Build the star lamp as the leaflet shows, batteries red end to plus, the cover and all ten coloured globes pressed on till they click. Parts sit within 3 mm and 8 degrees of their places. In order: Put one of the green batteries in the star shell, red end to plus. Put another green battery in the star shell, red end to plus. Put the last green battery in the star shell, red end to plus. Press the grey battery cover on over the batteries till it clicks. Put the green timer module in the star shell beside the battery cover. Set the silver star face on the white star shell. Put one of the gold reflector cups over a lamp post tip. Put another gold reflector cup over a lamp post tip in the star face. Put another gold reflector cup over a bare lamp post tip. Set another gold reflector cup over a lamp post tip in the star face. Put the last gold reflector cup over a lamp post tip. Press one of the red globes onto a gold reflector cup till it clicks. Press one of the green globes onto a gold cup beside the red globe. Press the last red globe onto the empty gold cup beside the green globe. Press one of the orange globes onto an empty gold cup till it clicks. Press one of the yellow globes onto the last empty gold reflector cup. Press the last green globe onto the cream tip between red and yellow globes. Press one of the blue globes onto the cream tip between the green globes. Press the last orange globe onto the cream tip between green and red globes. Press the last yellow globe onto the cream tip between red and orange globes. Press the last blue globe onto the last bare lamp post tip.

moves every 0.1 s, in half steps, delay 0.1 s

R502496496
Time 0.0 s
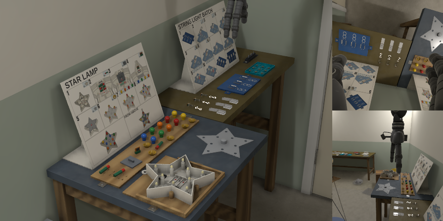C528 R563641690500600500460500408152t500408677i515590678m485590678e664529724

B500500505
B500500518
R500498497 B500500535
B500500550
B500500561
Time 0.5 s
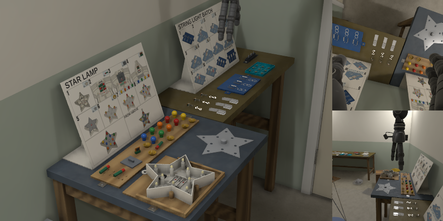C528 R551641676500600500469499405152t500408677i515590678m485590678e648529719

B500500567
B500500566
B500500561
B500500550
B500500535
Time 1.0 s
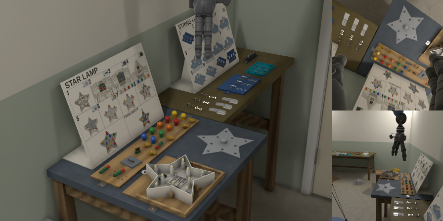C528 R526641638500600500491500400152t500408677i515590678m485590678e612529702

B500500518
hold
hold
hold
hold
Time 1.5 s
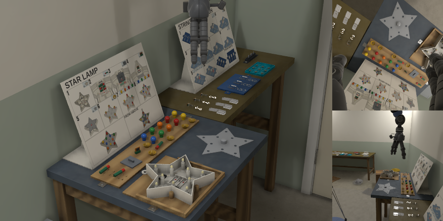C528 R524641633500600500494500400152t500408677i515590678m485590678e607529699

R502494496t500502500i500498500m500498500
R503488497t500511500i500489500m500489500
R503482497t500512500i500488500m500488500
R501480499t500510499i500490499m500489499
R499480496t500508499i500490499m500490499
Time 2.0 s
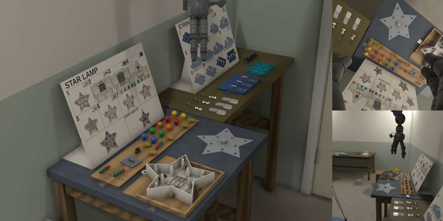C528 R524639633500600500494500400134t500421677i515577678m485577678e608528699

R495486491500502500500t500506500i500489500m500489500
R489502488t500506500i500488500m500488500
R486520488500502500500t500507500i500488500m500488500
R485530487500504500500t500507500i500488500m500488500
R486534485t500508500i500488500m500488500
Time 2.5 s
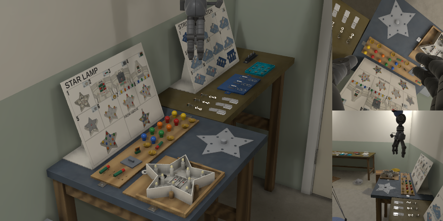C528 R520641631500600500492500400105t500432677i515559678m485559678e604530697

R486536485501504501500t500508500i500488500m500488500e474518486
R484536485t500509500i500488500m500488500e474518486
R484538485500504500500t500509500i500488500m500488500e472524488
R484538485t500510500i500488500m500488500e473526489
R484538485500504500500t500510500i500488500m500488500
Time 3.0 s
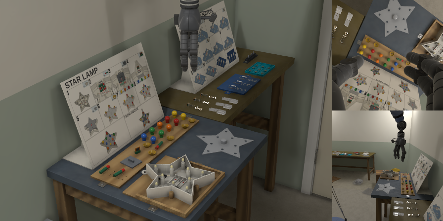C528 R516652627501600500489500401073t500445677i515541678m485541678e597534693

R484538485t500511500i500488500m500488500
R482538484500504503500t500512500i500488500m500488500
R484538485500504503500t500512500i500495500m500495500
R484538485500504500500t500512500i500495500m500495500
R484538485500504500500t500512500i500496500e472526482
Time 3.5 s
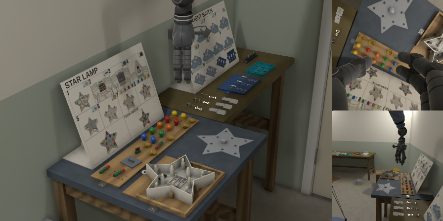C528 R511663624501600500485500401042t500463677i515528678m485527678e590541689

R482538484t500501500i500499500m500499500e475524482
R484538485500504503500t500508498i500491498m500492498e476528486
R484536485t500504500i500499500m500499500e475528485
R484536485500504500500t500505500
R484538485500504500500t500503500i500499500m500499500
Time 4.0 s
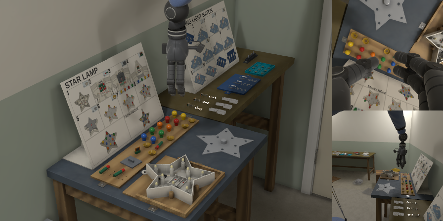C528 R505674620501600500482500402028t500472676i515523678m485523678e584547684

R484540485t500513496i500490497m500490497
R484538485500504503500t500501500i500501500m500501500
R484538485m500504501
R484538485500504500500
R482538484500504500500i500503501e475530477
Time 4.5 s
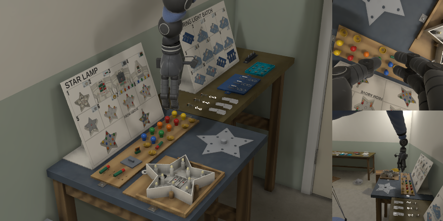C528 R500685617501600500479500402026t500475676i515523678m485523678e578554680

R482538484e477526475
R484536485501504501500
R485536487
R484534485500504503500e480550491
R485534487e482558495
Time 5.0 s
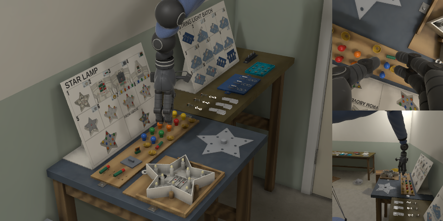C528 R495696613500600500476500403027t500474676i515524678m485524678e573562675

R488532490500502500500e483554494
R489526488500502500500e485536487
R489522488
R492518491501502501500
R493514493
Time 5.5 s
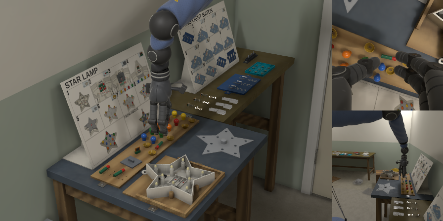C528 R492704611500600501474501403027t500474676i515524678m485524678e569570672

R495512494500502500500
R497510494
R499506496
hold
hold
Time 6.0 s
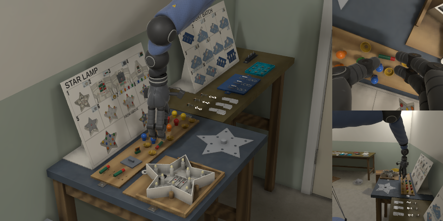C528 R490706610501600500473501404027t500474676i515524678m485524678e568572671

hold
hold
hold
R502494496
R503492494
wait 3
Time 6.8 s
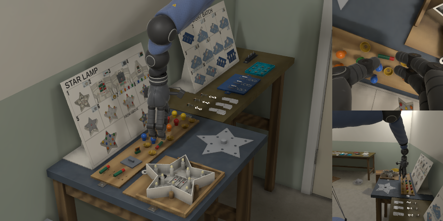C528 R491706610500600500473500404027t500474676i515524678m485524678e568572670

R501514499
R501532501499500501500
R501540501
R501534501e492524491
R503524497
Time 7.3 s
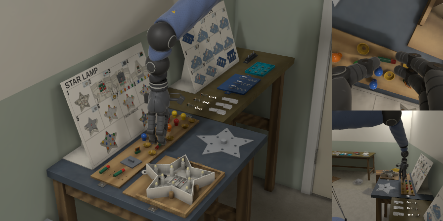C528 R490714611500600500473500404027t500474676i515524678m485524678e567577670

R503514497
R503506497
hold
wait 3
R501496499t500503500i500496500m500496500
Rt500504500i500495500
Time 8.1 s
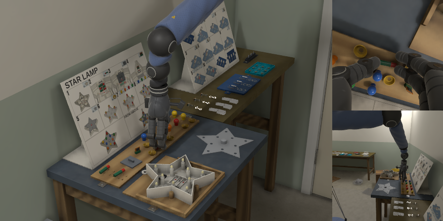C528 R490716610500600500473500404027t500474676i515524678m485524678e567578670

Rt500504500i500495500m500495500
Rt500504500i500495500m500495500
Rt500499500i500499500m500499500
Rt500502499i500499499m500498499
Rt500505498i500497498m500496498
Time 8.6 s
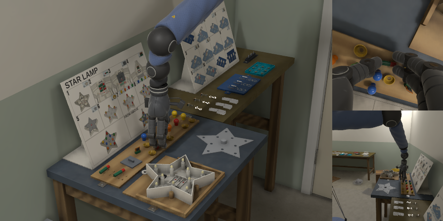C528 R490716610500600500473500404019t500478676i515518678m485521678e567578670

hold
hold
Ri500499500
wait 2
R503484497
R502468496
R505450485
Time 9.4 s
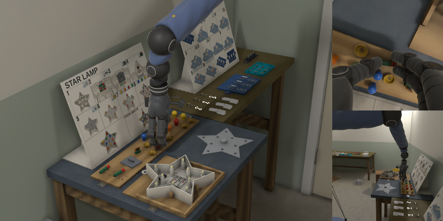C528 R490713610500600500473500404017t500478676i515515677m485522678e568576671

R510440469500502500500
R516446441501504499500e491476473
R523458416501506499500e483482458
R525474400503506500500e478494450
R526488399500506500500e476504448
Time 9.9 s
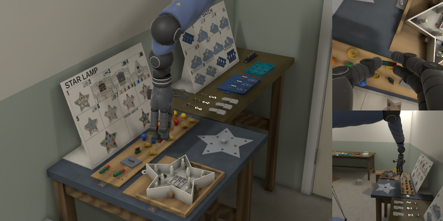C528 R494701594499600500469500405017t500478676i515515676m485522678e565570664

R527498398500506500500e474514443
R526496399500508500500e475512441
R527496398500508500500e474512434
R526498402500506500500e477514437
R523502410500506500500e479518443
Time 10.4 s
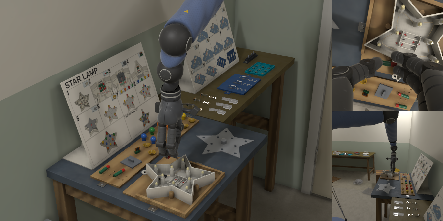C528 R501701567500600501463501407017t500478676i515515676m485522678e559571648

R521508426e482522448
R514516451499502499500e487520463
R509520472499502499500e492520480
R505512487e496516493
hold
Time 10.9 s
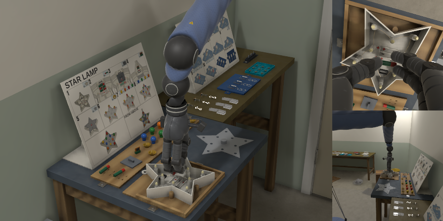C528 R504706556501600500461501408017t500478676i515515676m485522678e557575640

hold
hold
R503508497501502501500
R503520497
R503528497499502501500
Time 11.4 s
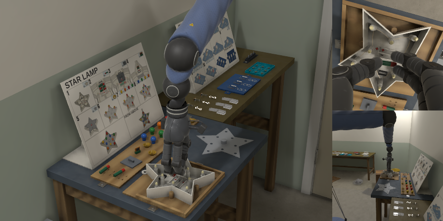C528 R504708556500600501460501408017t500478676i515515676m485522678e556577639

R501526499499502501500
R501520499
R503512497
R503506500
R504502502
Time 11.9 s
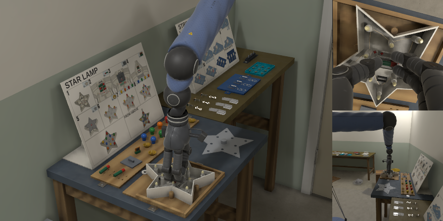C528 R504713556500600500459500409017t500478676i515515676m485522678e556580640

R503502500
R501504499
Rt500503499i500502501m500496499
Rt500500499i500505501m500499500
Rt500498500i500507501m500501500
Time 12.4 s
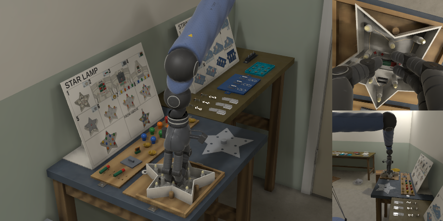C528 R505714556500600500459500409018t500478676i515517677m485522678e556581640

Rt500498501
Rt500498501
hold
R501496499
R501482499
R501466499
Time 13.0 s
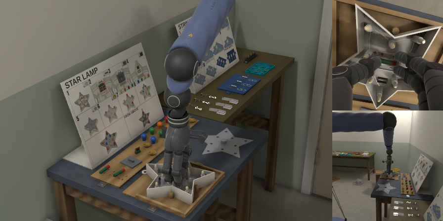C528 R505714556500600500459500409023t500476677i515522678m485523678e556581640

R490450501e502470493
R476444506501502499500t500498500i500502500m500502500
R443456515501506499500
R416478524500508500500
R400494531500510500500
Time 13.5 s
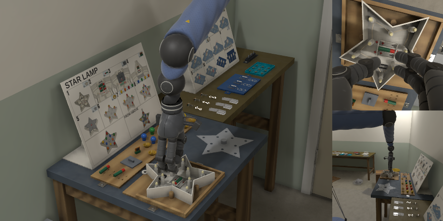C528 R496703558500600500457500410027t500475677i515524678m485524678e556575638

R398498532500510500500e487516451
R401498529501508501500
R403496528501508501500
R411502525501508501500
R427508522500506503500
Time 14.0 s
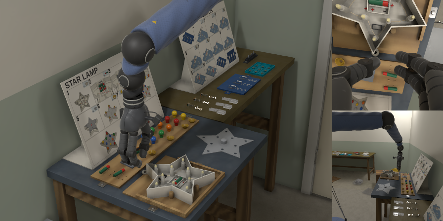C528 R469703567502600500449501414027t500474677i515524678m485524678e553580624

R453516514501504504500
R473520509503504503500
R490512501
hold
hold
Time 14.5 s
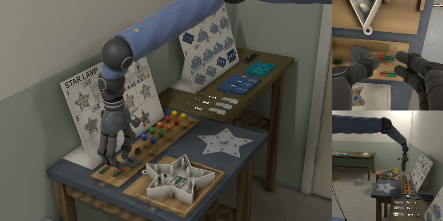C528 R459707570501600501447501415027t500474677i515524678m485524678e552585618

hold
hold
hold
R503500497
hold
hold
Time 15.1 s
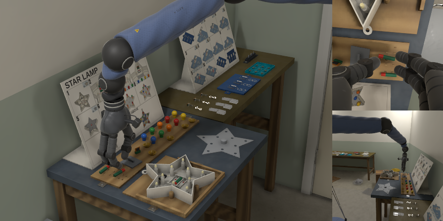C528 R459707570500600501447501415027t500474677i515524678m485524678e552585618

hold
R504512499
R503528500499498501500
R503534500
R500528500e496522484
R501520499e496518481
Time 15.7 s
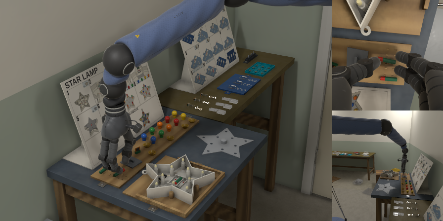C528 R459713570500600500447500415027t500474677i515524678m485524678e552589618

R503512497
hold
R504500499
hold
Rt500505500i500496500m500495500
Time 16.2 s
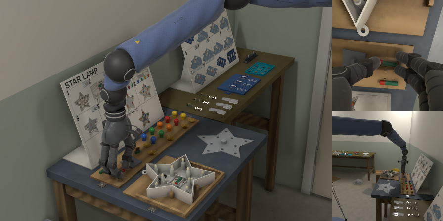C528 R459715570500600500447500415027t500474677i515524678m485524678e552590617

hold
Rt500505500i500496500m500495500
Rt500504500i500496500m500495500
Rt500502499i500499500m500498499
Rt500505498i500498499m500496498
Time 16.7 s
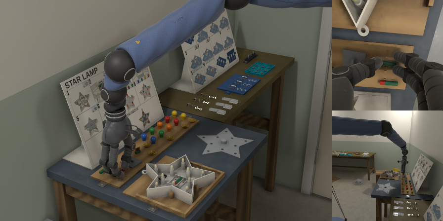C528 R459715570500600500447500415019t500478677i515519678m485521679e552590618

Rt500506498i500498499m500495498
Rt500506498
hold
hold
R503484497
R504470499
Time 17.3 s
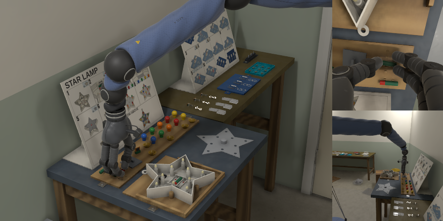C528 R459715570500600500447500415018t500479677i515517677m485522679e552590618

R513452496499500499500
R529442492496498496500
R553442483492494488500
R577456477489490483500
R589472472487490480500e506486533
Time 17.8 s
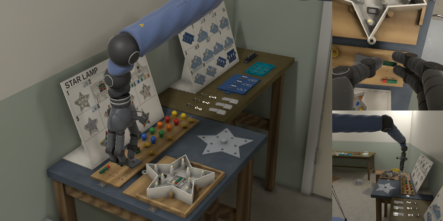C528 R469702567506600495451499413018t500479677i515517677m485522679e553581626

R596484471487490480500
R599494471485488478500
R594498472487488477500
R584504473489490480500
R572510477491492484500
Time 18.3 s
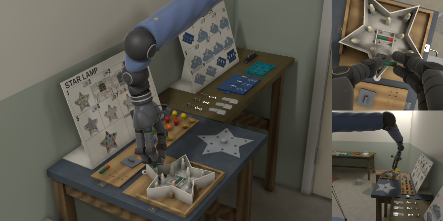C528 R493701560524596486459497409018t500479677i515517677m485522679e555581637

R549518485493496487500e498522504
R527520491495498491500
R511512495
hold
R503498497
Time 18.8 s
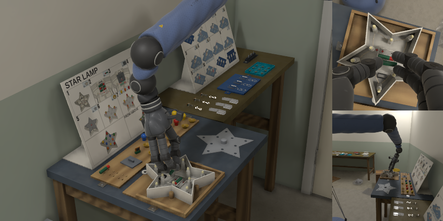C528 R500705558530594483461495408018t500479677i515517677m485522679e555584639

hold
R503500497
R504510499504500504500
R504520499508502509500
R506526497507502510500
R504526499
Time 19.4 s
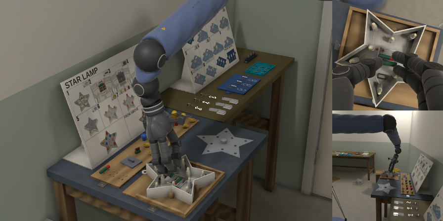C528 R500709558525596486460497408018t500479677i515517677m485522679e555585639

R504522499501500504500
R501514499
R500504497
R499498496
Rt500503498i500501500m500495498
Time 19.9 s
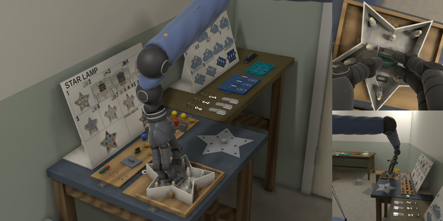C528 R500712558524596486460497408018t500479677i515517677m485522679e555588639

Rt500500499i500503501m500498499
R503498497t500497500i500505501m500500499
hold
Rt500498501
hold
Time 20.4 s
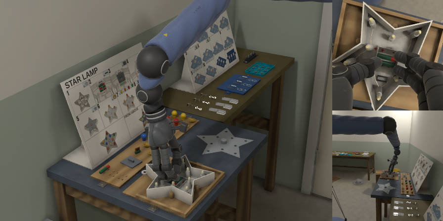C528 R500713558524596486460497408022t500477677i515522678m485522678e555588639

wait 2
R501486499
R503472497
R501452499
R501440501501502501500t500498499i500503500m500503500e503464500
R494440508507510507500
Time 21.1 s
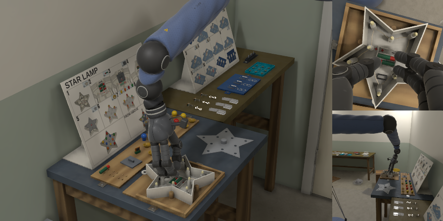C528 R500706558523596486460496408023t500476677i515522678m485522678e556582641

R488446514511516515500t500498500i500502500m500502500
R485462516515518519500
R484474518515518519500
R485488514514518517500
R487494512511516515500
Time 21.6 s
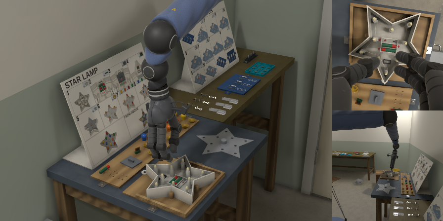C528 R496696562508599494447499415028t500474677i515524678m485525678e558574645

R491496508510512510500
R493494507508508509500
hold
hold
hold
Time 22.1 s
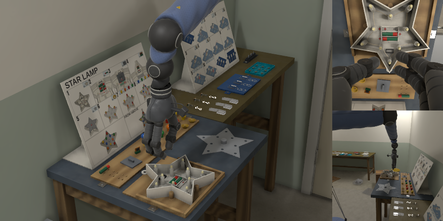C528 R494695564500600500441500419028t500474677i515524678m485525678e558573644

hold
B506500501
B516500501
B526500500
B532500499
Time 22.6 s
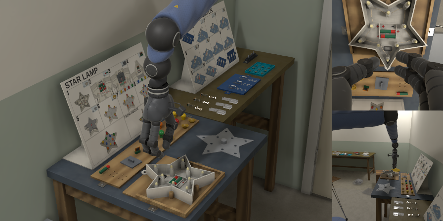C528 R488695564500600500441500419028t500474677i515524678m485524678e552573644

B536500500
B535500500
B529500500
B521500500
hold
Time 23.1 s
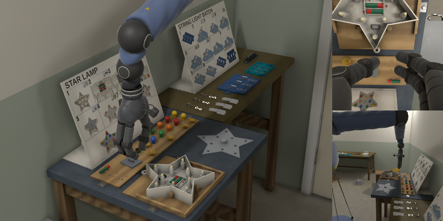C528 R471696566501600500441500419028t500474677i515524678m485525678e536573646

hold
hold
hold
hold
R487506504
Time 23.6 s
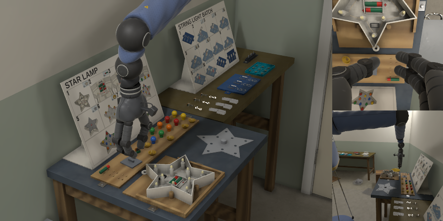C528 R471695566500600500441500419028t500474677i515524678m485525678e536573645

R476508509
R460514516
R446520521
R431528529
R424532530e486532456
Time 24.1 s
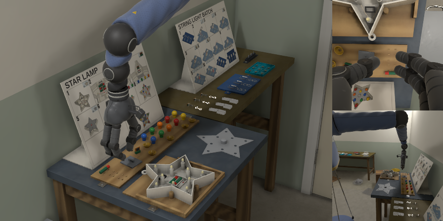C528 R459700571501600500441501419028t500474677i515524678m485525678e534578641

R425530529e487528454
R437524523
R455518520
R470512512
R484502507
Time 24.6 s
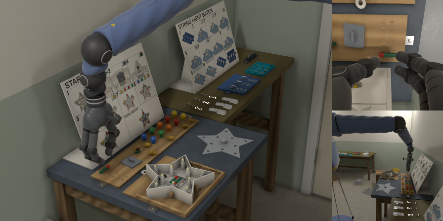C528 R444707577501600500441501419028t500474677i515524678m485525678e531584632

hold
hold
R503498497
R503500497
R503512497
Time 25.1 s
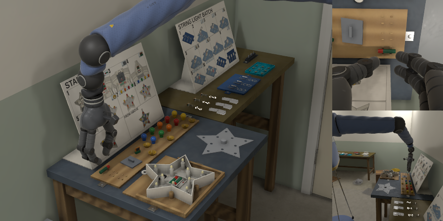C528 R443707577500600500441500419028t500474677i515524678m485525678e531584632

R503526497501498501500
R503532497
R503528497
R504518499
R504512499
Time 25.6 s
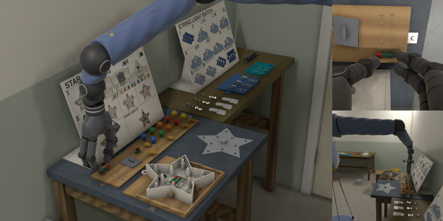C528 R443715577500600501442501419028t500474677i515524678m485525678e531589631

hold
hold
Rt500505500i500496500m500496500
Ri500495500
Rt500506500i500495500m500496500
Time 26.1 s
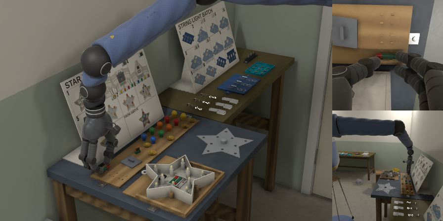C528 R443716577500600501442500419022t500477677i515522678m485522678e531589631

Rt500505500i500495500m500496500
Rt500502499i500499499m500501500
Rt500504498i500497499m500499500
Rt500507497i500494498m500497499
hold
Ri500494498
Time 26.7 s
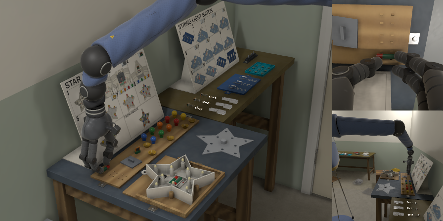C528 R443715577500600501442500419019t500479677i515522679m485518677e531589631

hold
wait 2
R501484499
R503470497
R514450492
R530440488501498504500e506458521
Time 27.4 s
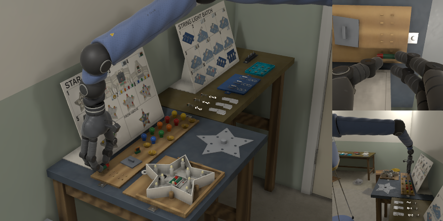C528 R444712577500600501442500419018t500479677i515523679m485517677e531586632

R554442479504498507500e511454539
R579456470505500509500e511462539
R593474462507500507500e512476536
R598486461507500507500e509484527
R600496461507500507500e506490519
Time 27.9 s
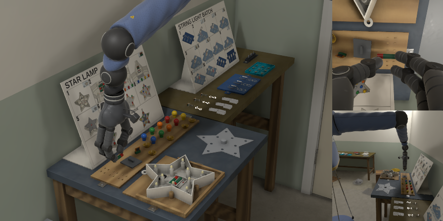C528 R461701570492600505442499418018t500479677i515523679m485517677e535575644

R599498462507498507500e504488507
R599498462505498509500e501490499
R599496462507500510500
R599498462508500509500
R596500462507500507500
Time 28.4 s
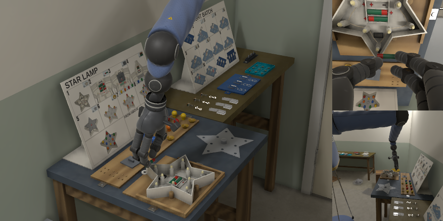C528 R487701561483598511443499418018t500479677i515523679m485517677e535571643

R585504465505500506500e494482464
R572508471505500506500e495464447
R547514480e496474457
R529518487501500501500
R511512495
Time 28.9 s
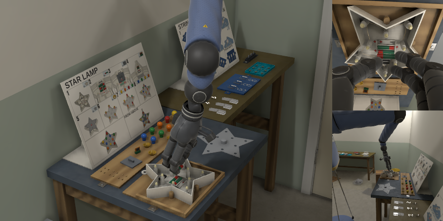C528 R505703554477596515443499418018t500479677i515523679m485517677e534566634

hold
hold
R503498497
R503500497
R503510497504498504500
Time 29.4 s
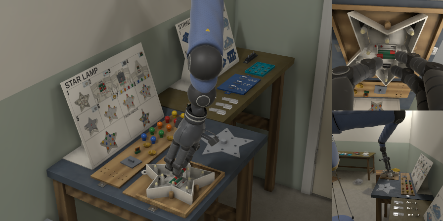C528 R506705554477596514443499418018t500479677i515523679m485517677e534567633

R506522497508498509500
R506528497508500509500
R504526496505500506500
R501520499
R501514499
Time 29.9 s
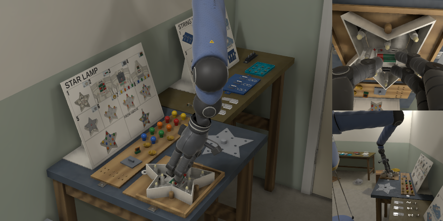C528 R506711554472594519444500417018t500479677i515523679m485517677e532571627

R500506497
R502502496
R502500496
Rt500505498
R501500499t500503499i500495499m500501500
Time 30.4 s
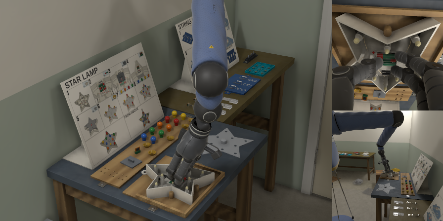C528 R506713554472594519444500417017t500480676i515523679m485517677e532573627

Rt500499500i500498499m500504501
Rt500497500i500500499m500505501
Rt500496500
hold
Rt500499500
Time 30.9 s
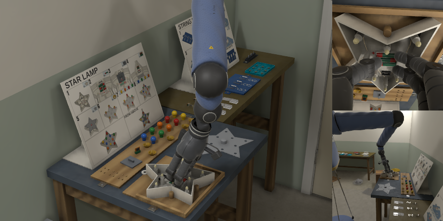C528 R506713554472594519444500417023t500477676i515522678m485521678e532573627

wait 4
R501496499
hold
R500498500
hold
R501498499
hold
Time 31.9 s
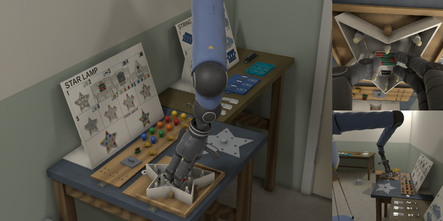C528 R506713554472594519444500417023t500476676i515522678m485522678e532573627

R503494497
R501484499
R500472500e504480504
R496456504e507470513
R488444511497502497500t500496500i500505500m500505500e510468529
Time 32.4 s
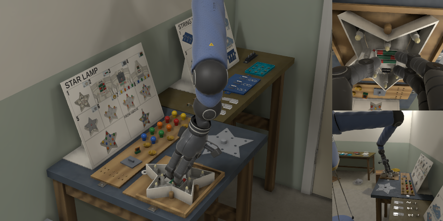C528 R505710554471594519444499417023t500476676i515522678m485522678e533568628

R462456530495504491500t500490500i500510500m500510500e514478556
R439476549491506487500t500491500
R423490561489506485500m500506500
R421496562488506484500
R421498562488506484500e512518557
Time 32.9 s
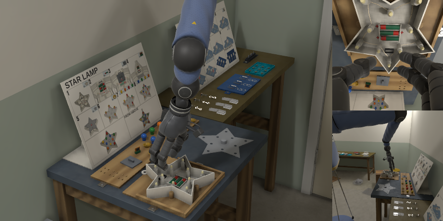C528 R492702565482597513440500420042t500467677i515532678m485531678e537567646

R423496561489506485500
R424496563489508485500
R427502560488508487500
R435510553489506488500e501528516
R449518542493504493500
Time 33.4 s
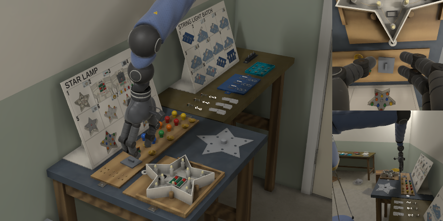C528 R471703582497600503435500424043t500466677i515532678m485532678e539572655

R468522524496502496500
R485522511
R497512503
R501502499
hold
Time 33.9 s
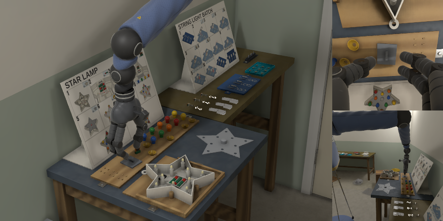C528 R465708587500600500434500425043t500466677i515532678m485532678e538576655

hold
R501514499500500500500
R501532499
R501538499500498500500
R501532499
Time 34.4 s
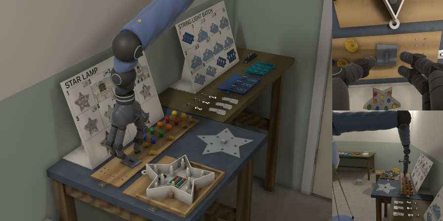C528 R465713587500600500434500425043t500466677i515532678m485532678e537580654

R504522499e496516493
R504514499
R503506497
hold
hold
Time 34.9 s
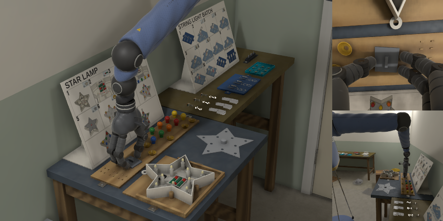C528 R465717587500600500435500424043t500466677i515532678m485531678e537582653

R501496499
R501494499i500497500m500497500
R503494497i500489500m500489500
R503494497m500489500
Rt500502500i500501500m500501500
Rt500508499i500500499m500500499
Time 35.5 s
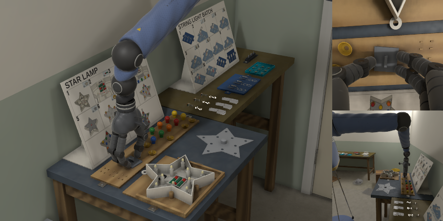C528 R465717587500600500435500424034t500466676i515523678m485523678e537581654

Rt500509498i500499499m500499499
Rt500508498i500496499m500496499
Rt500503501i500497501m500497501
Ri500498501m500497501
Rt500499500i500501500m500501500
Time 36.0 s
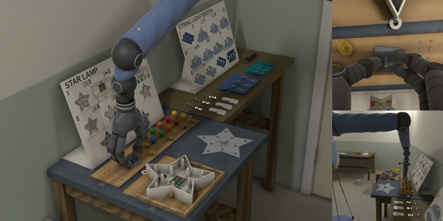C528 R465717587500600500435500424025t500475676i515523678m485523678e537581654

Rt500503499i500499499m500498499
Rt500509497i500493498m500493498
Rm500492498
Rt500509497
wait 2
R501484499
R503470497500498500500
R512452489500486500500
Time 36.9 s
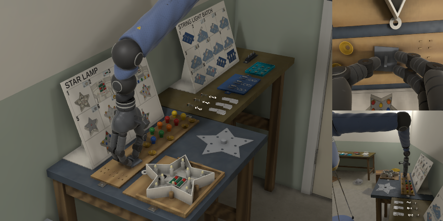C528 R465714587500600500435500424025t500475676i515522678m485522678e537580654

R525444480500472500500
R541450467500454500500e503454492
R551462458499438499500e502454484
R557476452500428497500e499462479
R558486451500426500500e498468474
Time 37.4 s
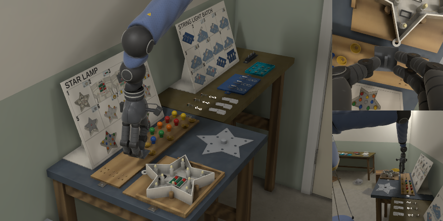C528 R476704578500600500476500403025t500475676i515522678m485522678e539568653

R558492451500426500500
R558494451499428499500
R560496452500428497500
R557496452500428500500e497472465
R557498450500426500500e496474460
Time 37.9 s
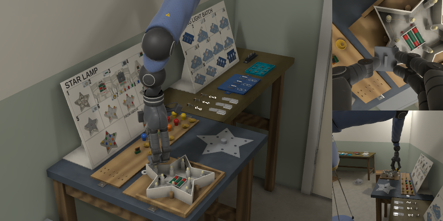C528 R491703566500600500541500409025t500475676i515522678m485522678e539559646

R558498451499430499500e497476462
R552504456500438497500
R544508465499448499500
R529514476499462499500
R517516486500478500500
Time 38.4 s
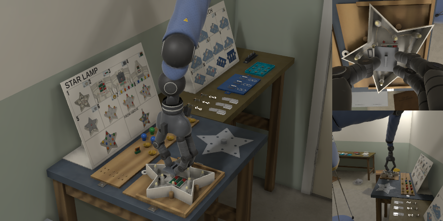C528 R503705556501600500582500442025t500475676i515522678m485522678e538555637

R509512495500490500500
hold
R503498497
hold
hold
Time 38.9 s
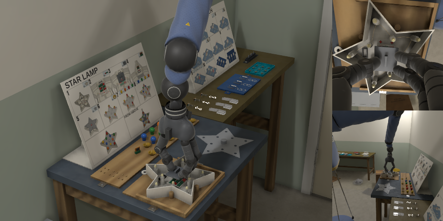C528 R504707555501600500584499446025t500475676i515522678m485522678e537556636

hold
R500510500
R500524500
R500528500
R500522497500500503500
R500514497
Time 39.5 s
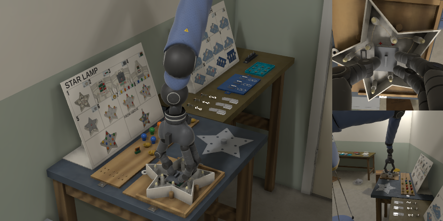C528 R503712556500600500584500446025t500475676i515522678m485522678e536560636

R503508497e496524507
R503510497e494534511
R501516499e493542510
R500516500
R501522499
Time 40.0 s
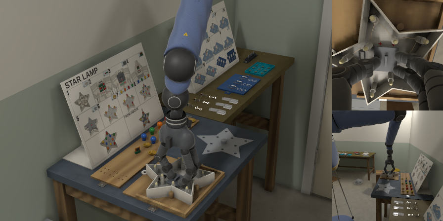C528 R503714556500600500584500446025t500475676i515522678m485522678e535565638

hold
R501520499t500506499i500496499m500495499
Rt500505500i500497500m500496500
hold
R501518499t500505499
R501508499t500503499i500498500m500498500
R501498499t500501500i500501500m500501500
R501496499t500498500i500503500m500503500
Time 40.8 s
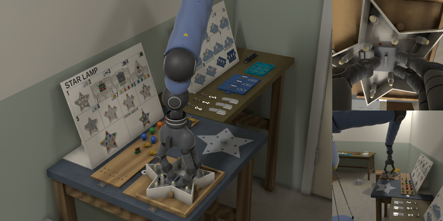C528 R503714556500600500584500446025t500475676i515523678m485522678e535565638

R501494499t500498501
R504484499t500497501i500503501m500503501
R503470500
R498454504500496500500m500501500
R490446515500486500500t500505500i500496500m500496500
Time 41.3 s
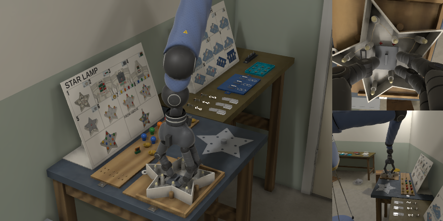C528 R503711556500600500584500446030t500473677i515526678m485526678e537562640

R472458540500468500500i500494500m500495500
R455478564500450500500t500506500m500495500e513494543
R446490577500440500500t500505500i500494500m500495500e511512550
R445498579500438500500t500505500i500494500m500495500e510528554
R445498579500438500500t500505500i500494500m500495500e510522546
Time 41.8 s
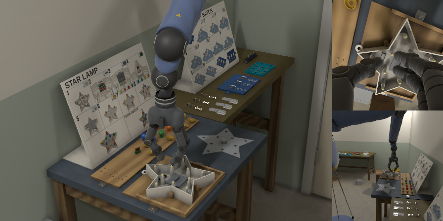C528 R493703571500600500598500482016t500480677i515519678m485520678e540559652

R446498580500438500500t500505500i500495500m500495500e510526546
R445496579501436501500t500502499i500498499m500499499e509522538
R448498576501438501500t500505498i500496498m500496498e509528538
R452498569501444501500t500502499i500498499m500498499e506520527
R461498558500454500500t500505498i500496499m500496499e505522523
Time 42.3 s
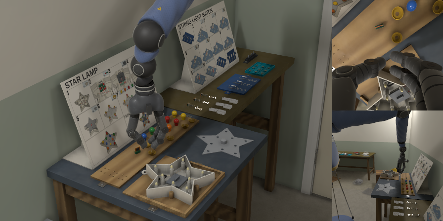C528 R478704592500600500592500538004t500487676i515512677m485514677e543564663

R470496541500464500500t500507498i500494499m500495499e504524521
R481498529501474501500t500507497i500494498m500495498e502518514
R491496514m500496499e499510501
R497496503501496501500t500493503i500505502m500503502
hold
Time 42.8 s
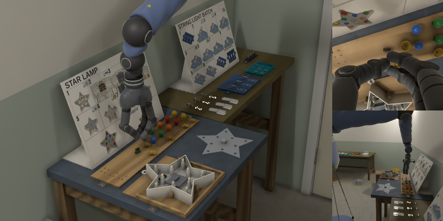C528 R472703601500600500581500559000t500493673i515507676m485509676e544566666

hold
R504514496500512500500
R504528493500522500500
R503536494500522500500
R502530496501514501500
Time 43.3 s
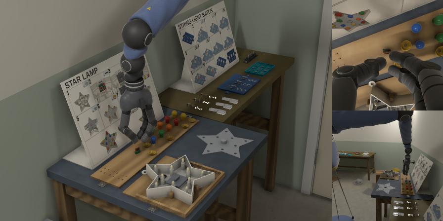C528 R472708600500600500586500551003t500486676i515512678m485512678e543571666

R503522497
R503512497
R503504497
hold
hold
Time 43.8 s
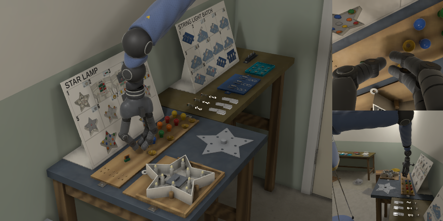C528 R472712600500600500588500548003t500486676i515512678m485512678e543574665

hold
hold
R503482497
R500468494
R488456478500492500500
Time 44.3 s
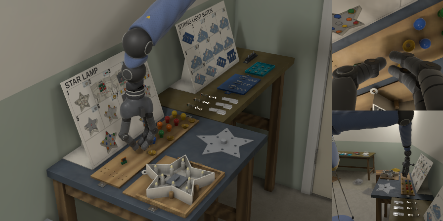C528 R472711600500600500588500548003t500486676i515512678m485512678e543572666

R474458461499484499500
R464470446500478500500
R461486441500476500500e473496427
R468494448500480500500
R477496464500486500500
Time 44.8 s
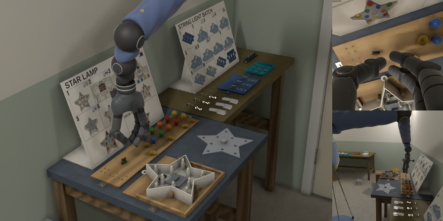C528 R464704588501600500579500562003t500486676i515512678m485512678e538568651

R489496483
hold
R501496499
hold
hold
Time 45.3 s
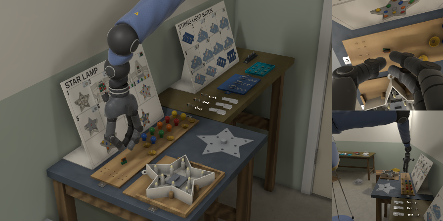C528 R462703586501600500576500565003t500486676i515512678m485512678e537568649

hold
R502514496501512501500
R503528494501522501500
R503534494500522500500
R502528496500514500500
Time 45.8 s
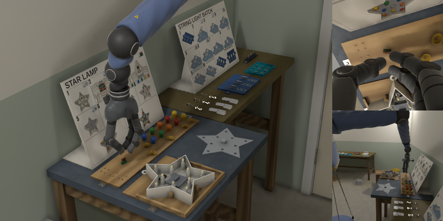C528 R462708585500600500582500557003t500486676i515512678m485512678e537573649

R503522497501506501500
R503514497
hold
hold
hold
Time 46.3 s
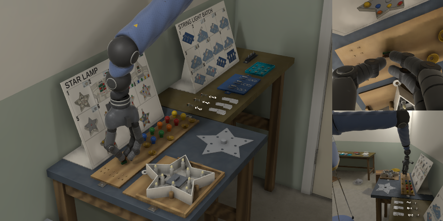C528 R462712585500600501585500553003t500486676i515512678m485512678e536576648

R503496500499488499500
R503496503499478499500
R501496501499482501500
hold
R501498499500500500500
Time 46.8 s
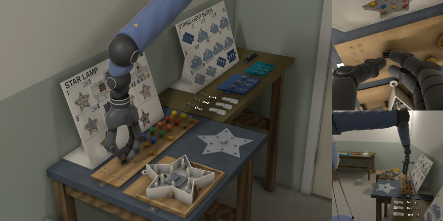C528 R461712585500600500578500562003t500486676i515512678m485512678e536575649

hold
Rt500505500i500495500m500496500
R503496497
Rt500505500i500495500m500496500
Rt500501499i500498499m500499500
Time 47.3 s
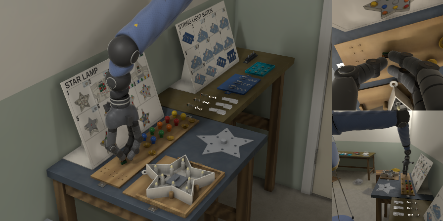C528 R462712585500600499578500562000t500489677i515510679m485509678e536575649

Rt500503498i500497498m500499499
hold
hold
hold
R501484499t500505498i500495498m500498500
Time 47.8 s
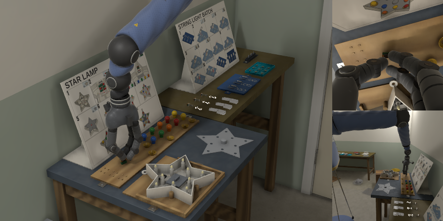C528 R462712585500600499578500562000t500490676i515510678m485507677e536575649

R503470497i500494497m500498499
R512452492500498500500t500506497
R522446485501494499500
R541446470501490499500
R560454455501484499500t500505498e507462496
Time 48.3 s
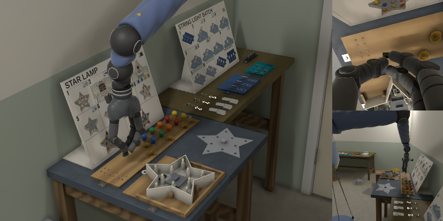C528 R466701582500600500576500565000t500491676i515511679m485506676e538567650

R575470446501480499500e503470489
R580482442503480497500e500480486
R581498443503480497500e496492481
R577506445503480497500e495496480
R565518453501482499500e492508480
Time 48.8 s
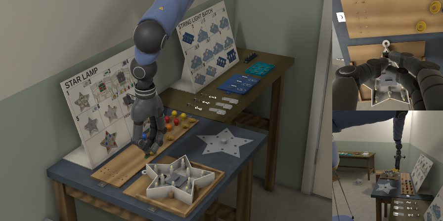C528 R486698568501600502563498578000t500491676i515511678m485506676e539561647

R552528462500486497500e491516481
R532532478500492497500
R515526489
R506514495
hold
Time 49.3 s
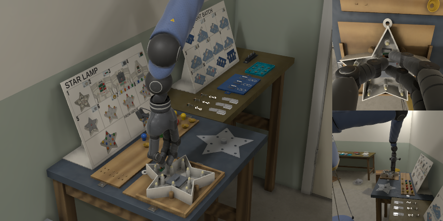C528 R493705563502600503557497582000t500491676i515511678m485506676e537564643

hold
R500500497502502493500
R497502497502504484500
R496504496501506480500
R494504497499506479500
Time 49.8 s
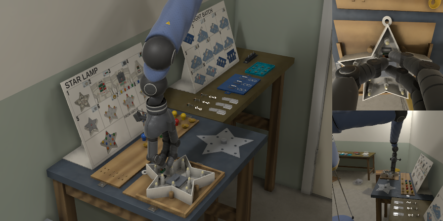C528 R493706562511599503559491580000t500491676i515511678m485506676e536566640

R493506498499502473500
R489508500500498470500
R492506497499498479500
hold
hold
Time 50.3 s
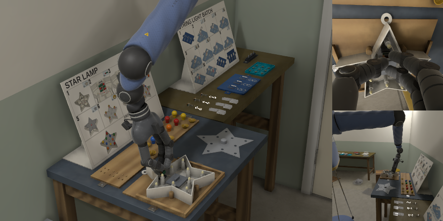C528 R491708562530595502556481580000t500491676i515511678m485506676e533572631

hold
hold
hold
R501502499
R501506499501502499500
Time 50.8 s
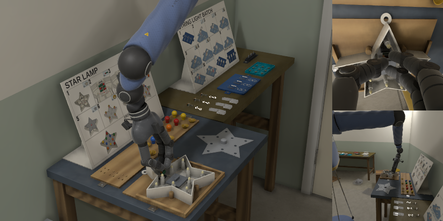C528 R491708562530595502556481580000t500491676i515511678m485506676e533572631

R501508499
R501506499
R501502499
R501500499499500501500
R500500500
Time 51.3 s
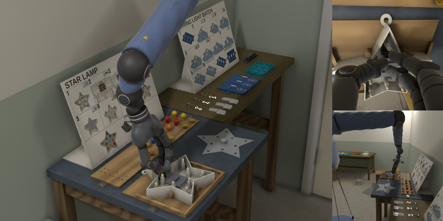C528 R491710563530595502557480580000t500491676i515511678m485506676e533573631

R500500500499500501500
R499500499500500503500
R500498497501500504500
R503496494504500507500
R507496493507500513500
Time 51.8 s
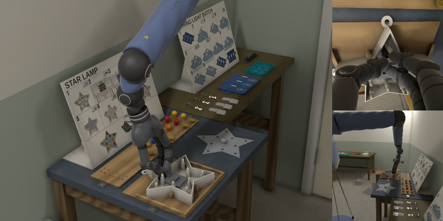C528 R491711563527596503558482580000t500491676i515511678m485506676e533573632

R510498493509500516500
R509500495509500519500
R509500497505500517500
R510500499501500516500
R508500500498502513500
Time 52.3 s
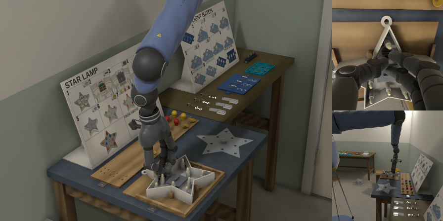C528 R492711562513599508560486579000t500491676i515511678m485506676e534570634

R507500499497502508500
R504498499497500506500
hold
hold
hold
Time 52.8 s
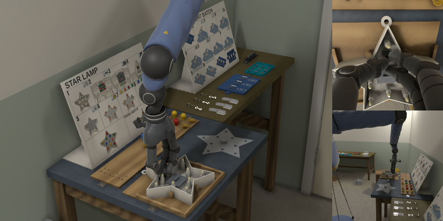C528 R493711562508600506561490579000t500491676i515511678m485506676e534569638

hold
Rt500503499i500495498m500501501
Rt500498500i500499499m500504501
Rt500496501i500501500m500506502
Rt500495501i500502500
hold
Ri500501500
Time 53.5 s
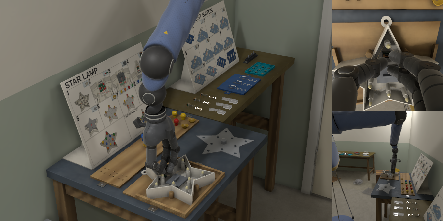C528 R493711562508600506561490579001t500488676i515512678m485511678e534569638

R503492497m500501500
R503484497
R501472499500500503500t500497500
R501464499497500506500t500496500i500504500m500504500
R503458500493500510500
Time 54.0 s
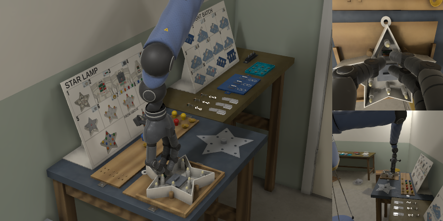C528 R493708562507600505561492579005t500485677i515513678m485512678e536566640

R504458502491500511500e516476540
R503472500494500508500m500502500
hold
hold
hold
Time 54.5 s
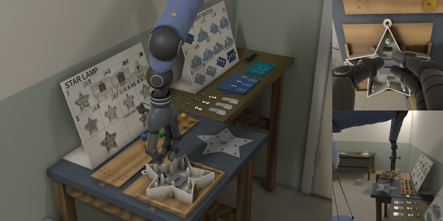C528 R493701562500600500561499579012t500482677i515516678m485516678e538562646

R510498507500514500500t500496500i500504500m500504500
R522500518500528500500
R532502528500544500500
R536504535500556500500
R542506542501568501500e515524557
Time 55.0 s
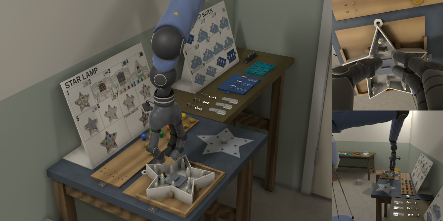C528 R497702567500600500579500562019t500478677i515520678m485520678e540566655

R547504544501574501500e519524561
R549504547500578500500e522526564
R549506550501578499500
R548506548501578499500
R548506548501578499500
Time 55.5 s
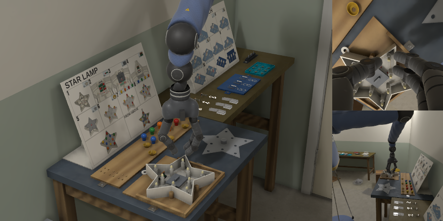C528 R509704580500600500600500497020t500478677i515520678m485520678e546572672

R548504548500578500500e530526562
R548504548500578500500e532518558
R549506547501578499500
R549506547501578499500
R549506547501578499500
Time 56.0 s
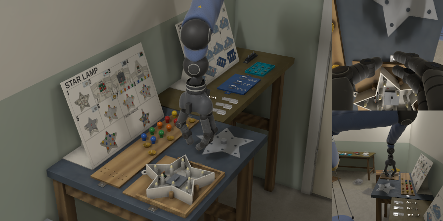C528 R522706593500600500573500432020t500478677i515520678m485520678e554577688

R548506548501578499500e539520559
R548506548501578499500e541516558
R548504548500578500500e542518551
R548506548501580499500e544522552
R549506547501578499500e545522551
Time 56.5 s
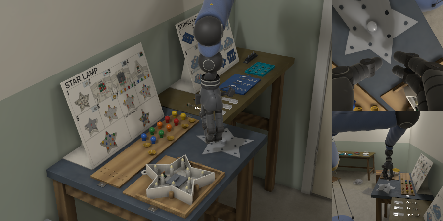C528 R534708607500600500510500401020t500478677i515520678m485520678e565582702

R545504543501570501500e544514547
R540502540501564501500
R532502531501552499500
R522502521501536499500
R511500509500520500500
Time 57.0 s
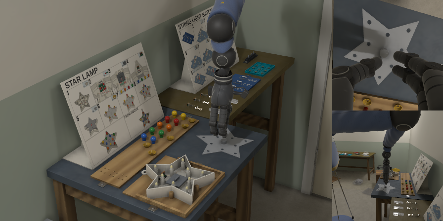C528 R544710617500600501455501411020t500478677i515520678m485520678e574585712

hold
hold
R503496497
R503500497
R504512499
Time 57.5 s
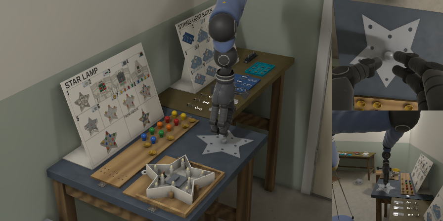C528 R545710618500600500450500414020t500478677i515520678m485520678e575585713

R504526499
R504532499
R503532497
R503524497
R503512497e500504500
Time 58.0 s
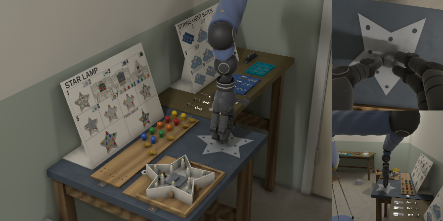C528 R545718618501600500450501414020t500478677i515520678m485520678e574591712

R501504499
hold
hold
Rt500505500i500495500m500496500
Rm500495500
Rt500506500i500494500m500495500
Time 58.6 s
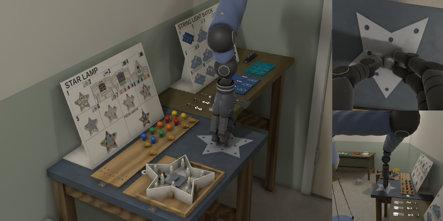C528 R545719618500600500450500414015t500481677i515518678m485519678e574590712

Rt500506500i500494500m500495500
Rt500502499i500498499m500498499
Rt500505497i500496498m500496498
Rt500509496i500494497m500493497
Rt500510496i500493497
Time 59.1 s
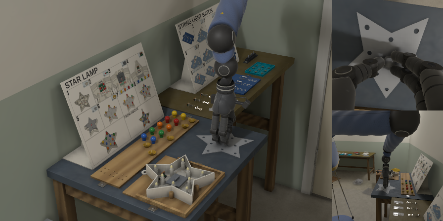C528 R545719618500600500450500414009t500483677i515515678m485516678e574590712

R503496497t500510496i500493497m500492497
hold
hold
hold
R501484499
R500468497
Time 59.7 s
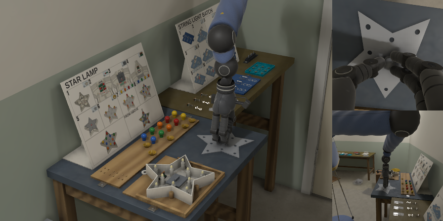C528 R545719618500600500450500414008t500484676i515514678m485516678e574590712

R493450487
R485440473
R469444449
R453456429e445470442
R445474417e433460423
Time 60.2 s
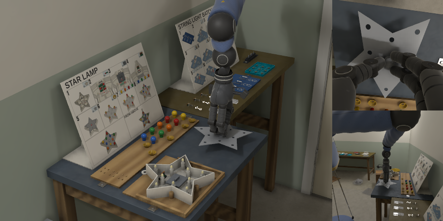C528 R540706611500600500450500414008t500484676i515514678m485516678e567582704

R442484415e432454410
R443492413500502500500e438472413
R441494413500502500500e442494417
R443498413e446506419
R443498413e450510418
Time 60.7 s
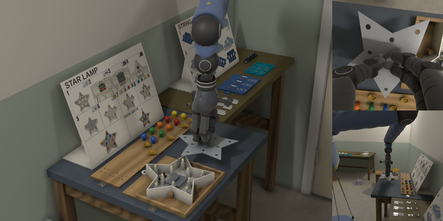C528 R524703588501600501449501414008t500484676i515514678m485516678e550576680

R442498412e455508416
R441496413e459506418
R449496422e466508425
R457496433500502503500e472510438
R469498449e480508453
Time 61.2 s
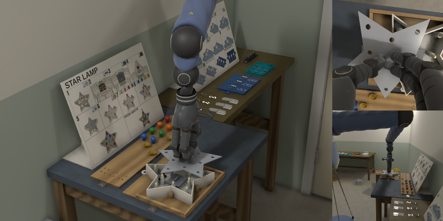C528 R509703566501600501449502414008t500484676i515514678m485516678e539577659

R479498465
R489498483
hold
R501498499
hold
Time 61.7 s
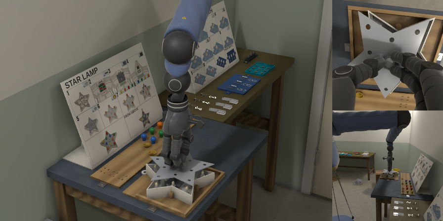C528 R505704561500600501448501414008t500484676i515514678m485516678e538577654

R502498496
R498500489
R494504481499500501500
R494508481
R493510487
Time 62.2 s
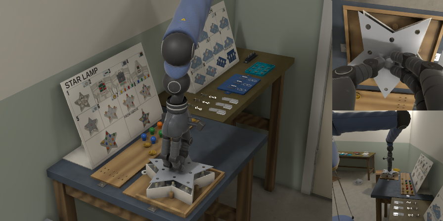C528 R504705558500600500448500414008t500484676i515514678m485516678e537578652

R497512491
R502514496
R504514499
R503512500
R501510499
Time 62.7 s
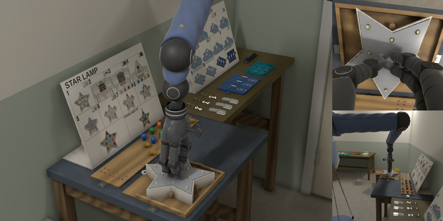C528 R503709557500600500448500414008t500484676i515514678m485516678e536581651

R501508499
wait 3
Rt500507497i500496499m500494498
Rt500502499i500499499m500498499
Rt500499500i500501500m500501500
Rt500498500i500502500m500502500
Rt500497500i500503500m500503500
Rm500503500
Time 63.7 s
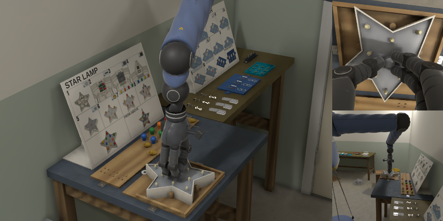C528 R503710557500600500448500414012t500482677i515516678m485517678e536582651

Ri500502500
Rt500499500m500501500
R503496497t500499500i500501500
R501484499i500501500
R499470501t500504500i500497500m500496500
R492458518t500505500i500496500m500495500e508474514
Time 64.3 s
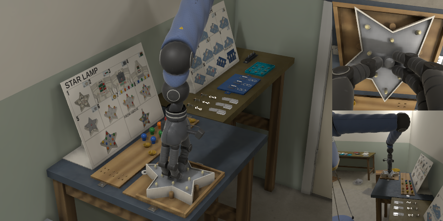C528 R503708557500600500448500414017t500480677i515518678m485520678e537581652

R485458536m500495500e513470529
R472468561t500503499m500498499e520478547
R462482582499502499500t500501500m500499500e522494556
R459494591e524498557
R456496590500502500500
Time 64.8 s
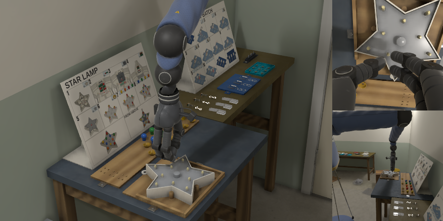C528 R496701572500600499448500415007t500485676i515515678m485515678e542575664

R456498590503504500500
R459500588
R464508575e517506536
R471518563e512508524
R483522538501502501500
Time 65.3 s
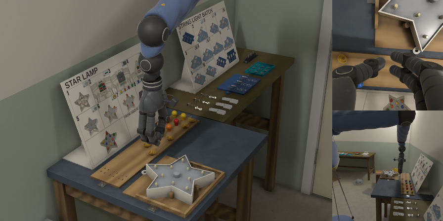C528 R485703595501600500446500416007t500485677i515515678m485515678e547576674

R492522518
R498514504
hold
hold
hold
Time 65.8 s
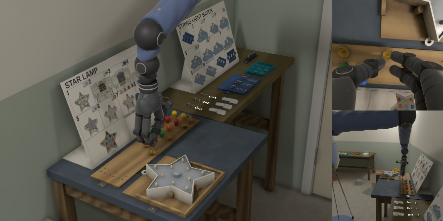C528 R483707599500600500445501416007t500485677i515515678m485515678e547578675

R502512496
R502528496
R503534497
R501528499499500501500
R501520499
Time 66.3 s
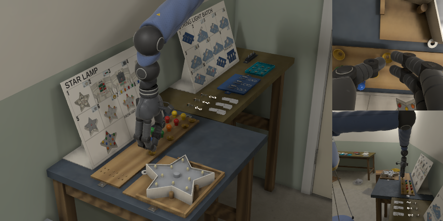C528 R483713599501600500445501416007t500485677i515515678m485515678e546582675

R503512497
R503504497
hold
Rt500504500i500497500m500496500
Rt500505500i500496500m500495500
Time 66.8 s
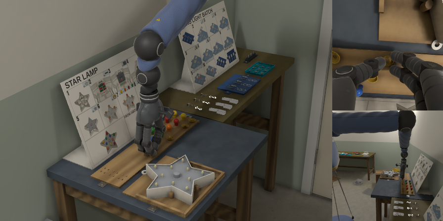C528 R483716599500600500446500416007t500485677i515514678m485514678e546584675

Rt500505500i500496500m500495500
Rt500504500i500496500m500495500
Ri500496500
Rt500502499i500499500m500498499
Rt500505497i500497498m500497498
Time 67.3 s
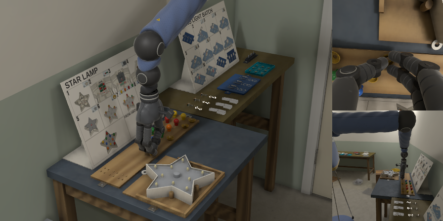C528 R483716599500600500445500416000t500489677i515510678m485509679e546584675

hold
hold
hold
R503486497
R503472494
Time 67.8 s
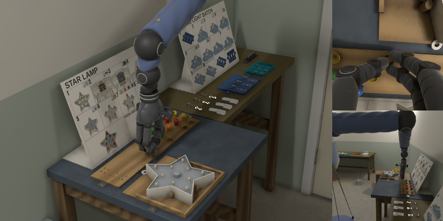C528 R483716599500600500445500416000t500490676i515512678m485508677e546583675

R502456484e497478491
R504448469e494470481
R506452445
R508462424
R510478411501500499500
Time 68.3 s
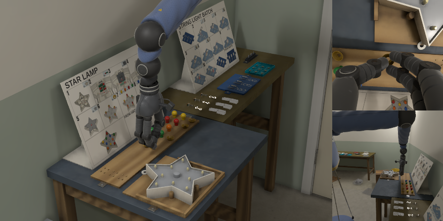C528 R484705591500600500446499416000t500490676i515512678m485508677e544577669

R510488408e470500432
R510494420
R508496432
R507498449
R505498465
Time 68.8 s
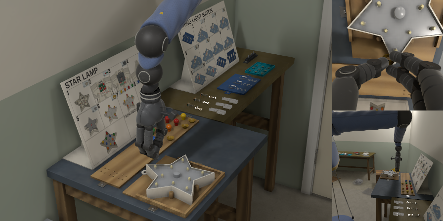C528 R486703570500600500445500416000t500490676i515512678m485508677e538577655

R503496480
hold
hold
hold
R501506499
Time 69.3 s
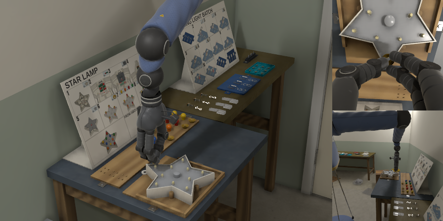C528 R486703567500600500445500416000t500490676i515512678m485508677e538577654

R501516499
R503520500
R503518500
R503514500501500501500
R503508497m500498499
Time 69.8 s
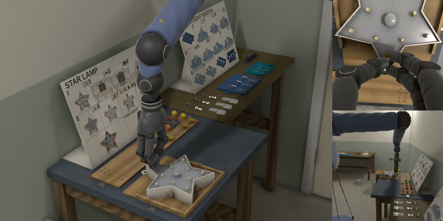C528 R486708567500600500445500416000t500490676i515512678m485508677e537581654

R502502496t500502499i500497499m500500499
Rt500498500i500500499m500504501
R501498499t500495500i500502500m500506501
Rt500495500i500503500m500506501
hold
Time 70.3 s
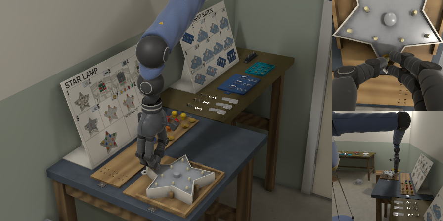C528 R486708567500600500445500416004t500486676i515513678m485513678e537581653

Rm500501500
hold
hold
R501484501500498500500e500490497
R500470508500492500500
R496472534500476500500
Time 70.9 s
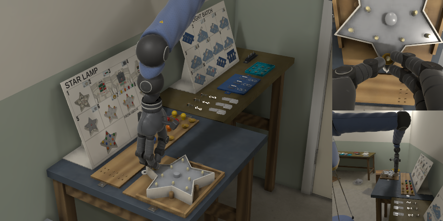C528 R486706568500600500448500415007t500484676i515514678m485514678e538578654

R492486562500458500500
R486498587499442499500e524476552
R484504600499432499500
R484506606500428500500
R485506604500428500500
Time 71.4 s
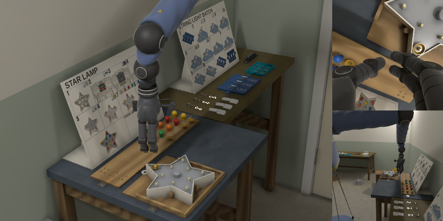C528 R482705591500600500498500400007t500484676i515514678m485514678e544572668

R484504594500434500500e523482539
R486502582500442500500e519482529
R491502561501456501500
R494500544501470501500e511510523
R499498520500484500500
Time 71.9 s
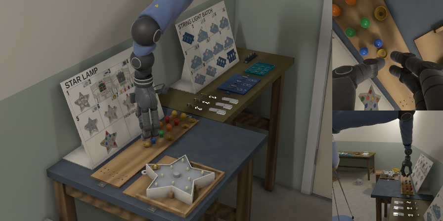C528 R478707611500600500543500410007t500484676i515514678m485514678e549569677

hold
hold
hold
hold
R500512500501500501500
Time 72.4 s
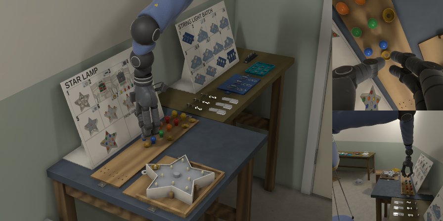C528 R479707612501600500545499411007t500484676i515514678m485514678e550569677

R500528500
R500534500
R500530497
R503522497501500501500
R503512497
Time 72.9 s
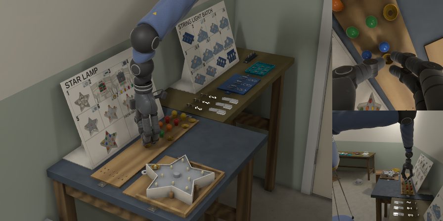C528 R478715612500600500545500411007t500484676i515514678m485514678e548574676

R503504497
hold
R501498499
Rt500505500i500496500m500495500
hold
Rt500505500i500496500m500495500
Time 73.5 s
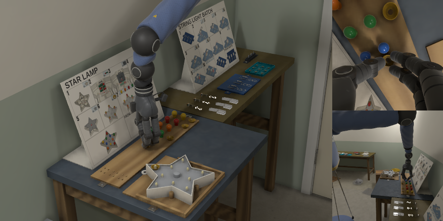C528 R478716612500600501545501411003t500487676i515513678m485512678e548575676

Rt500504500i500495500m500496500
Rt500501500i500499500m500498500
Rt500504498i500497498m500497498
Rm500496498
hold
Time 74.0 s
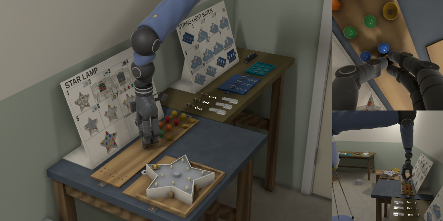C528 R478716612500600501545501411000t500489677i515510678m485508678e548575676

hold
R503484497t500503499i500498500m500498499
R504468496500502500500
R512452486500512500500
R522446471500522500500i500498499e503476497
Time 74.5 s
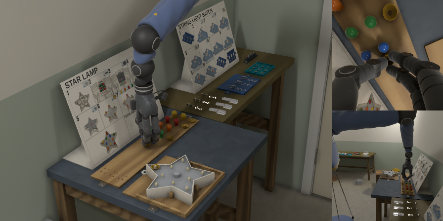C528 R479712612500600501544501410000t500489677i515510678m485508678e549572677

R538452450500538500500
R553462431500554500500
R561478424501562499500t500504498
R562488420500564497500i500497499m500497499
R564496419499564499500e484522477
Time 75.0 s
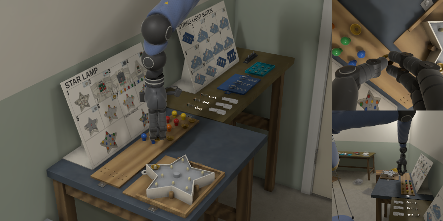C528 R491703596500600501502501400000t500489677i515511678m485508678e548572676

R563498421500564500500e484520477
R559498428500558500500e484522477
R550498439499548499500e487520480
R537498455499536499500
R525498468500526500500
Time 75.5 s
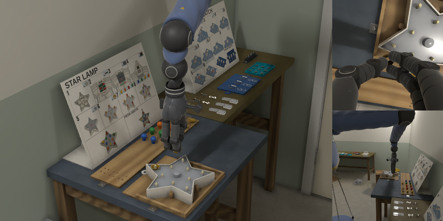C528 R505703578500600500453500412000t500489677i515511678m485508678e544576669

R513498482500514500500
R506496492
hold
hold
R503508497499498499500
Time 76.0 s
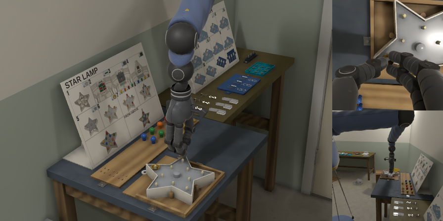C528 R507703575500600500445500417000t500489677i515511678m485508678e544576668

R503518497
R504522499
R504518499
R501512499
R501506499
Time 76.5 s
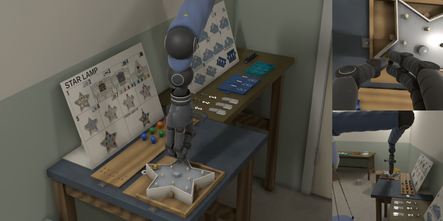C528 R508708575501600500446500416000t500489677i515510678m485508678e543580668

R501502499t500502499i500499499m500499499
Rt500498500i500501500m500503500
Rt500496500i500503500m500506500
R503498497t500495500i500504500
Rt500497500i500503500
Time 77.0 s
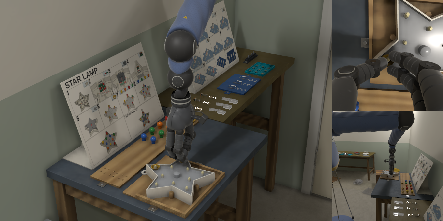C528 R508708575500600500446500416003t500486677i515512678m485512678e543581668

hold
hold
R501484499
R501474504
R496474525
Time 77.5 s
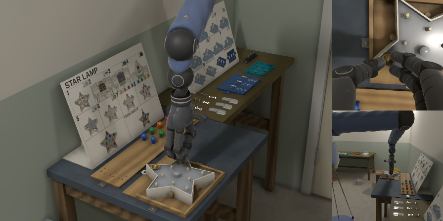C528 R508706576500600500446500416007t500484677i515514678m485514678e544579669

R491482549e519486532
R486492573
R484500586
R484506594
R483506593503500500500e534502553
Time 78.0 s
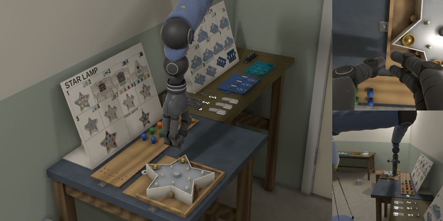C528 R504705595501600499446500416007t500484677i515514678m485514678e551578683

R483506590e534498551
R483502587e534500548
R485502580e534504548
R489502568e528506539
R491502552e522504529
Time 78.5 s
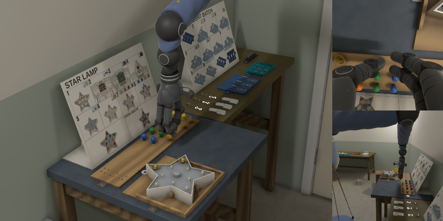C528 R499707618501600500446500416007t500484677i515514678m485514678e560577696

R493500534501500501500e514504517
R498498516e505500506
Re500500500
hold
hold
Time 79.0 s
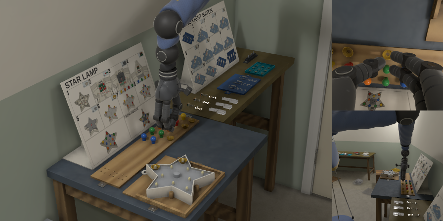C528 R498707623500600501446501416007t500484677i515514678m485514678e562577698

R501514499
R501528499
R503534497
R501528499
R501520499
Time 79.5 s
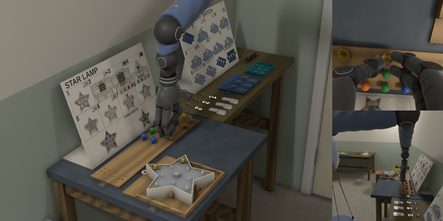C528 R498714623500600501446501416007t500484677i515514678m485514678e561581697

R503512497
R503504497
hold
hold
Rt500505500i500496500m500495500
hold
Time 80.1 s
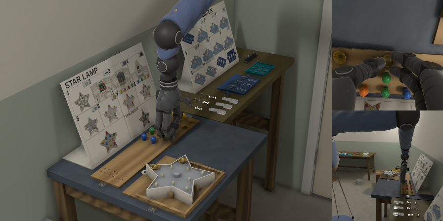C528 R498716623500600501446501416007t500485677i515514678m485514678e561582697

Rt500505500i500495500m500495500
Rt500504500i500495500m500496500
Rt500501500i500499500m500499500
Rt500504498i500498499m500497498
Rt500505497i500497498m500496498
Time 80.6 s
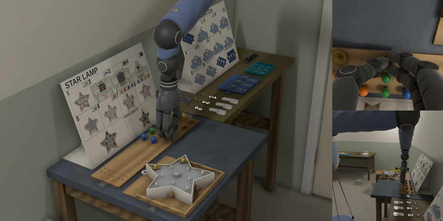C528 R498716623500600501446501416000t500489677i515510678m485509679e561582697

Ri500497498
hold
hold
R501484499
R503468494
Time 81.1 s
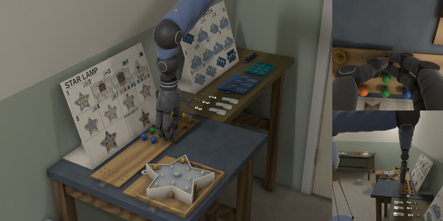C528 R498716623500600501446501416000t500489676i515511678m485509678e561582697

R508454482
R514446465e496472490
R522452441e487476480
R528464419e477486470
R536480406499500499500e469494458
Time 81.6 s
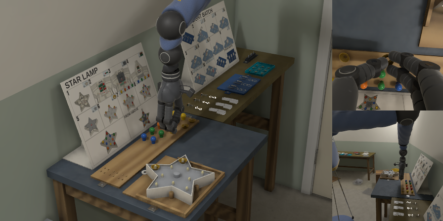C528 R502704614499600500446500416000t500489676i515511678m485509678e559576693

R536490404
R536494404
R537498402
R537498402e462506439
R536498404e464500438
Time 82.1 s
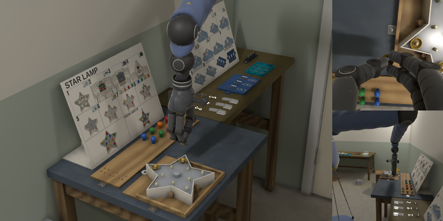C528 R511703588500600500446500416000t500489676i515511678m485509678e549576678

R536496404
R536496404
R533498415
R528498427
R522498444e483504461
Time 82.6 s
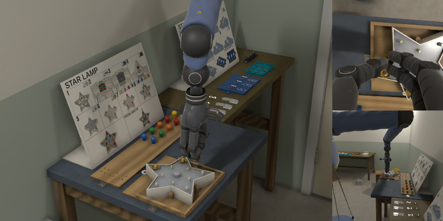C528 R520703564500600500446500416000t500489676i515511678m485509678e540578661

R515498461
R509498478
hold
hold
hold
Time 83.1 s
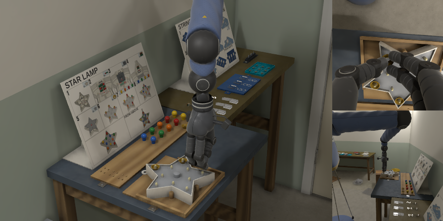C528 R522703557500600500446500416000t500489676i515511678m485509678e538578656

R503506497
R503516497
R503520497
R501518499
R503512497
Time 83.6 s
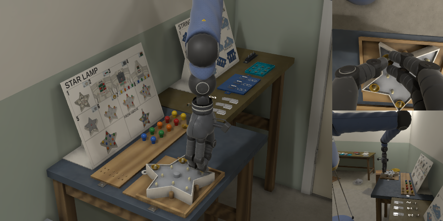C528 R522706557500600500446500416000t500489676i515511678m485509678e538581656

R503508497
Rt500502499i500498499m500499499
Rt500498500i500501500m500503500
Rt500495500i500503500m500505500
Ri500503500m500505500
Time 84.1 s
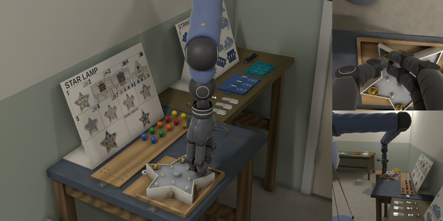C528 R522708557500600500446500416000t500489676i515511678m485510678e538582656

hold
hold
hold
R500484500
R500472506
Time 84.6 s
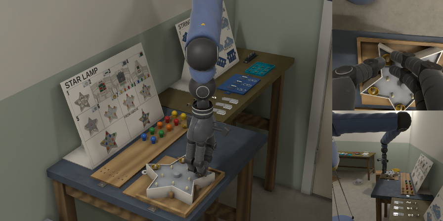C528 R522707557500600500446500416007t500485676i515514678m485514678e538581656

R499472528e513482529
R498484557e522484550
R492492582
R490498594
R490502600
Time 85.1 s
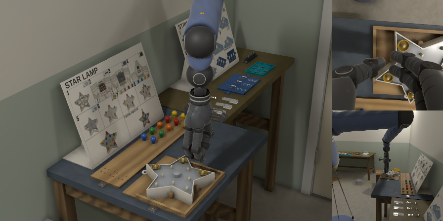C528 R520704574500600499446499416007t500485676i515514678m485514678e545578671

R491504602503500500500e544496579
R490502600e546494575
R490502600e548498575
R488502601e551502575
R489502603e553502571
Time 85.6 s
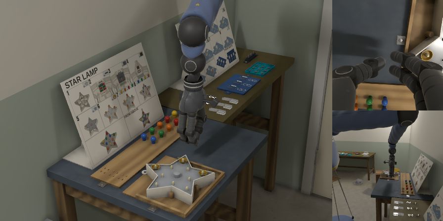C528 R517705601500600500446500416007t500485676i515514678m485514678e557577692

R491502602e556502571
R490500600e553506563
R488500599e553506560
R490502597e553508557
R491502590e548506548
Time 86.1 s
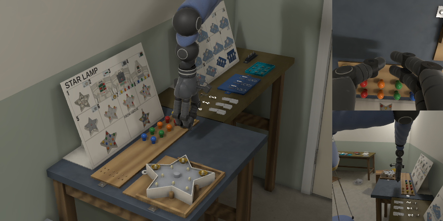C528 R514706629500600500446500416007t500485676i515514678m485514678e572577709

R493500578e538502535
R492500559e529500525
R496498542
R498498521
hold
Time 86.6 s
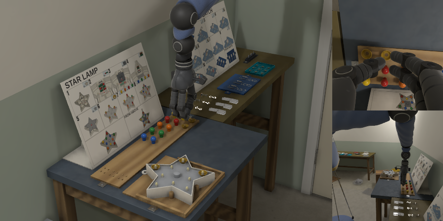C528 R512707644500600500446500416007t500484676i515514678m485514678e580577715

hold
R503496497
hold
hold
R503512497500502500500
R503528497
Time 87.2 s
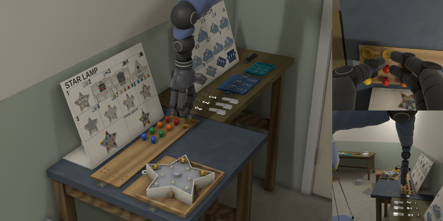C528 R512707644500600501446501416007t500484676i515514678m485514678e579578715

R503534497
R503530497
R503520497
R503512497
hold
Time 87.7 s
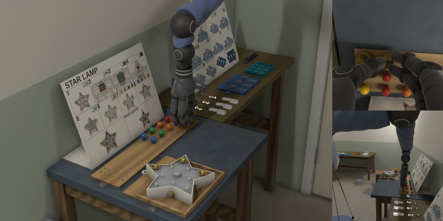C528 R512715644500600501445501417007t500484676i515514678m485514678e578582715

hold
Rt500504500i500496500m500496500
R501498499t500505500i500495500
Ri500495500m500496500
Rt500504500i500495500m500495500
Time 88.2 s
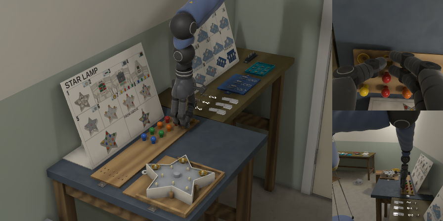C528 R512716644500600501445501417000t500488676i515510678m485511678e578583715

Rt500502499i500499499m500499499
Rt500504498i500497498m500497498
hold
Rm500497499
hold
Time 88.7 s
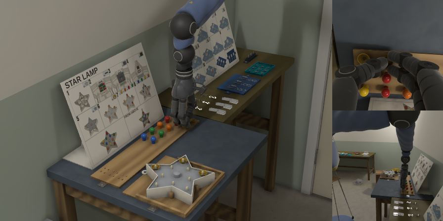C528 R512716644500600501445501417000t500489677i515509678m485510678e578583715

hold
R503482497
R502466493
R501448480e499472496
R501442463
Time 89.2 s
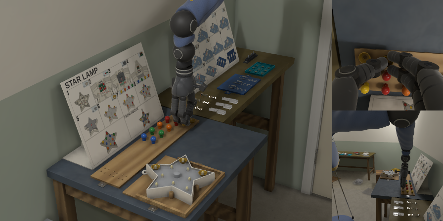C528 R512711643500600500445500417000t500489677i515509678m485510678e578579715

R499446435500500500500
R499458411
R501476398e444488443
R498486392e439492434
R498492390e439498431
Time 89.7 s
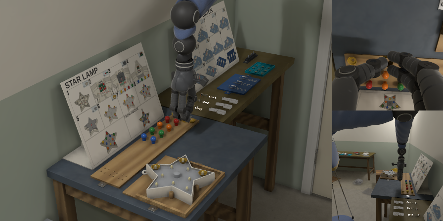C528 R512701623500600500445500417000t500489677i515509677m485510678e567574702

R499496391e441506432
R501498392e446506433
R499498391e446508427
R498498392e447512423
R497496391e450512423
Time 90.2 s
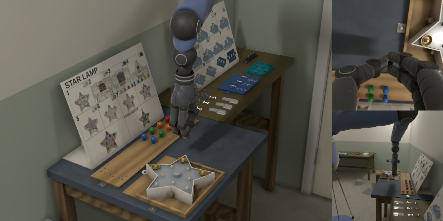C528 R511701594500600501445500417000t500489677i515509677m485510678e551575682

R499498394e455508422
R499498391e456508418
R499496391e459510415
R499496391e462508412
R499498394e466508414
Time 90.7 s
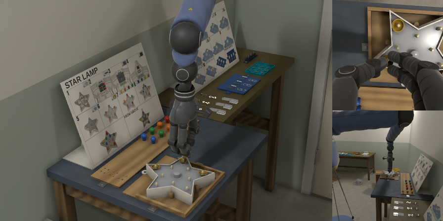C528 R510701565500600500445500417000t500489677i515509677m485510678e539576658

R499498394e469512414
R500498404e475500414
R501500419e483476420
R499504443e489480442
R503510465e493502466
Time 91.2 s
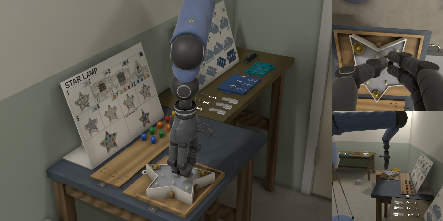C528 R510701541500600501445501417000t500489677i515509677m485510678e533573636

R501508483e496508490
hold
hold
hold
R503506497
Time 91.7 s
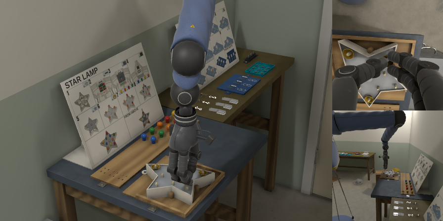C528 R510703538500600500445500417000t500489677i515509677m485510678e533573634

R503516497
R503522497
R501518499
R503514500
R503506500
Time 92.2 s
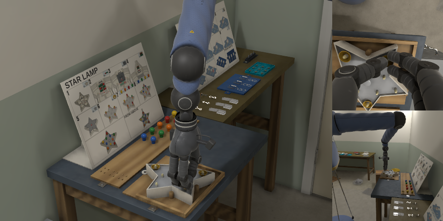C528 R510707538500600500445500417000t500489677i515509677m485510678e532577634

R501502499t500502498i500499499m500499499
Rt500499499i500503500m500502500
Rt500496500i500505501m500504500
Ri500505501
Rt500497501
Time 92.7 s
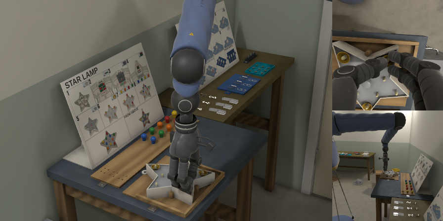C528 R510708538500600500445500417003t500486676i515512678m485513678e532577634

hold
hold
R501484499
R503470503
R505464526
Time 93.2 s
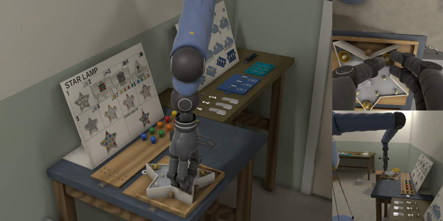C528 R510706538500600500445500417007t500485677i515514678m485514678e533576635

R507466551e515474551
R507478578e522478576
R510488592e525490586
R511496602e529496593
R511498602e534496595
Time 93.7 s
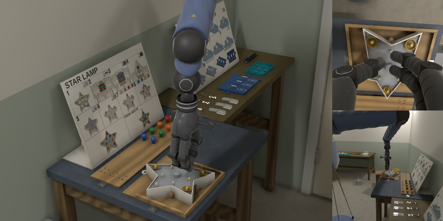C528 R511701559500600500445500417007t500485677i515514678m485514678e539571654

R511498602e537496589
R511498602e541496591
R511498602e544496588
R511498602
R511498602
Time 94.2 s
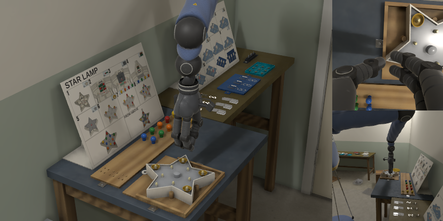C528 R514701587500600500445499417007t500485677i515514678m485514678e550569678

R509496601e552500582
R509496604e555500580
R511496599e557500575
R511498602e558502571
R509498601e561504571
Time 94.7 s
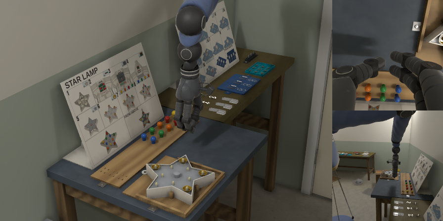C528 R516701615500600500445500417007t500485677i515514678m485514678e565569700

R509496601e563504567
R509498604e566506567
R509498601e564506560
R509500598e562508554
R510508587e554514546
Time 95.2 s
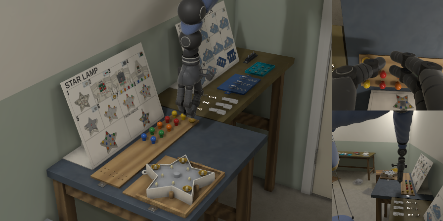C528 R518701643500600500445500417007t500485677i515514678m485514678e583570717

R508516570e540514534
R506524544
R502524520
R503514506
R503502500
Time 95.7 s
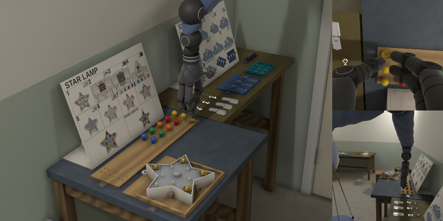C528 R519707654500600500445500417007t500485677i515514678m485514678e588573721

hold
hold
R501512499
R503528500
R504534499e497534503
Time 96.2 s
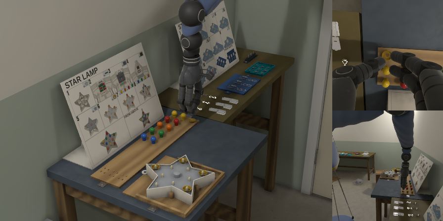C528 R519710654500600500445500417007t500485677i515514678m485514678e588575721

R503530497e501544507
R501520499e501536507
R501512499e500520503
hold
hold
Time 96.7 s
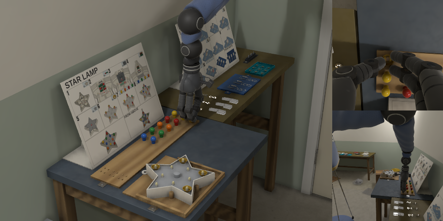C528 R519716654500600500445500417007t500485677i515514678m485514678e587581722

hold
Rt500504500i500495500m500496500
Rt500505500
Rt500505500i500494500m500495500
Rt500504500i500495500m500495500
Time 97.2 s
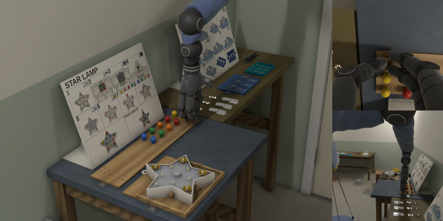C528 R519716654500600500445500417000t500489677i515510678m485510678e587581722

Rt500502499i500498499m500499500
Rt500505497i500496498m500497498
hold
hold
hold
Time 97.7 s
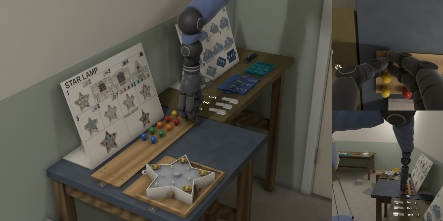C528 R519716654500600500445500417000t500489676i515508678m485511678e587581722

R503482497
R500466494
R495450477
R489444453
R480452426e453478462
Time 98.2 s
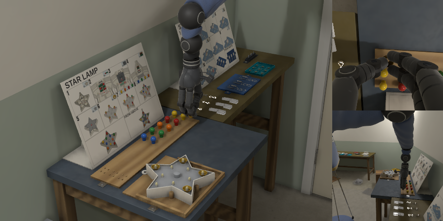C528 R518707649500600500445500417000t500489676i515508678m485511678e586577721

R474468404e434480444
R471484393e426490435
R471492390e426498430
R471496393
R472496394
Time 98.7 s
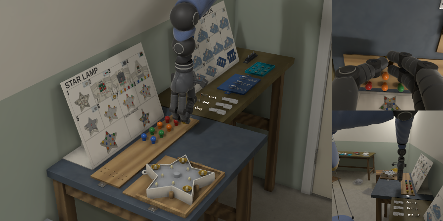C528 R510703623500600501445501417000t500489676i515508678m485511678e567574703

R471496393e435506424
R473498392e436504420
R471498393e440506419
R471498390e443510416
R471498390e446512413
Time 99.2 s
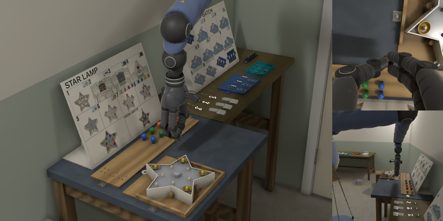C528 R502703594500600500445501417000t500489676i515508678m485511678e550575680

R471498393e451512412
R471496393e455510411
R471496393e458512408
R472498394e462510407
R471498393
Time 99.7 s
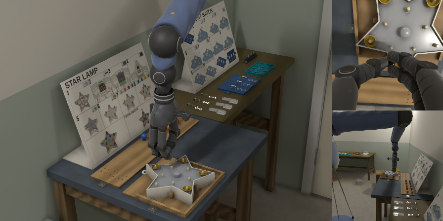C528 R494703566501600500445501417000t500489676i515508678m485511678e538576655

R474498399
R478496412
R482496431
R489498450e489504453
R495498472
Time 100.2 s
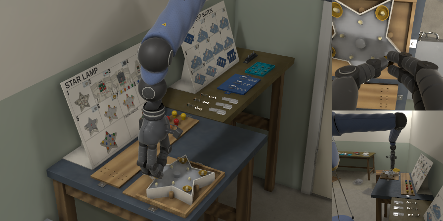C528 R488703545501600500445501417000t500489676i515508678m485511678e533578636

hold
hold
hold
R501506499
R503516497
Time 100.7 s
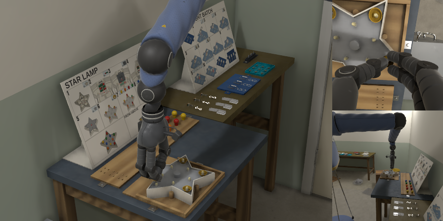C528 R488704544500600500445500417000t500489676i515508678m485511678e532579635

R503520497
R503518497
R503512497
R503508497t500505498
Rt500503499i500500499m500498499
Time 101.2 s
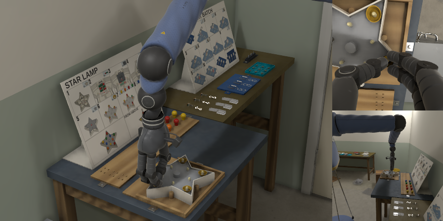C528 R488708544500600500445500417000t500489676i515508678m485511678e532582634

Rt500498500i500503500m500501500
Rt500496500i500506500m500503500
Rt500495500
hold
Rt500499500
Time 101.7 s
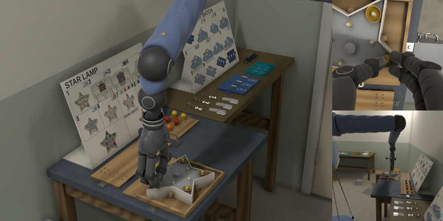C528 R488708544500600500445500417007t500484676i515513678m485513678e532582634

hold
hold
R501484501
R503472506
R508472529500502500500
R511482556500504500500e514488556
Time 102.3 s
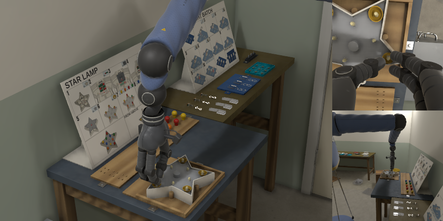C528 R488704546500600500445500417006t500485676i515514678m485514678e533580637

R514490583499506499500e520492577
R517496594499508499500e524498584
R519498600501508499500e527502584
R519498600501508499500t500496500i500505500m500505500e531500586
R518498598500506500500e534500583
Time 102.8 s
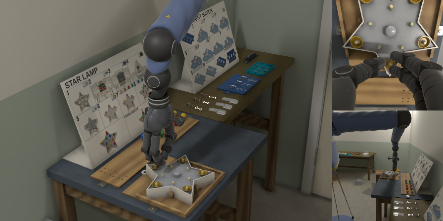C528 R492704571500600500439500421008t500484676i515515678m485515678e540577660

R518498601500506500500e538498585
R519500600501508499500i500501500
R521500601501508499500t500499500
R518500601501508499500
R519498600500506500500e548498575
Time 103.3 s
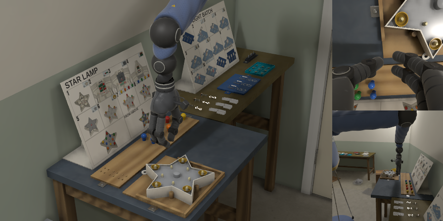C528 R497704599500600499434500425015t500480676i515518678m485518678e551577683

R518498601501506501500e550494571
R518496601503508500500
R518498598501508499500
R519500600500506500500e554504564
R519500600500506500500
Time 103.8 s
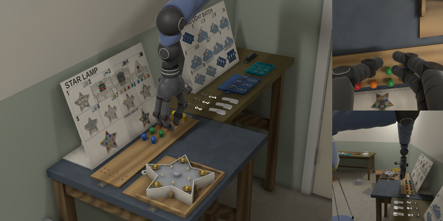C528 R501705626500600500430500429016t500480676i515518678m485519678e566576702

R518498595501508499500
R515498587501508499500
R513498573e541502538
R511504553501504501500
R508510529
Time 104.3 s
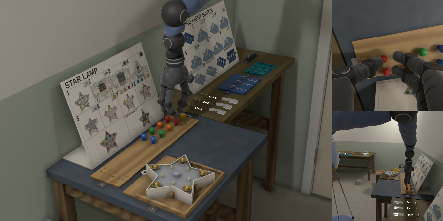C528 R504705648500600499426500433016t500480676i515518678m485519678e579577715

R505508511
hold
hold
hold
R503514497
R503528497
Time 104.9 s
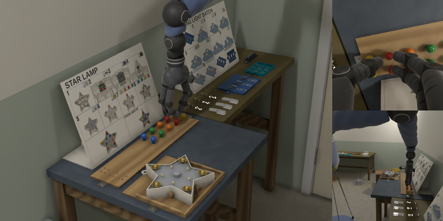C528 R505707649500600500426500433016t500480676i515518678m485519678e579579715

R501534499
R500530500
R503522497
R503512497
hold
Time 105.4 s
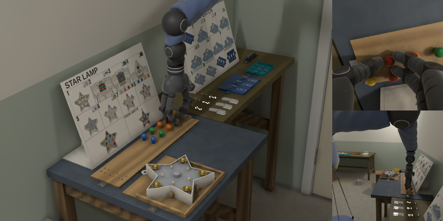C528 R505715650500600500425500433016t500480676i515518678m485519678e578583715

hold
Rt500504500i500496500m500496500
Rt500505500m500495500
Rt500505500i500495500m500495500
Rt500499500i500495500m500498500
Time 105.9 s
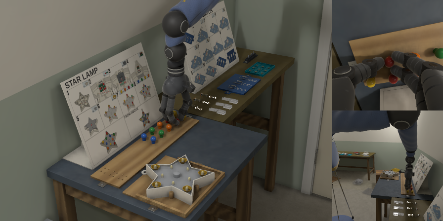C528 R505716650500600500426500433010t500483677i515515678m485516678e578583715

Rt500501500i500499500
Rt500504498i500499499m500497499
Ri500500499
Rt500505499i500499499
Rt500504499i500498499
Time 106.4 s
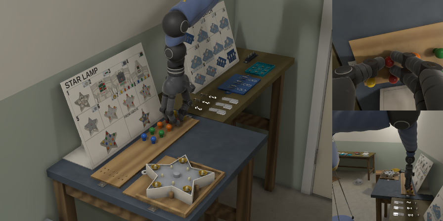C528 R505716650500600500426500433008t500484676i515515678m485515679e578583715

Rt500503499
Rm500496499
hold
R501490499
R503482497e499492499
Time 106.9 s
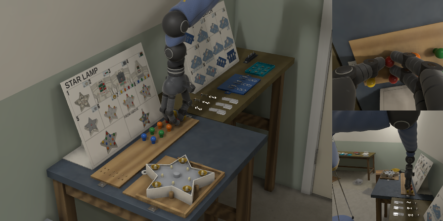C528 R505715650500600500426500433008t500484677i515514678m485515679e578583715

R503472497e500482497
R500464494e500484497
R498454483501498499500e495488494
R493446466501496499500e484476482
R487460433500494500500e464480465
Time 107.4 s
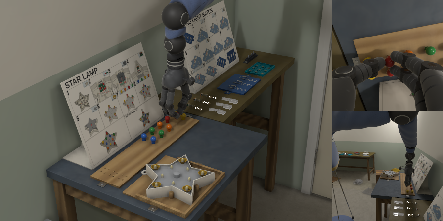C528 R504706646500600500427500432008t500484677i515514678m485515679e577577713

R483474409500492500500e449494452
R479486396501490499500e438498440
R479496396501490499500e436502431
R478498395500490500500e439500429
R478496397499492501500e444502432
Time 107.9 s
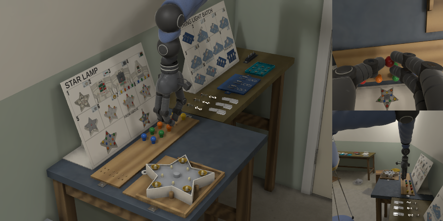C528 R499703620501600501433501426008t500484677i515514678m485515679e562575697

R479496396499492501500e446508430
R481496395500490500500e446508425
R478498395500490500500e447508420
R478498395499490501500e452504419
R479498396499490501500
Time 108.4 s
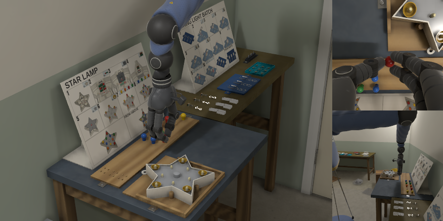C528 R492703593501600501439501421008t500484677i515514678m485515679e548575676

R481498397499490501500
R482496407500492500500
R484496419500492500500e468508428
R488498437499494501500e478504444
R493498454500496503500
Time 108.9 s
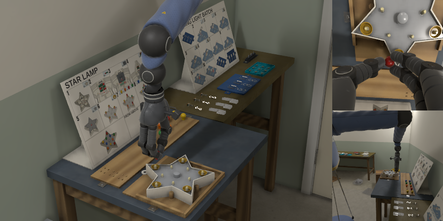C528 R487703570501600500445501416008t500484677i515514678m485515679e539576656

R498498477
hold
hold
R501498499
hold
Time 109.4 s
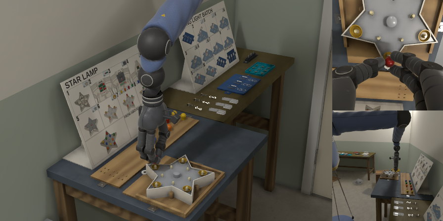C528 R487703567500600501446501416008t500484677i515514678m485515679e538576654

R501504499
R501512501499500499500
R501516501
R500514500
R501512499
R503510497
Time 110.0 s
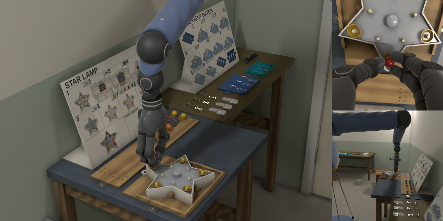C528 R487707568501600500446500416008t500484677i515514678m485515679e537579654

R503506497
hold
hold
Rt500506498i500497499m500494497
R501502499t500511496i500493498m500490496
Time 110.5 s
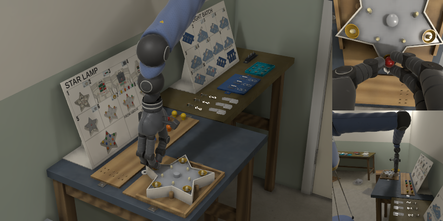C528 R487708568501600500446500416008t500484677i515514678m485515679e537580654

R501506499t500514494i500491497m500488495
R501510499
R503514497m500490496
R503518497
R501518499
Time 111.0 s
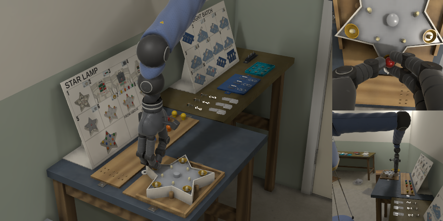C528 R487708568501600500446500416005t500485676i515513677m485513677e537581654

R501518499
hold
hold
R503506497t500507498i500496499m500496499
R503498497t500501500i500500501m500500501
R501498499t500499500i500501500m500501500
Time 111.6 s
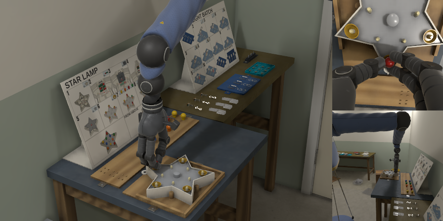C528 R487708568501600500446500416006t500484676i515513677m485513678e537581654

R503496497i500501500
R503484497t500500499
R501468501e503482503
R504454521t500499500i500502500m500502500e511470520
R506452544i500503500m500503500e518472540
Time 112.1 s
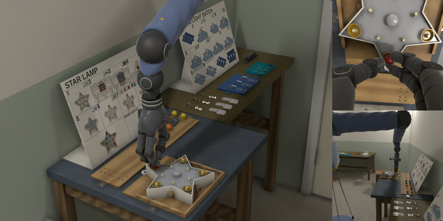C528 R487703570501600500446500416008t500483676i515514677m485514677e539577656

R509466574t500498500m500503500e526484560
R508484596t500498501i500502501m500503501e536490579
R508494605i500502501e540496583
R509498606e541498579
R509498606e541498574
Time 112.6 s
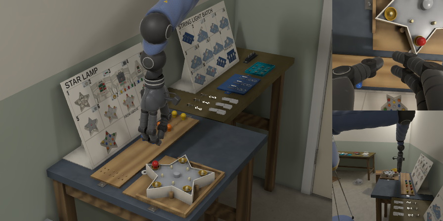C528 R488699594500600499446500416015t500481677i515518678m485518678e548573676

R511498605e544500574
R509498606e544500568
R508506602e545506565
R507516589e538514555
R507526572e528520542
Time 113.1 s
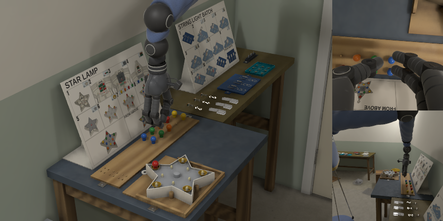C528 R490701622501600499446500416015t500481677i515518678m485518678e560573694

R506530544e515520525
R502528520501502501500e504522510
R501516504e500514503
Re497508497
hold
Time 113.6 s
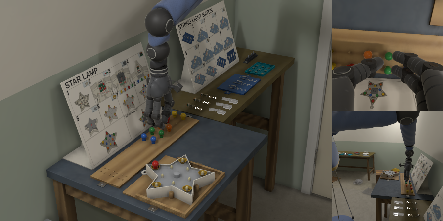C528 R491707629500600500445500416015t500481677i515518678m485518678e562576697

hold
R501512499
R503528500
R504534499500498500500
R503530497
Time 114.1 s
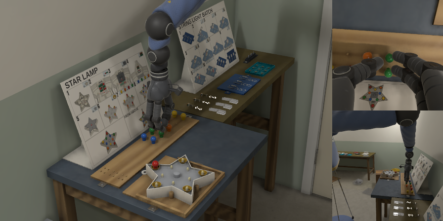C528 R491712629500600500446500416015t500481677i515518678m485518678e561579697

R503520497
R503512500
R501504499
hold
hold
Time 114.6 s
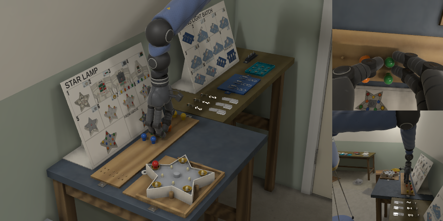C528 R491716629500600500446500416015t500481677i515518678m485518678e561582697

R501496499t500505500i500495500m500496500
Rm500495500
Rt500506500i500494500m500495500
Rt500502499i500499499m500498499
Rt500504498i500498498m500497498
hold
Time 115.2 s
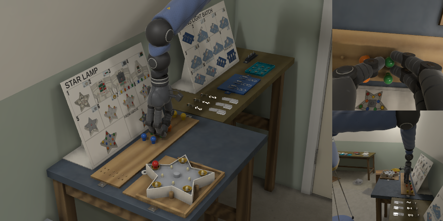C528 R491716629500600500446500416009t500484677i515515678m485516679e561582697

Ri500498499
hold
hold
R501490499
R501482499
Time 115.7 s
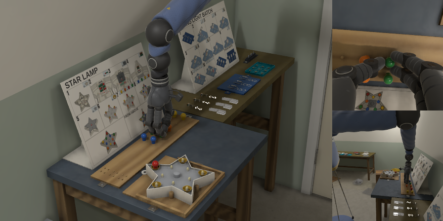C528 R491716629500600500446500416008t500484677i515515678m485516678e561581697

R501474499e500484497
R504468496e501482499
R506456486
R509448472
R517456445
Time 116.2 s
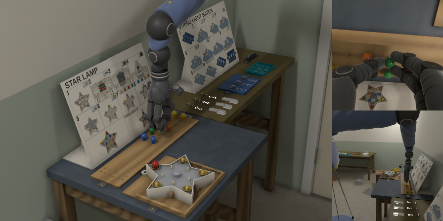C528 R492707627500600500446500416008t500484677i515515678m485516678e562576697

R527470420e476492468
R530484406e468494456
R532494402e464500449
R533498403500502500500e465508451
R534496405e465508448
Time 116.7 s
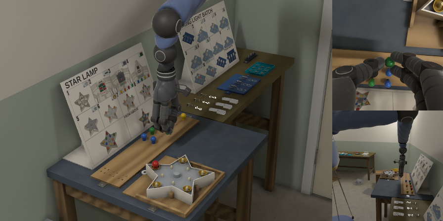C528 R498703606500600500446500416008t500484677i515515678m485516678e554574686

R533496406
R531498408
R528498419
R525498430e475502452
R520498445e480502461
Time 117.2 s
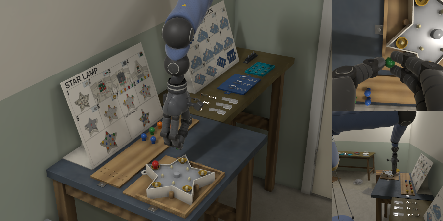C528 R506702583500600500445500416008t500484677i515515678m485516678e546575673

R514496462
R509498480
hold
hold
hold
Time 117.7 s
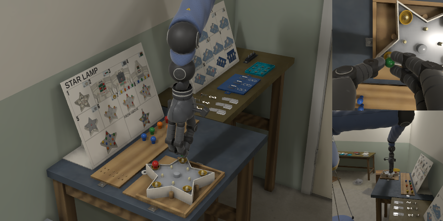C528 R509703576500600500445500416008t500484677i515515678m485516678e544575669

R500506497
R502514496
R503516497
R501514499
R501514499
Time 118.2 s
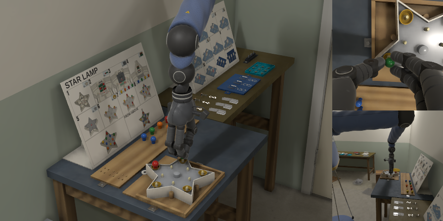C528 R508705576500600500445500416008t500484677i515515678m485516678e544578669

R501512499
hold
R503500497
hold
hold
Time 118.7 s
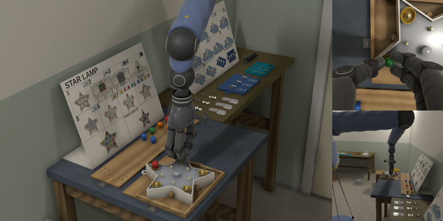C528 R508708576500600500445500416008t500484677i515515678m485516678e543579669

Rt500505498i500498500m500496499
R501500499t500509496i500495499m500493498
R501504499t500513494i500491497m500489496
R501508499t500514494i500491497m500489496
R501512499m500489496
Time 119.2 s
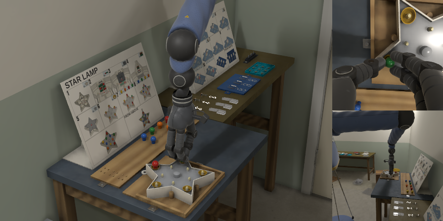C528 R508708576500600500445500416006t500485676i515513678m485515678e543579669

R501516499
R501518499501500499500
Ri500491497
hold
hold
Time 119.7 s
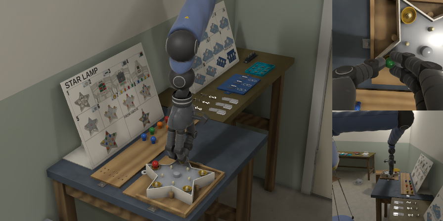C528 R508709576500600500445500416005t500485676i515513677m485514677e543580668

hold
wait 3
R503504497t500508497i500495498m500494498
R503496497t500501500i500499500m500499500
Rt500499500i500501500m500501500
R501494499t500499500i500501500m500501500
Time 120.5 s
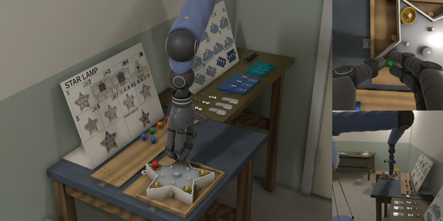C528 R508708576500600500445500416007t500484676i515513678m485515678e543580668

R503484497i500501500
R501470501e505478506
R499456517t500499500i500502500m500502500
R496452539t500498500i500503500
R491466569i500503500
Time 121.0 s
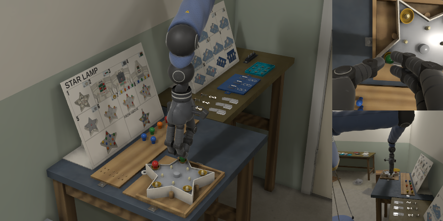C528 R508702579500600500445500416011t500483676i515515678m485517678e546574672

R487484589e539492568
R485494601t500499500i500502500e543492569
R485496601
R485496601
R485498601
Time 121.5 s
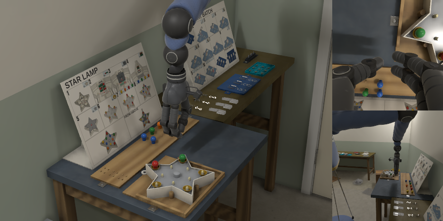C528 R504699603500600500445500416015t500481676i515518678m485518678e557572691

R485498601e543498555
R488498601
R487496600501498501500
R485498601
R484500600e541506544
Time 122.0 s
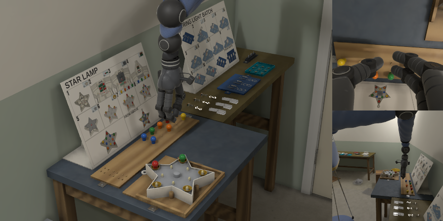C528 R500699631500600500446500416015t500481676i515518678m485518678e570573705

R485506599e536502535
R489516585
R492526565
R496530539
R498528518
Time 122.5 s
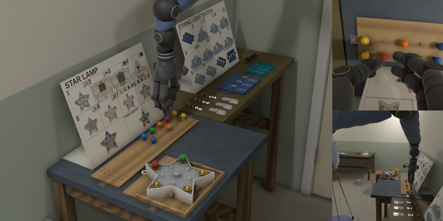C528 R496704654500600500446500416015t500481676i515518678m485518678e577575713

R500514503
R501502499
hold
hold
R504512499
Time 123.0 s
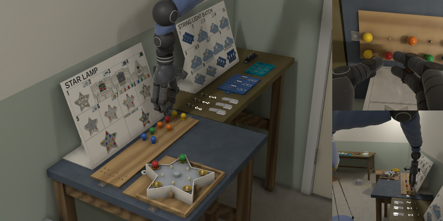C528 R496707655500600500446500416015t500481676i515518678m485518678e577576713

R506528500
R506536500
R503530500e494514497
R503520497
R503510497
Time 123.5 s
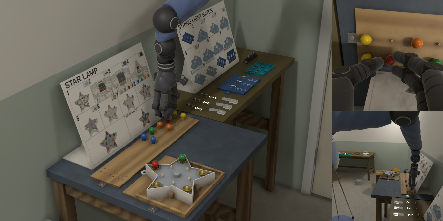C528 R496714656500600500446500416015t500481676i515518678m485518678e575580712

R503504497
hold
hold
Rt500504500i500497500m500497500
Rt500505500i500496500m500496500
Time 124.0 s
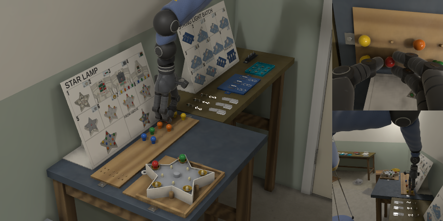C528 R497716655500600500446500416014t500481676i515518678m485517678e575580712

Rt500505500m500496500
Rt500499500i500496500m500501500
Rt500502499i500499500m500499500
Rt500503498i500499499m500498499
Rt500504498
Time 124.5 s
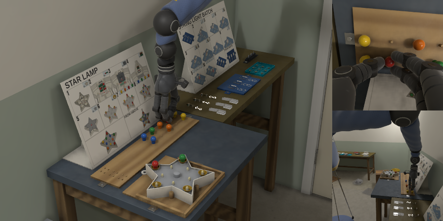C528 R497716655500600500446500416009t500484676i515516678m485516678e575580712

Rt500504499i500498499
hold
hold
R501490499t500502499
R501482499
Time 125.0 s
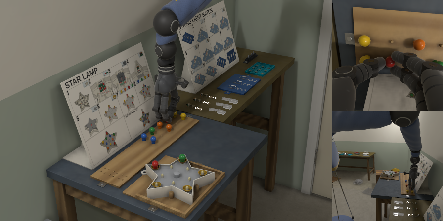C528 R497715655500600500446500416009t500485676i515516678m485516678e575580712

R501472499
R502466496
R505452487
R508442471
R517448443e489474485
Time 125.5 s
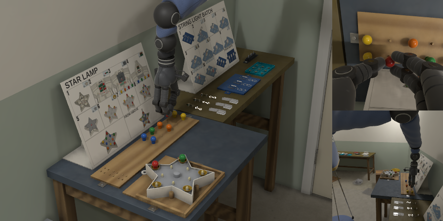C528 R497705653500600500446500416009t500484676i515516678m485516678e577576713

R524462417
R526478402
R526490399
R529496399e460502460
R530498401e459498456
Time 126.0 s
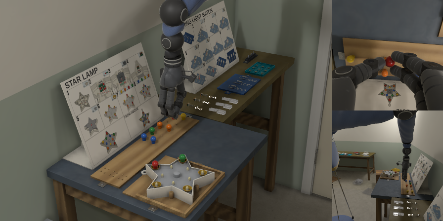C528 R504701629500600501446501416009t500484676i515516678m485516678e569573704

R529496399e459502456
R529496399e458506452
R529498399e456508448
R529500399e457508445
R527498400e458508443
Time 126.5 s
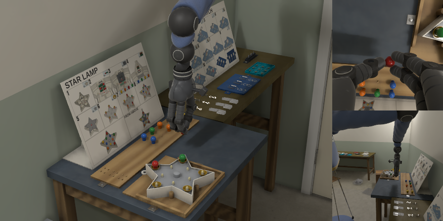C528 R511701602500600501446501416009t500484676i515516678m485516678e557573690

R527496398e458508441
R529496399e458506435
R529496399e460508434
R527498398e461510435
R527500400e463510431
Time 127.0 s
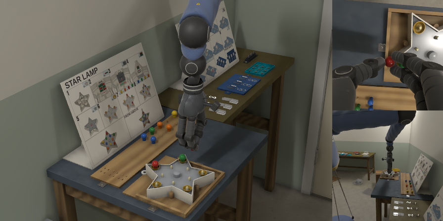C528 R518700576500600501446500416009t500484676i515516678m485516678e545574671

R524498412e468506434
R521498426e475510447
R514504448e483514464
R511510468e489514480
R506508486e496510496
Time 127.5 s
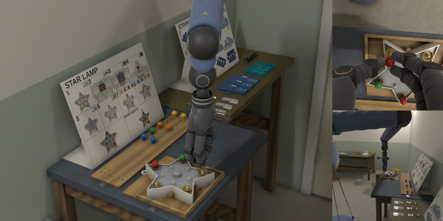C528 R523702559500600501446501416009t500484676i515516678m485516678e539576657

R503502494e500506506
Re500506503
R503498497500502500500
hold
hold
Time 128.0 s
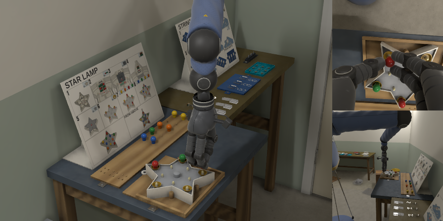C528 R523702558500600500445500416009t500484676i515516678m485516678e539576657

R501506499500498500500
R501514499
R501518499
R501516499
R501514499
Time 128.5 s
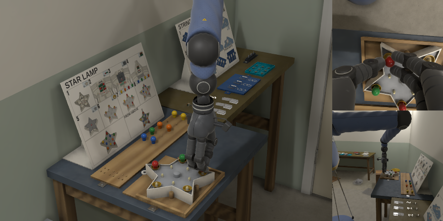C528 R523706558500600500446500416009t500484676i515516678m485516678e538579656

R501510499
R503506497
hold
hold
hold
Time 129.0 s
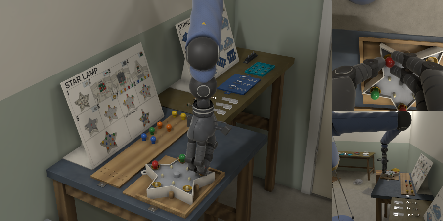C528 R523708558500600500446500416009t500484676i515516678m485515678e538580656

Rt500506498i500495498m500496499
R501500499t500510496i500492497m500492497
R501504499t500513495i500490496m500490496
R501508499
R501514499m500491497e499508499
R501518499
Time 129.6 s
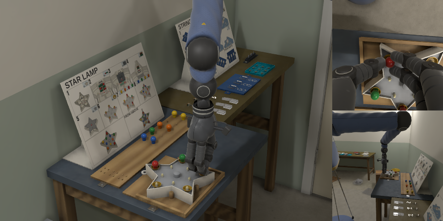C528 R523708558500600500446500416006t500485676i515514677m485514677e538581656

hold
Ri500492498
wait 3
R503506497t500506498i500496499m500495499
R503498497t500501500i500499500m500499500
R501498499t500499500i500501500m500501500
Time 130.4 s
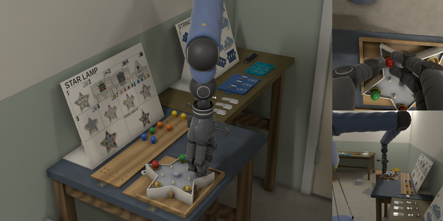C528 R523709559500600500446500416007t500485676i515514677m485514677e538580656

R501496499
R503484497
R501468501
R497456520t500500499i500501500m500501500
R489454543t500498500e522470547
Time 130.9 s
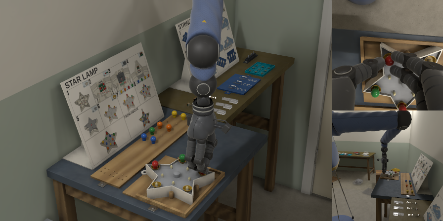C528 R523704559500600500446500416009t500484676i515516677m485515677e539577658

R478466570t500497501i500502501m500502501e532472566
R473484591t500497501e537488578
R470494602e541494582
R470498602i500501500m500501500e543502581
R468498601m500501500e544500576
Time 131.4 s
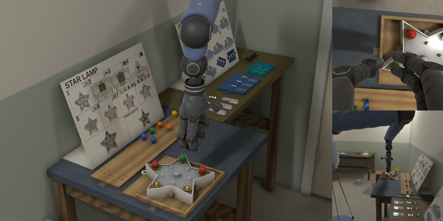C528 R516699581500600500446500416014t500481677i515517678m485517678e549573678

R468498601e543502569
R470496602e546500569
R471496601e545500562
R468498601e543500558
R470500602e542502554
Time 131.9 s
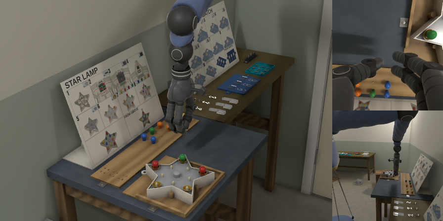C528 R507699609500600500446500416015t500481677i515518678m485518678e561572695

R468500601501500501500e541504549
R471506598e537506542
R474514587
R479524569
R487530542
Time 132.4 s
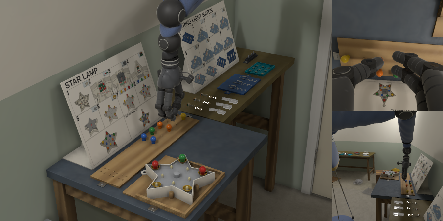C528 R499702635500600500446500416015t500481677i515518678m485518678e570574706

R495528518
R500516506
R503504500
hold
hold
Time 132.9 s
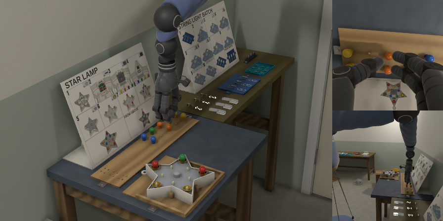C528 R498707639500600500446500416015t500481677i515518678m485518678e570577707

R501512499
R503526497
R503534497
R503530497e493516496
R503522497
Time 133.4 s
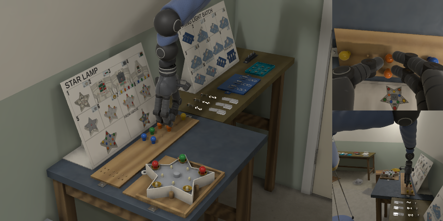C528 R498713639500600500446500416015t500481677i515518678m485518678e569580706

R501510499
hold
hold
Rt500504500i500496500m500496500
Rt500505500m500495500
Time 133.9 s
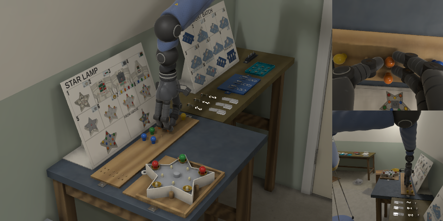C528 R498715639500600500446500416015t500481677i515518678m485518678e569581706

Rt500505500i500496500m500495500
Rt500499500i500495500m500499500
Rt500502499i500499500m500498499
Rt500504498i500499499m500497498
Rt500505498m500497499
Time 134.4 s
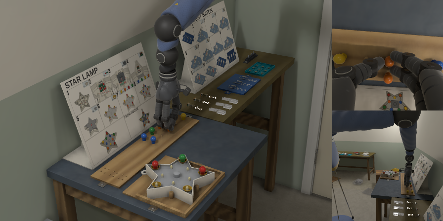C528 R498715639500600500446500416009t500483677i515514678m485515678e569581706

hold
Rt500504499i500498499
hold
hold
R501490499
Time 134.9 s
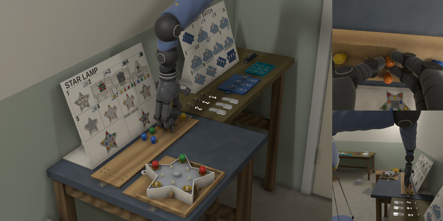C528 R498715639500600500446500416008t500484677i515515678m485515678e569581706

R501482499
R502472496
R502464496
R503448489
R505436473e497468491
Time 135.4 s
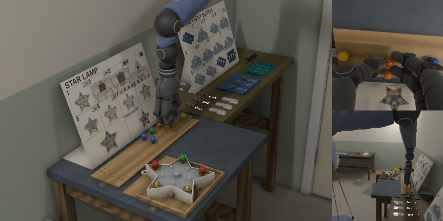C528 R498709639500600500446500416008t500485677i515515678m485515678e570577707

R508436444
R511448418
R513468400
R512480396e455492446
R513492394e452496440
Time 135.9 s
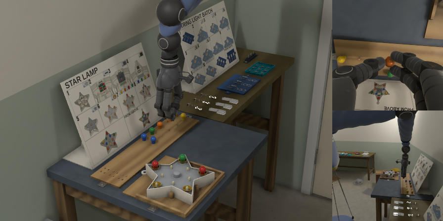C528 R500697620500600500446500416008t500485677i515515678m485515678e562571697

R515494393e453500438
R516498392e454508439
R515496393e454506433
R516498394e456508432
R515498393e456512426
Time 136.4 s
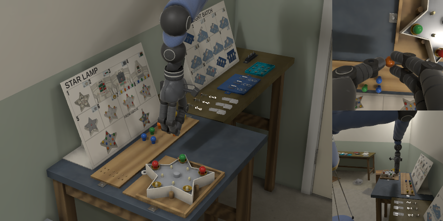C528 R503696593500600501446500416008t500485677i515515678m485515678e550571678

R515498393e459512426
R515498393e462506424
R515496393
R515496393
R515498393
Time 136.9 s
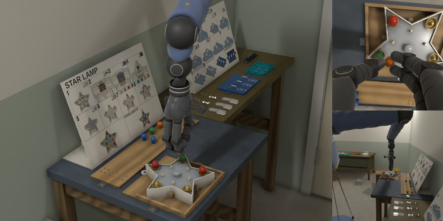C528 R507696564500600500446500416008t500485677i515515678m485515678e539572657

R513502397e472490408
R513510408e478476406
R511516424e483490423
R509524451
R504524475
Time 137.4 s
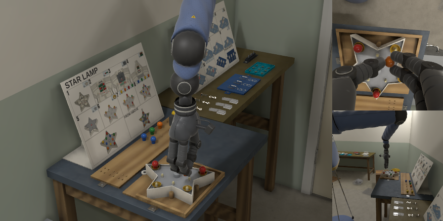C528 R510700541500600501446501416008t500485677i515515678m485515678e534570636

R502516493
hold
hold
hold
R503506497
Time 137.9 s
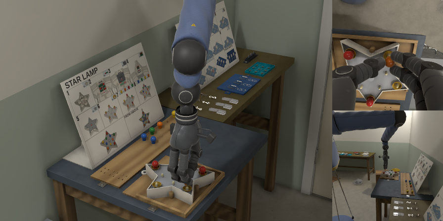C528 R510703539500600500446500416008t500485677i515515678m485515678e533572635

R503514497
R503516497
R503514497
R503514497
R503512497t500503499m500496498
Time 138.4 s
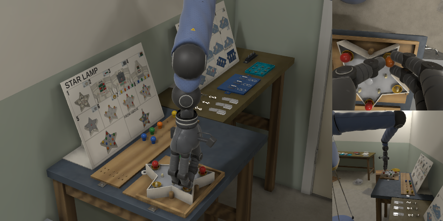C528 R510706539500600500446500416008t500485677i515515678m485515678e533576635

hold
R501500499
hold
hold
R503500497t500504499m500495499
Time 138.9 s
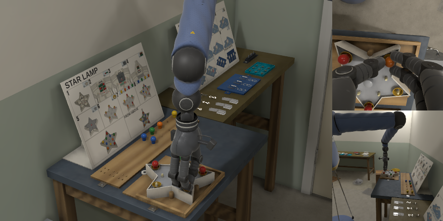C528 R510708539500600500446500416007t500484677i515514677m485515678e533576635

R503502497t500508497i500495499m500492498
R501506499t500513494i500491497m500489496
R501510499t500514494m500489495
R503514497
R503518497m500489496
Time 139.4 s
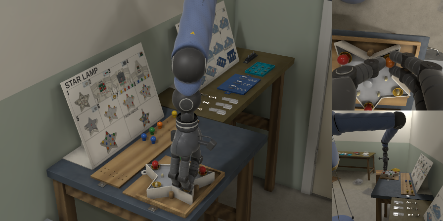C528 R510708539500600500446500416005t500486676i515512677m485513677e533577635

R501518499i500492497m500490497
hold
hold
R503506497t500506498i500496499m500495499e499502493
R503496497t500501500i500500501m500499500e500494494
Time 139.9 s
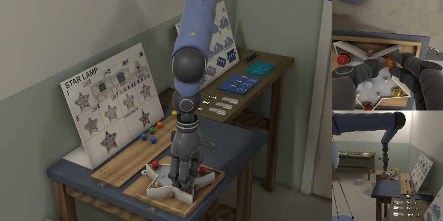C528 R510709539500600500446500416005t500486676i515512677m485514677e533577634

Rt500499500i500501500m500501500
R503496497t500499500i500501500m500501500
R503482497
R501468501t500501500
R502456523t500499499i500502499m500502499
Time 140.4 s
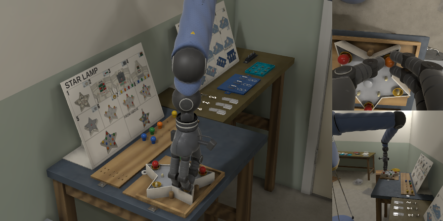C528 R510706539500600500446500416008t500484676i515514677m485515678e533574635

R503454547t500498500i500503500m500502500
R503466577t500497500i500504500m500502500e522474570
R504484598i500503501m500502501e527484584
R502494608e531492592
R502498608e535498596
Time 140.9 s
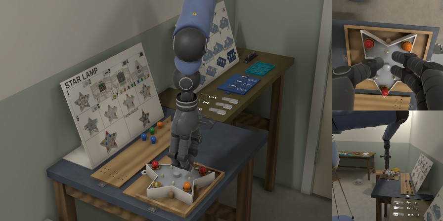C528 R511699557500600500446500416014t500481676i515517677m485517678e539568655

R504498606t500499500e537500589
R505498608e542496592
R504498606e544498585
R502498608e547502585
R502498610e550502582
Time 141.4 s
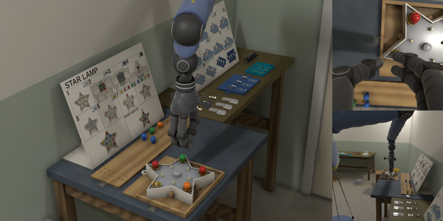C528 R511699586500600500446499416015t500480676i515518678m485518678e551567679

R502496608e553500580
R504498606e554502575
R504496606e557504575
R504496606e557504570
R503498609e557504564
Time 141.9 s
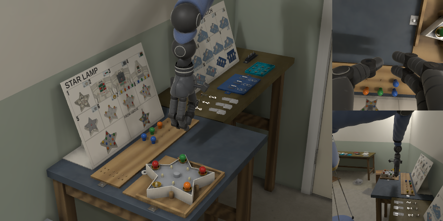C528 R511698616500600499446499416015t500480676i515518678m485518678e566566700

R502498608e559506563
R501498606e559508560
R504500606e559512557
R504504603e555514550
R503514591e544514538
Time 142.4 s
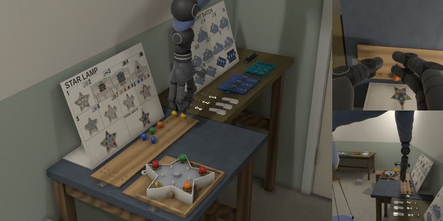C528 R511699645500600500446500416015t500480676i515518678m485518678e583568716

R502526575
R501530545
R502528520e505534511
R501516504
hold
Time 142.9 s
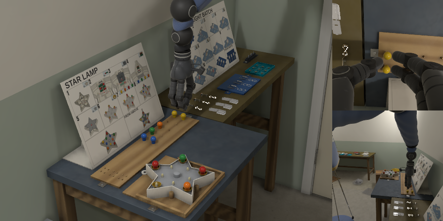C528 R511706660500600500446500416015t500480676i515518678m485518678e587574721

hold
hold
hold
hold
R503512500
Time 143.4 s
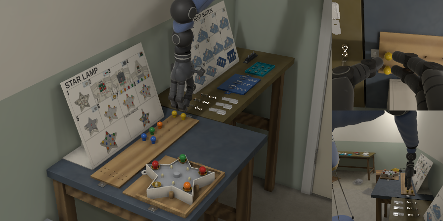C528 R511707660500600500446500416015t500480676i515518678m485518678e587574721

R503528503
R503534503
R500530500500498500500
R501522499
R503512497
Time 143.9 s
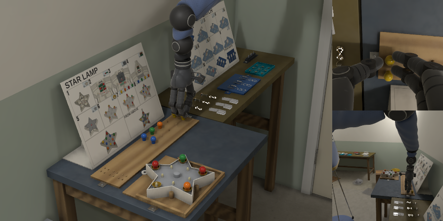C528 R512715660501600500447500415015t500480676i515518678m485518678e586578721

R503502497
hold
Rt500503500i500497500m500496500
Rt500504500i500496500m500495500
Rt500504500m500495500
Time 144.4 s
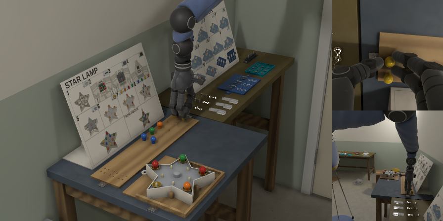C528 R512716660500600500447500415011t500482676i515516678m485515678e586578721

Rt500504500i500496500m500495500
Rt500501500i500499500m500499500
Rt500502499i500499499m500498499
hold
Rt500504498i500497499m500496498
Rt500504499m500496499
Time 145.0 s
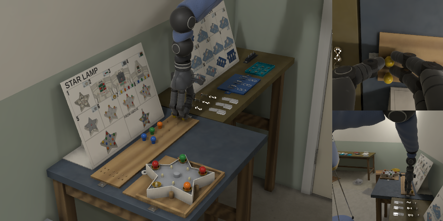C528 R512716660500600500447500415008t500484676i515515678m485514678e586578721

hold
hold
R501492499
R501482499
R501472499
R502462496e506480500
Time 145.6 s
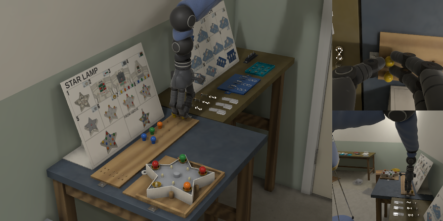C528 R512713660500600500447500415008t500484677i515514678m485514679e587577721

R498446483
R494436467
R489444439
R483458412e449482457
R479476396e433482440
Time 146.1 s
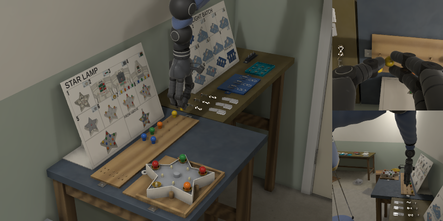C528 R509700649500600500447500415007t500484677i515514678m485514679e582570716

R478486389
R481496392
R481496395500502500500
R481498395e437504433
R480498390e439500429
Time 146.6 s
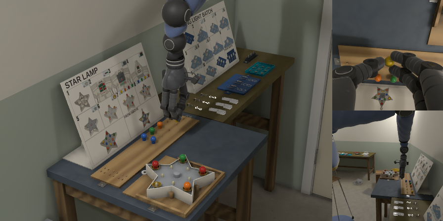C528 R503699620501600501446501416007t500484677i515514678m485514679e564569698

R478496389e440504424
R480498390e443506422
R481498392e447510423
R481496392e450510421
R480496393e453510418
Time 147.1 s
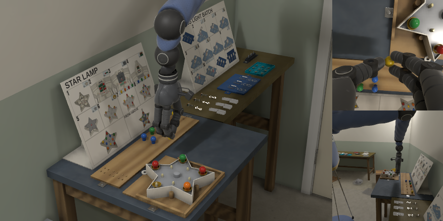C528 R497699592501600501446501416007t500484677i515514678m485514679e549569676

R480496390e455510414
R480498393e459512415
R480498393e462512412
R480498393e465512410
R481498392e468514407
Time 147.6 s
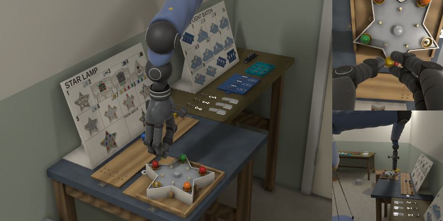C528 R491699563501600501446501416007t500484677i515514678m485514679e538571651

R482502405e474514417
R486508420
R490514446
R495520469
R499512487
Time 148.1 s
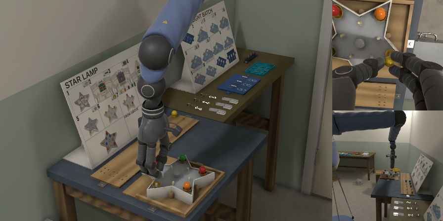C528 R488702545501600501446501416007t500484677i515514678m485514679e533575635

hold
hold
hold
R503506497
R504514499
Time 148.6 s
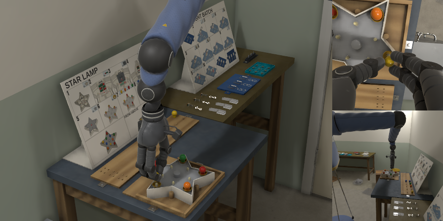C528 R488703545500600500446500416007t500484677i515514678m485514679e533576634

R504518499
R503514497
R503512497
R501510499
R501506499
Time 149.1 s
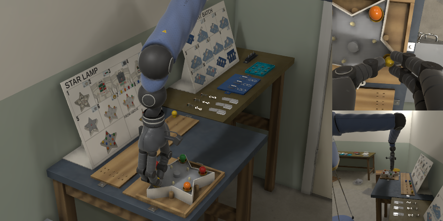C528 R488708545500600500446500416007t500484677i515514678m485513679e532579634

hold
hold
R503502497t500507497i500497499m500494497
R503504497t500511495i500494498m500491496
R503508497t500514494i500491497m500489495
R501512499
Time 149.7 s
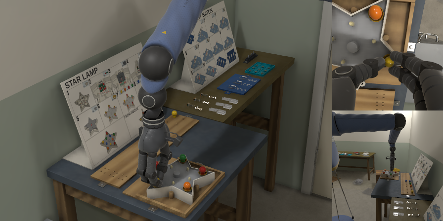C528 R488708545500600500446500416005t500485676i515513677m485512678e532579634

R503516497
R503520497
Ri500491497
R503518497
hold
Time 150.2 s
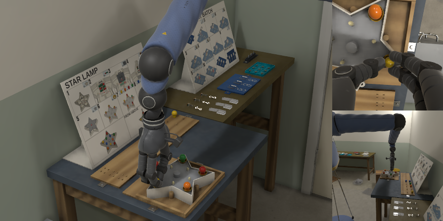C528 R488708545500600500446500416004t500485676i515512677m485512677e532580634

hold
R503508497t500507498i500496499m500495499e500500500
R503498497t500501500i500500501m500500501
R503498497t500499500i500501500m500501500
R503496497i500501499m500501499
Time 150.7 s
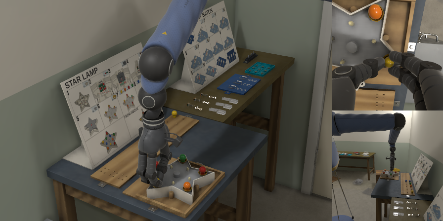C528 R488708545500600500446500416006t500483676i515512678m485512678e532579633

R504486499t500500499
R504472502
R502456517t500499499i500502500m500502500
R500452538t500499501i500503501m500503501
R498466568t500498501i500504501m500504501e516478559
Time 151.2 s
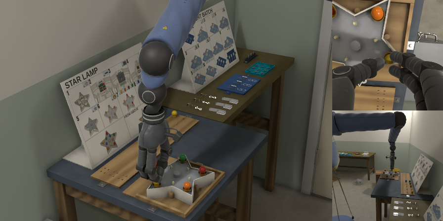C528 R488702547500600500446500416009t500482675i515514677m485514677e534574639

R496484589e520486571
R495494600i500502501e524492579
R495498600500500500500e526498577
R495496600e527500576
R495496600i500501500m500501500e529496572
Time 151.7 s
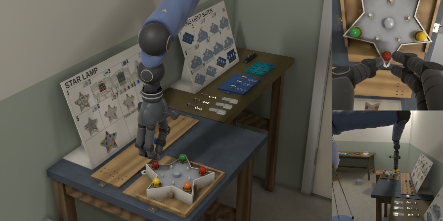C528 R486699572500600500446500416014t500481676i515518678m485517678e541571659

R497498602
R497498602
R495498603
R494498602e535500563
R495498600e535496558
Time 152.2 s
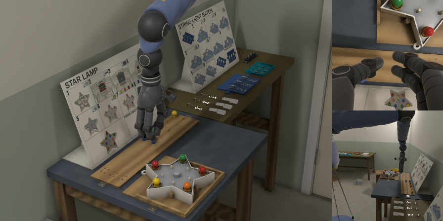C528 R485699600500600500446500416015t500481676i515518678m485518678e550570678

R497496599e535498555
R495500600e536504556
R494506596e532508549
R496518583e524514538
R498526568e516516526
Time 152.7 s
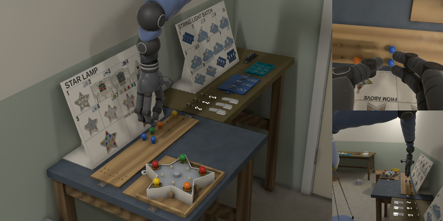C528 R483700626500600500446500416015t500481676i515518678m485518678e559570692

R500530538
R501526518
R501514504
R501502499
hold
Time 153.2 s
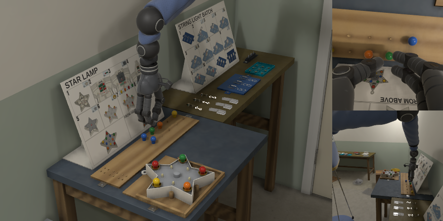C528 R482707634500600500446500416015t500481676i515518678m485518678e560573694

hold
R503512497
R503528497
R503534497
R503528497
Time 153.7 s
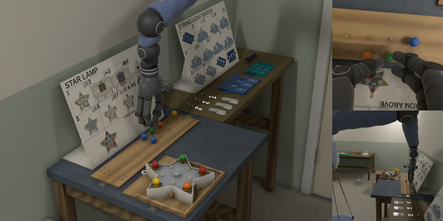C528 R483711634500600500446500416015t500481676i515518678m485518678e559576694

R503520497
R504512499
R501504499
hold
hold
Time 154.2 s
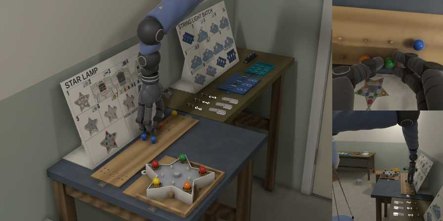C528 R483716634500600500446500416015t500481676i515518678m485518678e559579694

Rt500504500i500496500m500497500
Ri500495500m500496500
Rt500504500i500495500m500496500
Rt500499500i500495500m500501500
Rt500502499i500499499m500499499
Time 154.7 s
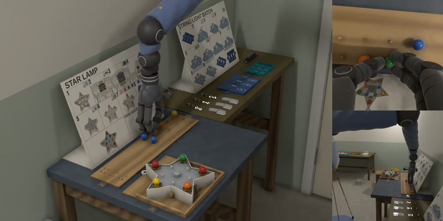C528 R483716634500600500446500416010t500483677i515514679m485516678e559579694

Rt500504499i500499499m500498499
hold
Ri500498499
R503496497
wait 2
R501490499
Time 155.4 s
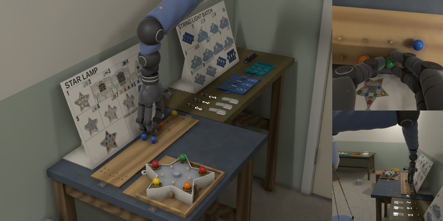C528 R483716634500600500446500416009t500484677i515515678m485516678e559579694

R501482499
R503472497
R503464494e501484499
R503448486e502472496
R505436473e498466489
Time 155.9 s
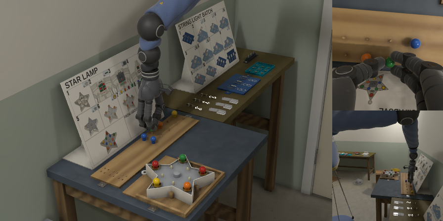C528 R483710634500600500446500416009t500484677i515515678m485516678e560574694

R507438446
R511450418
R513468400
R513482394e464496446
R513492394e462498442
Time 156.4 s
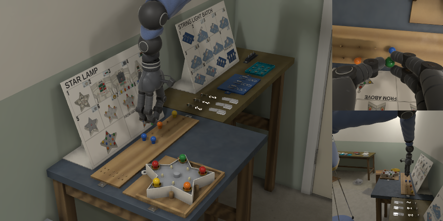C528 R485698615500600500446500416009t500484677i515515678m485516678e554568685

R513494394e461502438
R516498394e461508435
R515498393e463510434
R515496393e464510432
R515496393e466510431
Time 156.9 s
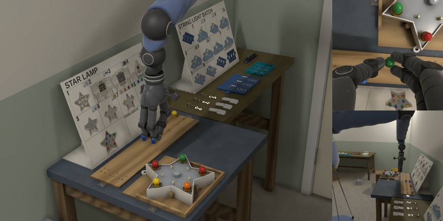C528 R488697587500600500446500416009t500484677i515515678m485516678e544568667

R516498392e466514425
R515502396e469514425
R513510408
R511516424
R507524452
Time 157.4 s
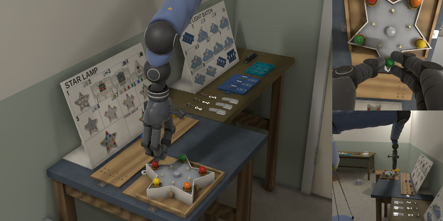C528 R492699561500600501446501416009t500484677i515515678m485516678e537572649

R505524476
R503516492
hold
hold
hold
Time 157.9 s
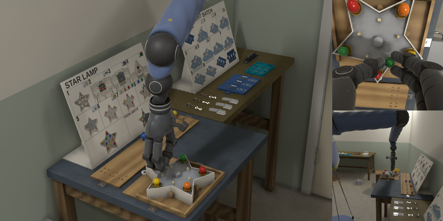C528 R492703556500600500446500416009t500484677i515515678m485516678e536575646

R503506497500498500500
R501514499
R501518499
R501514499
R501512499
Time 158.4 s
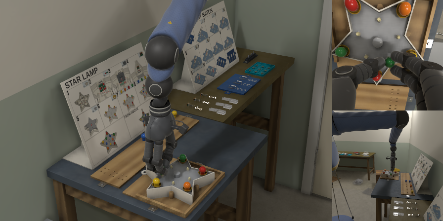C528 R492706556500600500447500415009t500484677i515515678m485516678e535577646

R501510499e497506491
hold
hold
hold
hold
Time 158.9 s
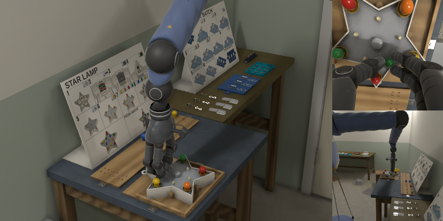C528 R492708556500600500447500415008t500484677i515514678m485516678e535577645

R501500499t500506497i500497499m500495498
R503502497t500511495i500494498m500491497
R503506497t500513494i500491497m500489496
R501510499
R501514499i500493498
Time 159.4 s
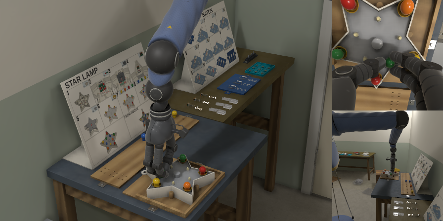C528 R492709557500600500447500415005t500486676i515512677m485515677e535578646

R501518499i500494498
Ri500492497m500491497
hold
hold
R503506497t500509496i500495498m500493498
R503496497t500503499i500498500m500498500
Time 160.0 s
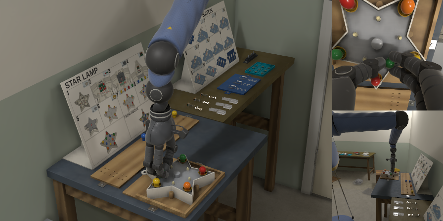C528 R492709557500600500447500415005t500485676i515511676m485514677e535578646

R503496497t500499500i500501500m500501500
R503494497
R503482497
R501468501
R498454521t500500499i500501500m500501500
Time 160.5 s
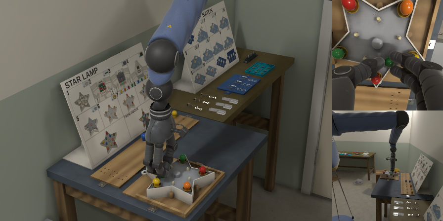C528 R492706557500600500447500415008t500484676i515512677m485515677e535576646

R496450545t500498500i500504500e516468537
R493464575t500497501i500505501m500502501e522474556
R488482596e527486570
R487494606i500503501e530498576
R486496609m500501501e532496572
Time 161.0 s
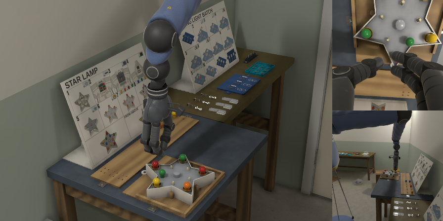C528 R489699577500600500447500415013t500481676i515517677m485517678e542570663

R486498609
R488498607t500499500m500501500
R488500607
R488506604e533504559
R488516590e525508545
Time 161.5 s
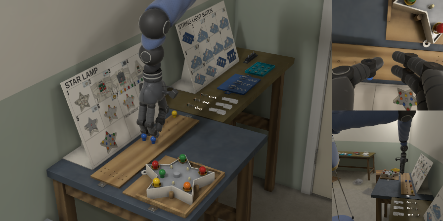C528 R486700606500600500447500415015t500480676i515518678m485518678e552570681

R491524572e519516535
R496530545e507522516
R498530521
R501518507
hold
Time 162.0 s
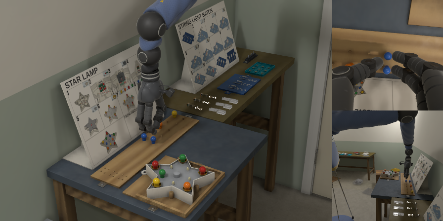C528 R484707618500600500447500415015t500480676i515518678m485518678e554573686

hold
hold
R501512499501502501500
R503528500
R503536500
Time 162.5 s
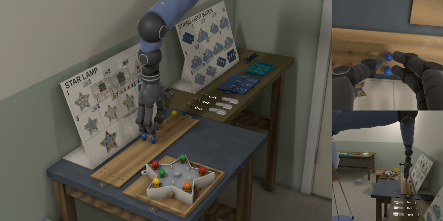C528 R484710618500600501446500416015t500480676i515518678m485518678e554575686

R501530499
R503522497
R501510499
R501502499
hold
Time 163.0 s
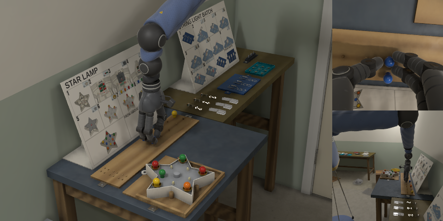C528 R484716618500600500446500416015t500480676i515518678m485518678e553579686

Rt500504500i500497500m500496500
Ri500496500
Rt500504500m500495500
Rt500499500i500496500m500495500
Rt500501500i500499500m500499500
Rt500504499m500499499
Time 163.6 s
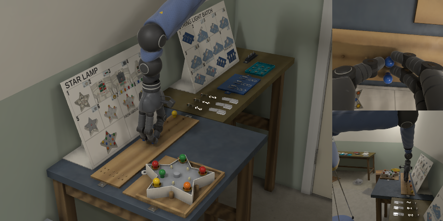C528 R484715618500600500446500416009t500482677i515514678m485514678e553579686

hold
Ri500498499m500498499
Rm500497499
hold
hold
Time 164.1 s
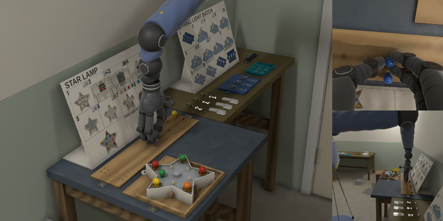C528 R484716618500600500446500416008t500484677i515515678m485515678e553579686

R501490499
R501482499
R501472499e500486497
R503464494500502500500e503480500
R508452476500504500500e499478493
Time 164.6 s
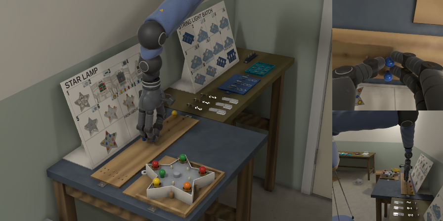C528 R484712618500600501446500416008t500484677i515515678m485515678e554575686

R514448457500506500500
R521460429501510499500
R529478405501514499500e472500455
R533494392500514500500e466508447
R533496392500516500500e467508444
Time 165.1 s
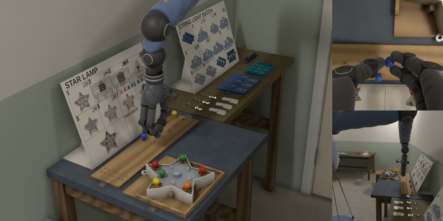C528 R489703602500600501439500421008t500484677i515515678m485515678e549572678

R533496392499516499500e465516439
R532498396499514499500e468518442
R530498406500514500500e471514442
R527498415500512500500e475510447
R521498434499510499500
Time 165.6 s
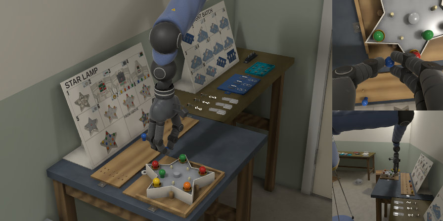C528 R497703575500600501428501430008t500484677i515515678m485515678e541574662

R514496454499506499500
R509496478
R504498493
hold
R501498499
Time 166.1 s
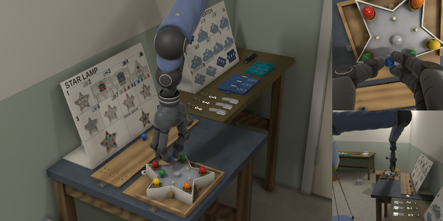C528 R499703567501600500426501433008t500484677i515515678m485515678e539576658

hold
R503506497
R503514497500500503500
R503518500
R503514500
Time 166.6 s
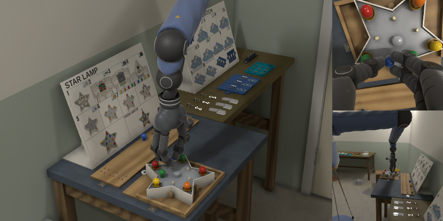C528 R499706567500600500426500433008t500484677i515515678m485515678e539577658

R501512499
R502510496
R503506497
R501500499
hold
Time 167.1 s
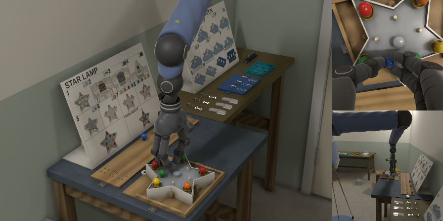C528 R499708567500600500426500433008t500484677i515514678m485515678e539579658

hold
R501500499t500504498i500497499m500497499
R501502499t500508497i500494498m500493498
R501506499t500513494i500491496m500490496
R501510499i500491497m500489496
R501514499t500513495m500490496
R503518497
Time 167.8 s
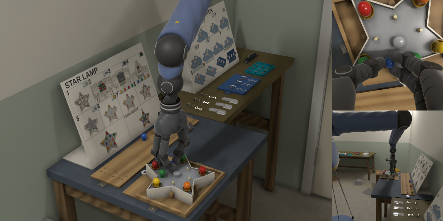C528 R499709567499600500426499433005t500485676i515513677m485514677e539580658

R503518497
Ri500492497
hold
R501516499
R501514499t500509497i500494498m500493498
R501506499t500503499i500498499m500498499
R501498499t500499500i500501500m500501500e500496500
R501496499t500499500i500501500m500501500
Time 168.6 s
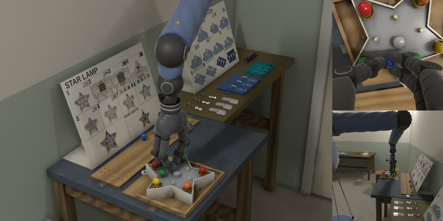C528 R499709567500600500426500433007t500484676i515513677m485514677e539580658

hold
R503484497
R501470501t500499500i500502500m500502500
R500456514
R497452535500498500500i500503500m500502500
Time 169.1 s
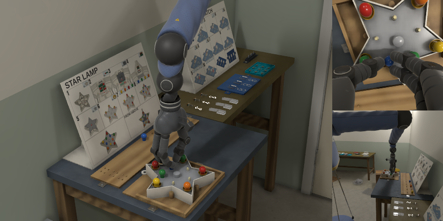C528 R499705568500600500426500433010t500483676i515514677m485515677e540576660

R494462563500494500500t500499500i500503501m500502501e527472552
R490478589500490500500
R488490599501490499500t500499501
R490496600501490499500m500501500e536498568
R488498599500490500500t500499500i500501500e537496564
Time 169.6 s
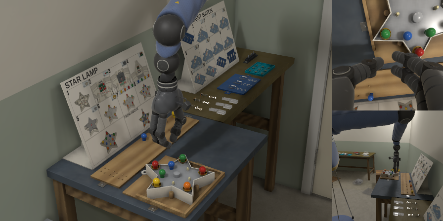C528 R497699588500600500431500428014t500481677i515517678m485518678e549571677

R488498599500490500500e539496562
R488498599501490501500e539498559
R488496601501490501500e539500557
R490496600500490500500e538500552
R488498599501490499500e535500546
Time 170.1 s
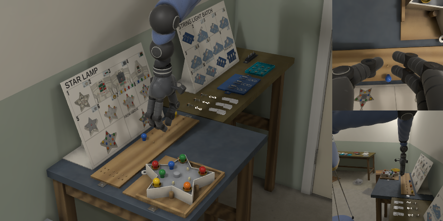C528 R493699616499600499438499422015t500480676i515518678m485518678e560570693

R490502597503490500500e534502542
R490508594501492501500e533510541
R490516583500492500500e527514535
R492524565500494500500e518520525
R496530537501496501500e505524511
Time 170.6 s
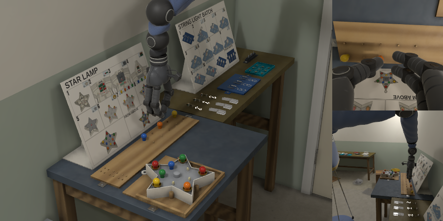C528 R490702640500600499445499417015t500480676i515518678m485518678e568571703

R501528518e500522506
R501516504e496512498
hold
hold
hold
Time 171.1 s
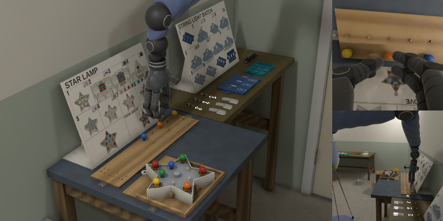C528 R489707645500600500445500416015t500480676i515518678m485518678e568573704

hold
hold
R501512499
R503526500501500499500
R503534500
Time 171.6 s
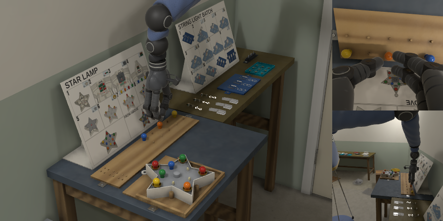C528 R489710645500600500445500416015t500480676i515518678m485518678e567575703

R503530500
R503522500
R501512499
hold
hold
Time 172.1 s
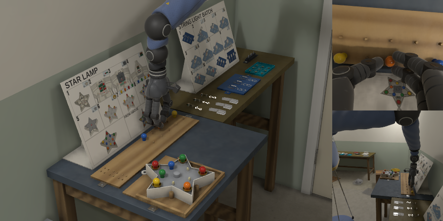C528 R489716645500600500445500416015t500480676i515518678m485518678e566578703

Rt500503500i500497500m500496500
Rt500504500i500496500
Rt500504500i500496500m500495500
Rt500501500i500496500m500495500
Ri500499500m500499500
Rt500503499i500499499m500499499
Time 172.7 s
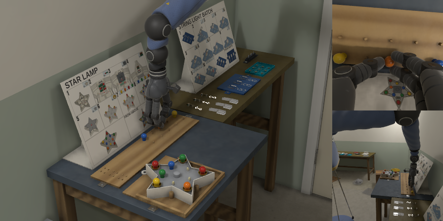C528 R489716645500600500445500416009t500483677i515515678m485514678e566578703

hold
Rt500504499i500498499m500498499
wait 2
R503490497
R503482497
R501472499
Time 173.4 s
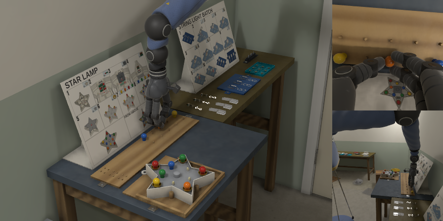C528 R489715645500600500445500416008t500484677i515515678m485514678e567578703

R502462496e504484502
R505444485e503472497
R510432469500502500500e500464492
R518438440500506500500
R526452413501508499500
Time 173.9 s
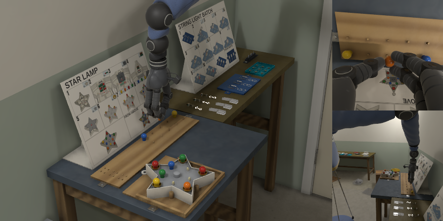C528 R490702641500600500444500417008t500484677i515515678m485514678e567570702

R529470396501508499500
R529484391499508499500e462498453
R531494389499510499500e461502452
R532494391500510500500e461508452
R533496389500510500500e459508448
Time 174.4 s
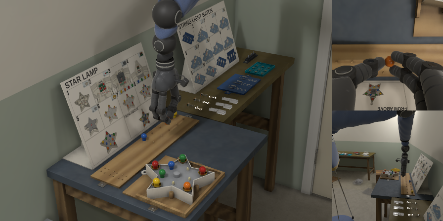C528 R498697613500600501438500422008t500484677i515515678m485514678e558569690

R532498391499510499500e458506441
R531498392499510499500
R531498392500510500500
R531498392500510500500e460512434
R532500394500510500500e461510429
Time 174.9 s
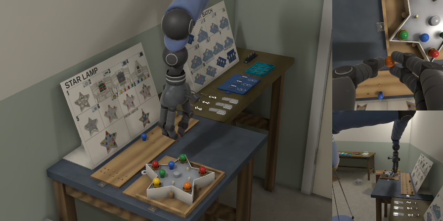C528 R506697585500600501431501428008t500484677i515515678m485514678e547570673

R529508402499508501500e465518434
R524518420499506501500e472522447
R516522450499504499500
R509524472499502499500
R506516489
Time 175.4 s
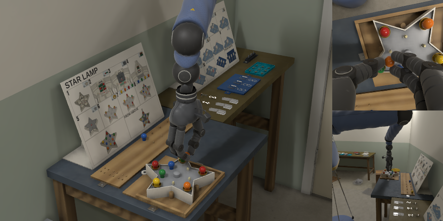C528 R511701565501600501426501432008t500484677i515515678m485514678e540574659

hold
R501498499
hold
hold
R501506499501502501500
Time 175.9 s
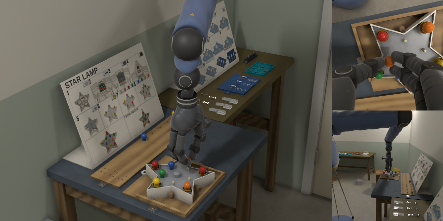C528 R512703564500600500426500432008t500484677i515515678m485514678e540575659

R501514499
R503518497
R503516497
R501512499
R501510499
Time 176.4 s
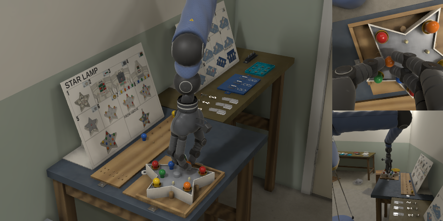C528 R512707564500600501426500433008t500484677i515515678m485514678e539578658

hold
hold
hold
R501500499t500504498i500497499m500498499
R501502499t500508496i500494498m500495498
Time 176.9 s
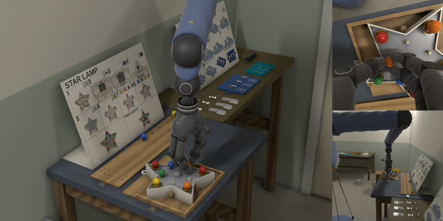C528 R512708564500600500426500433007t500484676i515515678m485514678e539579658

R501506499t500513495i500490497m500491497
R503510497t500513495m500491497
R503514497t500513495
R501518499
R501518499t500512495i500491497m500492497
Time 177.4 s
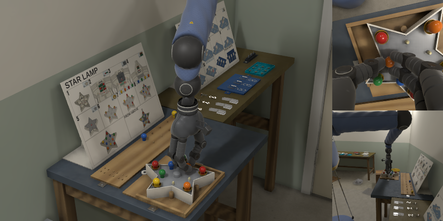C528 R512709564500600500426500433005t500485676i515513677m485512677e539580658

hold
hold
R503506497t500506498i500496499m500496499
R503498497t500501500i500500501m500500501e501496504
R503496497t500499500i500502500m500502500e501496504
R503494497e500500500
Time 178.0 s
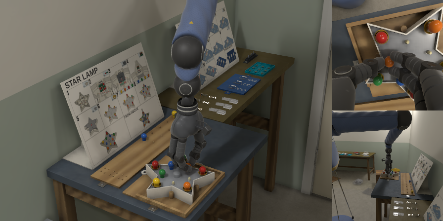C528 R512709564500600500426500433007t500483676i515514677m485512677e539579658

R503484497e501490501
R501470501
R499456517t500499500i500501500m500501500
R500454538500498500500t500498500i500502500m500503500
R496464566500494500500i500502501m500504501
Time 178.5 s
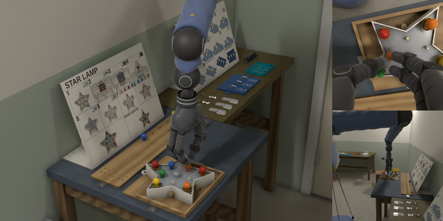C528 R511701568500600500426500433010t500482676i515516677m485514677e542574663

R494480590500492500500i500502501e538484576
R492492600500492500500t500499501m500502501e543490581
R492496600500492500500e544494576
R494496602500492500500
R494498602501492499500m500501500
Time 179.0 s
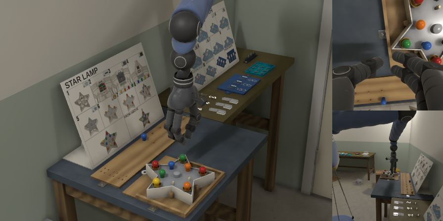C528 R509699594499600500432499427014t500481677i515518678m485517678e553570684

R492498600501494499500e547500568
R491498602501494501500i500501500e549496564
R492496603501492501500
R494496602500492500500
R494498602501492499500e549504555
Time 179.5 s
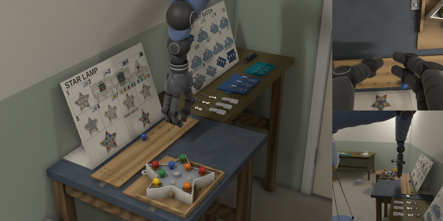C528 R507699622500600499437499423015t500481677i515518678m485518678e567570702

R492498600503492500500e547498547
R491496599501492501500e548500545
R494498602501492501500e549506547
R494500602500494500500e545508543
R494506599500494500500e538512535
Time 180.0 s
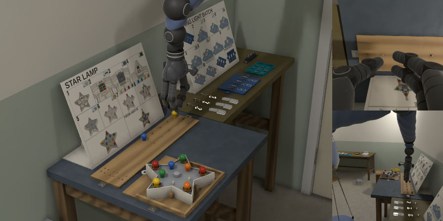C528 R504699649500600499442499418015t500481677i515518678m485518678e580570715

R493518586503494500500e529518528
R495526568503494500500e522518521
R497528538e510516510
R499526520
R500514503501500501500
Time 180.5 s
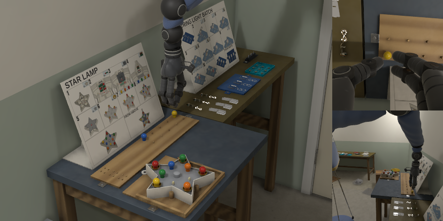C528 R503706665500600500446500416015t500481677i515518678m485518678e585574719

R503504497
hold
hold
hold
hold
R503512500
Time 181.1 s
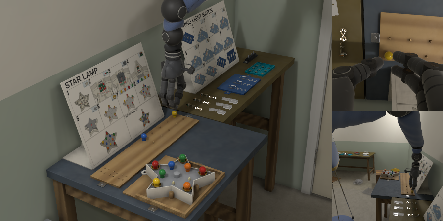C528 R503707665500600500445500416015t500481677i515518678m485518678e585574719

R503528500500498500500
R504534499
R503530500
R503520500
R501510499
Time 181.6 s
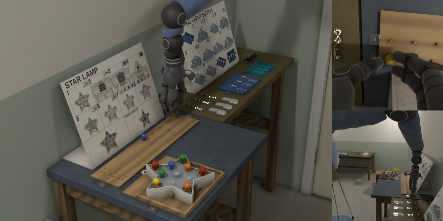C528 R503714666500600500446500416015t500481677i515518678m485518678e584578719

R502504496
R503500497
hold
Rt500505500i500496500m500496500
Rt500506500i500495500
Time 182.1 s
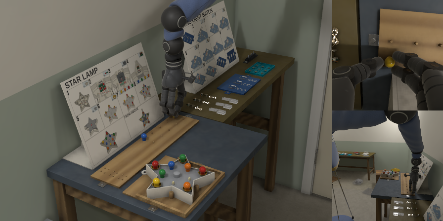C528 R503716666500600500446500416015t500481677i515518678m485518678e584579719

Rt500506500m500496500
Rt500502499i500499500m500499500
Rt500504498i500498499m500498499
hold
Rt500505499i500496499m500496499
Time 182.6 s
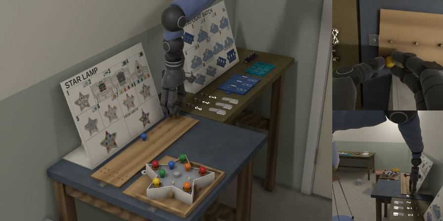C528 R503716666500600500446500416009t500485677i515516678m485516678e584579719

hold
hold
hold
hold
R501490499
R501482499e497492497
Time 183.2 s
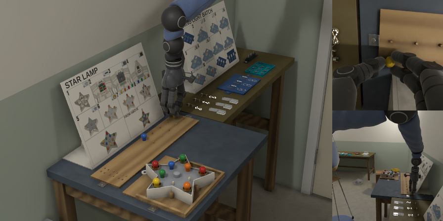C528 R503716666500600500446500416008t500485678i515516679m485515678e584579719

R500472497e501484499
R500462494
R503448486
R504434472
R506436442
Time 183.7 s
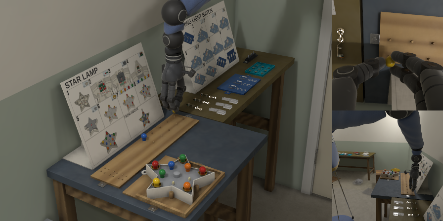C528 R503706664499600500446500416008t500485678i515516679m485515678e585573719

R507450414e467478471
R508468397e453482459
R508482391e451490456
R512494393e449498452
R511496391e448502450
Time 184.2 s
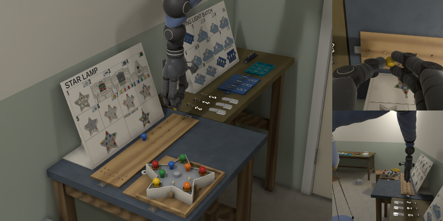C528 R505697641500600501446500416008t500485678i515516679m485515678e575568709

R511496391e445504444
R511496389e445504442
R511498389e445506439
R511498391e448508439
R512498390e447506432
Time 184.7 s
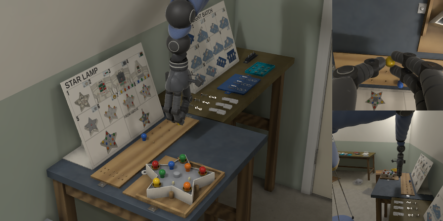C528 R507697612500600500446500416008t500485678i515516679m485515678e560568693

R511498391e449506428
R509496390500500500500e450508426
R509498390e452512425
R509496390e455508422
R511496391e457508419
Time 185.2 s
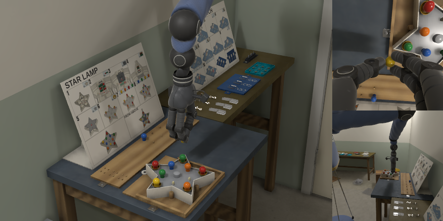C528 R510697583500600501446501416008t500485678i515516679m485515678e547569672

R511498391e460508417
R509502396e463514417
R509508404e468518428
R508518421e474522437
R506524448
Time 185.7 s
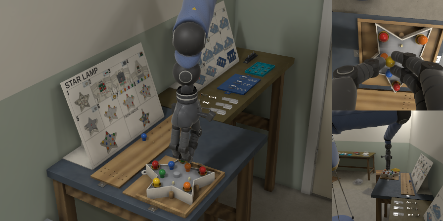C528 R512699556500600501446501416008t500485678i515516679m485515678e537571650

R505524473
R505516490
hold
hold
hold
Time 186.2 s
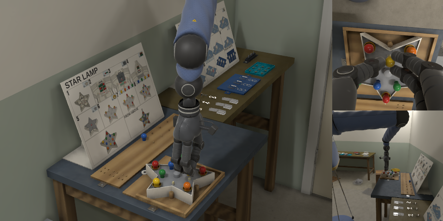C528 R512703551500600500446500416008t500485678i515516679m485515678e536574647

R502504496
R502512496
R501516499499502499500
R501514499
R503514500500500500500
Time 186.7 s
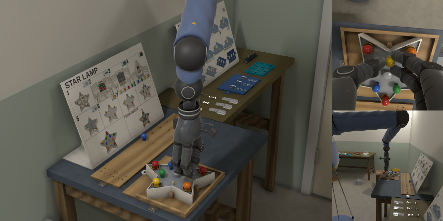C528 R512706551501600500445500416008t500485678i515516679m485515678e536577647

R503512497
R503506497t500504498i500496499m500497499
hold
hold
R501502499t500506498i500497499m500497499
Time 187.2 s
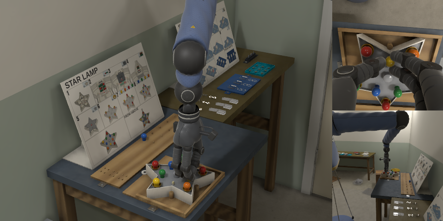C528 R513708551500600500446500416005t500486677i515514678m485514678e535578647

R501504499t500510496i500494498m500494498
R501508499t500514494i500490496m500491497
R503512497t500515494m500491497
R503516497m500491497
R501520499t500514494
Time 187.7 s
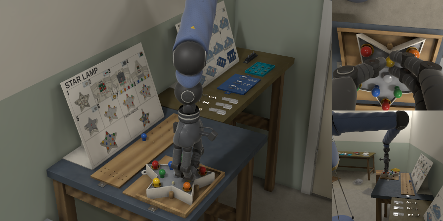C528 R513708551500600500446500416003t500487676i515512677m485513677e535579647

Rm500491497
R503518497
hold
hold
R501506499t500507498i500496499m500495499e500498500
R503498497t500501500i500500501m500500501
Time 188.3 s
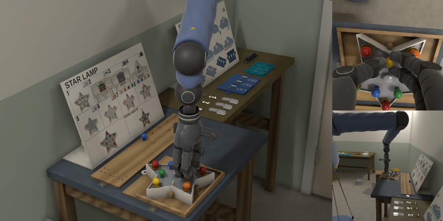C528 R512709551500600500446500416003t500486676i515512677m485512677e535578647

R503496497t500499500i500501500m500501500
R503496497t500498500i500503500m500503500
R501484499t500499499
R501470501t500502499i500500499m500500499
R494456517t500499500i500502500m500502500
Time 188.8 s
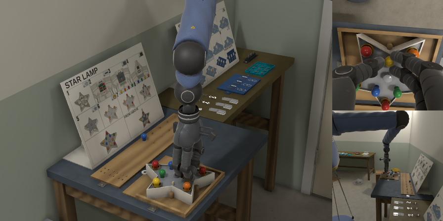C528 R512706551500600500446500416009t500484677i515515677m485515677e536576647

R483454538t500497500i500503500
R468464563t500496500i500503501m500503501
R459482582i500502501e523488560
R454494592m500502501e525494562
R453498593i500501500e525498559
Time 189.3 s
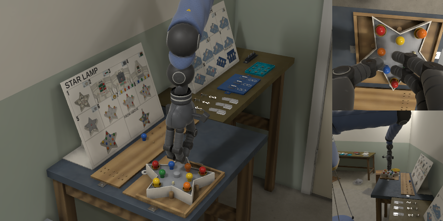C528 R505699566501600500446500416014t500481676i515517678m485517677e541571661

R454498592e525500556
R453496590e525498553
R454496592e525500550
R454498592e524502546
R454498592e523502542
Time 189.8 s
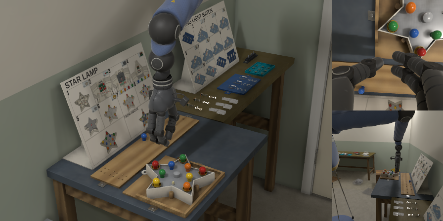C528 R492699591501600500446500416015t500480676i515518678m485518678e548570675

R453498593e521500538
R453502593e520506536
R455506589501502501500e516510529
R462516577e509514519
R470524561
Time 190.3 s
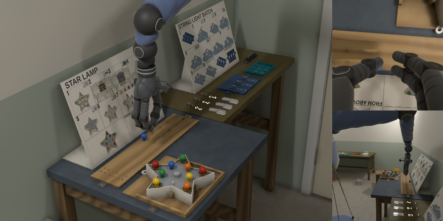C528 R479700616501600500445500416015t500480676i515518678m485518678e553571684

R480530538
R492528518
R500516503
hold
R503496497
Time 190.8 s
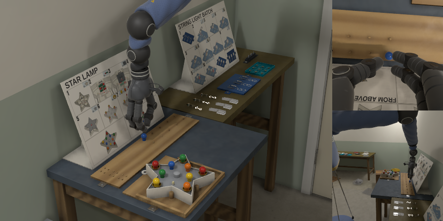C528 R475707624501600500445500416015t500480676i515518678m485518678e553574685

hold
R501500499
R501512499
R501526499
R503534497
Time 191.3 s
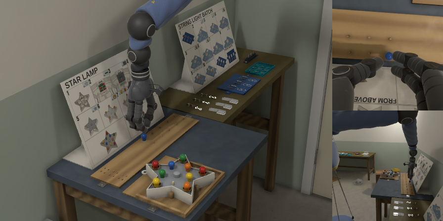C528 R476709624500600500445500416015t500480676i515518678m485518678e553576685

R503532497
R501522499
R501510499
R503504497
hold
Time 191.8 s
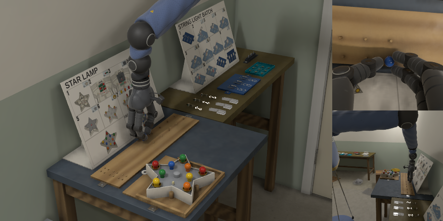C528 R476715624500600500445500416015t500480676i515518678m485518678e552580684

hold
R501496499t500504500i500497500m500496500
Ri500496500m500495500
Rt500504500i500496500m500495500
Rt500499500i500495500m500499500
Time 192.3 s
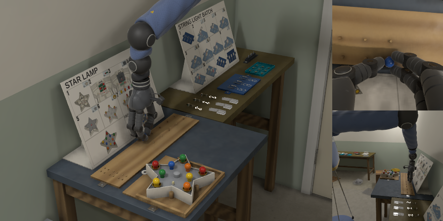C528 R476716624500600500445500416010t500483677i515515678m485515678e552580684

Rt500502499i500499499m500498499
Rt500504499i500499499m500497499
Rm500498499
hold
hold
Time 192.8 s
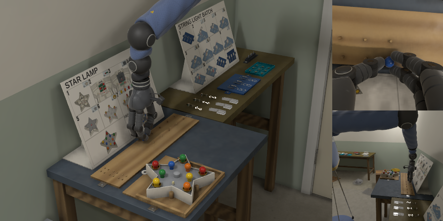C528 R476716624500600500445500416009t500484677i515515678m485515678e552580684

R501490499m500497499
R501482499e499488496
R501472499e500484497
R503462494
R506448486
R511440471500498500500
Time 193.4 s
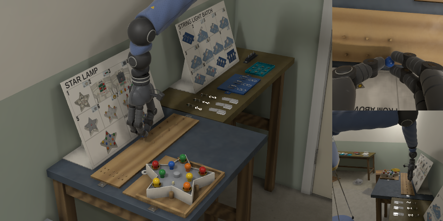C528 R476709623500600500445500416009t500484677i515515678m485515678e553575685

R519446441
R527458415e483480467
R532476399e475490455
R533486395e473498454
R535496396e471504448
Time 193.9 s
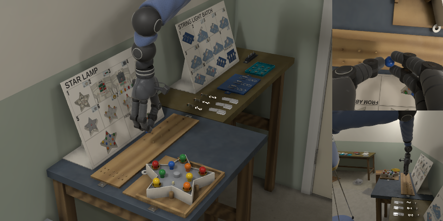C528 R482699604500600500446500416009t500484677i515515678m485515678e549570677

R535498396500500500500
R533498398
R535498396
R535496396e471508437
R535496396e473502433
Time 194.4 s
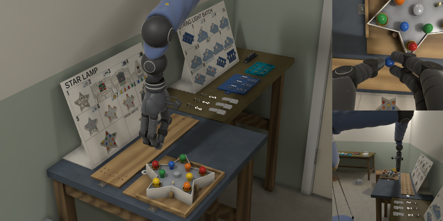C528 R490699577500600500446500416009t500484677i515515678m485515678e541571661

R535496396e474504431
R533498401
R530502409
R525508424
R517516448
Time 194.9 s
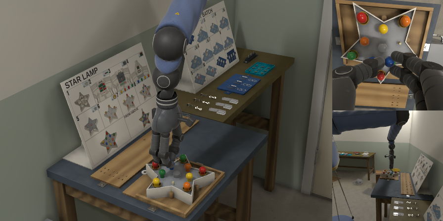C528 R499700552500600500446500416009t500484677i515515678m485515678e535573644

R511518471
R506512489
hold
hold
hold
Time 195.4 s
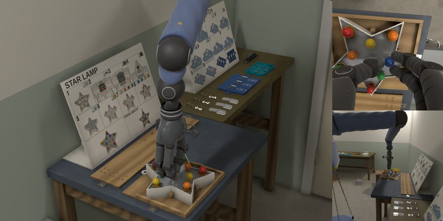C528 R500703547500600500446500416009t500484677i515515678m485515678e534576641

R502508496
R502516496e497508494
R501518499
R501514499
R504514499
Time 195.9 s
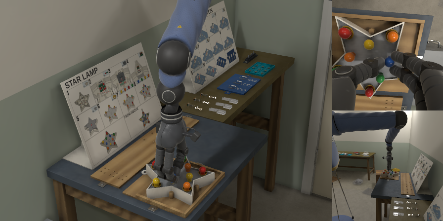C528 R500706546500600500446500416009t500484677i515515678m485515678e534577640

R503512497
hold
R501500499
hold
hold
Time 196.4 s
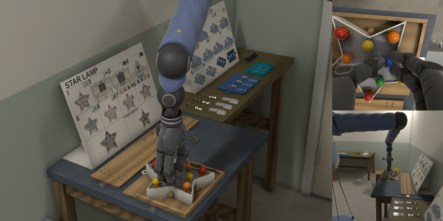C528 R500708546500600500446500416008t500484677i515515678m485514678e534578640

Rt500504498i500498500
R501502499t500508497i500495499m500494498
R501506499t500513494i500491497m500490496
R503510497t500513494m500490496
R503514497
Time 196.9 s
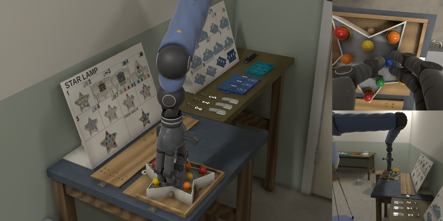C528 R500709546500600500446500416006t500485676i515514677m485513677e533579640

R503518497i500492497
R501518499
Ri500492497m500490497
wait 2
R503506497t500507498i500496499m500495499
R503498497t500501500i500500501m500501500
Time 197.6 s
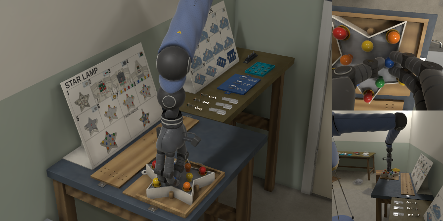C528 R500709546500600500446500416006t500484675i515513677m485513677e533579640

R503498497t500499500i500501500
R503496497
R503486497
R503472497
R503452500t500491500i500510500m500511500e504470502
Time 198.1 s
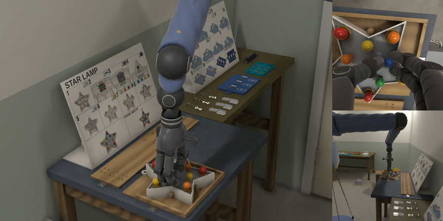C528 R500708546500600500446500416009t500482676i515514677m485514677e534578640

R504436502t500482501i500519501m500520501
R507422504t500478501i500524501m500524501
R511412509
R519408518t500492500i500510500m500509500e519442526
R526412525e523438530
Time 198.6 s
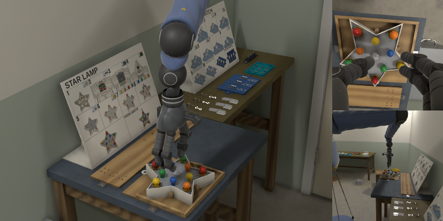C528 R502689548499600499446499416055t500460677i515538678m485538678e537564645

R538422538e533418535
R549438547501500499500t500499500e535426541
R551454551
R547474547
R536490538
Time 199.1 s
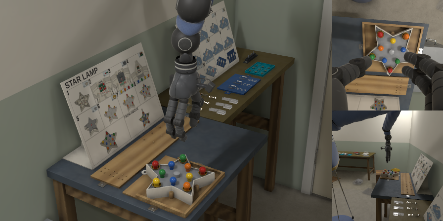C528 R513672560499600500446499416059t500458677i515540678m485540678e546549658

R526496525
R515498510
hold
hold
hold
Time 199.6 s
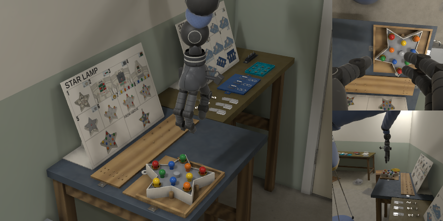C528 R517672564500600500446500416060t500458677i515540678m485540678e547549662

hold
hold
hold
hold
hold
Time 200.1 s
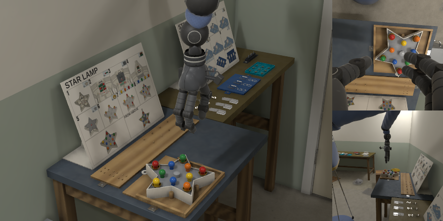C528 R517672565500600500446500416060t500458677i515540678m485540678e547549662

hold
hold
hold
hold
hold
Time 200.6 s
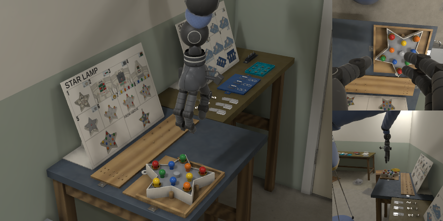C528 R517672565500600500446500416060t500458677i515540678m485540678e547549662

done
